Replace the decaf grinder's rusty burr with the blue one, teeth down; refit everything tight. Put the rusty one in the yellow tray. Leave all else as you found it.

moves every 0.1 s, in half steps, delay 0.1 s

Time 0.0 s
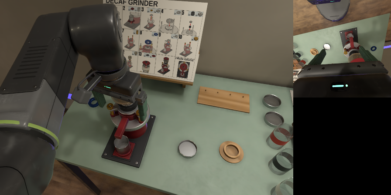C550 R477600320500600500409500540110e467531228

hold
B501504500
B503514500
B505527500
R494500503 B508539501
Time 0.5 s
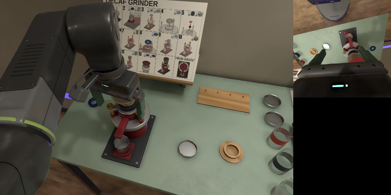C550 R473600323500600500409500540110e462531232

B510549501
B511555501
B511558500
B511558500
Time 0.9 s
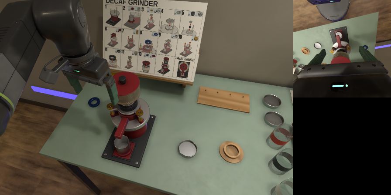C550 R452600337500600500408500540110e442531245

B511555501
B510548501
B508539501
B505527500
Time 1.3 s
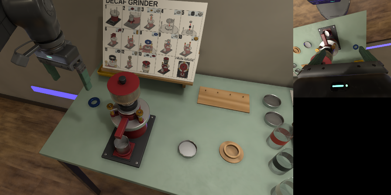C550 R434600350500600500408500540110e424531258

B502514500
hold
hold
hold
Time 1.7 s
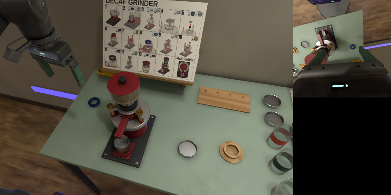C550 R431600351500600500408500540110e421531260

hold
hold
hold
R502500498
R514502498506494499500
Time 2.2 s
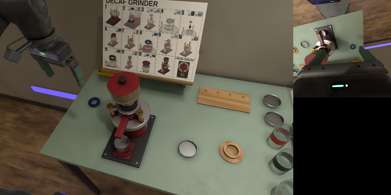C550 R431600351500600500408500540110e421531260

R530502495514486500500
R557504489524476500500
R579508486535466501500
R593510483540460500500
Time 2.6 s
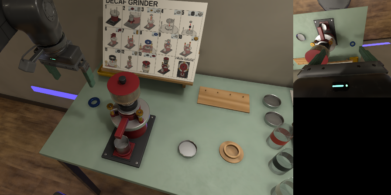C550 R443602350498598518403494522110e421531251

R598508483544456499500
R598508481546456499500
R598508481546458497500
R593506483542460497500
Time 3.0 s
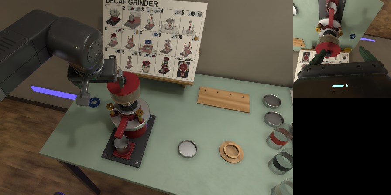C550 R464604345487587548401493487110e416531246

R585504485538462498500
R563502488530472497500
R537502492518482497500
R514500496508492497500
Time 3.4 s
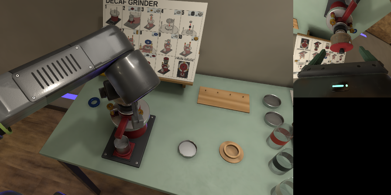C550 R478604343476575562407499464110e420531255

hold
R498500500500500500500
R500500500
hold
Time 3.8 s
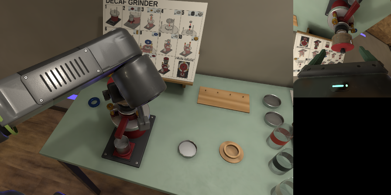C550 R479604343476574562407500464110e420531255

R498500500
R495508507
R493520517
R487538532
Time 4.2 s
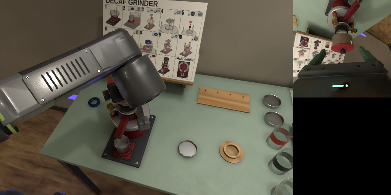C550 R478607344476574562407500464110e421531256

R482550543
R481554546
R482550541
R485540533
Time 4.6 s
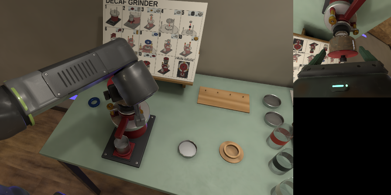C550 R474618354476574562407500464110e426531262

R490530524
R493520517
R494516513
R495508507
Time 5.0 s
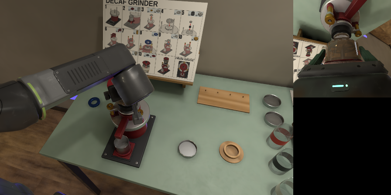C550 R472623359476574562407500464110e429531266

hold
hold
R500500500500500500480
R500500500
hold
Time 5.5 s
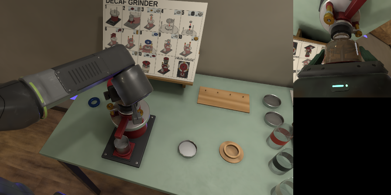C550 R472624359476574562407500464110e429531267

hold
hold
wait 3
R500486498
R500472498
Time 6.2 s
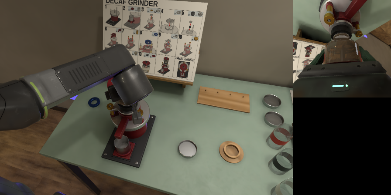C550 R472624359476574562407500464103e428531266

R508458497
R521452493
R550466482500510500500
R579486475500522500500
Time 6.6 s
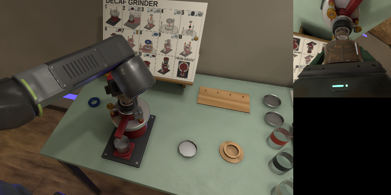C550 R476615358476574562406500465103e427531264

R601502470500526500500
R610510467500524500500
R612518466500524500500
R610526465500524498500
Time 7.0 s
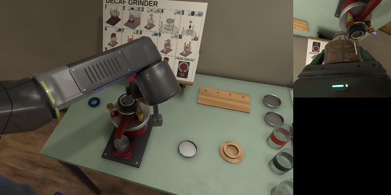C550 R499616351488574566402499482103e435532268

R610534465500528498500
R608540465500530500500
R604546467502530498500
R602550468500528498500
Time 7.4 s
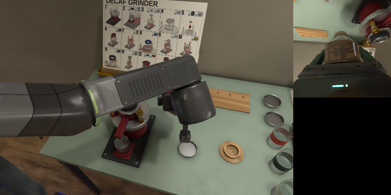C550 R523624343502574567400499503103e448535272

R602552466500526498500
R600554466500524500500
R600552466500524500500
R600552468500526498500
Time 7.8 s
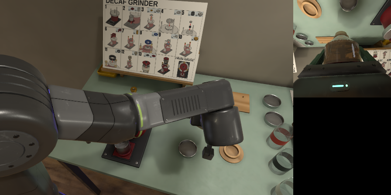C550 R546636336514575565402499522103e464541276

R596554469500528498500
R588558470500528498500
R567564475500518498500
R542566485
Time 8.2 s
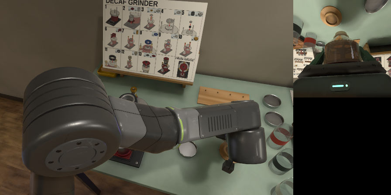C550 R566649329527575561409500540103e479550278

R519552493
R506532497500502500500
R498512498
hold
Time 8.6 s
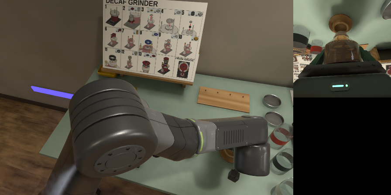C550 R571660328528575560409500542103e484554279

hold
hold
R498498500
hold
hold
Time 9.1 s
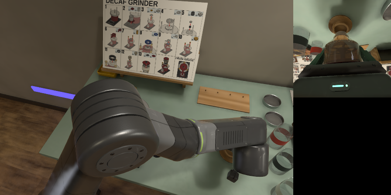C550 R571660328528575560409500542103e484554279

R496496499
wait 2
R498496498
hold
R498500498
R498508498
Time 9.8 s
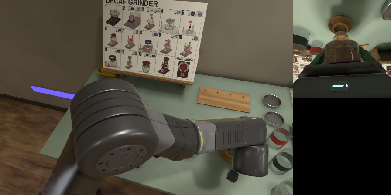C550 R571660328528575560409500542103e484554279

R497516496
R497520496
R498520498
R498520498
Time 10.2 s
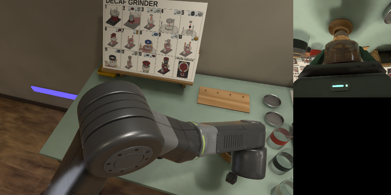C550 R571665327528575560409500542103e487556280

R498516498
R498514498
R498510498
hold
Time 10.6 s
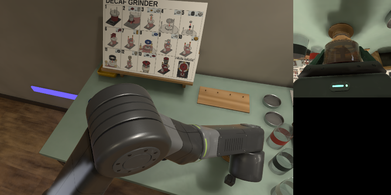C550 R571668327528575560409500542103e489558280

hold
R498500500500500500510
hold
hold
hold
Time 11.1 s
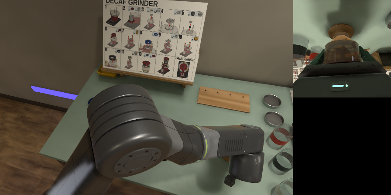C550 R571669327528574561409500542110e489558280

R495492495
R492482487
R488472478
R483460468
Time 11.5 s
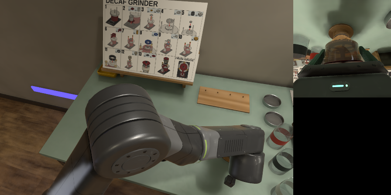C550 R570666326528575561409500542110e487556278

R477444457
R470430448
R463428455497510507500
R456438475489530518500
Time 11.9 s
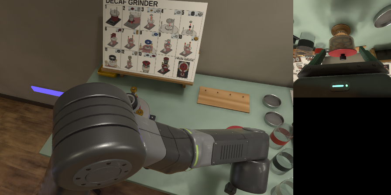C550 R565654316528575560410499543110e475546272

R449452496482546527500
R445460511481552531500
R446464517479556532500
R440466519477558534500
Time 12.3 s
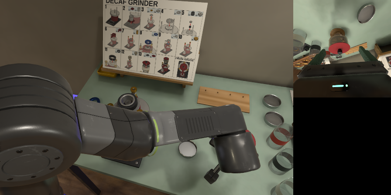C550 R553643315529587540431490572110e460539275

R433464523477562536500
R423464524476566538500
R413464528474570541500
R412470530480576538460
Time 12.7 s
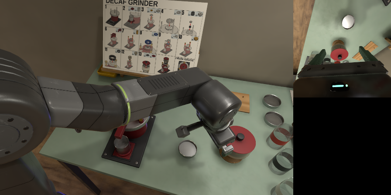C550 R538636320515598512476492597110e453538280

R416474533488580526460
R420478533494584515460
R422482534499588508500
R425486536501590504460
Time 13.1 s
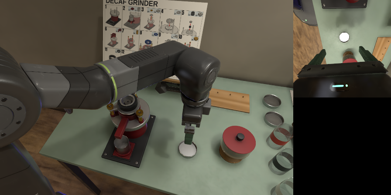C550 R520630327501600500538500592097e446536281

R423490536500590502460
R421494537500590500462
R419496537502590500500
R417496537502590500500
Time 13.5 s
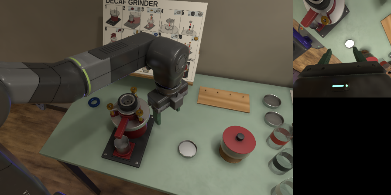C550 R503629336500600499588500547064e438534279

R417498537500590500500
R430504533500578500500
R449512522500558502500
R470520513502536502500
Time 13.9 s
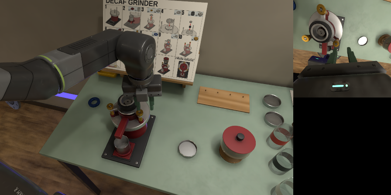C550 R487629343501600499599499487032e433533278

R487524506502516500500
R494520501
hold
hold
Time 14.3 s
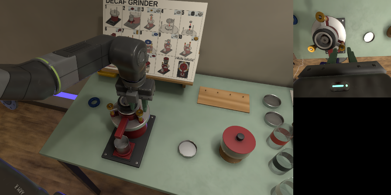C550 R484634345500600500597500476032e433534279

hold
R500500500
R500502500
R500512498
R498524498
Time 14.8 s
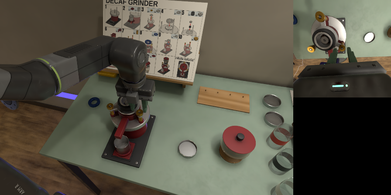C550 R484634345500600500597500476032e433534280

R498528498
R498526498500500500478
R500516498
hold
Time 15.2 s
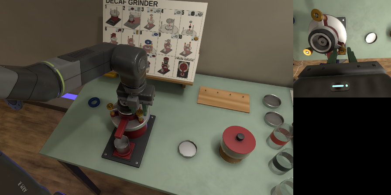C550 R484640345500600500597500476028e434535282

hold
R498500500500492500500
R498500500500450500500
R498500500500406500500
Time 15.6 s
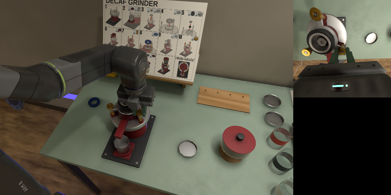C550 R484640345500600500599500483024e434535282

R498500500500386502500
R498500500500382502500
R498500500500382502500
R498500500500382502500
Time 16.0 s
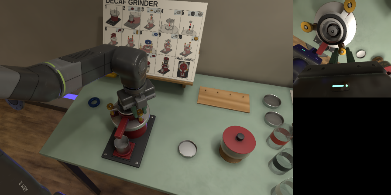C550 R484640345501600500577500563024e434535282

R498500500500382502500
R498500498500382502500
R498500498500382500500
R498500498500382500500
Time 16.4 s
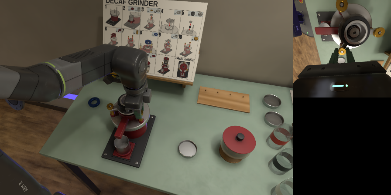C550 R484640345500600500499500600024e434534282

R498500498498382500500
R498500498498384500500
R498500498500384500500
R498500498500382500500
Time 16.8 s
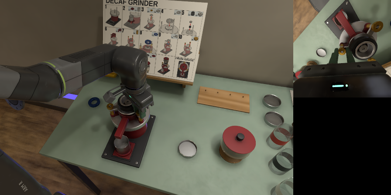C550 R484640345500600500421500561024e434534282

R498500498500382500500
R498500498500382500500
R498500498500382500500
R498500498500384500500
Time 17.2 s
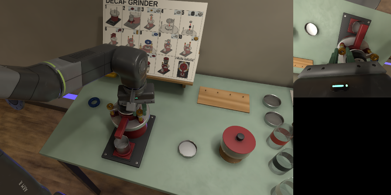C550 R484640345500600500403500476024e434534282

R498500498500384500500
R500500498500382500500
R500500498500382500500
R500500498500382500500
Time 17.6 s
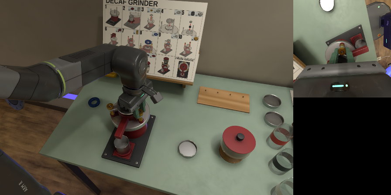C550 R484640345500600500458500409024e434534282

R500500498500382500500
R500500498500384500500
R500500500500384500500
R500500500500390500510
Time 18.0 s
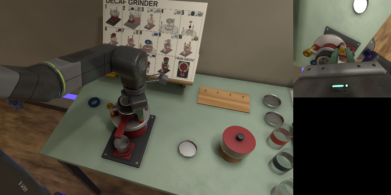C550 R484640345500600500545500411024e434534282

R500500500500432500507
R498500500500476500500
hold
R500498498500510500500
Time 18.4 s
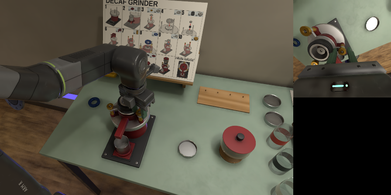C550 R484640345500600500578500437034e434535282

R500498498500552500500
R500500498500594500500
R500500498500612500500
R500498498500616500500
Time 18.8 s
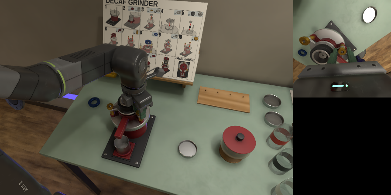C550 R484640345500600500539500408031e434535282

R498498500500618500500
R498500500500618500500
R500500498500618498500
R500498498500618500500
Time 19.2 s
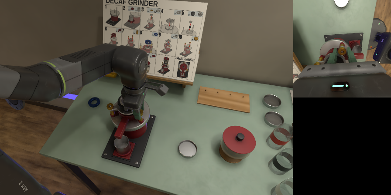C550 R484640345500600500452500412031e434534282

R498498498500616500500
R500500498500616500500
R500500500500618500500
R500498500500618500500
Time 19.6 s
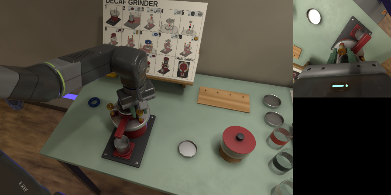C550 R484640345500600500401500483031e434534282

R498498498500616500500
R498500498500616500500
R500500498500618500500
R500498500500618500500
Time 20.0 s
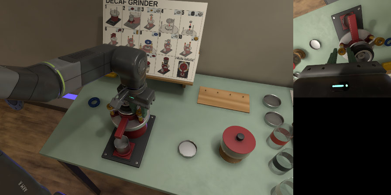C550 R484640345500600500425500566031e434534282

R500498498500618500500
R500500498500618500500
R500500498500616500500
R498498500500616500500
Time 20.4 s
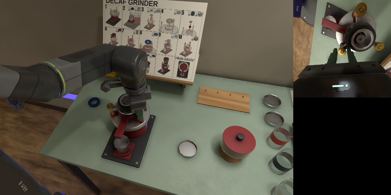C550 R484640345500600500506500600031e434535282

R498498500500618500500
R500500498500618500500
R500500498500616500500
R500500498500616498500
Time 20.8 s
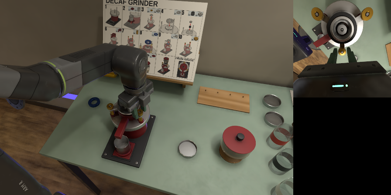C550 R484640345500600500582501558031e434535283

R498498498500618498500
R498498498500610500479
R500500500500568500500
R500500500
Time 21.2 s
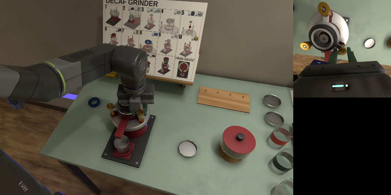C550 R484640345500600500598500479027e434535283

hold
hold
hold
R498500500502450500500
R498500500502400500500
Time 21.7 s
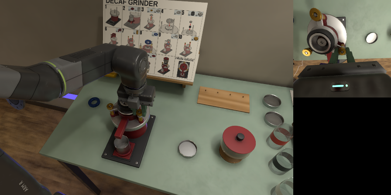C550 R484640345500600500598500481024e434535282

R498500500500384500500
R498500500500384500500
R498500500500382500500
R498500500500382500500
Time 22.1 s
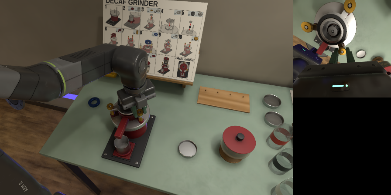C550 R484640345500600500578500563024e434535282

R498500498500382502500
R498500498500382502500
R498500498500382500500
R498500498500382500500
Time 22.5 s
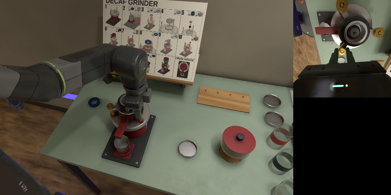C550 R484640345500600500498500600024e434534282

R498500498500384502500
R498498498500384502500
R498498498500382500500
R498498498500382500500
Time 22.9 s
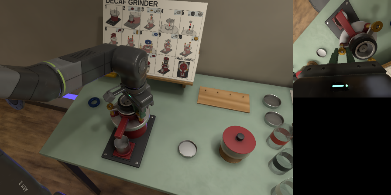C550 R484640345500600500421500561024e434534282

R498498498500382500500
R498498498500382500500
R498498498500384500500
R498498498500384500500
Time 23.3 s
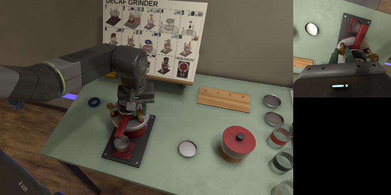C550 R484640345500600500403500476024e434534282

R498498498500382500500
R498498498500382500500
R498498498500384500500
R498498498500384500500
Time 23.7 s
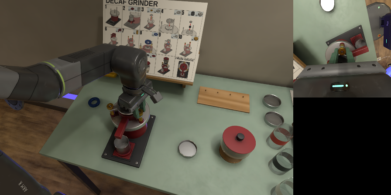C550 R484640345500600500458500409024e434534282

R498498498500382500500
R498498498500382500500
R498498498498382500500
R498498498498390500510
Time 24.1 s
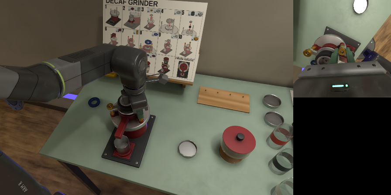C550 R484640345500600500545500411024e434534282

R498498498500432500507
hold
hold
hold
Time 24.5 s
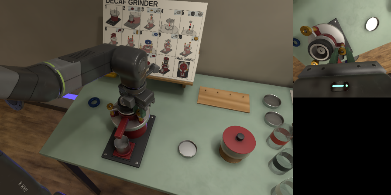C550 R484640345500600500577500437034e434534282

R500500500
R500500500500508500500
R500498500500550500500
R500498498500594500500
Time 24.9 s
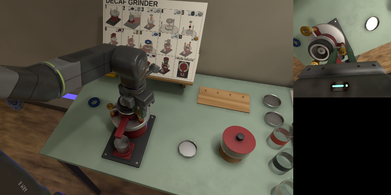C550 R484640345500600500572500431031e434534282

R500500498500614500500
R500500498500618500500
R500498498500618500500
R500498498500616500500
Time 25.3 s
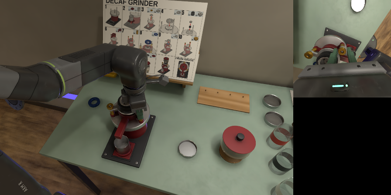C550 R484640345500600500494500400031e434534282

R498500500500616500500
R498500500500618500500
R500498498500618500500
R500498498500616500500
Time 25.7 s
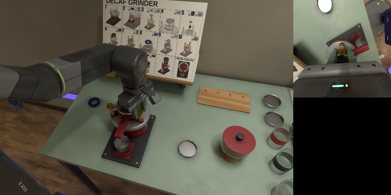C550 R484640345500600500418500442031e434534282

R500500498500616500500
R498500500500618500500
R498498500500618500500
R500498498500616500500
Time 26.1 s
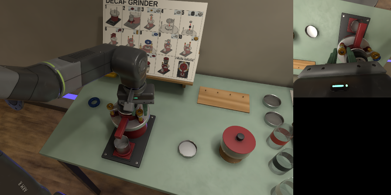C550 R484640345500600500404500528031e434534282

R500500498500616500500
R500500498500618500500
R500498498500618500500
R500498498500618500500
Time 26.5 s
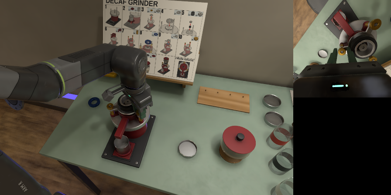C550 R484640345500600500462500592031e434534282

R498500500500618500500
R498500500500616500500
R500498498500616500500
R500498498500618500500
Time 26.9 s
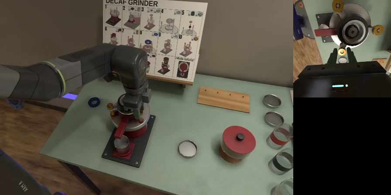C550 R484640345500600500548500588031e434535282

R500500498500618500500
R498500498500616500500
R498500498500616498500
R500498500500610498479
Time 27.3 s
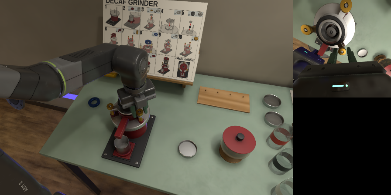C550 R484640345500600500599501517031e434535282

R500498500500568500500
R500500498500522500500
hold
hold
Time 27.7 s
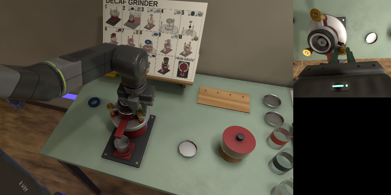C550 R484640345500600500597500476024e434535282

hold
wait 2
R498500498500450500500
R498500498500400500500
R498500498500384500500
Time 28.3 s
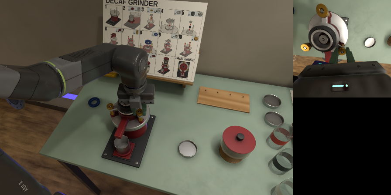C550 R484640345500600500599500513024e434535282

R498500498500384500500
R500500498500384500500
R500500498500384502500
R500500498500382502500
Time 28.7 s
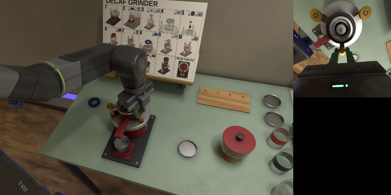C550 R484640345500600500552500585024e434534282

R500500498500382500500
R500500498500382500500
R500500498500382502500
R500500500500384500500
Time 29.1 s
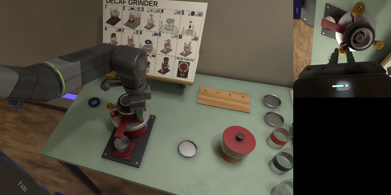C550 R484640345500600500465500594024e434534282

R500500500500384500500
R500500500500382500500
R498500500500382500500
R498500500500382500500
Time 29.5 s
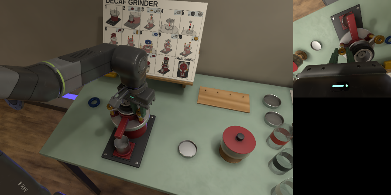C550 R484639345500600500405500531024e434534282

R498500500500382502500
R498500500500384502500
R498500500500384500500
R498500500500382500500
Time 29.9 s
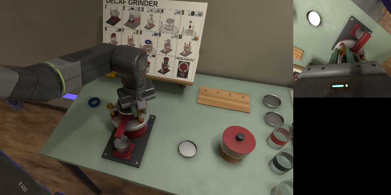C550 R484639345500600500416500446024e434534282

R498498500500382502500
R498498500500382502500
R498498498500382500500
R498498498500384500500
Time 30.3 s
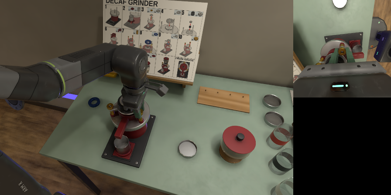C550 R484639345500600500491500400024e434534282

R498498498500384500500
R498498498500382500500
R498498498500390500510
R498500498500432500507
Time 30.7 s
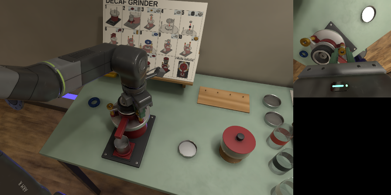C550 R484639345500600500570500429024e434534282

hold
hold
R498500498500500500500
hold
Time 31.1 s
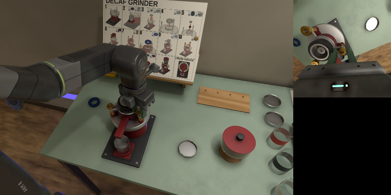C550 R484640345500600500577500437031e434534282

R500498500500508500500
R500498498500550500500
R500498498500594500500
R500498498500614500500
R498500500500618500500
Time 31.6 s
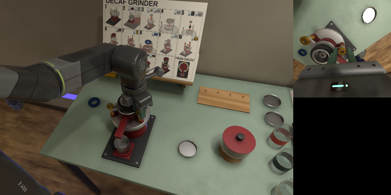C550 R484639345500600500539500408031e434534282

R498500500500618500500
R500500498500616500500
R500498498500616500500
R500498498500618500500
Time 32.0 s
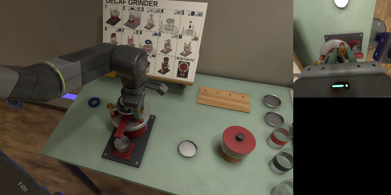C550 R484639345500600500452500412031e434534282

R498498498500618500500
R498500498500618500500
R500500500500616500500
R500500500500616500500
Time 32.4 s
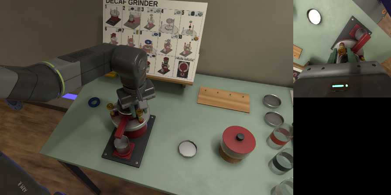C550 R484639345500600500401500483031e434534282

R500498498500618500500
R500498498500618500500
R500498498500618500500
R498500500500616500500
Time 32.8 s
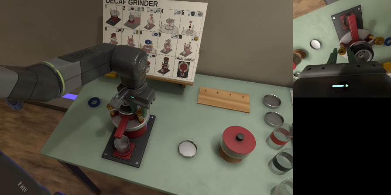C550 R484639345500600500425500567031e434534282

R498500500500616500500
R500500498500618500500
R500498498500618500500
R500498498500616500500
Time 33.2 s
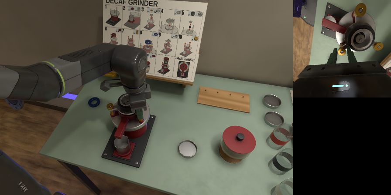C550 R484639345500600500506500600031e434534282

R498500498500616500500
R498500498500618500500
R500498498500618500500
R500498500500618500500
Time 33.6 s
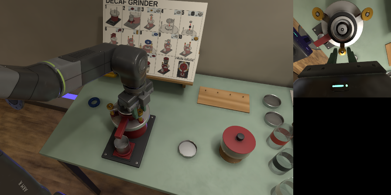C550 R484639345500600500582500558031e434534282

R500500500500616498500
R498500498500608498479
R498500498500568500500
hold
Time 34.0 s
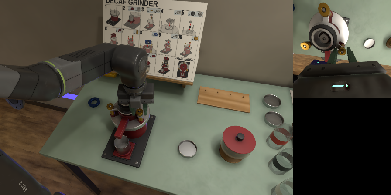C550 R484639345500600500598500480031e434534282

hold
R498498498
R498498498500500500500
hold
hold
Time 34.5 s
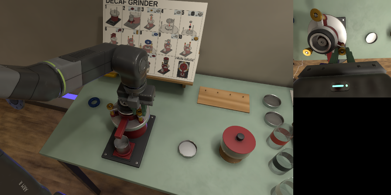C550 R484639345500600500597500476023e434534282

R498498498500450500500
R498498498500400500500
R498498498502384500500
R498498498500384500500
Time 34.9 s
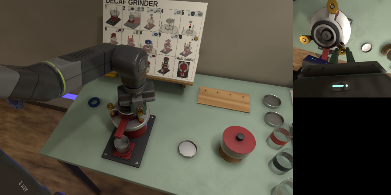C550 R484639345500600500594500535023e434534282

R498498498500384500500
R498498498500382502500
R498498498500382502500
R498498498500384500500
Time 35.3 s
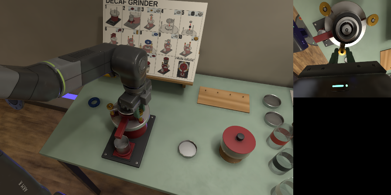C550 R484639345500600500531500595023e434534282

R498498498500384500500
R498498498500382502500
R498498498500382500500
R498498498500382500500
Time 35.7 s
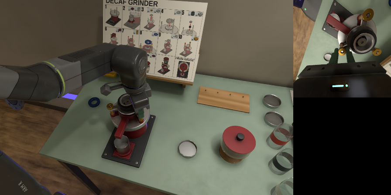C550 R484639345500600500445500584023e434534282

R498498500500382502500
R498498500500384500500
R498498500500384500500
R498498500500382502500
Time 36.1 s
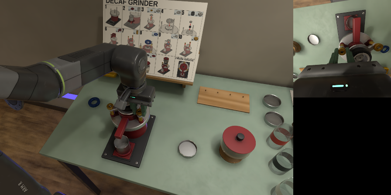C550 R484639345500600500400500510023e434534282

R498498500500382500500
R498498500500384500500
R498498498500384502500
R498498498500382502500
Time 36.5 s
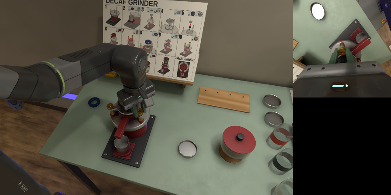C550 R484639345500600500430500428023e434534282

R498498498500382500500
R498498498500382500500
R498498498500382500500
R498498500500384500500
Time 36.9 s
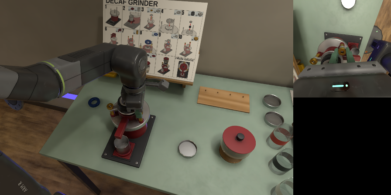C550 R484639345500600500513500401023e434534282

R498498498500384500500
R498498498500390502500
R498494498500432502500
R498492498500478500500
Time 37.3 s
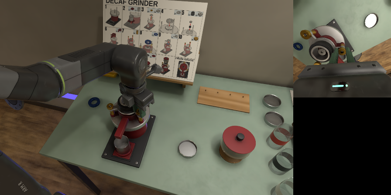C550 R484639345500600500576500435023e434534282

hold
R500496498
hold
hold
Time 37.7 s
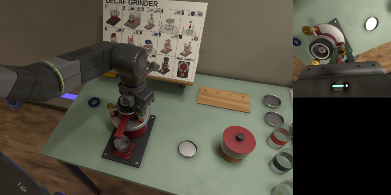C550 R484638345500600500577500436023e434534281

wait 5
R500486498
R498470498500502500500
R486452498500518500500
R468442501500538500500
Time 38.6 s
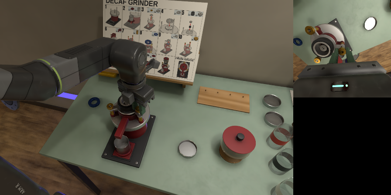C550 R483632345500600500573500432023e432533278

R440458503500560500500
R412482506500574500500
R393502505500578500500
R386516506500578500500
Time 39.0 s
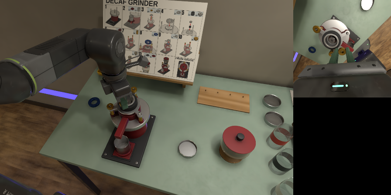C550 R465627346501600500530500404023e425532271

R387534505500580502500
R394552507500582502500
R404570507500584502500
R416584505500586502500
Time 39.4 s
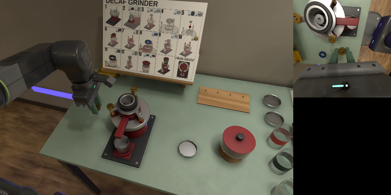C550 R442638347501600500468500405023e422532271

R428594503500584500500
R436602504500578500500
R442602503502578502500
R450598502502578502500
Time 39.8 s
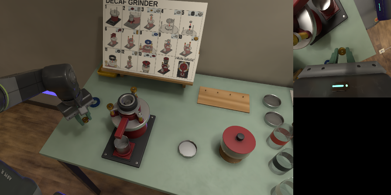C550 R427659348500600500419500441023e418534285

R464592500500566500500
R476584500500550500500
R488566500502534502500
R496548499502520502500
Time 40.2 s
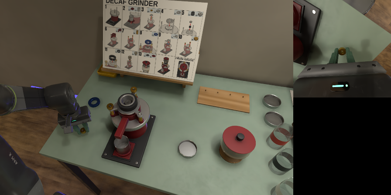C550 R421678349500600500403500478023e413540301

R500532498500510500500
R500524498
R502512498
hold
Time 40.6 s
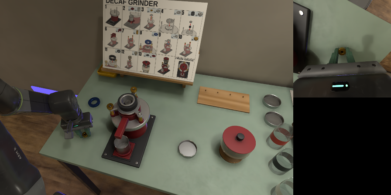C550 R421683349500600500402500482023e412543306

hold
hold
R500500500500500500513
hold
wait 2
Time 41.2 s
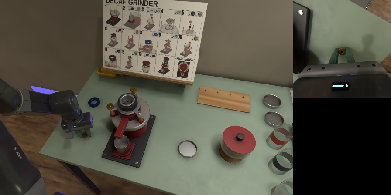C550 R421683349500600500402500482036e412543306

hold
hold
R500492498
R500478498
R504454499500520500500
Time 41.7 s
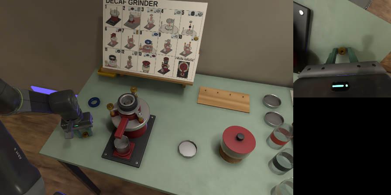C550 R421681349500600500402500482036e412542304

R510428498500556500500
R514422500500584500496
R520434499500594500500
R527442502500600500500
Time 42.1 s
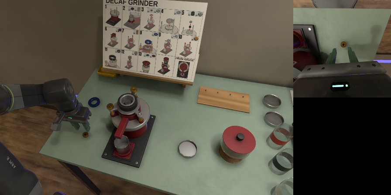C550 R424666349500600500407500537035e416536290

R535438503500606500500
R541432504500608500500
R543428505500610500500
R543428505500610498500
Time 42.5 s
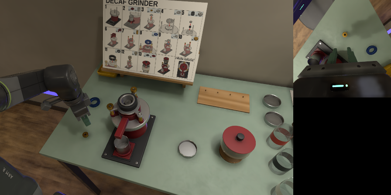C550 R432651350499600500464500593032e420533280

R543428503500610498500
R543430503500610500500
R543430503500610500500
R547440505500608500500
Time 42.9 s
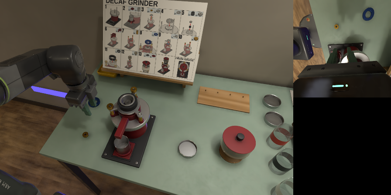C550 R442635351500600500546500589032e422532273

R556454505500606500500
R558476507498602498500
R556500505498598498500
R541518504500580498500
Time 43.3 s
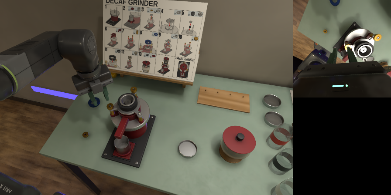C550 R454630352500600499596500530032e424532274

R520524501502554500500
R506520499500530500500
R500508500500512498500
hold
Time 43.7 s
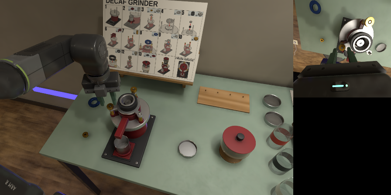C550 R457634353500600500600500502032e425533277

R500498498
hold
R500500498
R500502498
R500512498
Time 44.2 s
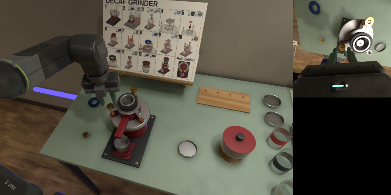C550 R457634353500600500600500503032e425533277

R500524500
R500528500
R500526500500500500478
R500516498
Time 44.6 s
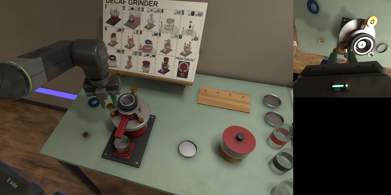C550 R457639353500600500600500503032e426533280

hold
hold
hold
hold
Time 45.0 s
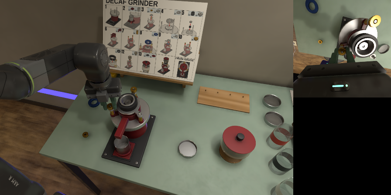C550 R457640353500600500600500503023e426533280

R500498498500492500500
R500498498500450500500
R500498498500404502500
R500498498500386502500
R500498498500384502500
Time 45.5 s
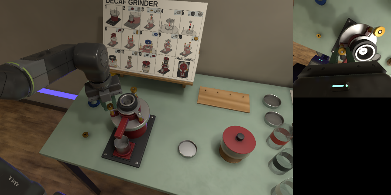C550 R457640353500600500587500549023e426533280

R498498498500382502500
R498498498500382500500
R498498498500384500500
R498498498500384502500
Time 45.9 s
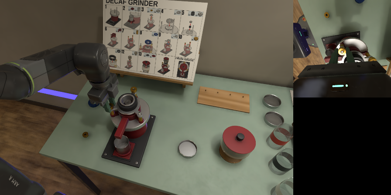C550 R457640353500600500516500599023e426533280

R498498498500382502500
R498498498500382500500
R497498496500382500500
R499498496500382500500
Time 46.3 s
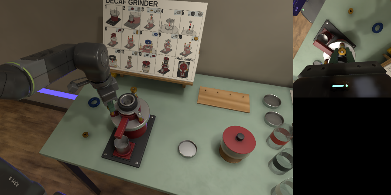C550 R457640353500600500433500574023e426533280

R499498496500384500500
R499498496500384500500
R499498496500382500500
R499498496500382500500
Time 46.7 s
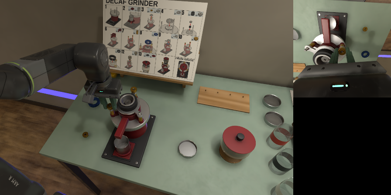C550 R457640353500600500400500493023e426533280

R499498496500382500500
R499498496500384500500
R499498496500384500500
R499498496500382500500
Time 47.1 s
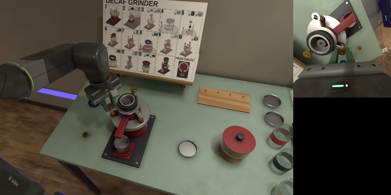C550 R457640353500600500443500418023e426533280

R502498498500382500500
R502498498500382500500
R502498498500382500500
R502498498500384500500
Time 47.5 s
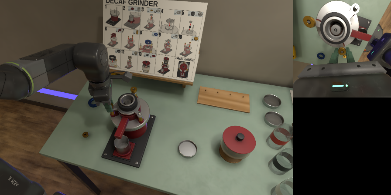C550 R457640353500600500529500404023e426533280

R500498498500384500500
R500498498500390500510
R500498498500432500508
R500498498500478500500
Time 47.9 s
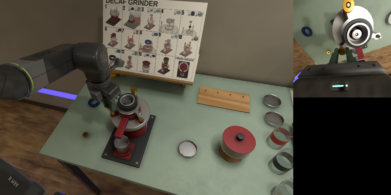C550 R457640353500600500590500456023e426533280

hold
R500498500500508500500
R500500500500550500500
R500500498500594500500
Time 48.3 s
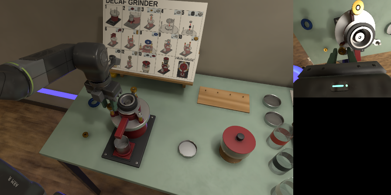C550 R457640353500600500588500453031e426533280

R500500498500614500500
R500498498500618500500
R500498498500616500500
R500498498500616500500
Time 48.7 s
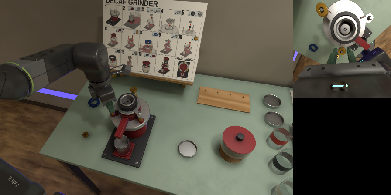C550 R457640353500600500522500402031e426533280

R500500500500618500500
R500500500500618500500
R500500498500618500500
R500498498500616500500
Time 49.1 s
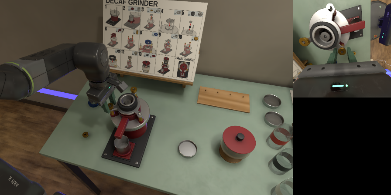C550 R457640353500600500437500422031e426533280

R500498498500616500500
R500500500500618500500
R500500500500618500500
R500500498500616500500
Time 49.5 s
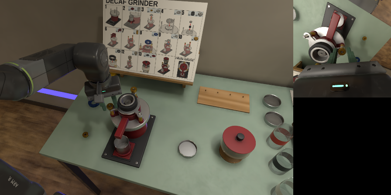C550 R457640353500600500400500501031e426533280

R500498498500616500500
R500498498500618500500
R500500500500618500500
R500500498500618500500
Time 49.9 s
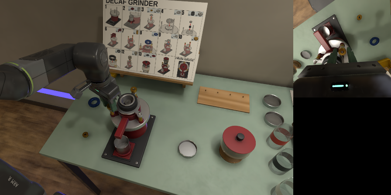C550 R457640353500600500438500579031e426533280

R500498498500616500500
R500498498500616500500
R500500500500618500500
R500500500500618500500
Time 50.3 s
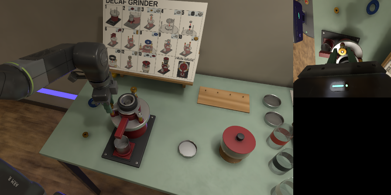C550 R457640353500600500523500597031e426533280

R500500498500616500500
R500498498500616500500
R500498498500618500500
R500500498500610498479
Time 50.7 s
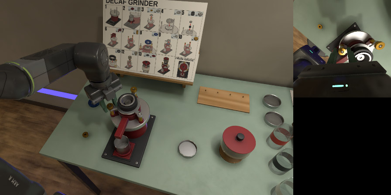C550 R457640353500600500590501543031e426533280

R500500498500568498500
hold
R500498500502502500500
hold
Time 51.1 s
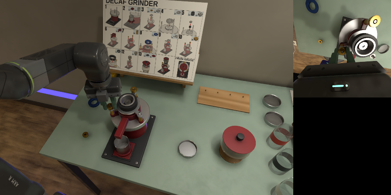C550 R457640353500600500600500503023e426533280

hold
R500498500500500500500
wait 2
R500498500500450500500
R500498500500400500500
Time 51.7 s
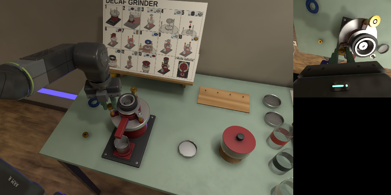C550 R457640353500600500598500518023e426533280

R500498498500384500500
R500498498500384502500
R498498498500384502500
R498498498500382500500
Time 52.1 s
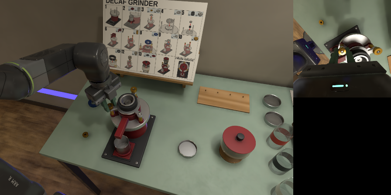C550 R457640353500600500548500588023e426533280

R498498498500382500500
R498498498500382500500
R498498498500382500500
R498498498500384500500
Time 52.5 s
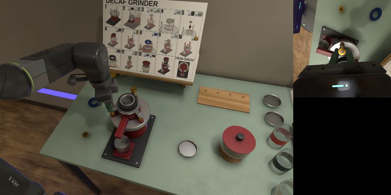C550 R457640353500600500461500592023e426533280

R497498496500384500500
R497498496500382500500
R499498496498382500500
R499498496498384500500
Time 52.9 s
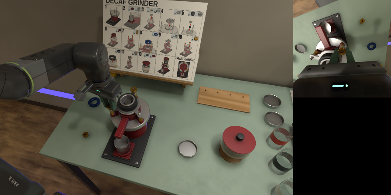C550 R457640353500600500404500527023e426533280

R499498496500384500500
R499498496500382500500
R499498496500382500500
R499498496500382500500
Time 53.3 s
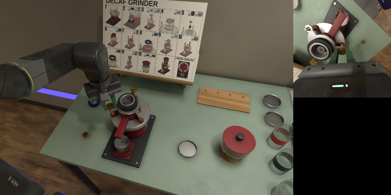C550 R457640353500600500419500441023e426533280

R499498496500382500500
R499498496500384500500
R502498498500384500500
R502498498500382500500
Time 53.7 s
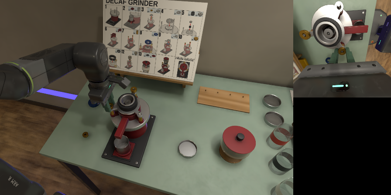C550 R457640353500600500495500400023e426533280

R502498498500382500500
R502498498500382500500
R502498498500382500500
R500498498500392500510
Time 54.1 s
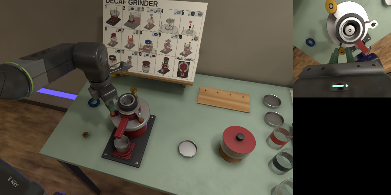C550 R457640353500600500576500435023e426533280

R500498498500434500508
R500498498500476500500
hold
R500500500500508500500
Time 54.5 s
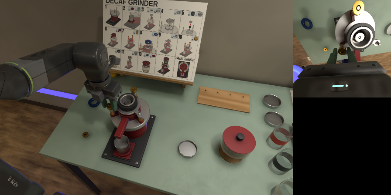C550 R457640353500600500592500460031e426533280

R500500500500552500500
R500500498500596500500
R500498498500614500500
R500498498500616500500
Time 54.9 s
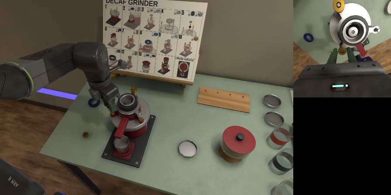C550 R457640353500600500553500415031e426533280

R500500500500616500500
R500500500500618500500
R500500498500618500500
R500498498500616500500
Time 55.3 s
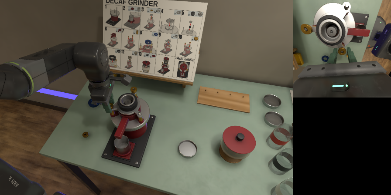C550 R457640353500600500467500406031e426533280

R500498498500616500500
R500498498498618500500
R500500498498618500500
R500500500500618500500
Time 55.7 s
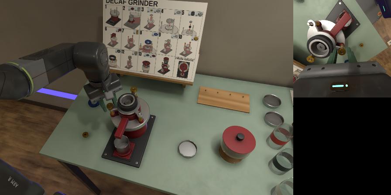C550 R457640353500600500405500467031e426533280

R500500500500616500500
R500498498500616500500
R500500498500618500500
R500500498500618500500
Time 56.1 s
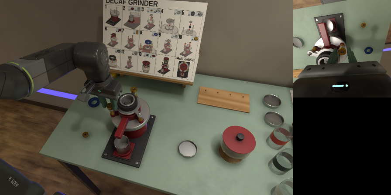C550 R457640353500600500416500554031e426533280

R500500498500618500500
R500498500500616500500
R500498500500616500500
R500500498500618500500
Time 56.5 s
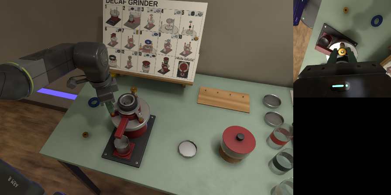C550 R457640353500600500489500599031e426533280

R500500498500618500500
R500498498500616500500
R500498498500616500500
R500498500500618500500
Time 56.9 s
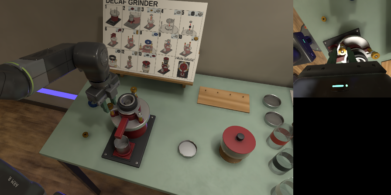C550 R457640353500600500571500570031e426533280

R500500500500618500500
R500500498500608500479
R500500498500568500500
hold
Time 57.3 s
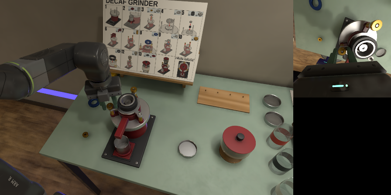C550 R457640353500600500600500504031e426533280

hold
hold
hold
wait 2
R500498498500450500500
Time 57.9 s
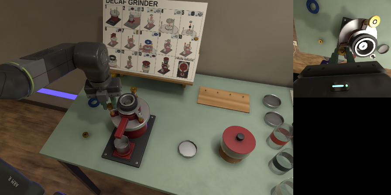C550 R457640353500600500600500503023e426533280

R500498498500400500500
R500498498500384500500
R500498498500384500500
R500498498500384500500
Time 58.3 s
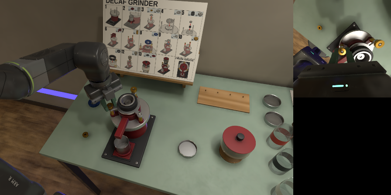C550 R457640353500600500566500575023e426533280

R500498498500384500500
R500498498500382500500
R500498498500382500500
R500498498500382500500
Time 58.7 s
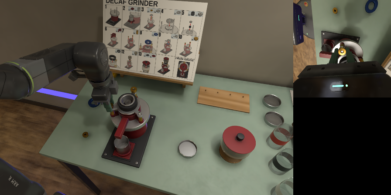C550 R457640353500600500482500598023e426533280

R500498498500382500500
R500498498500384502500
R500498498500384502500
R499498496500382500500
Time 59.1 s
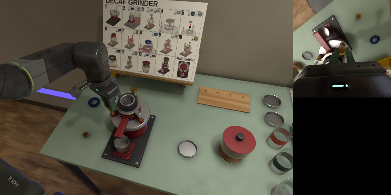C550 R457640353500600500412500548023e426533280

R499498496500382500500
R499498496500382500500
R499498496500382500500
R499498496500384500500
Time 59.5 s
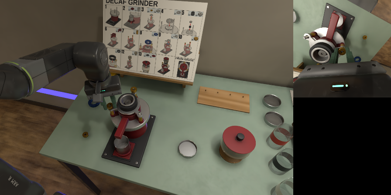C550 R457640353500600500408500460023e426533280

R500498498500384500500
R500498498500382500500
R500498498500382500500
R500498498500382500500
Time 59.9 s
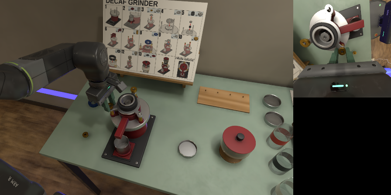C550 R457639353500600500474500404023e426533280

R500498498500382500500
R500498498500384500500
R500498498500384500500
R500498498498382500500
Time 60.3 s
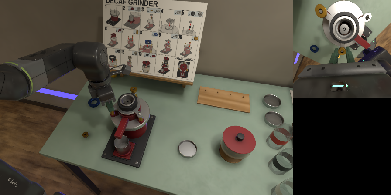C550 R457639353500600500559500419023e426533280

R500498498498390500510
R500498498500432500508
hold
hold
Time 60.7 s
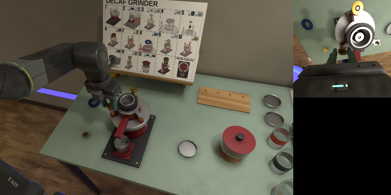C550 R457639353500600500592500460033e426533280

R500500498500508500500
R500500498500550500500
R500498500500594500500
R500498500500614500500
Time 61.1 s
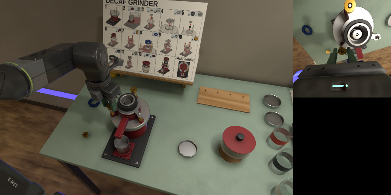C550 R457639353500600500571500429031e426533280

R500500498500618500500
R500500498500618500500
R500498498500616500500
R500498498500616500500
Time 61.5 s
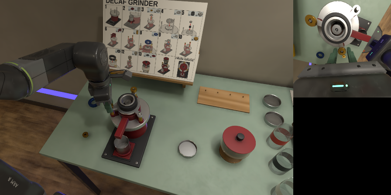C550 R457639353500600500489500401031e426533280

R500500498500618500500
R500500500500618500500
R500500500500616500500
R500500498500616500500
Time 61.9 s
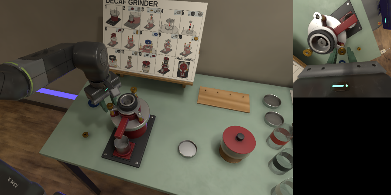C550 R457639353500600500415500447031e426533280

R500498498500618500500
R500498500500618500500
R500500500500618500500
R500500498500616500500
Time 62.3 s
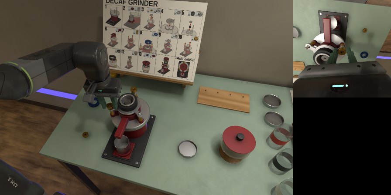C550 R457639353500600500406500534031e426533280

R500498498500616500500
R500498498500618500500
R500500498500618500500
R500500498500618500500
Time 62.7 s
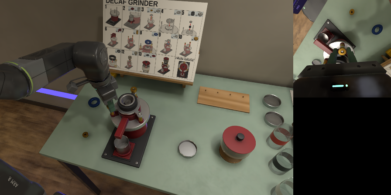C550 R457639353500600500468500595031e426533280

R500500500500616500500
R500498500500616500500
R500498498502618500500
R500498498502618500500
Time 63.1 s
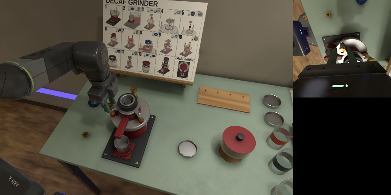C550 R457639353500600500554500584031e426533280

R500500498500616500500
R500500500500616500500
R500500500500610500479
R500498498500568500500
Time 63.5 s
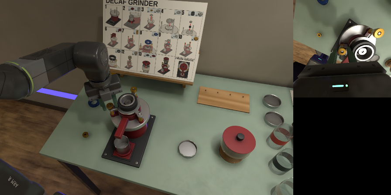C550 R457639353500600500599500513031e426533280

R500498498500522500500
hold
R500500498
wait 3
R500500498500450500500
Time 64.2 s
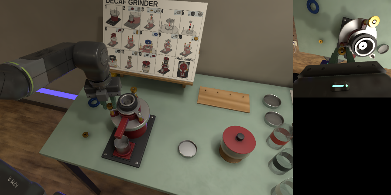C550 R457639353500600500600500503023e426533280

R500500498500400500500
R500500498500386500500
R500500498500384500500
R500500498500382500500
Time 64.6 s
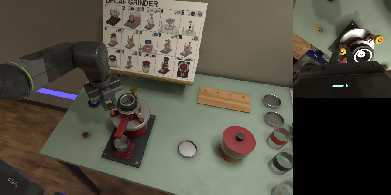C550 R457639353500600500574500567023e426533280

R500500498500382500500
R500500498500382500500
R500500498500384500500
R500500498500384500500
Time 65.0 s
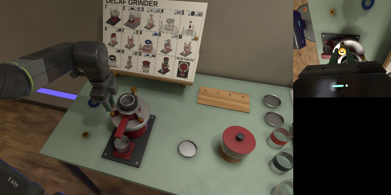C550 R457639353500600500493500600023e426533280

R500500498500382500500
R500500498500382500500
R499500496500382500500
R499500496500382500500
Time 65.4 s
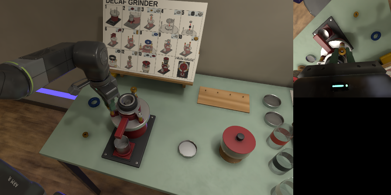C550 R457639353500600500418500557023e426533280

R499500496500384500500
R499500496500384500500
R499500496500382500500
R499500496498382500500
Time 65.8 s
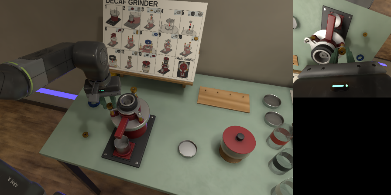C550 R457639353500600501404500471023e426533279

R499500496498382500500
R499500496500382500500
R500500498500384500500
R500500498498384500500
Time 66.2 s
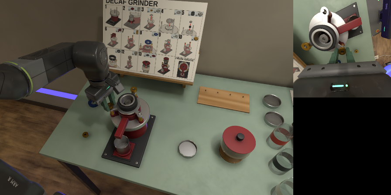C550 R457639353500600500463500407023e426533279

R500500498500382500500
R500500498500382500500
R500500498500384500500
R500500498500384500500
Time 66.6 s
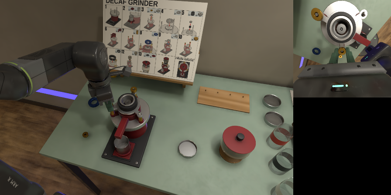C550 R457639353500600500549500413023e426533279

R500498498500390500500
R500496498500432500500
R500492498500478500500
hold
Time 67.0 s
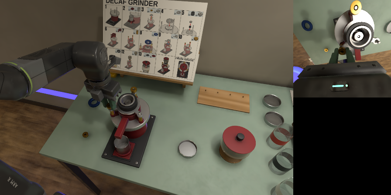C550 R457639353500600500591500459023e425533279

hold
hold
R500486500
R498472500500504500500
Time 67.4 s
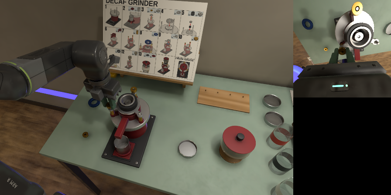C550 R457637353500600500591500459023e425533278

R490458502500532500500
R476456504500562500500
R455478509500576500500
R437510514500584500500
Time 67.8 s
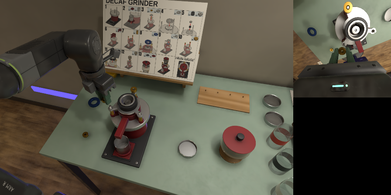C550 R451630354500600500569500427023e424532275

R439544514500594500500
R451568512500602502500
R455582511500606502500
R453586509500606500500
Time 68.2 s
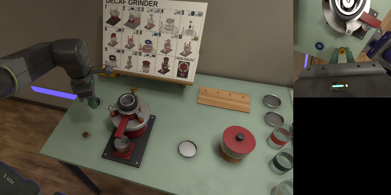C550 R439643357500600500500500400023e422534282

R451588510500606500500
R453586509502608500500
R459578508502608500500
R465570508500604500500
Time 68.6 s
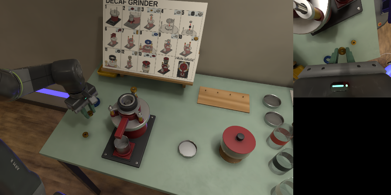C550 R429663360500600500427500432023e418538296

R475570506500588500500
R482572503502570500500
R490560500502550502500
R496544499500532502500
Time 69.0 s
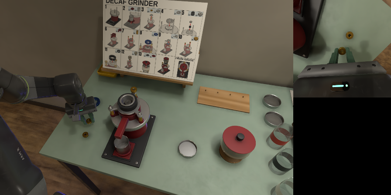C550 R424678361500600500402500480023e415544308

R500532498500516500500
R500522498
R500512498
R502502498
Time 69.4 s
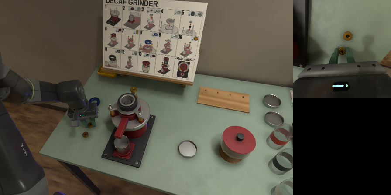C550 R424683361500600500401500487023e414546312

hold
hold
R502500498500500500513
hold
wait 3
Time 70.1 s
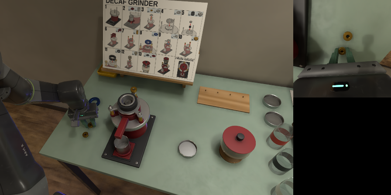C550 R424683361500600500401500487036e414546312

hold
R500492498
R500480498
R502460498500516500500
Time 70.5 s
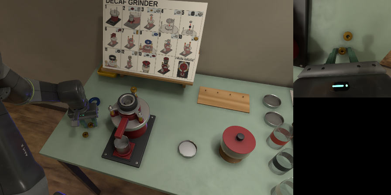C550 R424681361500600500401500487036e414545311

R504436499500548500500
R512414500500572500500
R523402504500584500500
R531410505500592500496
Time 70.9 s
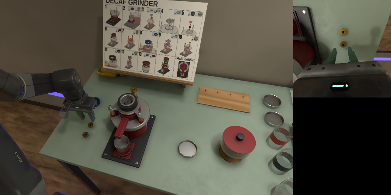C550 R427664361500600500406500535036e417539298

R533428505500598500500
R537440506500600500500
R546438509500602500500
R554434512500604500500
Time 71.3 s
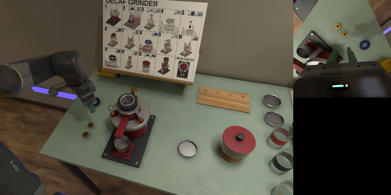C550 R436649363500600500457500590032e421536290

R561430513500604500500
R563434512500602500500
R563442512500602498500
R567452514498602498500
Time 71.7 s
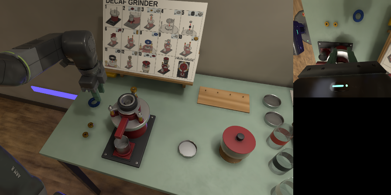C550 R449635366500600500535500594032e424535287

R575462517500600500500
R586474519500600500500
R592488518500600500500
R582502518500596498500
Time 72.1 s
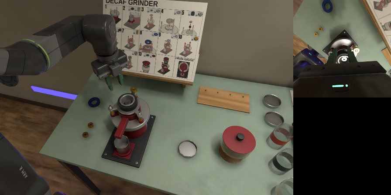C550 R468629370499600500590501543032e431537292

R563510512500584498500
R538518508500564498500
R518522501500542498500
R504518499500524500500
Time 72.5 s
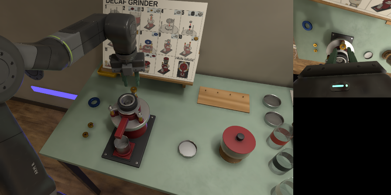C550 R478633373500600499600500494032e435540298

R500508498
hold
hold
hold
R500512498
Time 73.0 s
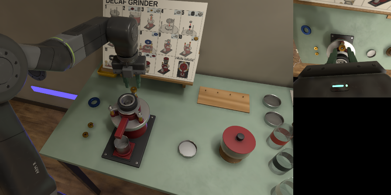C550 R478634373499600500599501490032e435540298

R500524498
R500528498
R498524498502500498478
R498514498
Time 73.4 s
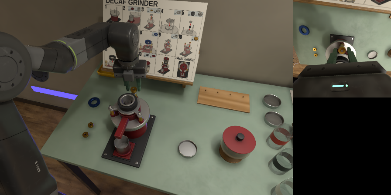C550 R478640373500600500599500490032e436541300

R500504498
R500500498
hold
hold
R500500498500492500500
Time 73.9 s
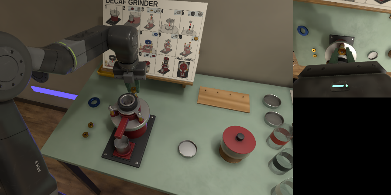C550 R478640373500600500599500490023e436541300

R500498498500450500500
R500498498500406500500
R500498498500386500500
R500498498500382500500
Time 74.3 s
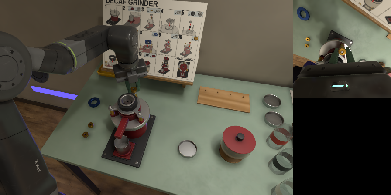C550 R478640373500600500588500547023e436541300

R500498498500382500500
R500498498500382500500
R500498498500382500500
R500498498500384500500
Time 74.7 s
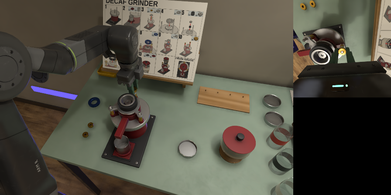C550 R478640373500600500517500598023e436541300

R500498498500384500500
R500498498500382500500
R500498498500382500500
R500498498500382500500
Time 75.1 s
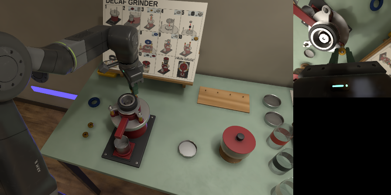C550 R478640373500600500434500575023e436541300

R500498498500384500500
R500498498500384500500
R500498498500382500500
R500498498500382500500
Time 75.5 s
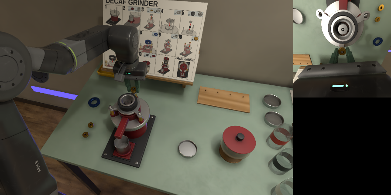C550 R478640373500600500400500495023e436541300

R500498498500382500500
R500498498500382500500
R500498498500384500500
R500498498500384500500
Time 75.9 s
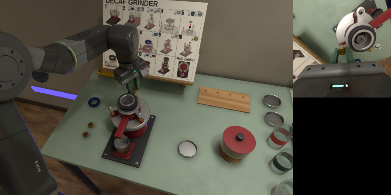C550 R478640373500600500441500419023e436541300

R498498498500382500500
R498498498500382500500
R498498498500382500500
R500498498500382500500
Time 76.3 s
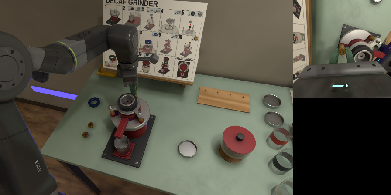C550 R478640373500600500527500404023e436541300

R500498498500384500500
R500498498500392500510
R500498498500432500508
R500498498500476500500
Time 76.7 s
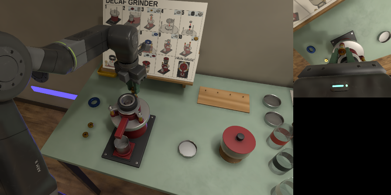C550 R478640373500600500585500447023e436541300

hold
hold
hold
R498500498500508500500
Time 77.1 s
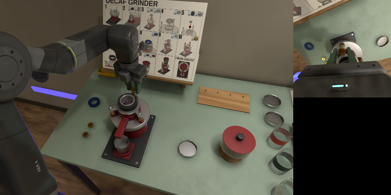C550 R478640373500600500586500448031e436541300

R498500498500550500500
R500498498500594500500
R500498498500614500500
R500498498500618500500
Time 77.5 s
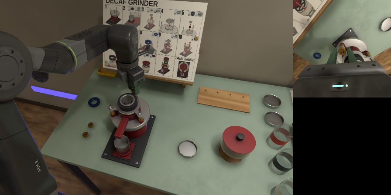C550 R478640373500600500542500409031e436541300

R499498496500618500500
R499498496500616500500
R498498498500616500500
R498500500500618500500
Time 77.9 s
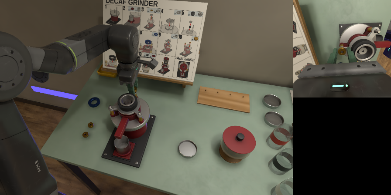C550 R478640373500600500455500411031e436541300

R500500498500618500500
R499498496500618500500
R500498498500616500500
R500498498500616500500
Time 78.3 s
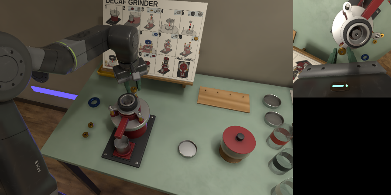C550 R478640373500600500402500480031e436541300

R500498498500618500500
R500498498500618500500
R498500498500616500500
R498500498500616500500
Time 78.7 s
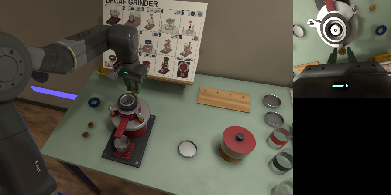C550 R478640373500600500423500564031e436541300

R500498498500618500500
R500498498500618500500
R500498498500618500500
R500498498500616500500
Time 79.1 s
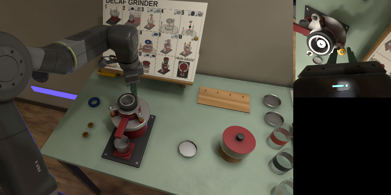C550 R478640373500600500503500600031e436541300

R500498498500616500500
R500498498500618500500
R500498498500618500500
R498498498500616500500
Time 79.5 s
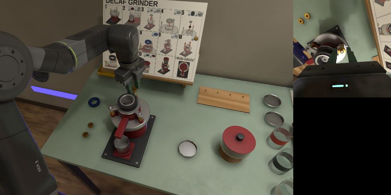C550 R478640373500600500580500560031e436541301

R498500498500616500500
R500500498500610498479
R499498496500568498500
R499498496502522500500
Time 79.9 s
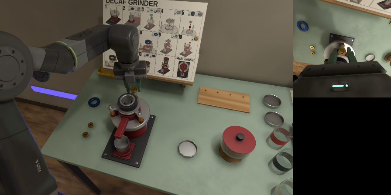C550 R478640373500600499600500491030e436541301

R500498498
R500498498500500500500
hold
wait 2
R500498498500450500500
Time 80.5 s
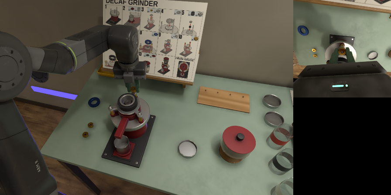C550 R478640373500600500599500490024e436541300

R500498498500400500500
R500498498500384500500
R500498498500384500500
R500498498500384500500
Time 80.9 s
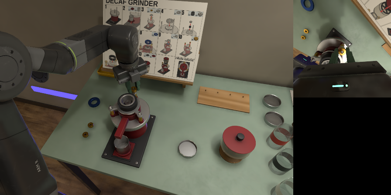C550 R478640373500600500575500566024e436541300

R500498498500382500500
R500498498500382500500
R500498498500382500500
R500498498500382500500
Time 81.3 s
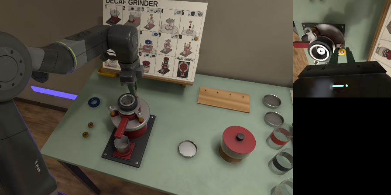C550 R478640373500600500495500600024e436541300

R500498498500384500500
R500498498500384500500
R500498498500382500500
R500498498500382500500
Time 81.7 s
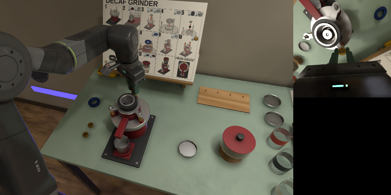C550 R478640373500600500419500559024e436541300

R500498498500382500500
R500498498500382500500
R500498498500384500500
R500498498500384500500
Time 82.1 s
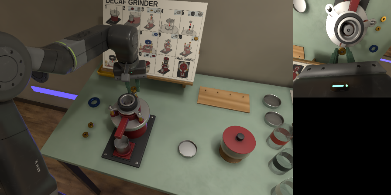C550 R478640373500600500404500473024e436541300

R500498498500382500500
R500498498500382500500
R500498498500382500500
R500498498500382500500
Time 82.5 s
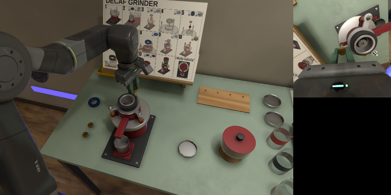C550 R478640373500600500461500408024e436541300

R500498498500384500500
R500498498500384500500
R500498498500382500500
R500498498500382500500
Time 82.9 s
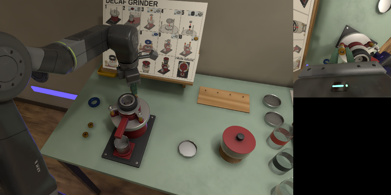C550 R478640373500600500548500412024e436541300

R500498498500390500510
R500498498500432500507
hold
hold
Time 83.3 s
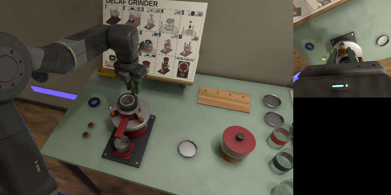C550 R478640373500600500586500448034e436541300

R498498498500508500500
R498498498500550500500
R500498498500594500500
R500498498500614500500
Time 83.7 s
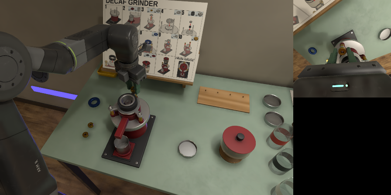C550 R478640373500600500561500421031e436541300

R500500498500618500500
R500500498500618500500
R499498496500616500500
R497498496500616500500
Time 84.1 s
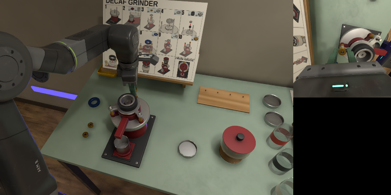C550 R478640373500600500476500403031e436541300

R498498498500618500500
R500498500500618500500
R500498498500616500500
R500500498500616500500
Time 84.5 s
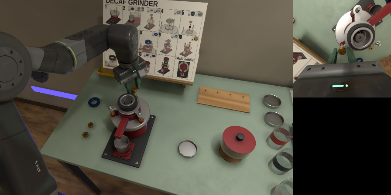C550 R478640373500600500409500458031e436541300

R500500498500618500500
R500498498500618500500
R500498498500618500500
R498498498500616500500
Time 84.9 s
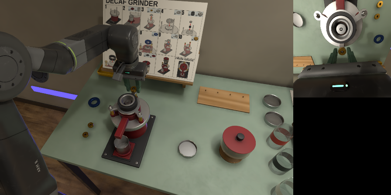C550 R478640373500600500411500546031e436541300

R498498498500616500500
R500498498500618500500
R500498498500618500500
R499498496500616500500
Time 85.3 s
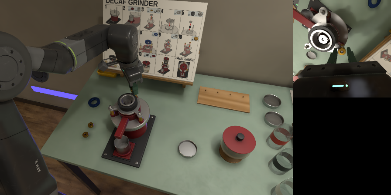C550 R478640373500600500480500598031e436541300

R499498496500616500500
R500500498502618500500
R500500500502618500500
R498498498500618500500
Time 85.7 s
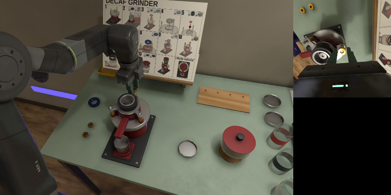C550 R478640373500600500564500577031e436541300

R498498498500616500500
R500498498500616500500
R500498498500610500479
R500498498500568500500
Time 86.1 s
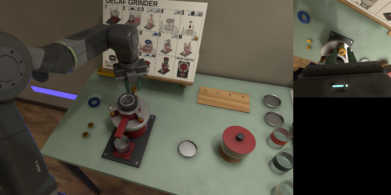C550 R478640373500600500600500500031e436541300

R500498498500522500500
hold
hold
hold
R499498496500450500500
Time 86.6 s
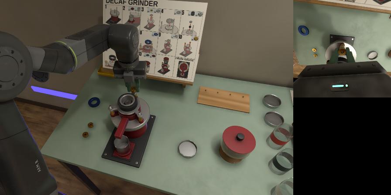C550 R478640373500600500599500490024e436541300

R499498496500400500500
R499498496500384500500
R500498498500384500500
R500498498500382500500
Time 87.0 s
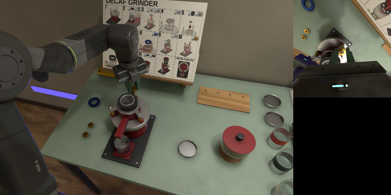C550 R478640373500600500575500566024e436541300

R500498498500382500500
R500498498500384500500
R500498498500384500500
R500498498500382500500
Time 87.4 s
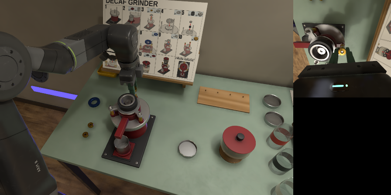C550 R477640373500600500496500600024e436541300

R500498498500382502500
R500498498500382502500
R500498498500382500500
R500498500500382500500
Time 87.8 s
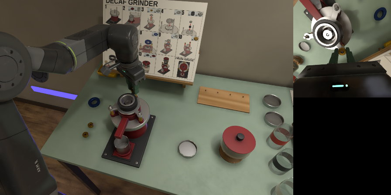C550 R478639372500600500419500558024e436541300

R500498500500384500500
R500498500502384500500
R500498500502382500500
R500498500500382500500
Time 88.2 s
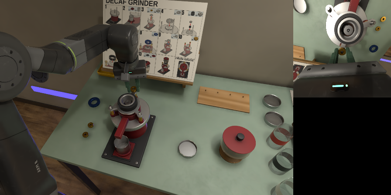C550 R478639372500600500404500473024e436541300

R498498500500382500500
R498498500500382502500
R498498498500384502500
R498498498500384500500
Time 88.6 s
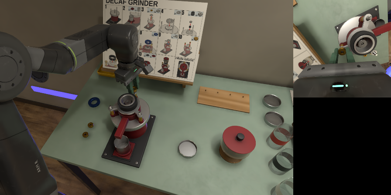C550 R478639372500600500461500408024e436541300

R498498498500382500500
R498498498500382502500
R498498498500382502500
R498498498500382500500
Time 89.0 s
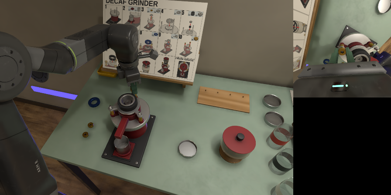C550 R478639373500600500548500412024e436541300

R498498498500392500510
R498498498500434500507
R498498498500476500500
hold
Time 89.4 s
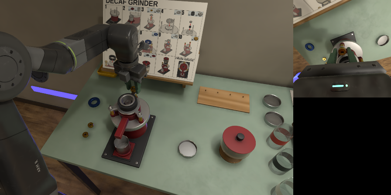C550 R477639373500600500586500448034e436541300

R500500498500508500500
R500500498500552500500
R499498496500596500500
R500498498500614500500
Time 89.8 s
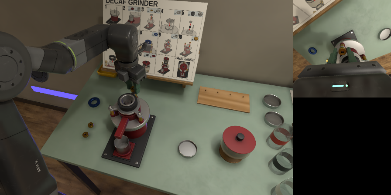C550 R478639373500600500561500420031e436541300

R500498498500616500500
R500498498500616500500
R500498498500618500500
R500498498500618500500
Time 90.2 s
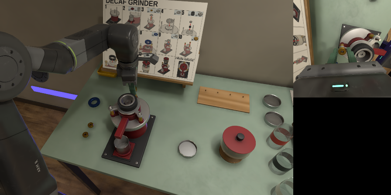C550 R478639373500600500476500403031e436541300

R500500498500618500500
R500500498500616500500
R500498498500616500500
R500498498500618500500
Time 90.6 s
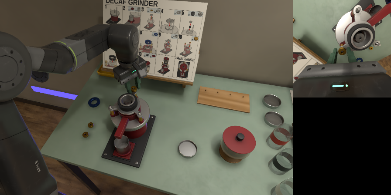C550 R478639373500600500409500458031e436541300

R497498496500618500500
R497498496500616500500
R500498498500616500500
R500498498500618500500
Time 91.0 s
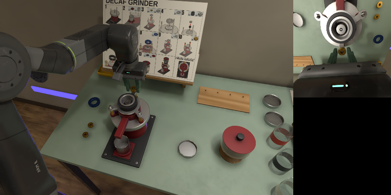C550 R478639373500600500411500545031e436541300

R500498498500618500500
R500498498500618500500
R500500498500618500500
R498500498500616500500
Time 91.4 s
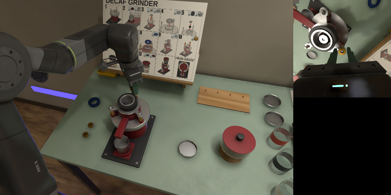C550 R478639373500600500480500598031e436541300

R498498498500616500500
R500498498500618500500
R500498498500618500500
R500498498500616500500
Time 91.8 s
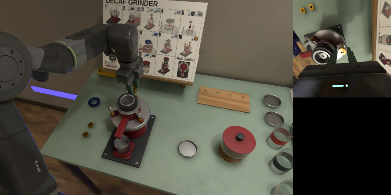C550 R478639373500600500564500576031e436541300

R500498498502616500500
R500498498502618498500
R500498498500610500479
R498500498500568500500
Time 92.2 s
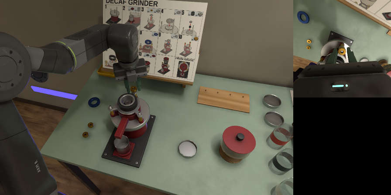C550 R478639373500600500600500500031e436541300

hold
R500498498500502500500
hold
hold
R500498498500450500500
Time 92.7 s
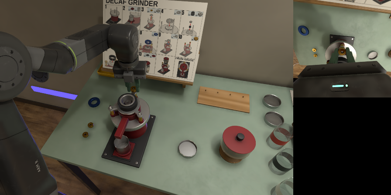C550 R478639373500600500599500490024e436541300

R500498498500400500500
R500498498500384500500
R500498498500384500500
R500498498500382500500
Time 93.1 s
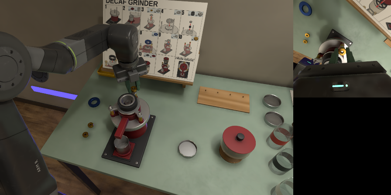C550 R478639373500600500582500557024e436541300

R500498498500382500500
R500498498500382500500
R500498498500382500500
R500498498500384500500
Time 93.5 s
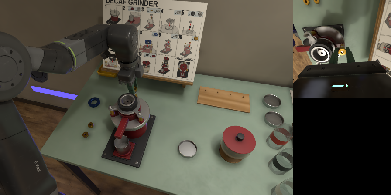C550 R478639373500600500506500600024e436541300

R500498498500384500500
R500498498500382500500
R500498498500382500500
R500498498500384500500
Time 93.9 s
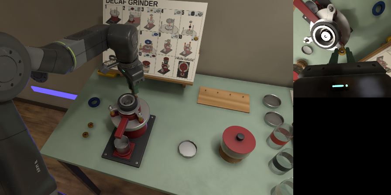C550 R478639372500600500426500567024e436541300

R500498498500384500500
R500498498500382500500
R500498498500382500500
R500498498500382500500
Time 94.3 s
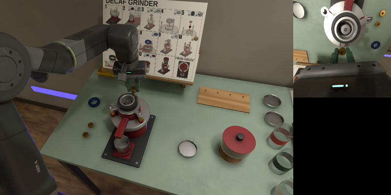C550 R478639372500600500401500484024e436541300

R500498498500382500500
R498498498500382500500
R498498498500384500500
R498498498500384500500
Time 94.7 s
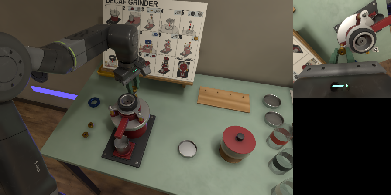C550 R478639373500600500451500413024e436541300

R498498498500382500500
R498498498500382500500
R500498498500382500500
R500498498500382500500
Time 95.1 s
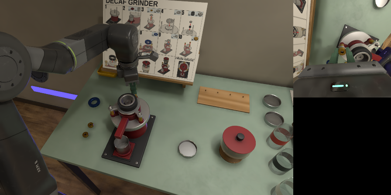C550 R478639373500600500538500407024e436541300

R500496498500392500500
R500494498500434500500
R500492498500478500500
R500494498500496500500
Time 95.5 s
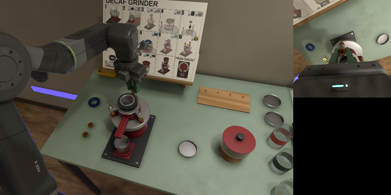C550 R478638373500600500585500448024e436541300

hold
hold
R498486498
R496472499502504500500
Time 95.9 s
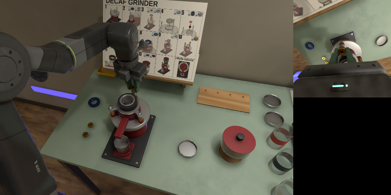C550 R478637373500600500586500448024e436540299

R488460498502520500500
R475454498500538500500
R447468498498560500500
R423490498500580500500
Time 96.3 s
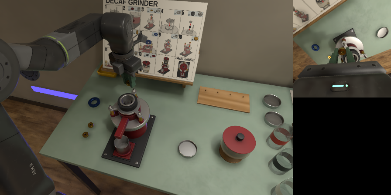C550 R471629373500600500567500426024e432538295

R405512499500588500500
R398526498500590500500
R409540498500592500500
R421552498500592502500
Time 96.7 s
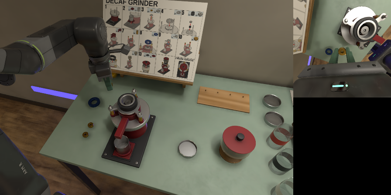C550 R450635373501600500505500400024e425537293

R433568500500594502500
R439580499502598500500
R445590498502596500500
R451596498500592500500
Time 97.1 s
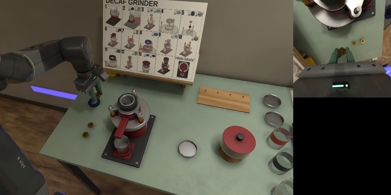C550 R436652373501600500437500422024e421539299

R459588498500590500500
R467578499502586500500
R477574497502570502500
R485572496500552502500
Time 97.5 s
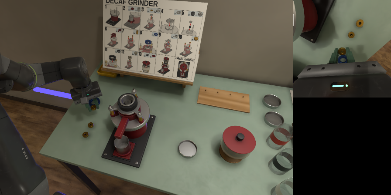C550 R429671373500600500404500473024e417545311

R494558499500534500500
R498540498500520500500
R500526498502510500500
R500520498
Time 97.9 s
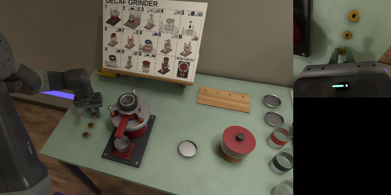C550 R428682373500600500400500492024e416550318

R500510498500500500500
hold
hold
R502500498500500500512
hold
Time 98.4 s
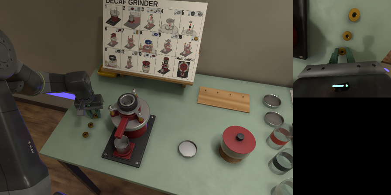C550 R428683373500600500400500492024e416550319

hold
hold
R500492498
R500480498
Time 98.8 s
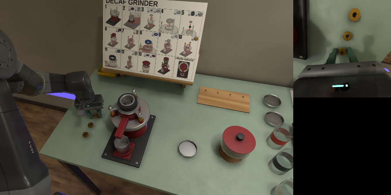C550 R428683373500600500400500492036e416550319

R500460498500502500500
R500436498500504500500
R502416498500508500500
R501398496500510500500
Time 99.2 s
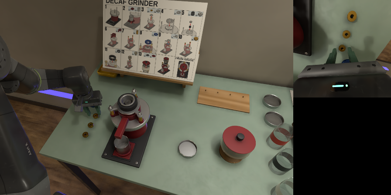C550 R428673373500600500400500494036e417545310

R507390495500512500540
R515390492500514500540
R525392490500512500540
R536394486500512500540
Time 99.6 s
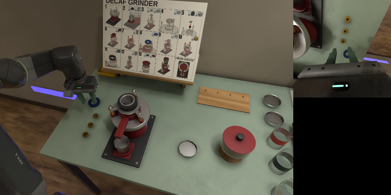C550 R430649372500600500400500504053e419537294

R550404480500514500536
R567420475500514500500
R582442471500514500500
R596466465498514500500
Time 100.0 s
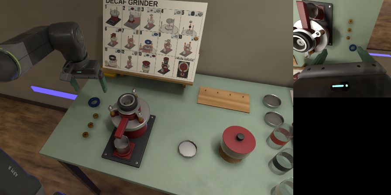C550 R443629367500600501401500514100e423534284

R602484464498512500500
R602496464500512500500
R590508466500512498500
R569520473500510498500
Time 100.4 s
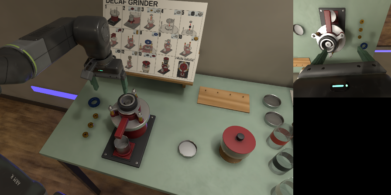C550 R465626360499600500403499523100e428534282

R544528483500508498500
R519528491
R504520497500502498500
hold
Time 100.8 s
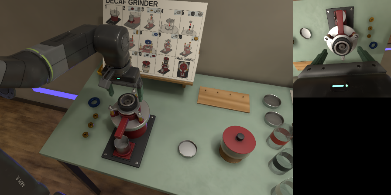C550 R473632357500600500404500528100e431535284

hold
hold
R500510500
R500520500
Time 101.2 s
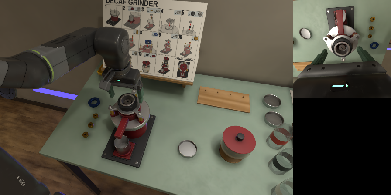C550 R473633357500600500404500528100e431535285

R500532498
R500538498
R500534498
R500524498
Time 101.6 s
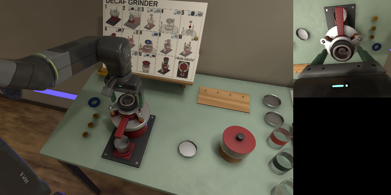C550 R473641357500600500404500528100e432536288

R500512498
hold
hold
R500498498500500500474
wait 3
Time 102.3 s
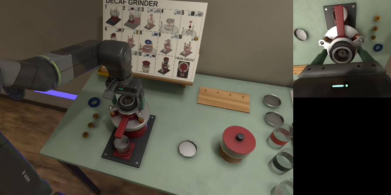C550 R473642357500600500404500528100e432536289

hold
hold
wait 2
R500486498
R500470498
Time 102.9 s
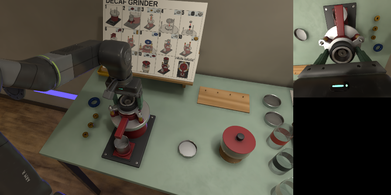C550 R473642357500600500404500528087e432536288

R500446498
R506432499
R541446506
R581472512
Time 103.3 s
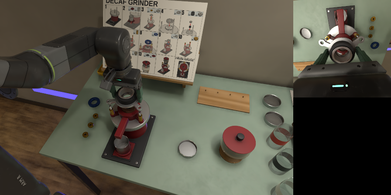C550 R477630357501600500404501528087e432535285

R608490516500500502500
R616496516
R618502518
R616508516
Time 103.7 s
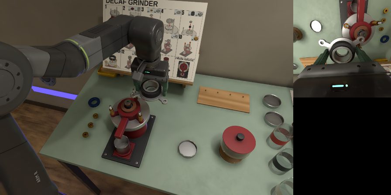C550 R502629361499600500404499528087e444540295

R599534513
R577564510
R544592507
R514610502
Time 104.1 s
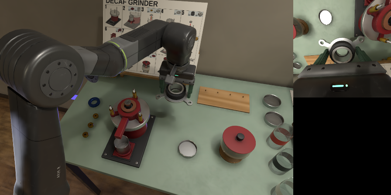C550 R519643364499600500404499529087e457549305

R500618500
R496618499
R494612499
R494598499
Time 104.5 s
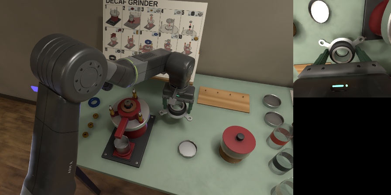C550 R520669364499600500404500528087e463557314

R496572499
R498548498
R498532498
R498522498
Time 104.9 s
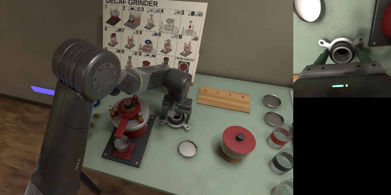C550 R519682364500600500404500528087e466562318

R498510498
hold
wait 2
R498500498500500500515
hold
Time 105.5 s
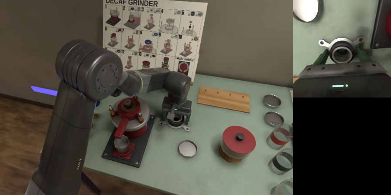C550 R519683364500600500404500528087e467563319

hold
hold
hold
hold
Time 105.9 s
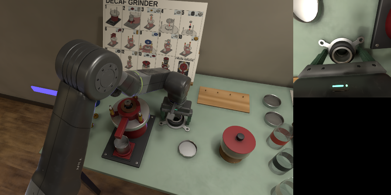C550 R519684364500600500404500528102e467563319

R500490500
R500478500
R498458498
R498436498
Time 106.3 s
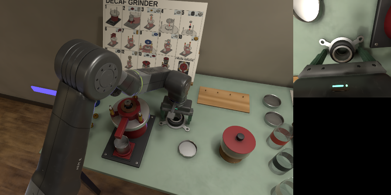C550 R519680364500600500404500528102e465561317

R496414501506500499500
R492398501514500496500
R486386500519500493470
R475382498521500495500
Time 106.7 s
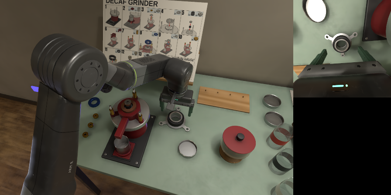C550 R518661364502600507404500528102e457550306

R461386496521500495500
R444392495519500495500
R426410491521500495500
R406436484521500493500
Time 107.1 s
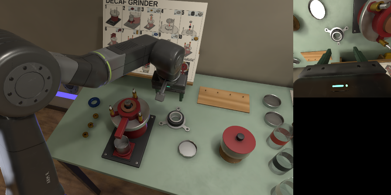C550 R509636363507597523404500528072e443538289

R390462481521500493500
R384482482521500495500
R394496482520500497500
R410502484516500498500
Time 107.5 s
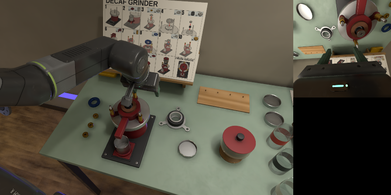C550 R485629360512591539404500529072e427532270

R438510490512500496500
R467518495508500499500
R490518498
R498510500
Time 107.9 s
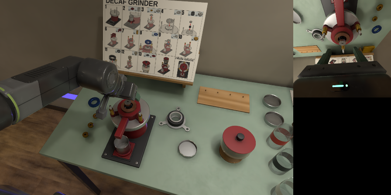C550 R473632358514588546404500529072e424531265

hold
hold
hold
R500510498
R500522498
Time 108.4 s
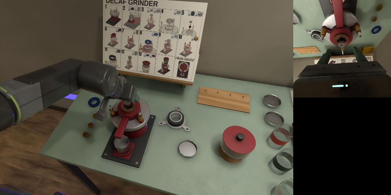C550 R473633358513588546404500529072e424531265

R500534500
R500540500
R500536498
R500526498
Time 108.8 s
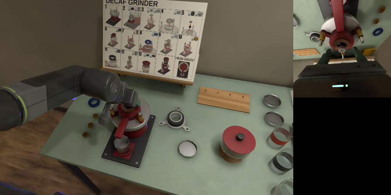C550 R473641358513588546404500529072e426532271

R500514498
hold
hold
R500498500502500498472
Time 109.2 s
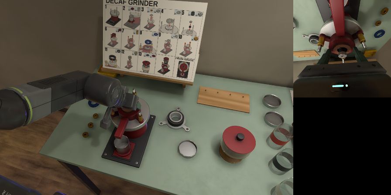C550 R473643358513588546404500529072e427532272

hold
R498498498500500500500
hold
R500500500
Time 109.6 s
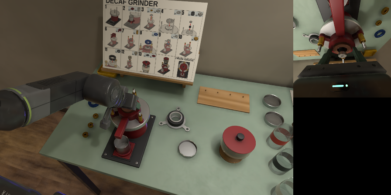C550 R473643358514588546404500529057e426532272

hold
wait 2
R500486500
R500472500
R500460498
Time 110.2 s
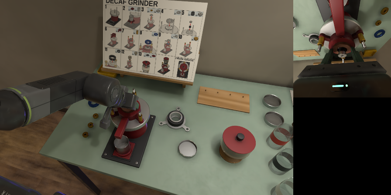C550 R473641358514588546404500529057e426531270

R498452498
R491454507500502500500
R479462521500504500500
R462462542500506500500
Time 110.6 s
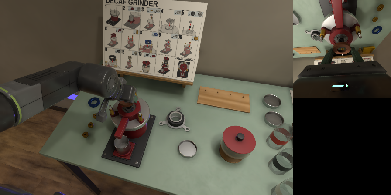C550 R472632359514588546405500530057e424531265

R449458561500512500500
R444472571500530500500
R446490579502546500500
R443504586502550500500
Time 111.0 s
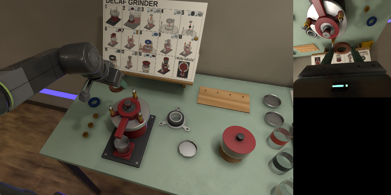C550 R461625373522588542411501546057e423532273

R441510590502548502500
R439518590502548502500
R435526587502548500500
R432532584502544500500
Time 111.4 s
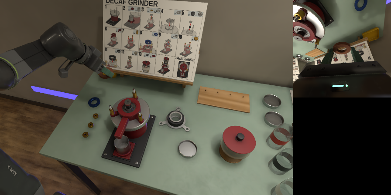C550 R448629393536588531434500575057e417538296

R429538578502536500500
R429542576500522502500
R431544580
R443548586502500500500
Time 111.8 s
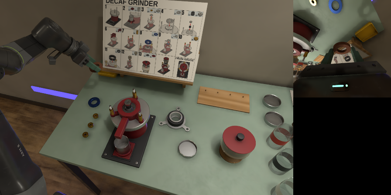C550 R432638411542588522453501588057e408550317

R457554590
R478562591
R500564591
R520566590
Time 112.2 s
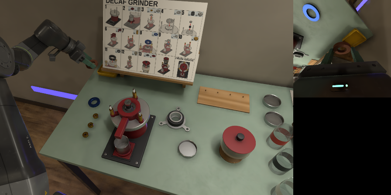C550 R424651432543588522453501588057e404568336

R536566586
R542558574
R542548562
R531534544
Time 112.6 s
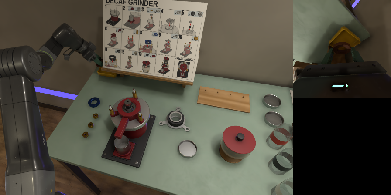C550 R431666450543588522453501588057e406588351

R520520523
R509506509
hold
hold
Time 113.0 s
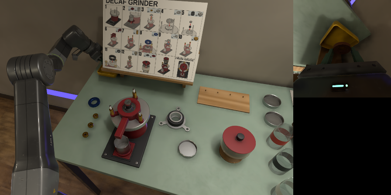C550 R434670455543588523453500588057e407593353

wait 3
R502496498
hold
R501496496
R501496496
hold
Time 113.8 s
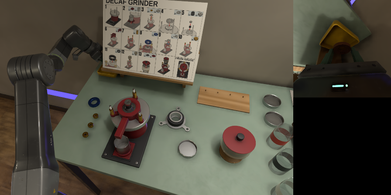C550 R434670455543588523453500588057e407592353

hold
R507504495
R515514490
R515528490
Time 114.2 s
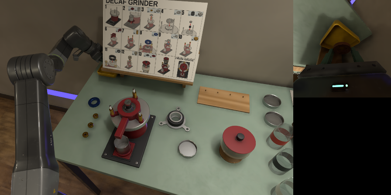C550 R436672454543588523453500588057e408592353

R509538493
R503538495
R500526498
R500514498
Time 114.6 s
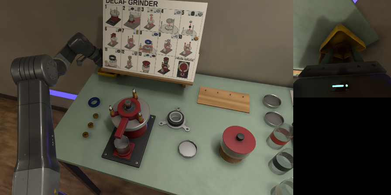C550 R437680454543588523453500588057e409595355

hold
hold
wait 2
R501498496500500500510
R501498496500500500509
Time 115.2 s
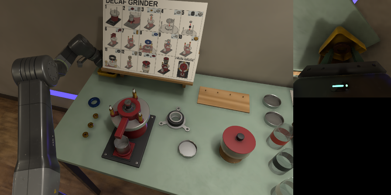C550 R437680453543588523453500588057e409595355

hold
hold
R500496498
R500484498
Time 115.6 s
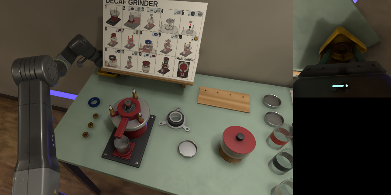C550 R437680453543588523453500588066e409595355

R502472498
R502464498
R497466494
R483476482
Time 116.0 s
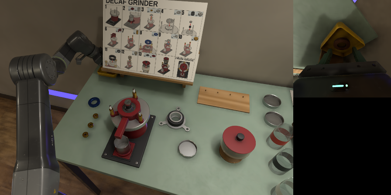C550 R437674453543588523453500588066e409592353

R468488466500500500510
R455488444
R449488423
R457492404
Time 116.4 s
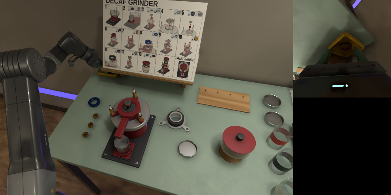C550 R427672442543587523453500588076e404580346

R471498393497496505500
R490500394488488514500
R500500397480478525500
R503502390467464537500
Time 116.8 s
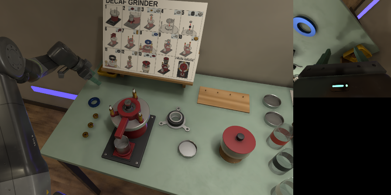C550 R424672419532593520444501583076e405564333

R499502389462456544500
R495502406470462539500
R495502428478474528500
R495504456486486514500
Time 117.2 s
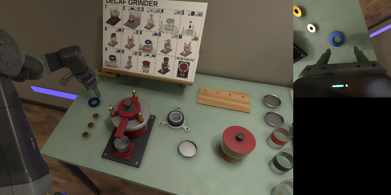C550 R423673398503600503424500565076e413556325

R499504478
hold
R501498496
R500498498
hold
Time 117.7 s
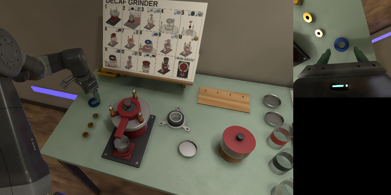C550 R422674396501600500422500563076e414555325

hold
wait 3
R499508496
R499518492500500502500
R499528492
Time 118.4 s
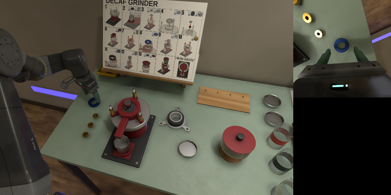C550 R422676395500600500422500563076e413556326

R501534494
R499532496
R499522496
R500508498500500500500
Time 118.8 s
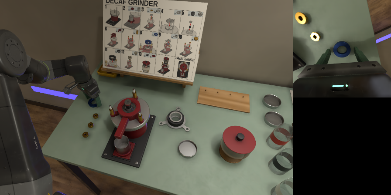C550 R422683395500600500422500563076e413559329

R502500498
hold
R502498498500500500468
hold
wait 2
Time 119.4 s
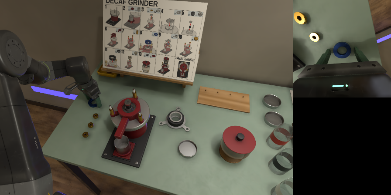C550 R422683394500600500422500563065e413559329

hold
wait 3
R500486498
R502472498
R503446495500496500500
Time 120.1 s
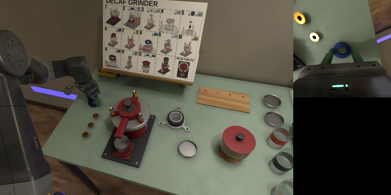C550 R422681395500600500422500563056e413558328

R511424490500494500500
R524408482500490500500
R536402472500486500500
R545402465500486500500
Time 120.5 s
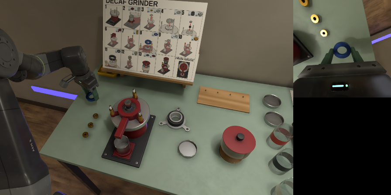C550 R426664392500600500419500558056e416549316

R549404462500486500500
R551406462500488500500
R556410459500488500500
R565422451500486500500
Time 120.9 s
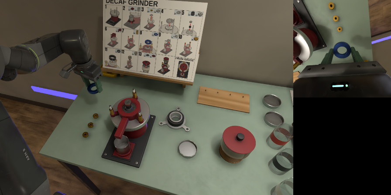C550 R436644384500600500413499550056e421540301

R574436444500484500500
R581456439498486498500
R585472434498486498500
R587488434500486500500
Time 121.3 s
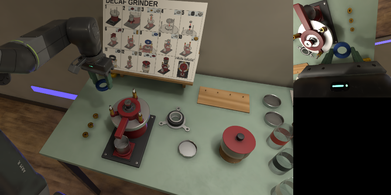C550 R453631372500600500408500540056e426536290

R585496436500488500500
R573504446500490498500
R554508459500492498500
R530516475500494498500
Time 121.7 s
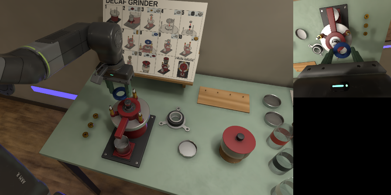C550 R470631359500600500405499531056e430535284

R513520490
R502514498500498500500
R500504498
hold
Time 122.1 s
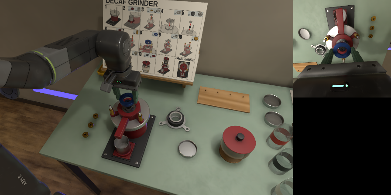C550 R473635357500600500404500529056e431535285

hold
hold
hold
R498498500
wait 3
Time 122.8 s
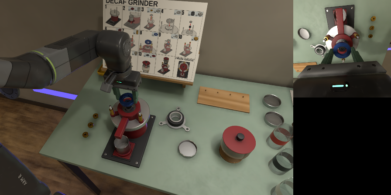C550 R473635357500600500404500529056e431535285

R498508498
R498518498
R500528498
R499534496
R500528498
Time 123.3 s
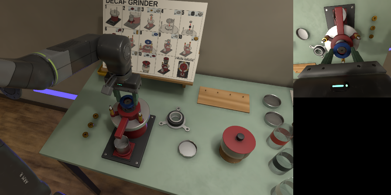C550 R473640357500600500404500529056e432536288

R500520498
R500514498
R500510498
R500504498
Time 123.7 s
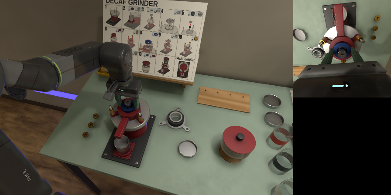C550 R473645357500600500404500529056e433536290

hold
hold
R500498498
hold
hold
hold
R500500498500500500514
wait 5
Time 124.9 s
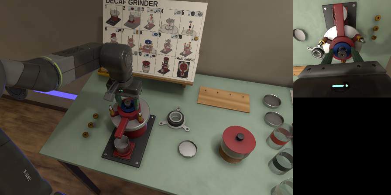C550 R473645357500600500404500529056e433536290

hold
hold
R500494500
R500486498
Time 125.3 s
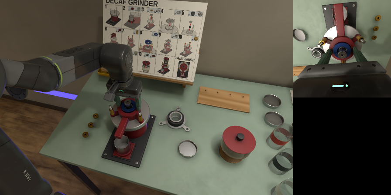C550 R473644357500600500404500529070e433536290

R498470498
R498448498
R508436499500500500532
R529438502
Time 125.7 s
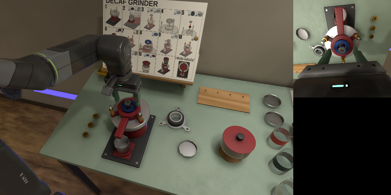C550 R474634357500600500404500529070e431535285

R554454508
R583476513
R604494516
R612504515
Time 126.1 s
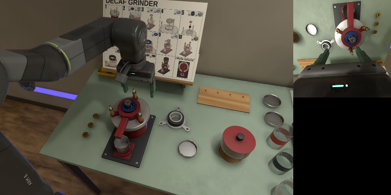C550 R491628360499600500404499529102e438537291

R607516514
R599538513
R585564511
R564586508
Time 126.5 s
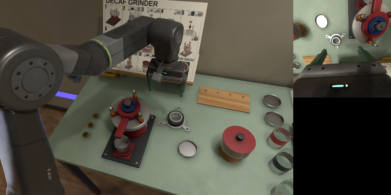C550 R513637363499600500404499529102e452545302

R543600505
R521608503
R506606501
R500596500
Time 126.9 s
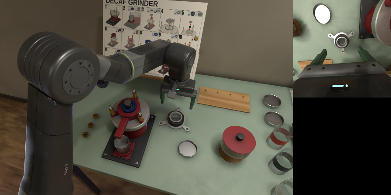C550 R519660364499600500404499529102e460554310

R498576498
R498550498
R498528498
hold
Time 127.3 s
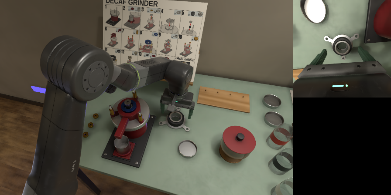C550 R519673364500600500404500529102e464558315

hold
hold
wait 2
R498510500
R498522500
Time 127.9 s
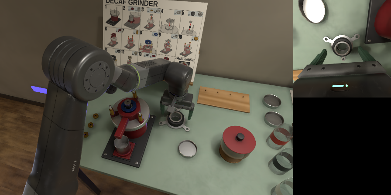C550 R519673364500600500404500529102e464559315

R498536498
R500542498
R500536498
R498524498
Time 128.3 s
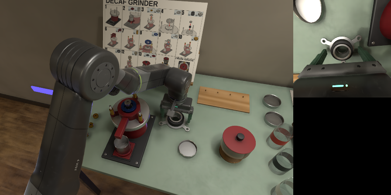C550 R520681364500600500404500529102e466562318

R498512498
hold
hold
R498498498500500500472
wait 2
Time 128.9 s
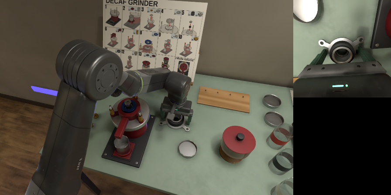C550 R519684364500600500404500529102e467563319

hold
hold
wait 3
R500486500
R500468500
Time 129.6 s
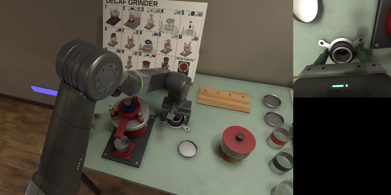C550 R519683364500600500404500529087e466563319

R500440498
R498414498
R498394500
R498384500
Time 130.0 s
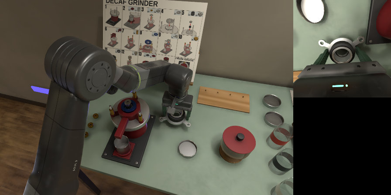C550 R519669364500600500404500529087e462555312

R498380498
R496380499
R481382497
R463390494
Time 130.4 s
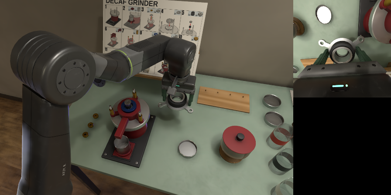C550 R519643364500600500404500529087e455547304

R434410490
R409434486
R392460482
R384482482
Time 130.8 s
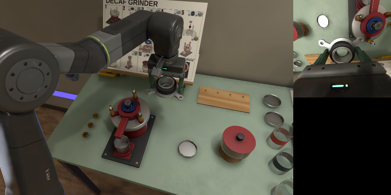C550 R503625361500600500404500529087e442539293

R384496482
R390506483
R413528485
R442546489
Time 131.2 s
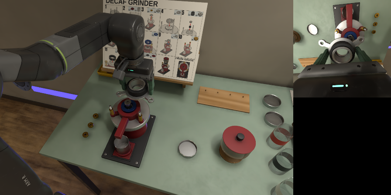C550 R478626358500600500404500529087e431535284

R471546494
R490532498
R498516498
hold
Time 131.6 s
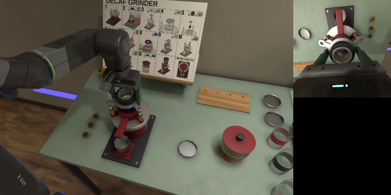C550 R473635357500600500404500529087e431535285

hold
hold
R502502498
R502510498
R500514498
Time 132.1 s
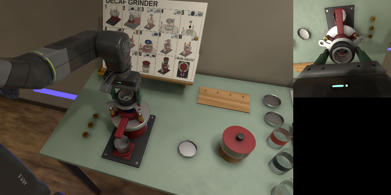C550 R473636357500600500404500529087e431535286

R500514498
R500518498
R500520498
R498518498
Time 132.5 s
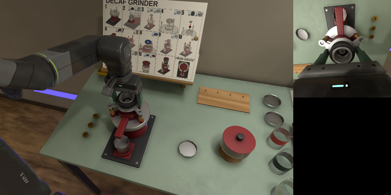C550 R473640357500600500404500529087e432536288

R498514498
R500508498
hold
hold
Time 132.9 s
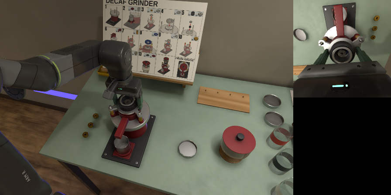C550 R473643357500600500404500529087e432536289

R500498498
hold
hold
hold
R500500498500500500513
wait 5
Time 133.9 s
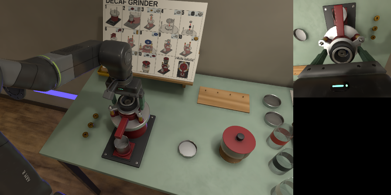C550 R473643357500600500404500529100e432536289

R498494498
R498484498
R500470498
R500450498
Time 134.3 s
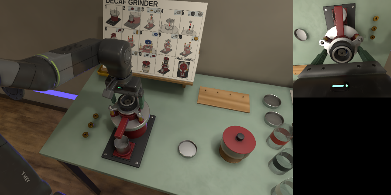C550 R473639357500600500404500529100e432536287

R492440501500498500460
R471450509500494500460
R446470519500490500460
R421486527500486500500
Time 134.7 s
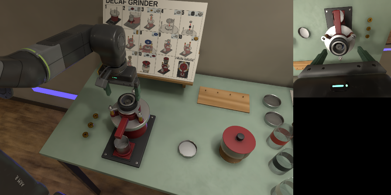C550 R467629359500600500403500525079e428534283

R404500533500486500460
R398516534500486500476
R400532534500486500500
R406550533500486502500
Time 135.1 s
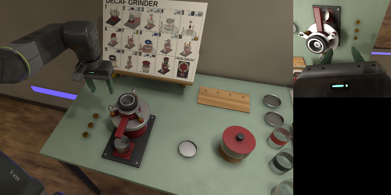C550 R445632367501600500401501514052e423535286

R418568529500486502500
R433584523500484502500
R450596516502484502500
R469606509502486500500
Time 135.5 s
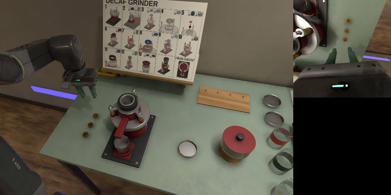C550 R430650372500600500400500502036e418539297

R486606504500486500500
R496594501500488502500
R500576498502490502500
R501550496
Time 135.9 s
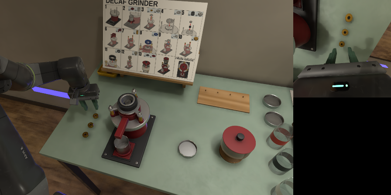C550 R428671373500600500400500493036e417545310

R502526498500498500500
R502510498500498500500
hold
hold
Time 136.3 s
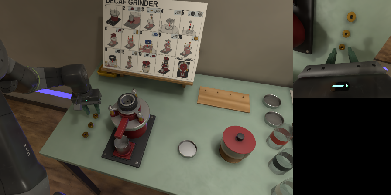C550 R428675373500600500400500492036e416547313

hold
R500498498
R500502498
R500510498
R502520498
R502528500
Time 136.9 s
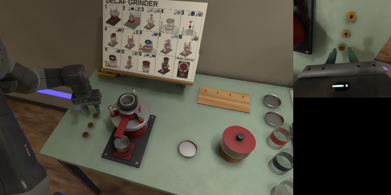C550 R428676373500600500400500492036e416548315

R502532500
R500526498
R500516498
hold
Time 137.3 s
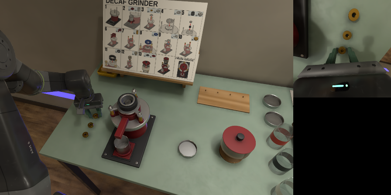C550 R428683373500600500400500492036e416550319

hold
R502498498500500500474
hold
hold
hold
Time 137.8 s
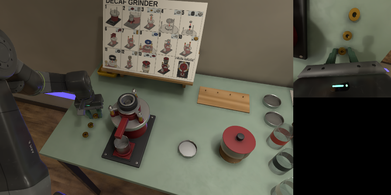C550 R428683373500600499400500492024e416551319

hold
R500498498
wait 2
R500486498
R500472498502496500500
R504448497502480500500
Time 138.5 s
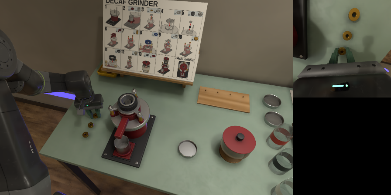C550 R428681373500600500400500491024e416549317

R510428496500460500500
R516422500498440500500
R524422498498428500500
R534414499500420500500
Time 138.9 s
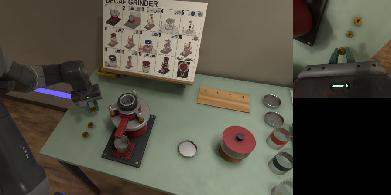C550 R430666373500600500410500457024e418543306

R544404497500416500500
R548400497500412500500
R548402498500410500500
R555410500500406500500
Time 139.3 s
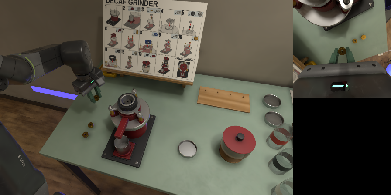C550 R440645373500600500455500411024e422538295

R564424498500404500500
R579442498500408500500
R593460498500412500500
R603480498500412500500
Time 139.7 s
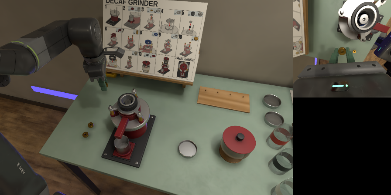C550 R455630373500600500524500403024e428537292

R601496498500414498500
R581510498502424498500
R554522498502436500500
R528526498500456500500
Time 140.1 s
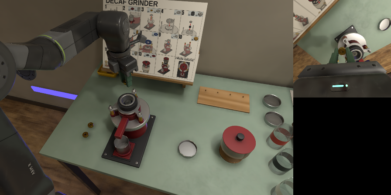C550 R475631373500600500575500434024e434539297

R510524498500474498500
R500512498
hold
hold
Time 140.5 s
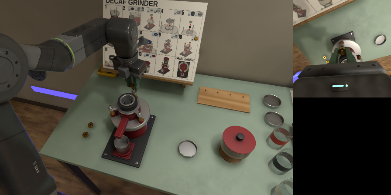C550 R478635373500600500585500448024e435540298

hold
R500506498
R500514498
R500514498
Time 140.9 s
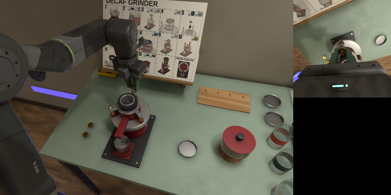C550 R478636373500600500585500448024e435540299

R500512498
R498512498
R498512498
R500506498
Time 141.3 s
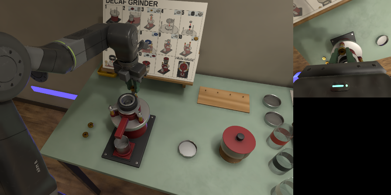C550 R478639372500600500585500447024e436541300

hold
hold
R500502500500548500500
R500502500500598500500
R500502500500616500500
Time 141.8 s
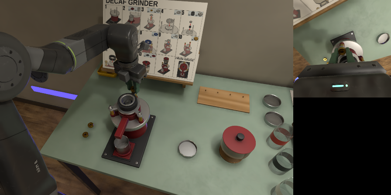C550 R478639372500600500569500428024e436541300

R500502500500620500500
R500502500500620500500
R500502498500618500500
R500502498500618500500
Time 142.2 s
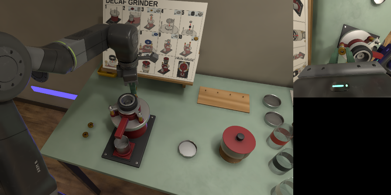C550 R478639373500600500487500401024e436541300

R500502498500620500500
R500502498500620500500
R500502498500618500500
R500502498500618500500
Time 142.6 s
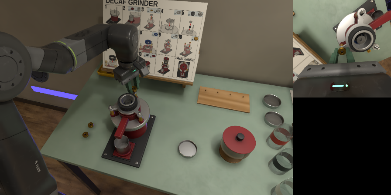C550 R478639373500600500414500448024e436541300

R500502498500618500500
R500502498500620500500
R500502498500620500500
R500502498500618500500
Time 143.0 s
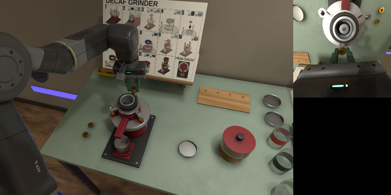C550 R478639373500600501406500535024e436541300

R500502498498618500500
R498502498498620500500
R498502498500620500500
R498502498500618500500
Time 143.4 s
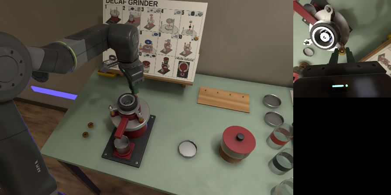C550 R478639373500600500469500595024e436541300

R498502498500618500500
R498500498500618500500
R498500498500618500500
R498500498500620500500
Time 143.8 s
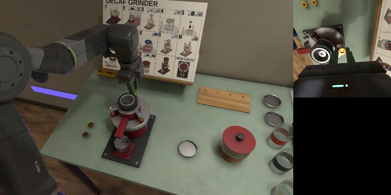C550 R478639372500600500555500584024e436541300

R498500498500618500500
R498500500500618500500
R498500500500610500510
R500500500500568500507
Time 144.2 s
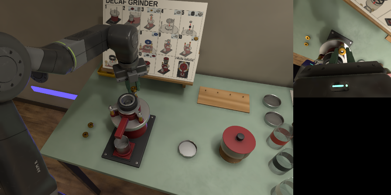C550 R478639372500600500600500509024e436541300

hold
hold
R498498498500492500500
R497498496500450500500
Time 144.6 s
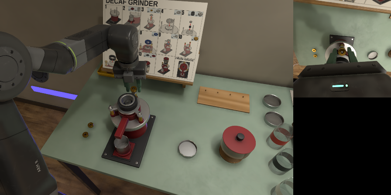C550 R478640373500600500600500490031e436541300

R499498496500406500500
R500498498500386500500
R500500498500382500500
R500500498500382500500
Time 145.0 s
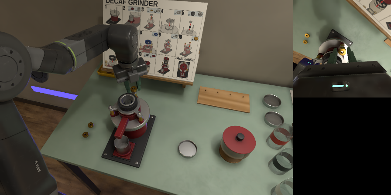C550 R478640373500600500582500557031e436541300

R500498498500384500500
R500498498500384500500
R500498498500382500500
R500498498500382500500
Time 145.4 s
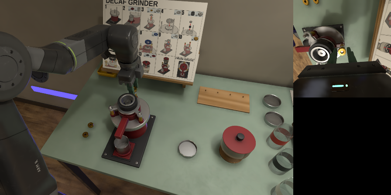C550 R478640373500600500507500600031e436541300

R498498498500382500500
R498498498500384500500
R500498498500384500500
R500500498500382500500
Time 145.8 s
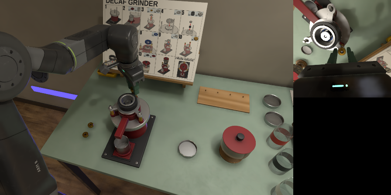C550 R478640373500600500426500568031e436541300

R500500498500382500500
R500498498500384500500
R500498498500384500500
R499498496500382500500
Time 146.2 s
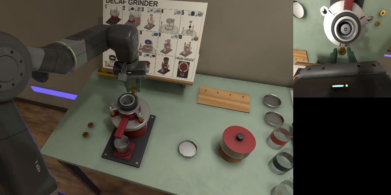C550 R478640373500600500401500485031e436541300

R499498496500382500500
R500498498500382500500
R498500498500384500500
R498500498500384500500
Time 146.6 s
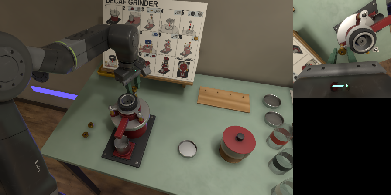C550 R478640373500600500451500413031e436541300

R500498498502382500500
R500498498502382500500
R500498498500384500500
R500498498500384500500
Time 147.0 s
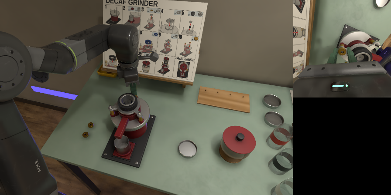C550 R478640373500600500537500407031e436541300

R500498498500390500479
R500498498500432500500
R498498498500476500500
hold
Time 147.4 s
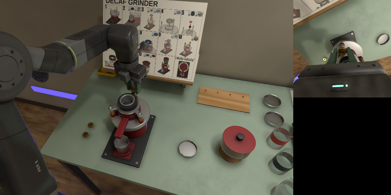C550 R478640373500600500585500448031e436541300

hold
hold
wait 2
R500500498502550500500
R500500498502600500500
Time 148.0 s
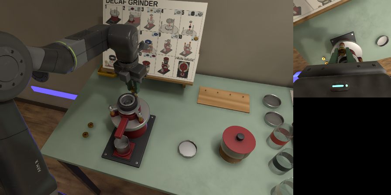C550 R478640373500600500583500444024e436541300

R500500498500616500500
R500500498500618500500
R498500498500618500500
R498500498500618500500
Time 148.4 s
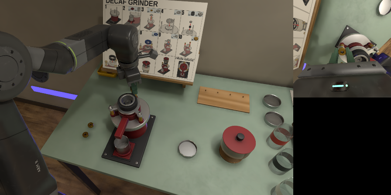C550 R478640373500600500509500400024e436541300

R498500498500618500500
R500500498500616500500
R500500498500616500500
R500500498500618500500
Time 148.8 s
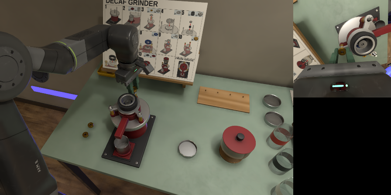C550 R478640373500600500428500431024e436541300

R500500498500618500500
R500500498500618500500
R500500498500618500500
R500500498500616500500
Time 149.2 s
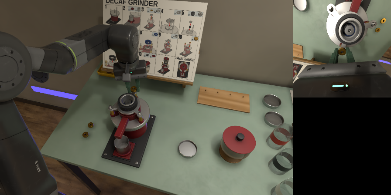C550 R478640373500600500401500514024e436541300

R500500498500616500500
R500500498500618500500
R500500498500618500500
R500500498500618500500
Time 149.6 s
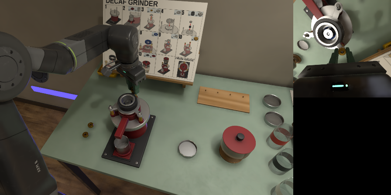C550 R478640373500600500449500586024e436541300

R500500498500618500500
R500500498500616500500
R500500498500616500500
R500500498500618500500
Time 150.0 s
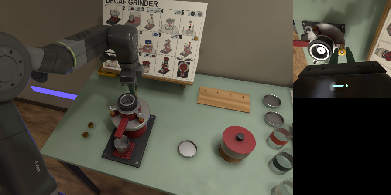C550 R478640373500600501535499594024e436541300

R500500498500618500500
R500500498500618500500
R500500498500618500500
R500500498500608500510
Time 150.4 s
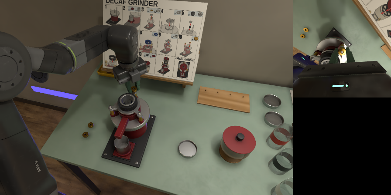C550 R478640373500600500595500530024e436541300

R500500498500566500507
R500500498500524500500
hold
hold
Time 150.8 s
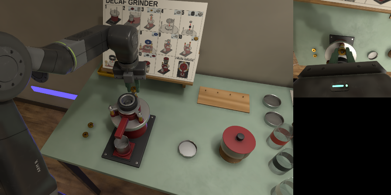C550 R478640373500600500599500489034e436541300

hold
R498498498500490500500
R498498498500450500500
R500498498500406500500
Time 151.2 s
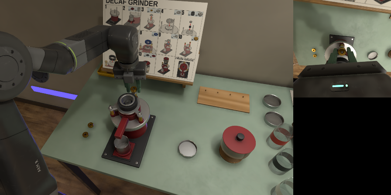C550 R478640373500600500600500497031e436541300

R500498498500386500500
R500498498500384502500
R500498498500382502500
R500498498500382500500
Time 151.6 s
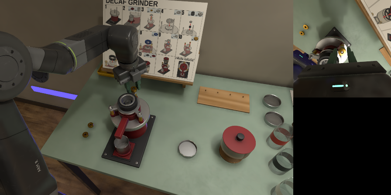C550 R478640373500600500568500574031e436541300

R500498498500384500500
R498498498500384500500
R500498498500382500500
R499498496500382500500
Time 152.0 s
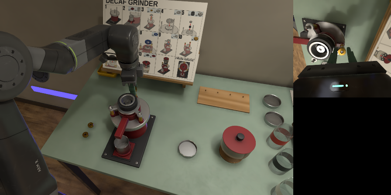C550 R478640373500600500485500599031e436541300

R499500496500382500500
R500500498500382500500
R500498498500384500500
R498498498500384500500
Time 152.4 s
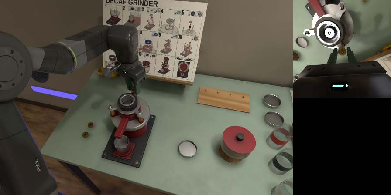C550 R478640373500600500413500549031e436541300

R498498498500382500500
R500498498500382500500
R500498498500384500500
R500498498500384500500
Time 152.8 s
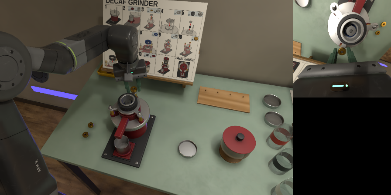C550 R478640373500600500407500463031e436541300

R500498498500382500500
R500500498500382500500
R500500498500384500500
R498498498500384500500
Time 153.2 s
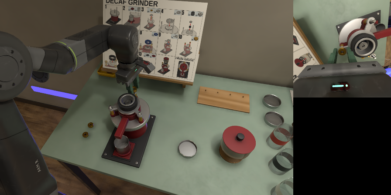C550 R478640373500600500471500404031e436541300

R498498498500382500500
R500498498500382500500
R500498498500382500500
R500498498500392502479
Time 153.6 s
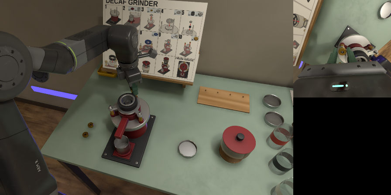C550 R478640373500600500557500418031e436541301

R500498498500434502500
R500498498502476500500
hold
hold
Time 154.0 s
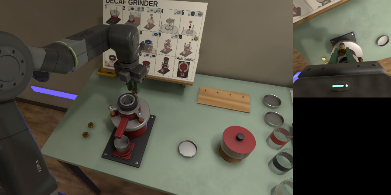C550 R478640373500600500586500448023e436541300

hold
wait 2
R497498496500550500500
R497498496500600500500
R497500496500618500500
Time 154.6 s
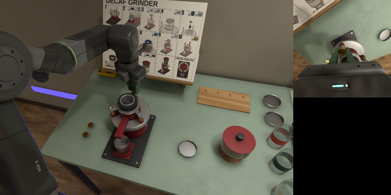C550 R478640373500600500561500421023e436541300

R498500498500618500500
R498500498500618500500
R498500498500618500500
R498500498500620500500
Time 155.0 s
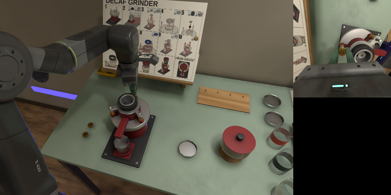C550 R478640373500600500476500403023e436541300

R498500498500620500500
R498500500500618500500
R498500500500618500500
R498500500500618500500
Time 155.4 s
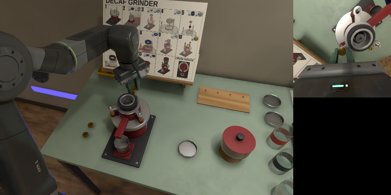C550 R478640372500600500409500458023e436541300

R498500500500618500500
R498500500500620500500
R500500500500620500500
R500500500500618500500
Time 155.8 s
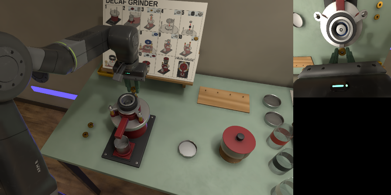C550 R478640372500600500411500545023e436541300

R500500500500618500500
R500500500500618500500
R500500500500618500500
R500500500500618500500
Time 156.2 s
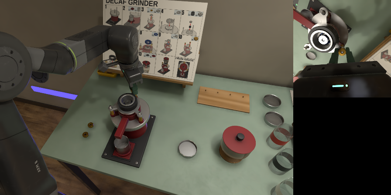C550 R477640373500600501480499598023e436541300

R500500500498618500500
R500500498498618500500
R500500498500618500500
R500500498500616500500
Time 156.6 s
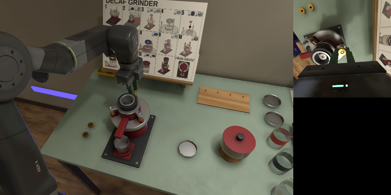C550 R477640373500600500565500576023e436541300

R500500498500616500500
R500500498500618500500
R500500498500610500510
R499500496500568500508
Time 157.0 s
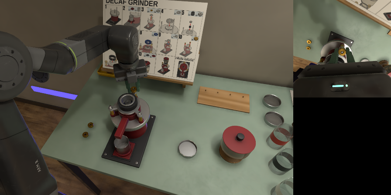C550 R478640373500600500600500500023e436541300

hold
hold
R500498498500492500500
R500498500500450500500
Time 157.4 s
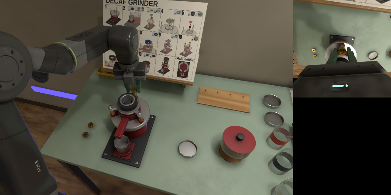C550 R478640372500600500600500492031e436541300

R500498500500406500500
R500498498500386500500
R499498496500382500500
R497498496500382500500
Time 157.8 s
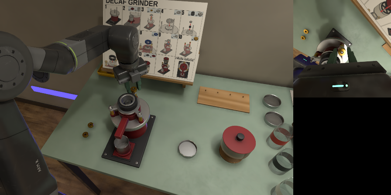C550 R478640373500600500575500566031e436541300

R498498498500384500500
R500498500500384500500
R500498498500382500500
R500498498500382500500
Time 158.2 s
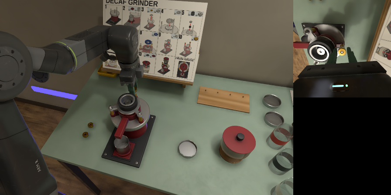C550 R478640373500600500496500600031e436541300

R500498498500384500500
R500500498500384500500
R500500498500382500500
R500498498500382500500
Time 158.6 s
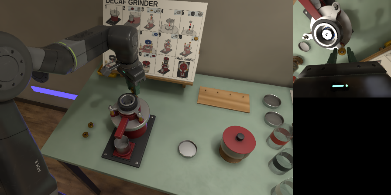C550 R478640373500600500419500559031e436541300

R500498498500382500500
R498498498500384500500
R498498498500384500500
R500498498500382500500
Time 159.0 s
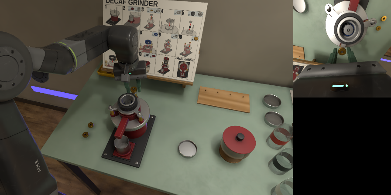C550 R478640373500600500404500474031e436541300

R500498498500382500500
R500500498500384500500
R500500498500384500500
R500498498500382500500
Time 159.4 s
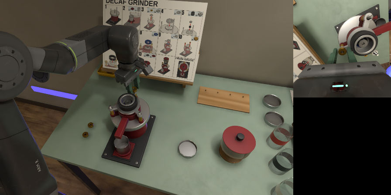C550 R478641373500600500460500408031e436541301

R499498496500382500500
R497498496500382500500
R498498498500384500500
R500498498500384500500
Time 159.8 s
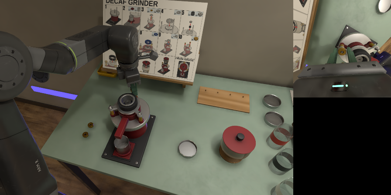C550 R478640373500600500547500412031e436541301

R500498498500390500479
R500498498502432500500
hold
R500498498500498502500
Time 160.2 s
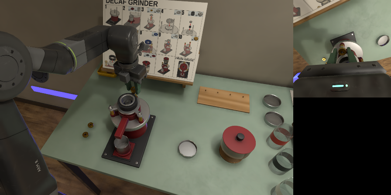C550 R478640373500600500585500448031e436541300

hold
R500500498500500500500
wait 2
R500500498500550500500
R500500498500600500500
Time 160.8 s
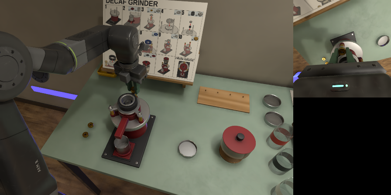C550 R478640373500600500582500443023e436541300

R500500498500616500500
R500500498500616500500
R500500498500616500500
R500500498500618500500
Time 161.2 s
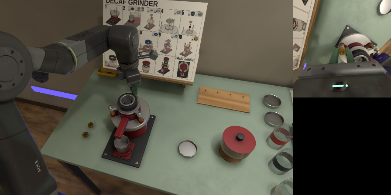C550 R478640373500600500509500400023e436541300

R500500498500618500500
R500500498500616500500
R500500498498616500500
R500500498498618500500
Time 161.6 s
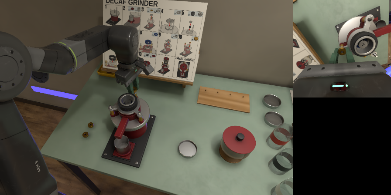C550 R478640373500600500428500431023e436541300

R500500498500618500500
R500500498500618500500
R500500498500618500500
R500500498500616500500
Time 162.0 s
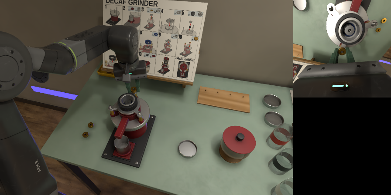C550 R478640373500600500401500514023e436541300

R500500498500616500500
R500500498500618500500
R500500498500618500500
R500500498500618500500
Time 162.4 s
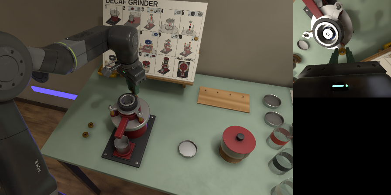C550 R478640373500600500449500586023e436541300

R500500498500616500500
R498500498500616500500
R498500498500618500500
R498500498500616500500
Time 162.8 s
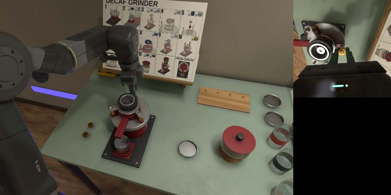C550 R478640373500600500535500594023e436541300

R500500498500608500500
R500500498500600500500
R500500498500592500500
R500500498500584500500
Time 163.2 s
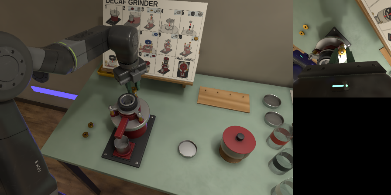C550 R478641373500600500591500541024e436541301

R500500498500574500500
R500498498500562500500
R500498498500540500500
hold
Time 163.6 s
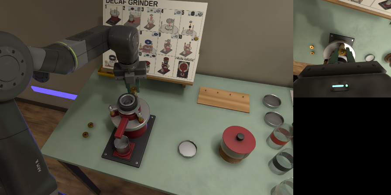C550 R478641373500600500600500493024e436541301

hold
R500498498500502500510
R500498498500502500508
hold
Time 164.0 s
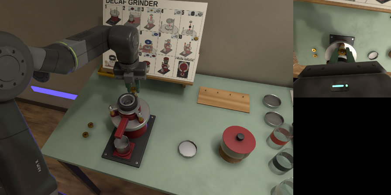C550 R478641373500600500599500490030e436541301

hold
hold
R498488498
R498472498502494500500
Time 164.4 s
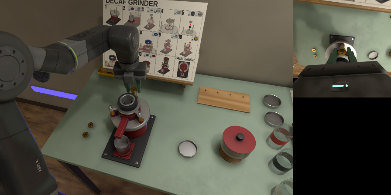C550 R478640373500600500599500489032e436541300

R489454496502470500500
R477446494500444500504
R460458490500422500500
R443480485500408500500
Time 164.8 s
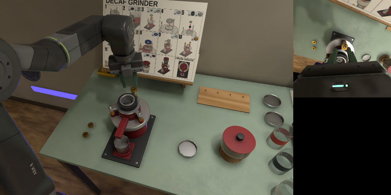C550 R473630372500600500596500528033e433538295

R422498482500400500500
R410512480500398500500
R414524479500400500500
R422530480500402500500
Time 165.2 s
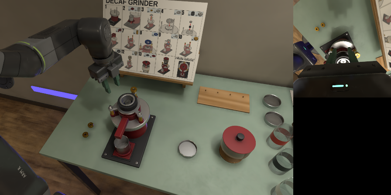C550 R455632368501600500549500587036e426535288

R428540483500400502500
R433546484500398502500
R435554484500398500500
R437560484500398500500
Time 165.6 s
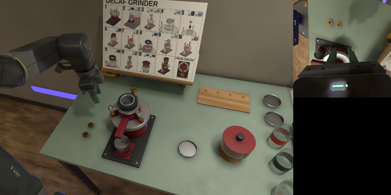C550 R439643364501600500474500597036e422535287

R445558486498396500500
R454556489498398502500
R460566490500402502500
R466576489500406502500
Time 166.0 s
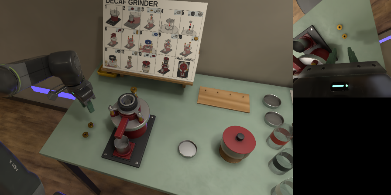C550 R428657362500600500414500551036e418537293

R474580492500412500500
R485576494500420500500
R493558497500440502500
R498534498502464502500
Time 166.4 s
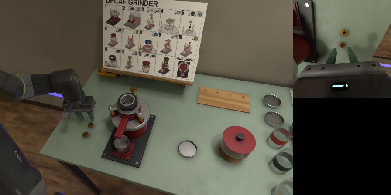C550 R424673361500600499400500494036e415542304

R500514498502484500500
hold
hold
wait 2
R502508498
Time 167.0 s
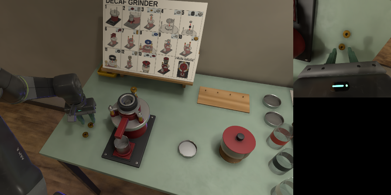C550 R424675361500600500401500487036e415543306

R502518498
R502526498
R500532498
R500528498
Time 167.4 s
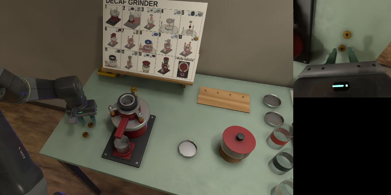C550 R424680361500600500401500487036e414545310

R502520498
hold
hold
R500498500500500500474
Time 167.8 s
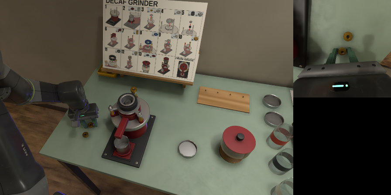C550 R424683361500600500401500487036e414546312

hold
hold
hold
hold
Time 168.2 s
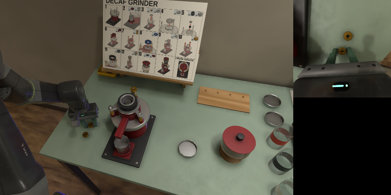C550 R424683361500600500401500487027e414546313

hold
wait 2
R500486498
R502470498500496500500
R505444495500470500500
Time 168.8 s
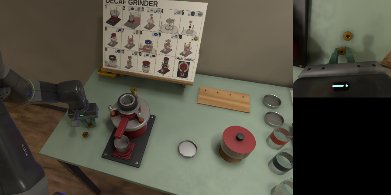C550 R424681361500600500401500487023e414545310

R511424494500442500500
R517422493500424500500
R525430494500412500500
R535426492500404500500
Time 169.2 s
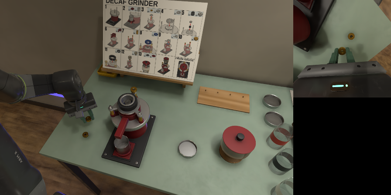C550 R427666360500600500418500443023e417539297

R545416487500398500500
R548410486500394500500
R548410486500394500500
R547412489500394500500
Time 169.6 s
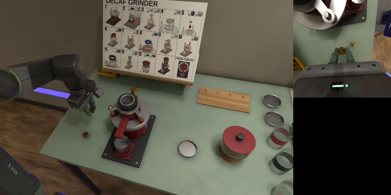C550 R437648358500600501482500402023e421534283

R549414488500396498500
R552430486500402498500
R554454485500408500500
R555486487500414500500
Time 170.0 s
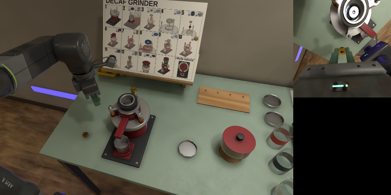C550 R448631355500600501555501417023e423532275

R551512488500420498500
R531526491500440498500
R510528496500464500500
R500516498500482500500
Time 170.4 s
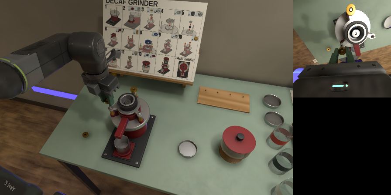C550 R457634353500600500589500455023e425533277

R500504498
hold
hold
R500506498
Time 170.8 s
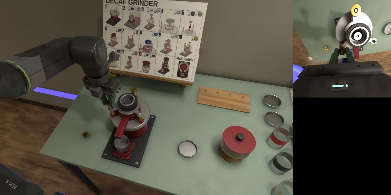C550 R457635353500600500591500460023e425533278

R499512496
R500514498
R500514498
R500514498
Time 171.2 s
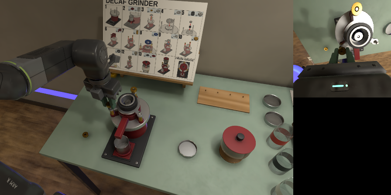C550 R457638353500600500591500459023e426533279

R500510498
R500506498
hold
hold
R500504498500550500500
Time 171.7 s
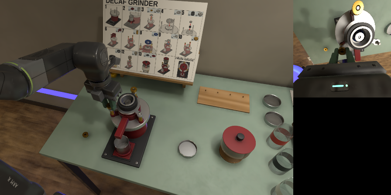C550 R457639353500600500591500459023e426533280

R500504498500600500500
R502502498500616500500
R502502498500618500500
R502502498498618500500
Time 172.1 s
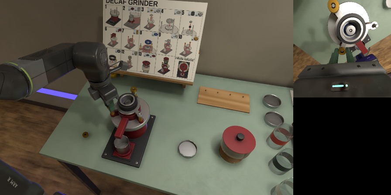C550 R456639353500600501544501410023e426533279

R502502498498618500500
R502502498500620500500
R502502498500620500500
R501502496498618500500
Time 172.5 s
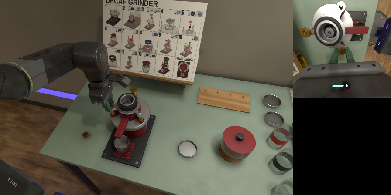C550 R456639353500600501457501410023e426533280

R501502496498618500500
R501502496498620500500
R501502496498620500500
R501502496498618500500
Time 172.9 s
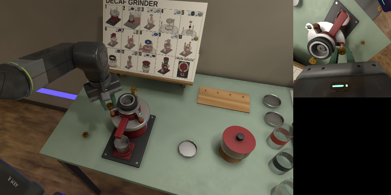C550 R457639353500600501402500478023e426533280

R499502496498618500500
R499502496500618500500
R499502496500618500500
R499502496500620502500
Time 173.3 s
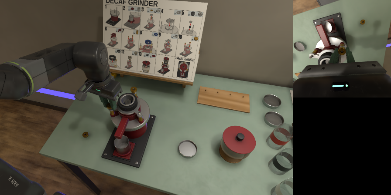C550 R457639353501600500422500562023e426533280

R499502496500620502500
R497502496500618500500
R497502496500618500500
R498502498500620502500
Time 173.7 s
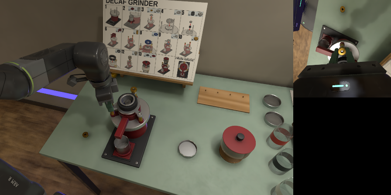C550 R457640353501600500500500600023e426533280

R498502498500620502500
R498502498500618500500
R498502500500618500500
R498500500500618500500
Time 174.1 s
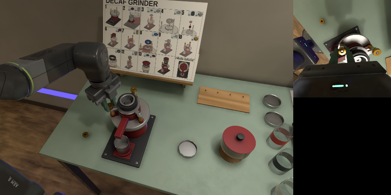C550 R457640353500600500578500562023e426533280

R498502500500610500510
R500502500500570500508
R500500502500526500500
hold
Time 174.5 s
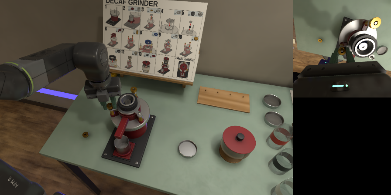C550 R457640353500600500600500503025e426533280

R500500500500492500500
R500500498500450500500
R500500498500406500500
R500500498500386500500
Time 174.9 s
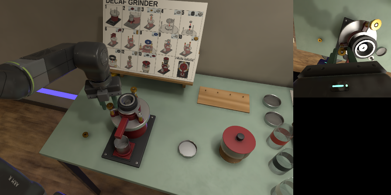C550 R457640353500600500596500529031e426533280

R500498498500382500500
R500498498500382502500
R500498498500384502500
R500500498500384500500
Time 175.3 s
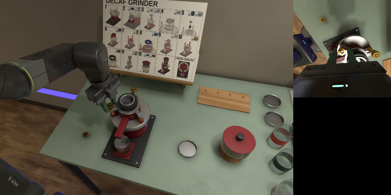C550 R457640353500600500538500593031e426533280

R500500498500382500500
R500500500500382500500
R500498500500384500500
R500498498500384500500
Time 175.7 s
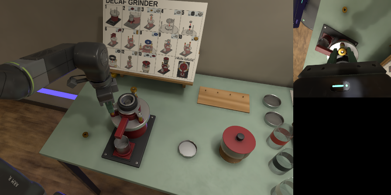C550 R457640353500600500451500587031e426533280

R500500498500382500500
R500500498500382500500
R500500500500382500500
R500498500500384500500
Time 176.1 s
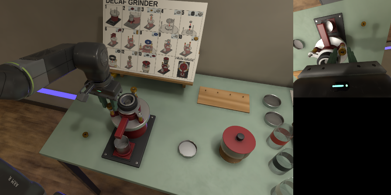C550 R457640353500600500401500516031e426533280

R500498498500384500500
R500500498500382500500
R500500498500382500500
R500500500500384500500
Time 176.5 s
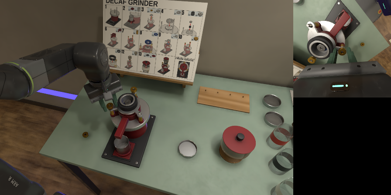C550 R457640353500600500426500433031e426533280

R500498498500384500500
R500498498500382500500
R500498498500382500500
R500500500500382500500
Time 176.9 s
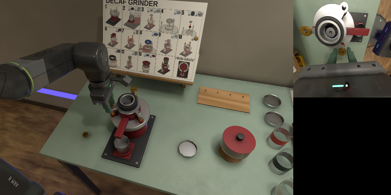C550 R457640353500600500507500400031e426533280

R500500500500384500500
R500500498500384500500
R500498498500390500479
R500498498500432502500
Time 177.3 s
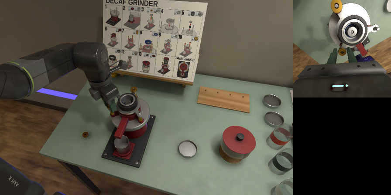C550 R457640353500600500582500442031e426533280

R500500498500478502500
hold
hold
R500500498500500500500
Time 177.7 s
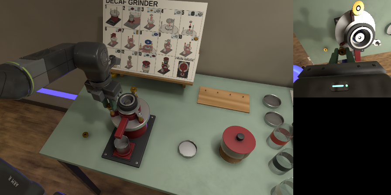C550 R457640353500600500591500459023e426533280

hold
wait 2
R500500498500550500500
R500500498500600500500
R500500498500616500500
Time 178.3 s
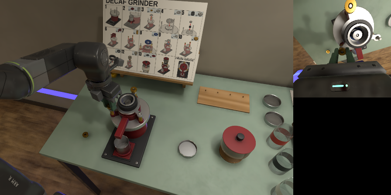C550 R457640353500600500570500429023e426533280

R500500498500616498500
R500500498500616498500
R500500498500618500500
R500500498500618500500
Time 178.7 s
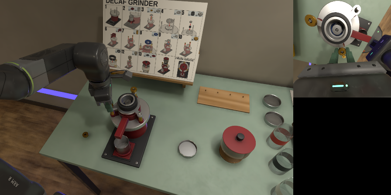C550 R457640353500600500488500401023e426533280

R500500498500618500500
R500500498500618500500
R500500498500616500500
R500500498500616500500
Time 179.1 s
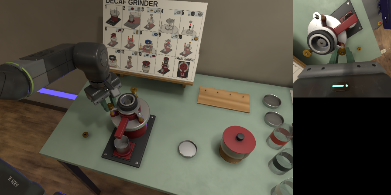C550 R457640353500600500415500447023e426533280

R500500498500618500500
R500500498500618500500
R500500498500618500500
R500500498500618500500
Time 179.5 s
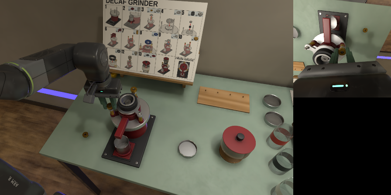C550 R457640353500600500406500534023e426533280

R500500498500616500500
R500500498500616500500
R500500498500618500500
R500500498500618500500
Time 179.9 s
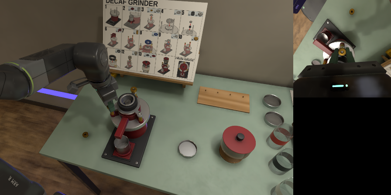C550 R457640353500600500468500595023e426533280

R500500498500618500500
R500500498500618500500
R500500498500616500500
R500500498500616500500
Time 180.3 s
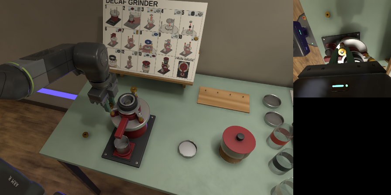C550 R457640353500600500554500584023e426533280

R500500498500618500500
R500500498500618500500
R500500498500610500510
R500500498500568500508
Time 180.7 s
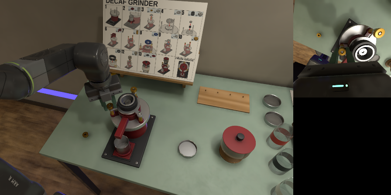C550 R457640353500600500599500512023e426533280

hold
hold
R500500500500492500500
R500498500500450500500
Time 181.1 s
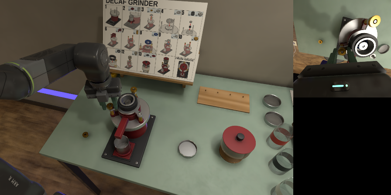C550 R457640353500600500600500505031e426533280

R500498500500406500500
R500498498500386500500
R500500498500382500500
R500500498500382502500
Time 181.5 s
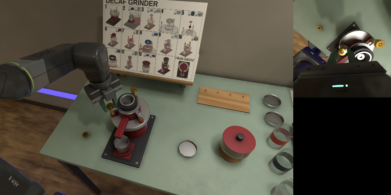C550 R457640353500600500566500575031e426533280

R500500500500384502500
R500498500500384500500
R500498498500382500500
R500500498500382500500
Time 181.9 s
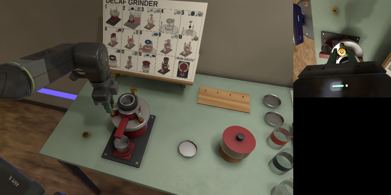C550 R457640353500600500482500598031e426533280

R500500498500384500500
R500498498500384500500
R500498498500382500500
R500500498500382500500
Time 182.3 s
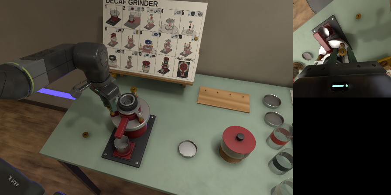C550 R457640353500600500412500548031e426533280

R500500500500382500500
R500498500500384500500
R500498498500384500500
R500500498500382500500
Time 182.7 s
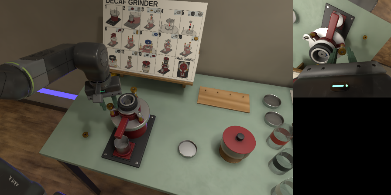C550 R457640353500600500408500461031e426533280

R500500500500382500500
R500500500500384500500
R500498498500384500500
R500498498500382500500
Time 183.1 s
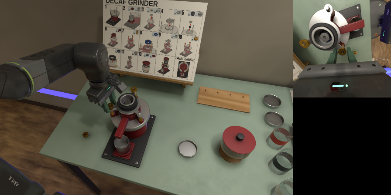C550 R457640353500600500473500404031e426533280

R500500498500382500500
R500500498500382500500
R500500498500384500500
R500498500500384500500
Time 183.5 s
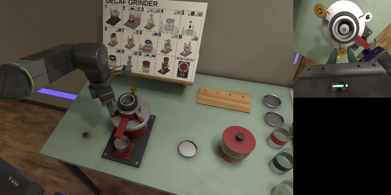C550 R457640353500600500559500419031e426533280

R500498500500390500479
R500500498500432502500
R500500498500478502500
hold
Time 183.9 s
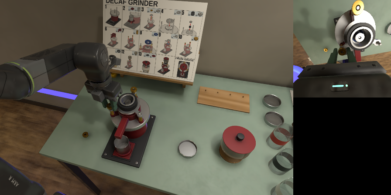C550 R457640353500600500591500459024e426533280

hold
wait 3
R500498500500550500500
R500498500500600500500
R500498500500614498500
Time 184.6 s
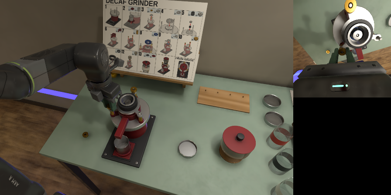C550 R457640353500600500570500429023e426533280

R500498500500616498500
R500498498500618500500
R500498498500618500500
R500498498500616500500
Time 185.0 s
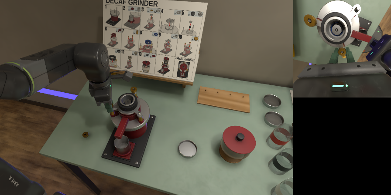C550 R457640353500600500488500401023e426533280

R500498498500616500500
R500498498500618500500
R500498498500618500500
R500498498500618500500
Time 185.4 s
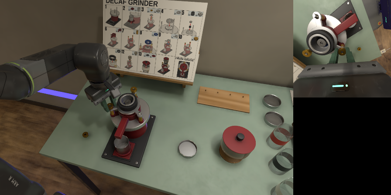C550 R457640353500600501415500447023e426533280

R500498498498618500500
R500498498498618500500
R500498498500616500500
R500498498500616500500
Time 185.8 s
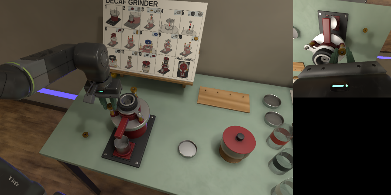C550 R457640353500600500406500534023e426533280

R500498498500618500500
R500498498500618500500
R500498498500618500500
R500498498500618500500
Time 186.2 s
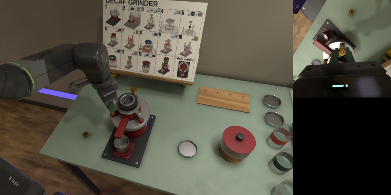C550 R457640353500600500468500595023e426533280

R500498498500616500500
R500498498500616500500
R500498498500618500500
R500498498500618500500
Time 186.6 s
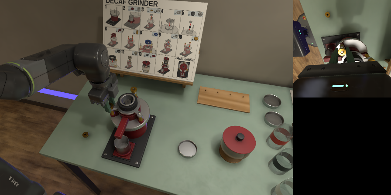C550 R457640353500600500554500584023e426533280

R500498498500618500500
R500498498500618500500
R500498498500608500510
R500498498500566500508
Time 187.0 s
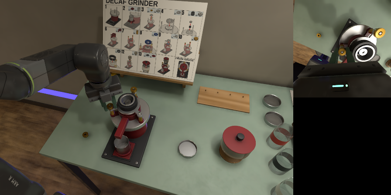C550 R457641353500600500599500513023e426533280

R500498500500524500500
hold
R500500498500492500500
R500500498500448500500
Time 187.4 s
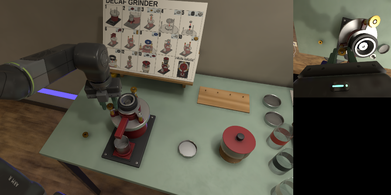C550 R457640353500600500600500504031e426533280

R500500498500404500500
R500500498500386500500
R500498498500384500500
R500498500500384500500
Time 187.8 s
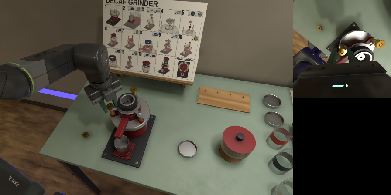C550 R457640353500600500566500575031e426533280

R500498500500382500500
R500500498500382500500
R500500498500384500500
R500500498500384500500
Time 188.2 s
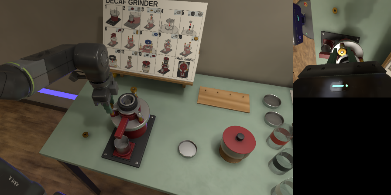C550 R457641353500600500483500599031e426533280

R500498500500382500500
R500498500500382500500
R500500498500382500500
R500500498500382500500
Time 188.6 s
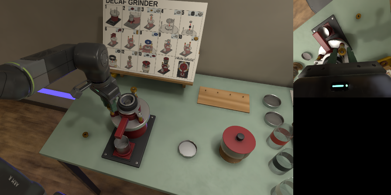C550 R457641353500600500412500547031e426533280

R500498498500384500500
R500498498500384500500
R500500498500382500500
R500500500500382500500
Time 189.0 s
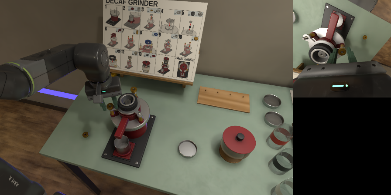C550 R457640353500600500408500461031e426533280

R500500500500384500500
R500498498500384500500
R500498498500382500500
R500498498500382500500
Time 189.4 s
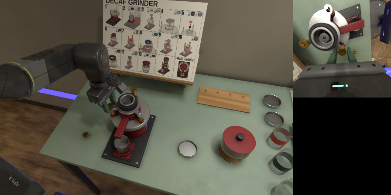C550 R457640353500600500473500404031e426533281

R500500498500384500500
R500500498502384500500
R500500500502382500500
R500498500500382500500
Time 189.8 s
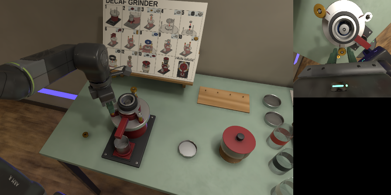C550 R457641353500600500559500419031e426533280

R500498500500392500479
R500500498500432500500
hold
hold
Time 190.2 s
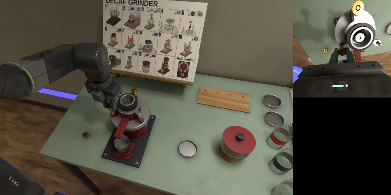C550 R457640353500600500591500460023e426533280

hold
hold
R500500498500550500500
R500500498500600500500
R500500498500616500500
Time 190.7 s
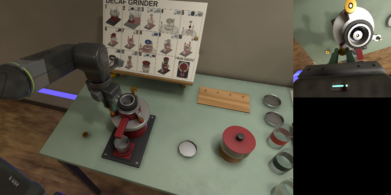C550 R457640353500600500570500429023e426533280

R500500498500616500500
R500500498500616500500
R500500498500618500500
R500500498500618500500
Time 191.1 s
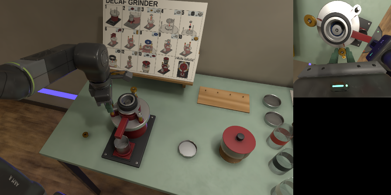C550 R457641353500600500488500401023e426533280

R500500498500616500500
R500500498500616500500
R500500500500618500500
R500500500500618500500
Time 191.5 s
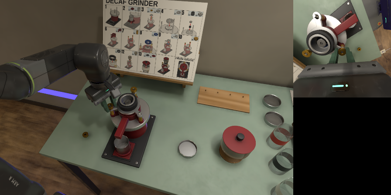C550 R457641353500600500415500447023e426533280

R500500500500618500500
R500500500500618500500
R500500500500616500500
R500500500500616500500
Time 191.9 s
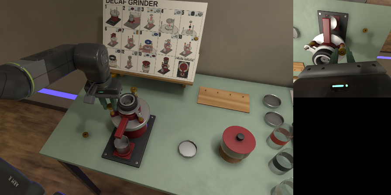C550 R457641353500600500406500533023e426533280

R500500500500618500500
R500500500500618500500
R500500500500618500500
R500500500500618500500
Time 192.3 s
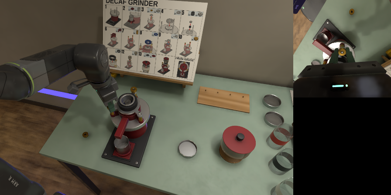C550 R457641353500600500468500595023e426533280

R502500500500616500500
R502500498500616500500
R502500498500616500500
R500500498498608500500
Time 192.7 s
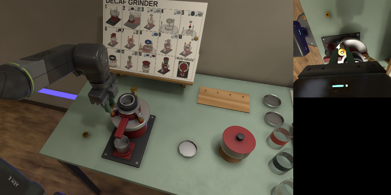C550 R457641353500600500553500585023e426533280

R500500498500598500500
R500500500500590500500
R500500498500584500500
R500500498500576500500
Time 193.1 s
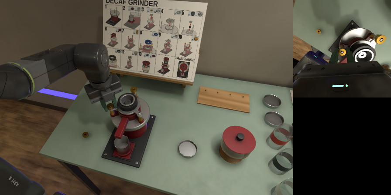C550 R457641353500600500595500533024e426533281

R500500498500564500500
R500500498500538500500
R500500498500514500500
hold
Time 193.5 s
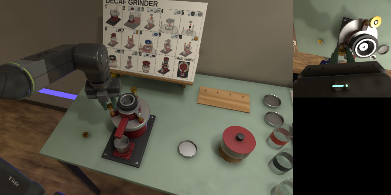C550 R457641353500600500600500503023e426533280

hold
R500500498500502500510
R500500498500502500509
hold
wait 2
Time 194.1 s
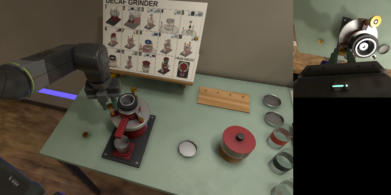C550 R457641353500600500600500503032e426533280

hold
R500492500
R500480500
R498462498500478500504
R489446496500440500500
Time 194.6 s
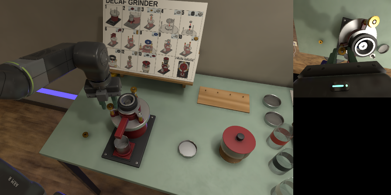C550 R457638353500600500600500505032e425533278

R473452494500410500500
R448476492500396500500
R438504492500394500500
R444528493500396500500
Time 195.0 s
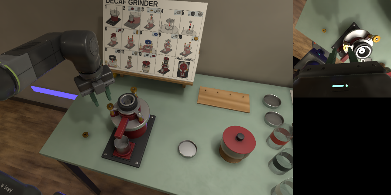C550 R448630352500600500574499567036e423532272

R452546493498396500500
R455560495498394502500
R455566495500392502500
R454566493500390502500
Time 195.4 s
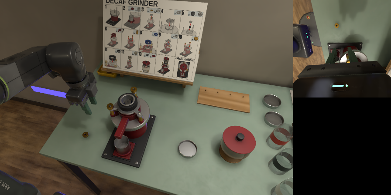C550 R438641351500600500502500600036e421532276

R454566491500390500500
R454566493500392500500
R459562494500392502500
R467552495500392502500
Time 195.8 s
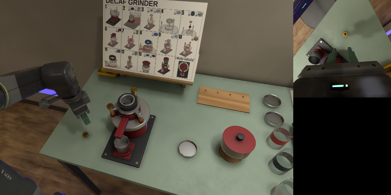C550 R427656350501600500427501568036e418534284

R473554496500398502500
R477566496500408500500
R483564497500426500500
R491546497500448502500
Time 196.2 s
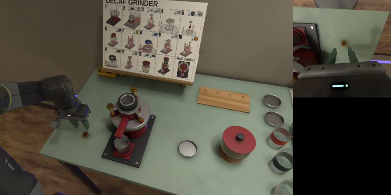C550 R421670349501600500400501501036e414538295

R498526498502470502500
hold
hold
hold
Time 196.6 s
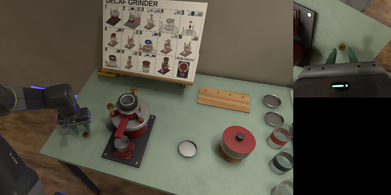C550 R421675349500600500402500482036e414539298

hold
R500508500
R500518500
R502528500
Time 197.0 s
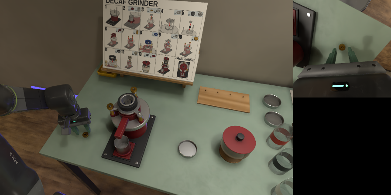C550 R421677349500600500402500482036e413540300

R502532500
R500528498
R500518498500500500500
R500508498
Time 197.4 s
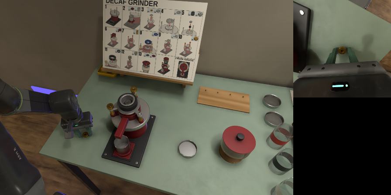C550 R421683349500600500402500482036e412543306

hold
hold
R502500500500500500474
hold
hold
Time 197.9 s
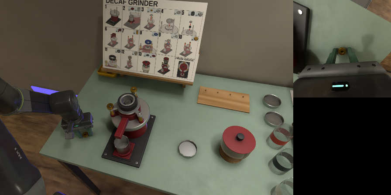C550 R421683349500600500402500482036e412543306

R500498498
hold
hold
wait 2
R502486498
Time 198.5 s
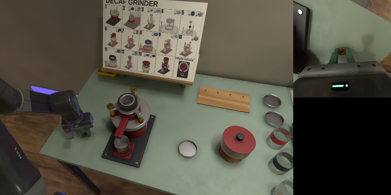C550 R421683349500600500402500482023e412543306

R502468498500496500500
R506440499500482500500
R514420498500464500500
R528410496500444500500
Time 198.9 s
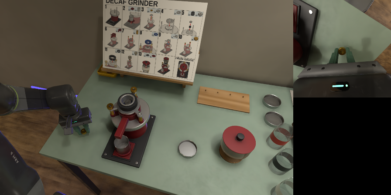C550 R422671349500600500405500468023e415538295

R540408496500430500500
R550402496500424500500
R558398495500424500500
R562398494500424498500
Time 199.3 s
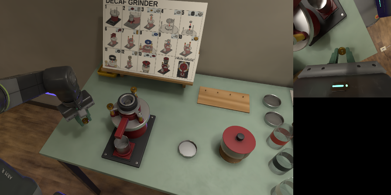C550 R433650348499600501436500423023e420533277

R568400495500422498500
R580412496498418498500
R594428493498414500500
R606450493500416500500
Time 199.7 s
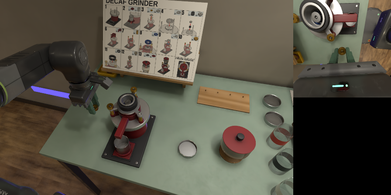C550 R450630347499600500494500400023e423531269

R614470492500422498500
R618488492500424498500
R614502494500426498500
R592524494500432498500
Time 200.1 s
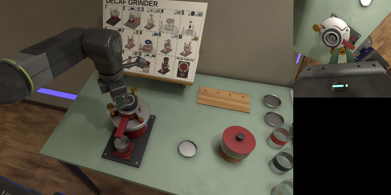C550 R475626345499600500550500414023e428532274

R564540496500440498500
R534540499502456500500
R510532498500476500500
R500518498500490498500
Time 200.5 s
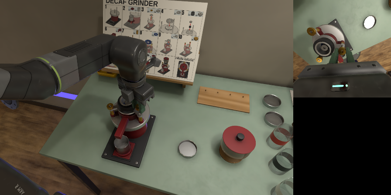C550 R484634345499600500576500435023e433534280

hold
R500500498
hold
hold
R498506498
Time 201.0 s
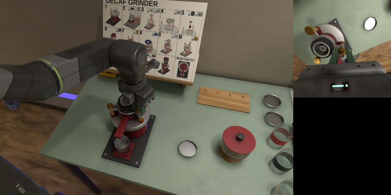C550 R484635345500600500577500436023e433534280

R498512498
R500514498
R500512498
R500512498
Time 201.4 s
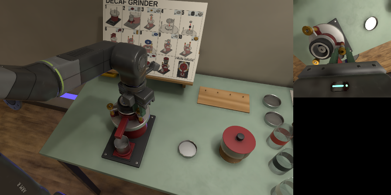C550 R484638345500600500577500436023e434534281

R500510500
R500506500
hold
hold
R500502500500550500500
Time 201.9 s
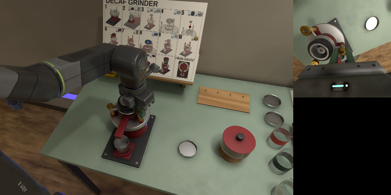C550 R484639344500600500577500436023e434534282

R500502500500600500500
R502502500500616500500
R502502500500618500500
R502502498500618500500
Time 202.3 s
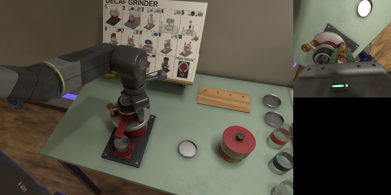C550 R484639345500600500517500402023e434534282

R502502498500618500500
R502502498500620500500
R502502498500620500500
R502502498498618500500
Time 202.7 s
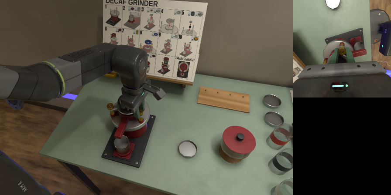C550 R484639345500600500434500425023e434534282

R501502496498618500500
R501502496500618500500
R499502496498620500500
R499502496498620500500
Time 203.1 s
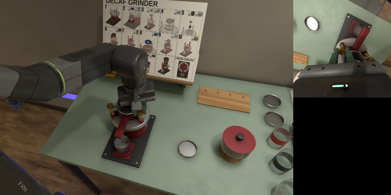C550 R484640345500600501400500505023e434534282

R499502496498618500500
R499502496500618500500
R499502496500620500500
R497502496498620500500
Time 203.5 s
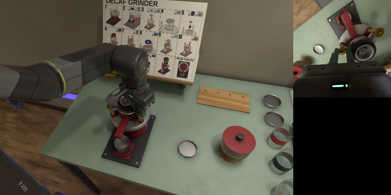C550 R484640345500600501442500581023e434534282

R497502496498618500500
R498502498500618500500
R498502498500618500500
R498500498500618500500
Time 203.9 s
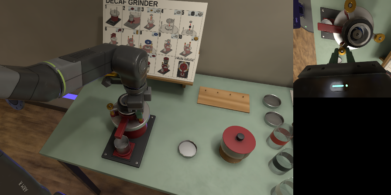C550 R484640345500600500527500596023e434534282

R498500498500620500500
R498500500500620500500
R498500500500618500500
R498500500500616500500
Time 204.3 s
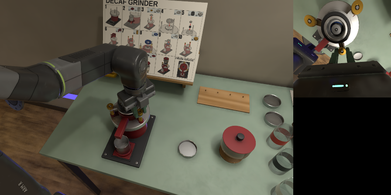C550 R484640344500600500593500538023e434534282

R498500500500608500510
R500500500500568500508
hold
hold
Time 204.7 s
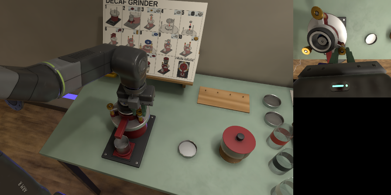C550 R484640345500600500597500475033e434534282

R498500500500492500500
R498500500500450500500
R500500498500406500500
R500498498500386500500
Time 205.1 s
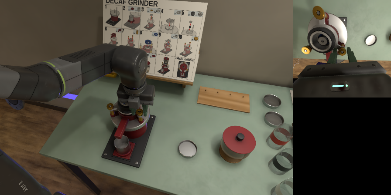C550 R484640345500600500600500502031e434535282

R500498498500384500500
R500498498500384502500
R500500498500382502500
R500500500500382500500
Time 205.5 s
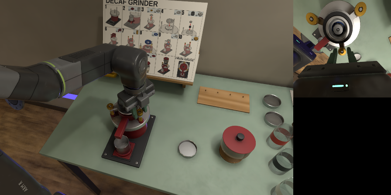C550 R484640345500600500562500579031e434535282

R498500500500382500500
R498498498500382500500
R500498498500384500500
R500500498500384500500
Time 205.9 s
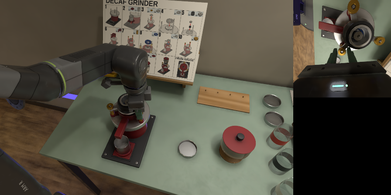C550 R484640345500600500476500597031e434535282

R500500498500382500500
R498500498500382500500
R498498500500384502500
R500498500500384502500
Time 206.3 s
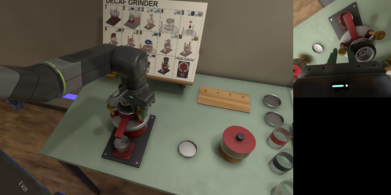C550 R484640345500600500409500542031e434535282

R500500498500382500500
R500500498502382500500
R498498498502384500500
R500498498500384500500
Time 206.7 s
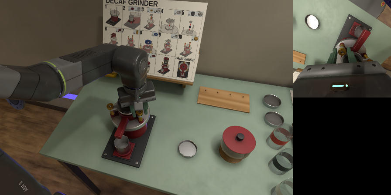C550 R484640345499600500410500455031e434534282

R500498500500382500500
R500500500500382500500
R498500498500382500500
R498500498502382500500
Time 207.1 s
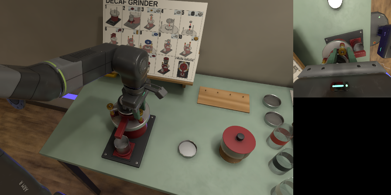C550 R484640345500600500479500402031e434535283

R500498498502384500500
R500498498500384500500
R500498500500390500479
R500500500500432500500
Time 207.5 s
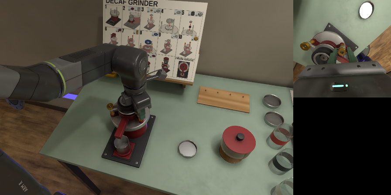C550 R484640345500600500563500422031e434535282

R500500498500478500500
hold
hold
hold
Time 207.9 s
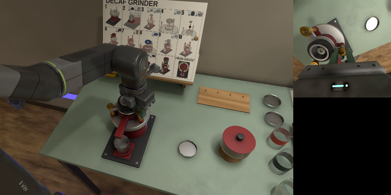C550 R484640345500600500577500436024e434535283

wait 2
R500498498500550500500
R500498498500600500500
R500498498500616500500
R498498498500616500500
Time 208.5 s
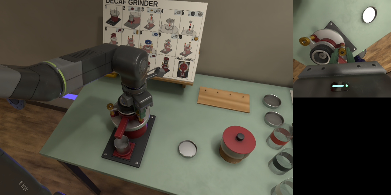C550 R484640345500600500538500408024e434535282

R498498498500616498500
R498498498500618498500
R498498498500618500500
R500498498500616500500
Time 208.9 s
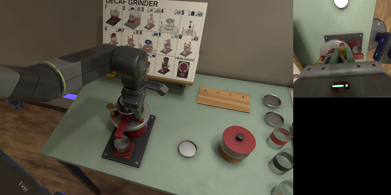C550 R484640345500600500451500413024e434534282

R500498500500616500500
R500498500500618500500
R500498500500618500500
R500498500500618500500
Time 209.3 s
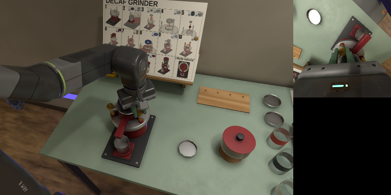C550 R484640345500600500401500483024e434535282

R500498500500618500500
R500498500500616500500
R500500500500616500500
R500500500500618500500
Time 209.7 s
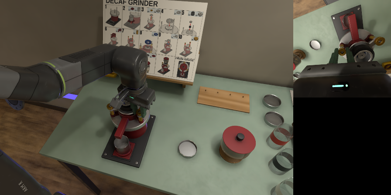C550 R484640345500600500425500566024e434534282

R500500500500618500500
R500500500500618500500
R500500500500618500500
R500500498500616500500
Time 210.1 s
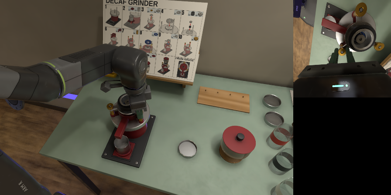C550 R484640345500600500506500600024e434535282

R500500498500616500500
R500500498500618500500
R500500498500618500500
R500500498500618500500
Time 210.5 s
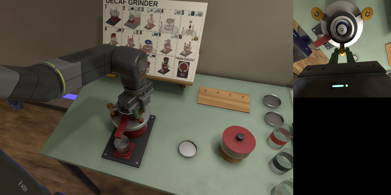C550 R484640345500600500582500558024e434534282

R500500498500618500500
R500500498500608500510
R500500498500568500507
hold
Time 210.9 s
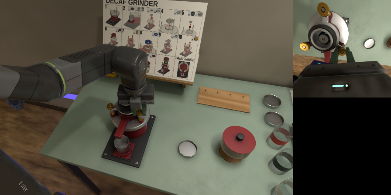C550 R484640345500600500598500480024e434535282

hold
hold
hold
R500498498500492500500
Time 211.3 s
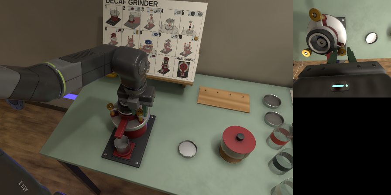C550 R484640345500600500597500475031e434535282

R500498498500450500500
R498498500500406500500
R498498500500386500500
R500498498500384500500
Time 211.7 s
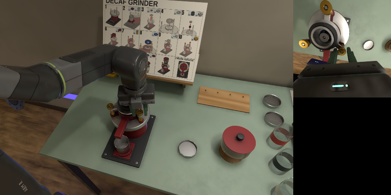C550 R484640345500600500597500523031e434535282

R500500498500384500500
R500500498500382500500
R500500500500382500500
R500498498500384502500
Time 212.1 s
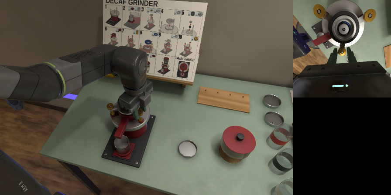C550 R484640345500600500542500591031e434535282

R498498498500384500500
R498500498500382500500
R498500500500382500500
R500498500500382500500
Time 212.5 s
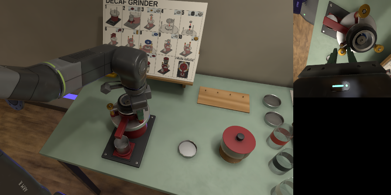C550 R484640345500600500456500590031e434535282

R500498498500382500500
R500500498500384500500
R500500498500384500500
R500498498500382500500
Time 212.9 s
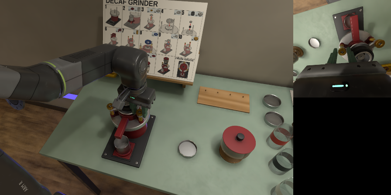C550 R484640345500600500402500521031e434535282

R500498500500382500500
R498500500500384500500
R498500498500384500500
R500498498500382500500
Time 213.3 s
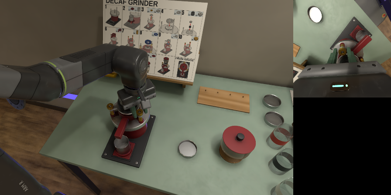C550 R484640345500600500422500437031e434535283

R500498498502382500500
R500500498502382500500
R500500498500384500500
R498498500500384500500
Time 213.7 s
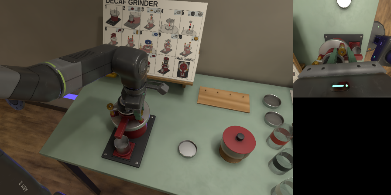C550 R484640345500600500502500400031e434535282

R498498500500382500500
R500498498500390500479
R500500498500432500500
hold
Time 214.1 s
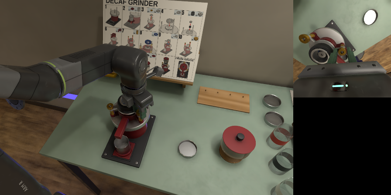C550 R484640345500600500574500433031e434535283

hold
hold
hold
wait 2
R500500498500550500500
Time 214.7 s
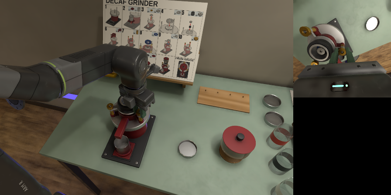C550 R484640345500600500577500436024e434535283

R500500498500600500500
R500500498500616500500
R500500498500616500500
R500500498500616500500
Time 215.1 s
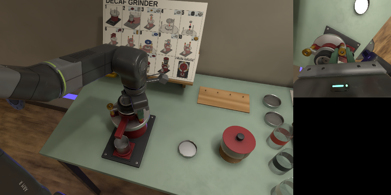C550 R484640345500600500506500400024e434535283

R500500498500618500500
R500500498500618500500
R500500498500616500500
R500500498500616500500
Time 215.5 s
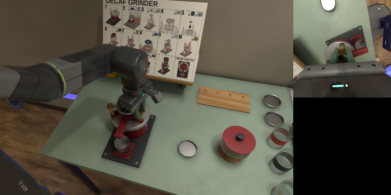C550 R484640345500600500426500433024e434535282

R500500498500618500500
R500500498498618500500
R500500498498618500500
R500500498500618500500
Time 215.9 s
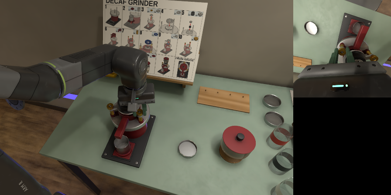C550 R484640345500600500401500517024e434535282

R500500498500616500500
R500500498500616500500
R500500498500618500500
R500500498500618500500
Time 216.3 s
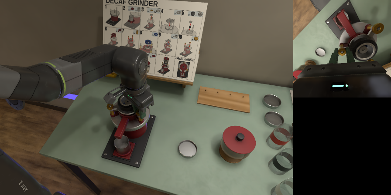C550 R484640345500600500452500588024e434535282

R500500498500618500500
R500500498500618500500
R500500498498616500500
R500500498498616500500
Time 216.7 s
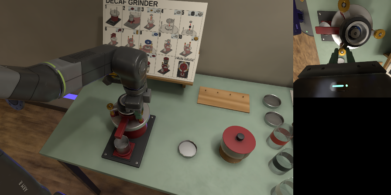C550 R484640345500600500538500592024e434535282

R500500498500618500500
R500500498500618500500
R500500498500618500500
R500500498500618500500
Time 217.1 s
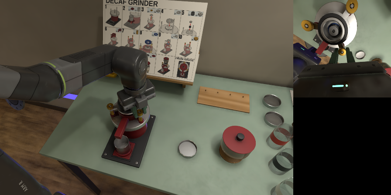C550 R484640345500600500596500527024e434535282

R500500498500608500510
R500500498500566500507
R500500498500524500500
hold
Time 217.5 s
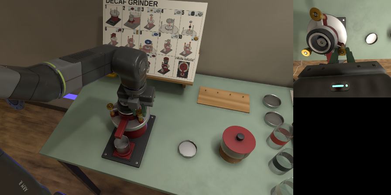C550 R484641345500600500597500475030e434535282

hold
hold
R498498500500490500500
R498498500500450500500
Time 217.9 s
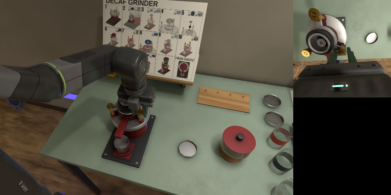C550 R484641345500600500597500478031e434535282

R500498498500406500500
R500498498500386500500
R500500498500384500500
R500500500500382500500
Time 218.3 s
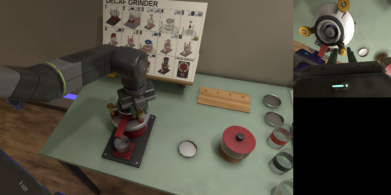C550 R484641345500600500584500554031e434535282

R500500500500382500500
R498498498500384500500
R498498498500384500500
R500498498500382502500
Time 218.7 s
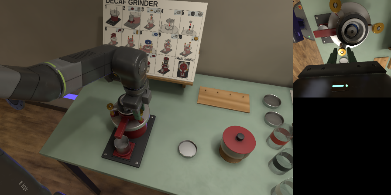C550 R484640345500600500510500599031e434535282

R500500498500382502500
R500500500500382500500
R500500500500382500500
R498498498500384500500
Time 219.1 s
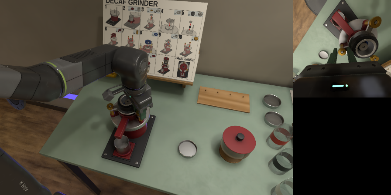C550 R484641345500600500428500570031e435535283

R498498498500384500500
R500498498502382500500
R500500500502382500500
R500500498500384500500
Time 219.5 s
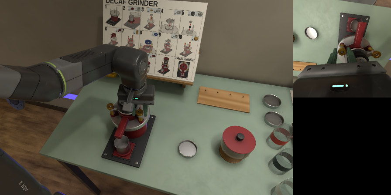C550 R484640345500600500401500487031e434535282

R500500498500384500500
R500498498500382500500
R498498498500382500500
R498498500500382500500
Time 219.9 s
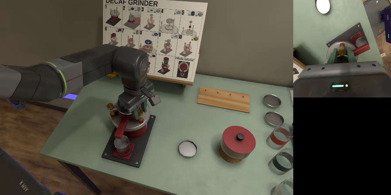C550 R484640345500600500448500415031e434535283

R500500500502384500500
R500500498502384500500
R500498498500382500500
R498498498500382500500
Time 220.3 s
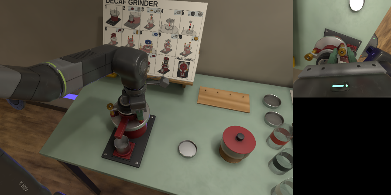C550 R484640345500600500535500406031e434535283

R498500500500392500479
R500500498500434500500
R500500498500476500500
hold
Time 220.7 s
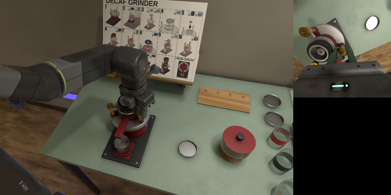C550 R484641345500600500577500436031e434535283

hold
hold
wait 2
R500498500500550500500
R500498500500600500500
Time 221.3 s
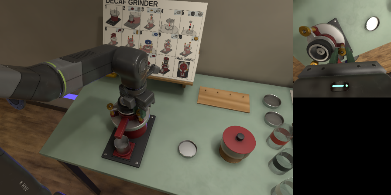C550 R484641345500600500574500432024e434535283

R500498500500616500500
R500498498500618500500
R500498498500618498500
R500498498500618498500
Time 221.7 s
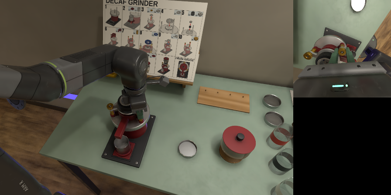C550 R484641345499600500494500400024e434535283

R500498498500616500500
R500498498500616500500
R500498498500618500500
R500498498498618500500
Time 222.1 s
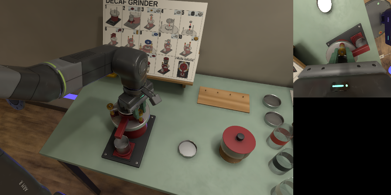C550 R484641345500600500419500442024e434535282

R500498498498618500500
R500498500500618500500
R500500500500618500500
R500500500500618500500
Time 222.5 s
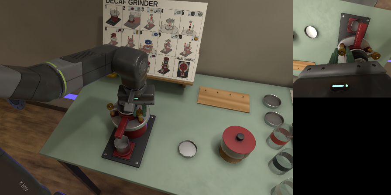C550 R484641345499600500404500528024e435535283

R500500500500616498500
R500500500500616498500
R500500500500618500500
R500500500498618500500
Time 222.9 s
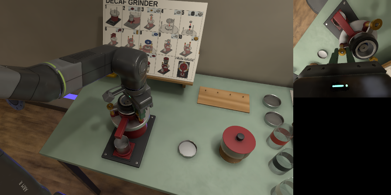C550 R484641345500600500461499592024e434535283

R500500498498618500500
R500500498500618500500
R500500498498618500500
R500500498498616500500
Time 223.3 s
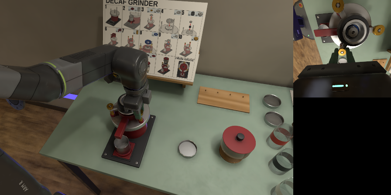C550 R484641345500600500548500587024e434535283

R500500498498608500500
R500500498498598500500
R500500498500590500500
R500500498500582498500
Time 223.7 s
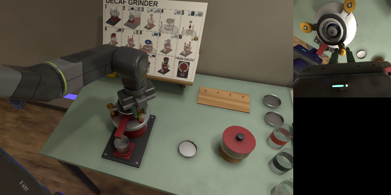C550 R484641345499600500596501528024e435535283

R500500500500576498500
R500500500500564498500
R500500500500540498500
hold
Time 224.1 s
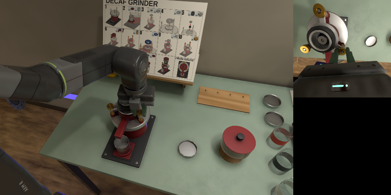C550 R484641344499600500598501478024e435535283

hold
hold
R500500500500500500510
R500500500500500500508
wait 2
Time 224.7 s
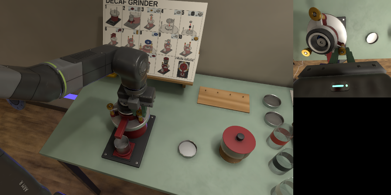C550 R484641344499600500597501476024e435535283

hold
hold
R500492500
R500480500
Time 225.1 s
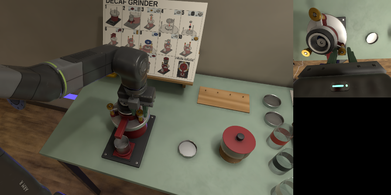C550 R484640345499600500597501476032e434535283

R501464496
R507446493
R520446489500486498540
R535468480500458500540
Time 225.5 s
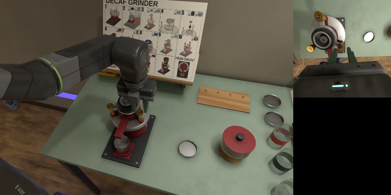C550 R487630344500600500598500480032e433533279

R552486472500432500540
R569496465500418500540
R577500460500412500540
R578502457500410500540
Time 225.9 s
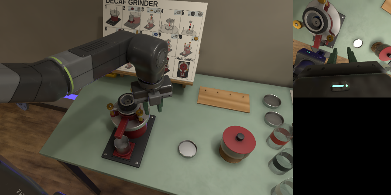C550 R501629336500600500593500537032e438534279

R579502459500408500540
R575506460500408500540
R573510462500410498540
R571512463500410498537
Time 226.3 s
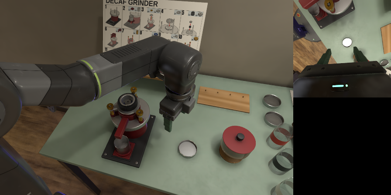C550 R518630328500600500547500588094e446536281

R571516465503412491500
R576520466509416480500
R580524465515420469500
R584530467522424460500
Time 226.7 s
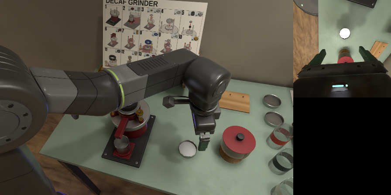C550 R535635320511599509484493598110e453538279

R579530472524430458500
R569528475522438460500
R559526479522442462500
R552526482521444464500
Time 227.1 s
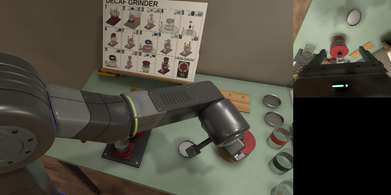C550 R551642314528589536436489576110e459539274

R545524487521444466500
R541526492519448469500
R540534500514462475500
R536538509510476484500
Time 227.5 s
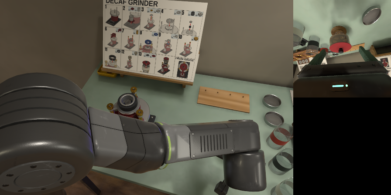C550 R562649312529576558412498547110e472544271

R520532513505488491500
R510520513
R501508508500500500500
hold
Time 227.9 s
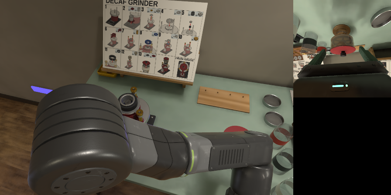C550 R565654315528574561409500542110e478548272

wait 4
R496496501
hold
hold
hold
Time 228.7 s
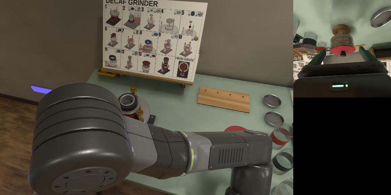C550 R565654315528574561409500542110e478548272

R501506506
R504514515
R511524529
R514534536
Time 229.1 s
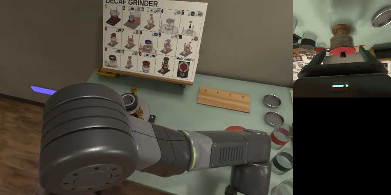C550 R566657318528574561409500542110e480550274

R514540538
R513540534
R510532527
R507522517
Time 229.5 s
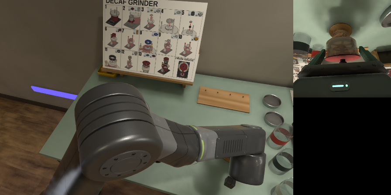C550 R570666326528574561409500542110e487556279

R504514514
R504510512
R501506506
hold
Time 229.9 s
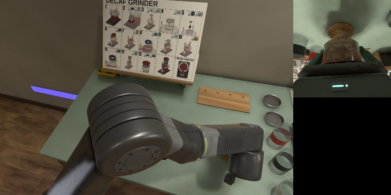C550 R571669329528574561409500542110e489558281

hold
R498498498500500500480
hold
hold
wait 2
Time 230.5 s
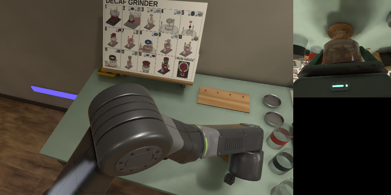C550 R571669328528574561409500542104e489558281

hold
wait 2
R498484500
R496470501
R494448501
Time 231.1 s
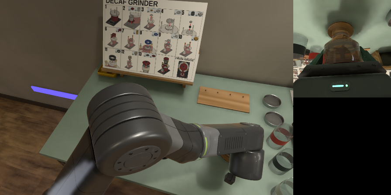C550 R571666329528574561409500542103e487557280

R486430502500498500500
R467414507500494498500
R444410515500490498500
R421420525500482500500
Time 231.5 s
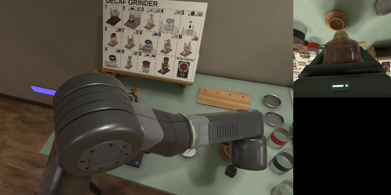C550 R564649331526574562408500539103e476548278

R405434529500474502500
R397440530500474500500
R396442533502474500500
R396442533502474500500
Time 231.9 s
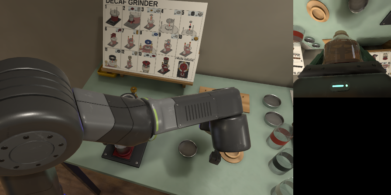C550 R543635338514574565402501521103e460539276

R395442531500476502500
R393444531500474502500
R393446531500472500500
R392452531500472500500
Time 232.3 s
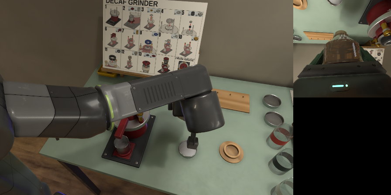C550 R520623344501574567400500501103e444534271

R388458532500470502500
R388464534500472502500
R386472534500476500500
R386480534502476500500
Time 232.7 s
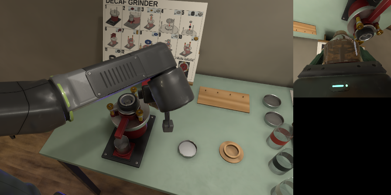C550 R495616352488575565402500481103e432532266

R388488532502476502500
R403496527500476502500
R424502522500480500500
R455512513500488500500
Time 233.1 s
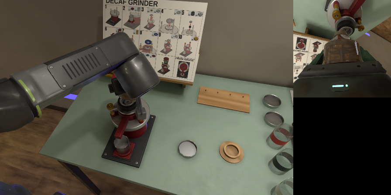C550 R474615358477574563406500465103e426531263

R479518505
R494512501
hold
R500500498
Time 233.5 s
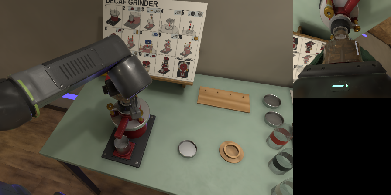C550 R472618359476574562407500463103e427531264

hold
hold
hold
R500498500
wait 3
R498508502
R497516507
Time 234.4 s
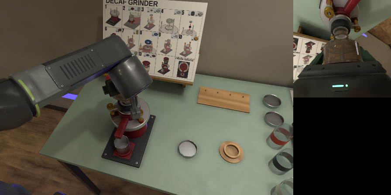C550 R472618359476574562407500464103e427531264

R497518505
R498518500
R500518498
R500518498
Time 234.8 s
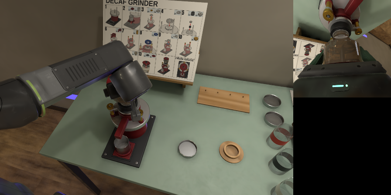C550 R472623360476574562407500464103e429531266

R500512500
hold
hold
R500498500500500500500
hold
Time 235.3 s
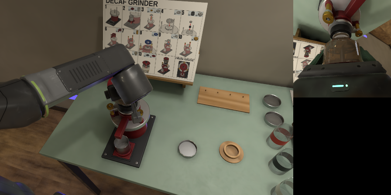C550 R472624360475574562407499463103e429531267

hold
R498498498
R498500498500500500510
hold
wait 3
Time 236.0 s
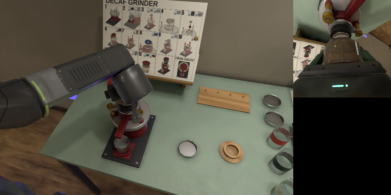C550 R472624360475574562407499463110e429531267

hold
hold
R501494496
R504488489
R507478479
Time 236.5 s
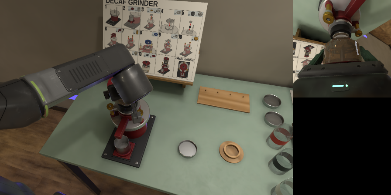C550 R472623359475574562407499463110e429531266

R510468470
R514452461
R519440451
R520440448
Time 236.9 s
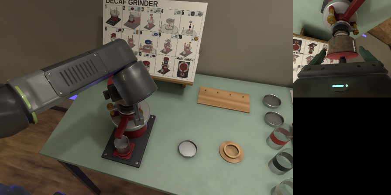C550 R475613350475574562407500464110e424531259

R517446453
R513458466
R507472479
R504488489
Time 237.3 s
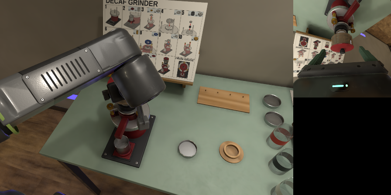C550 R478604342475574562407500464110e420531255

R502496498
hold
R498500500
hold
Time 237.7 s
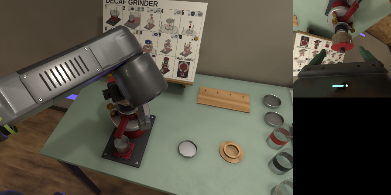C550 R479603342475574562407499463110e420531255

hold
hold
hold
hold
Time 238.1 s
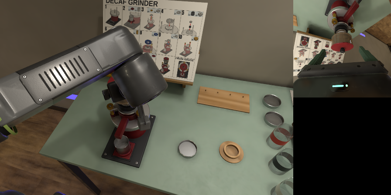C550 R479603342475574562407499463110e420531255

hold
hold
hold
hold
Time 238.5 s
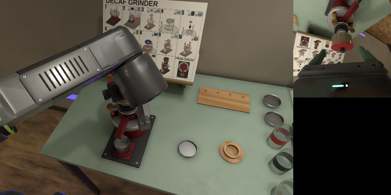C550 R479603342475574562407499463110e420531255

done
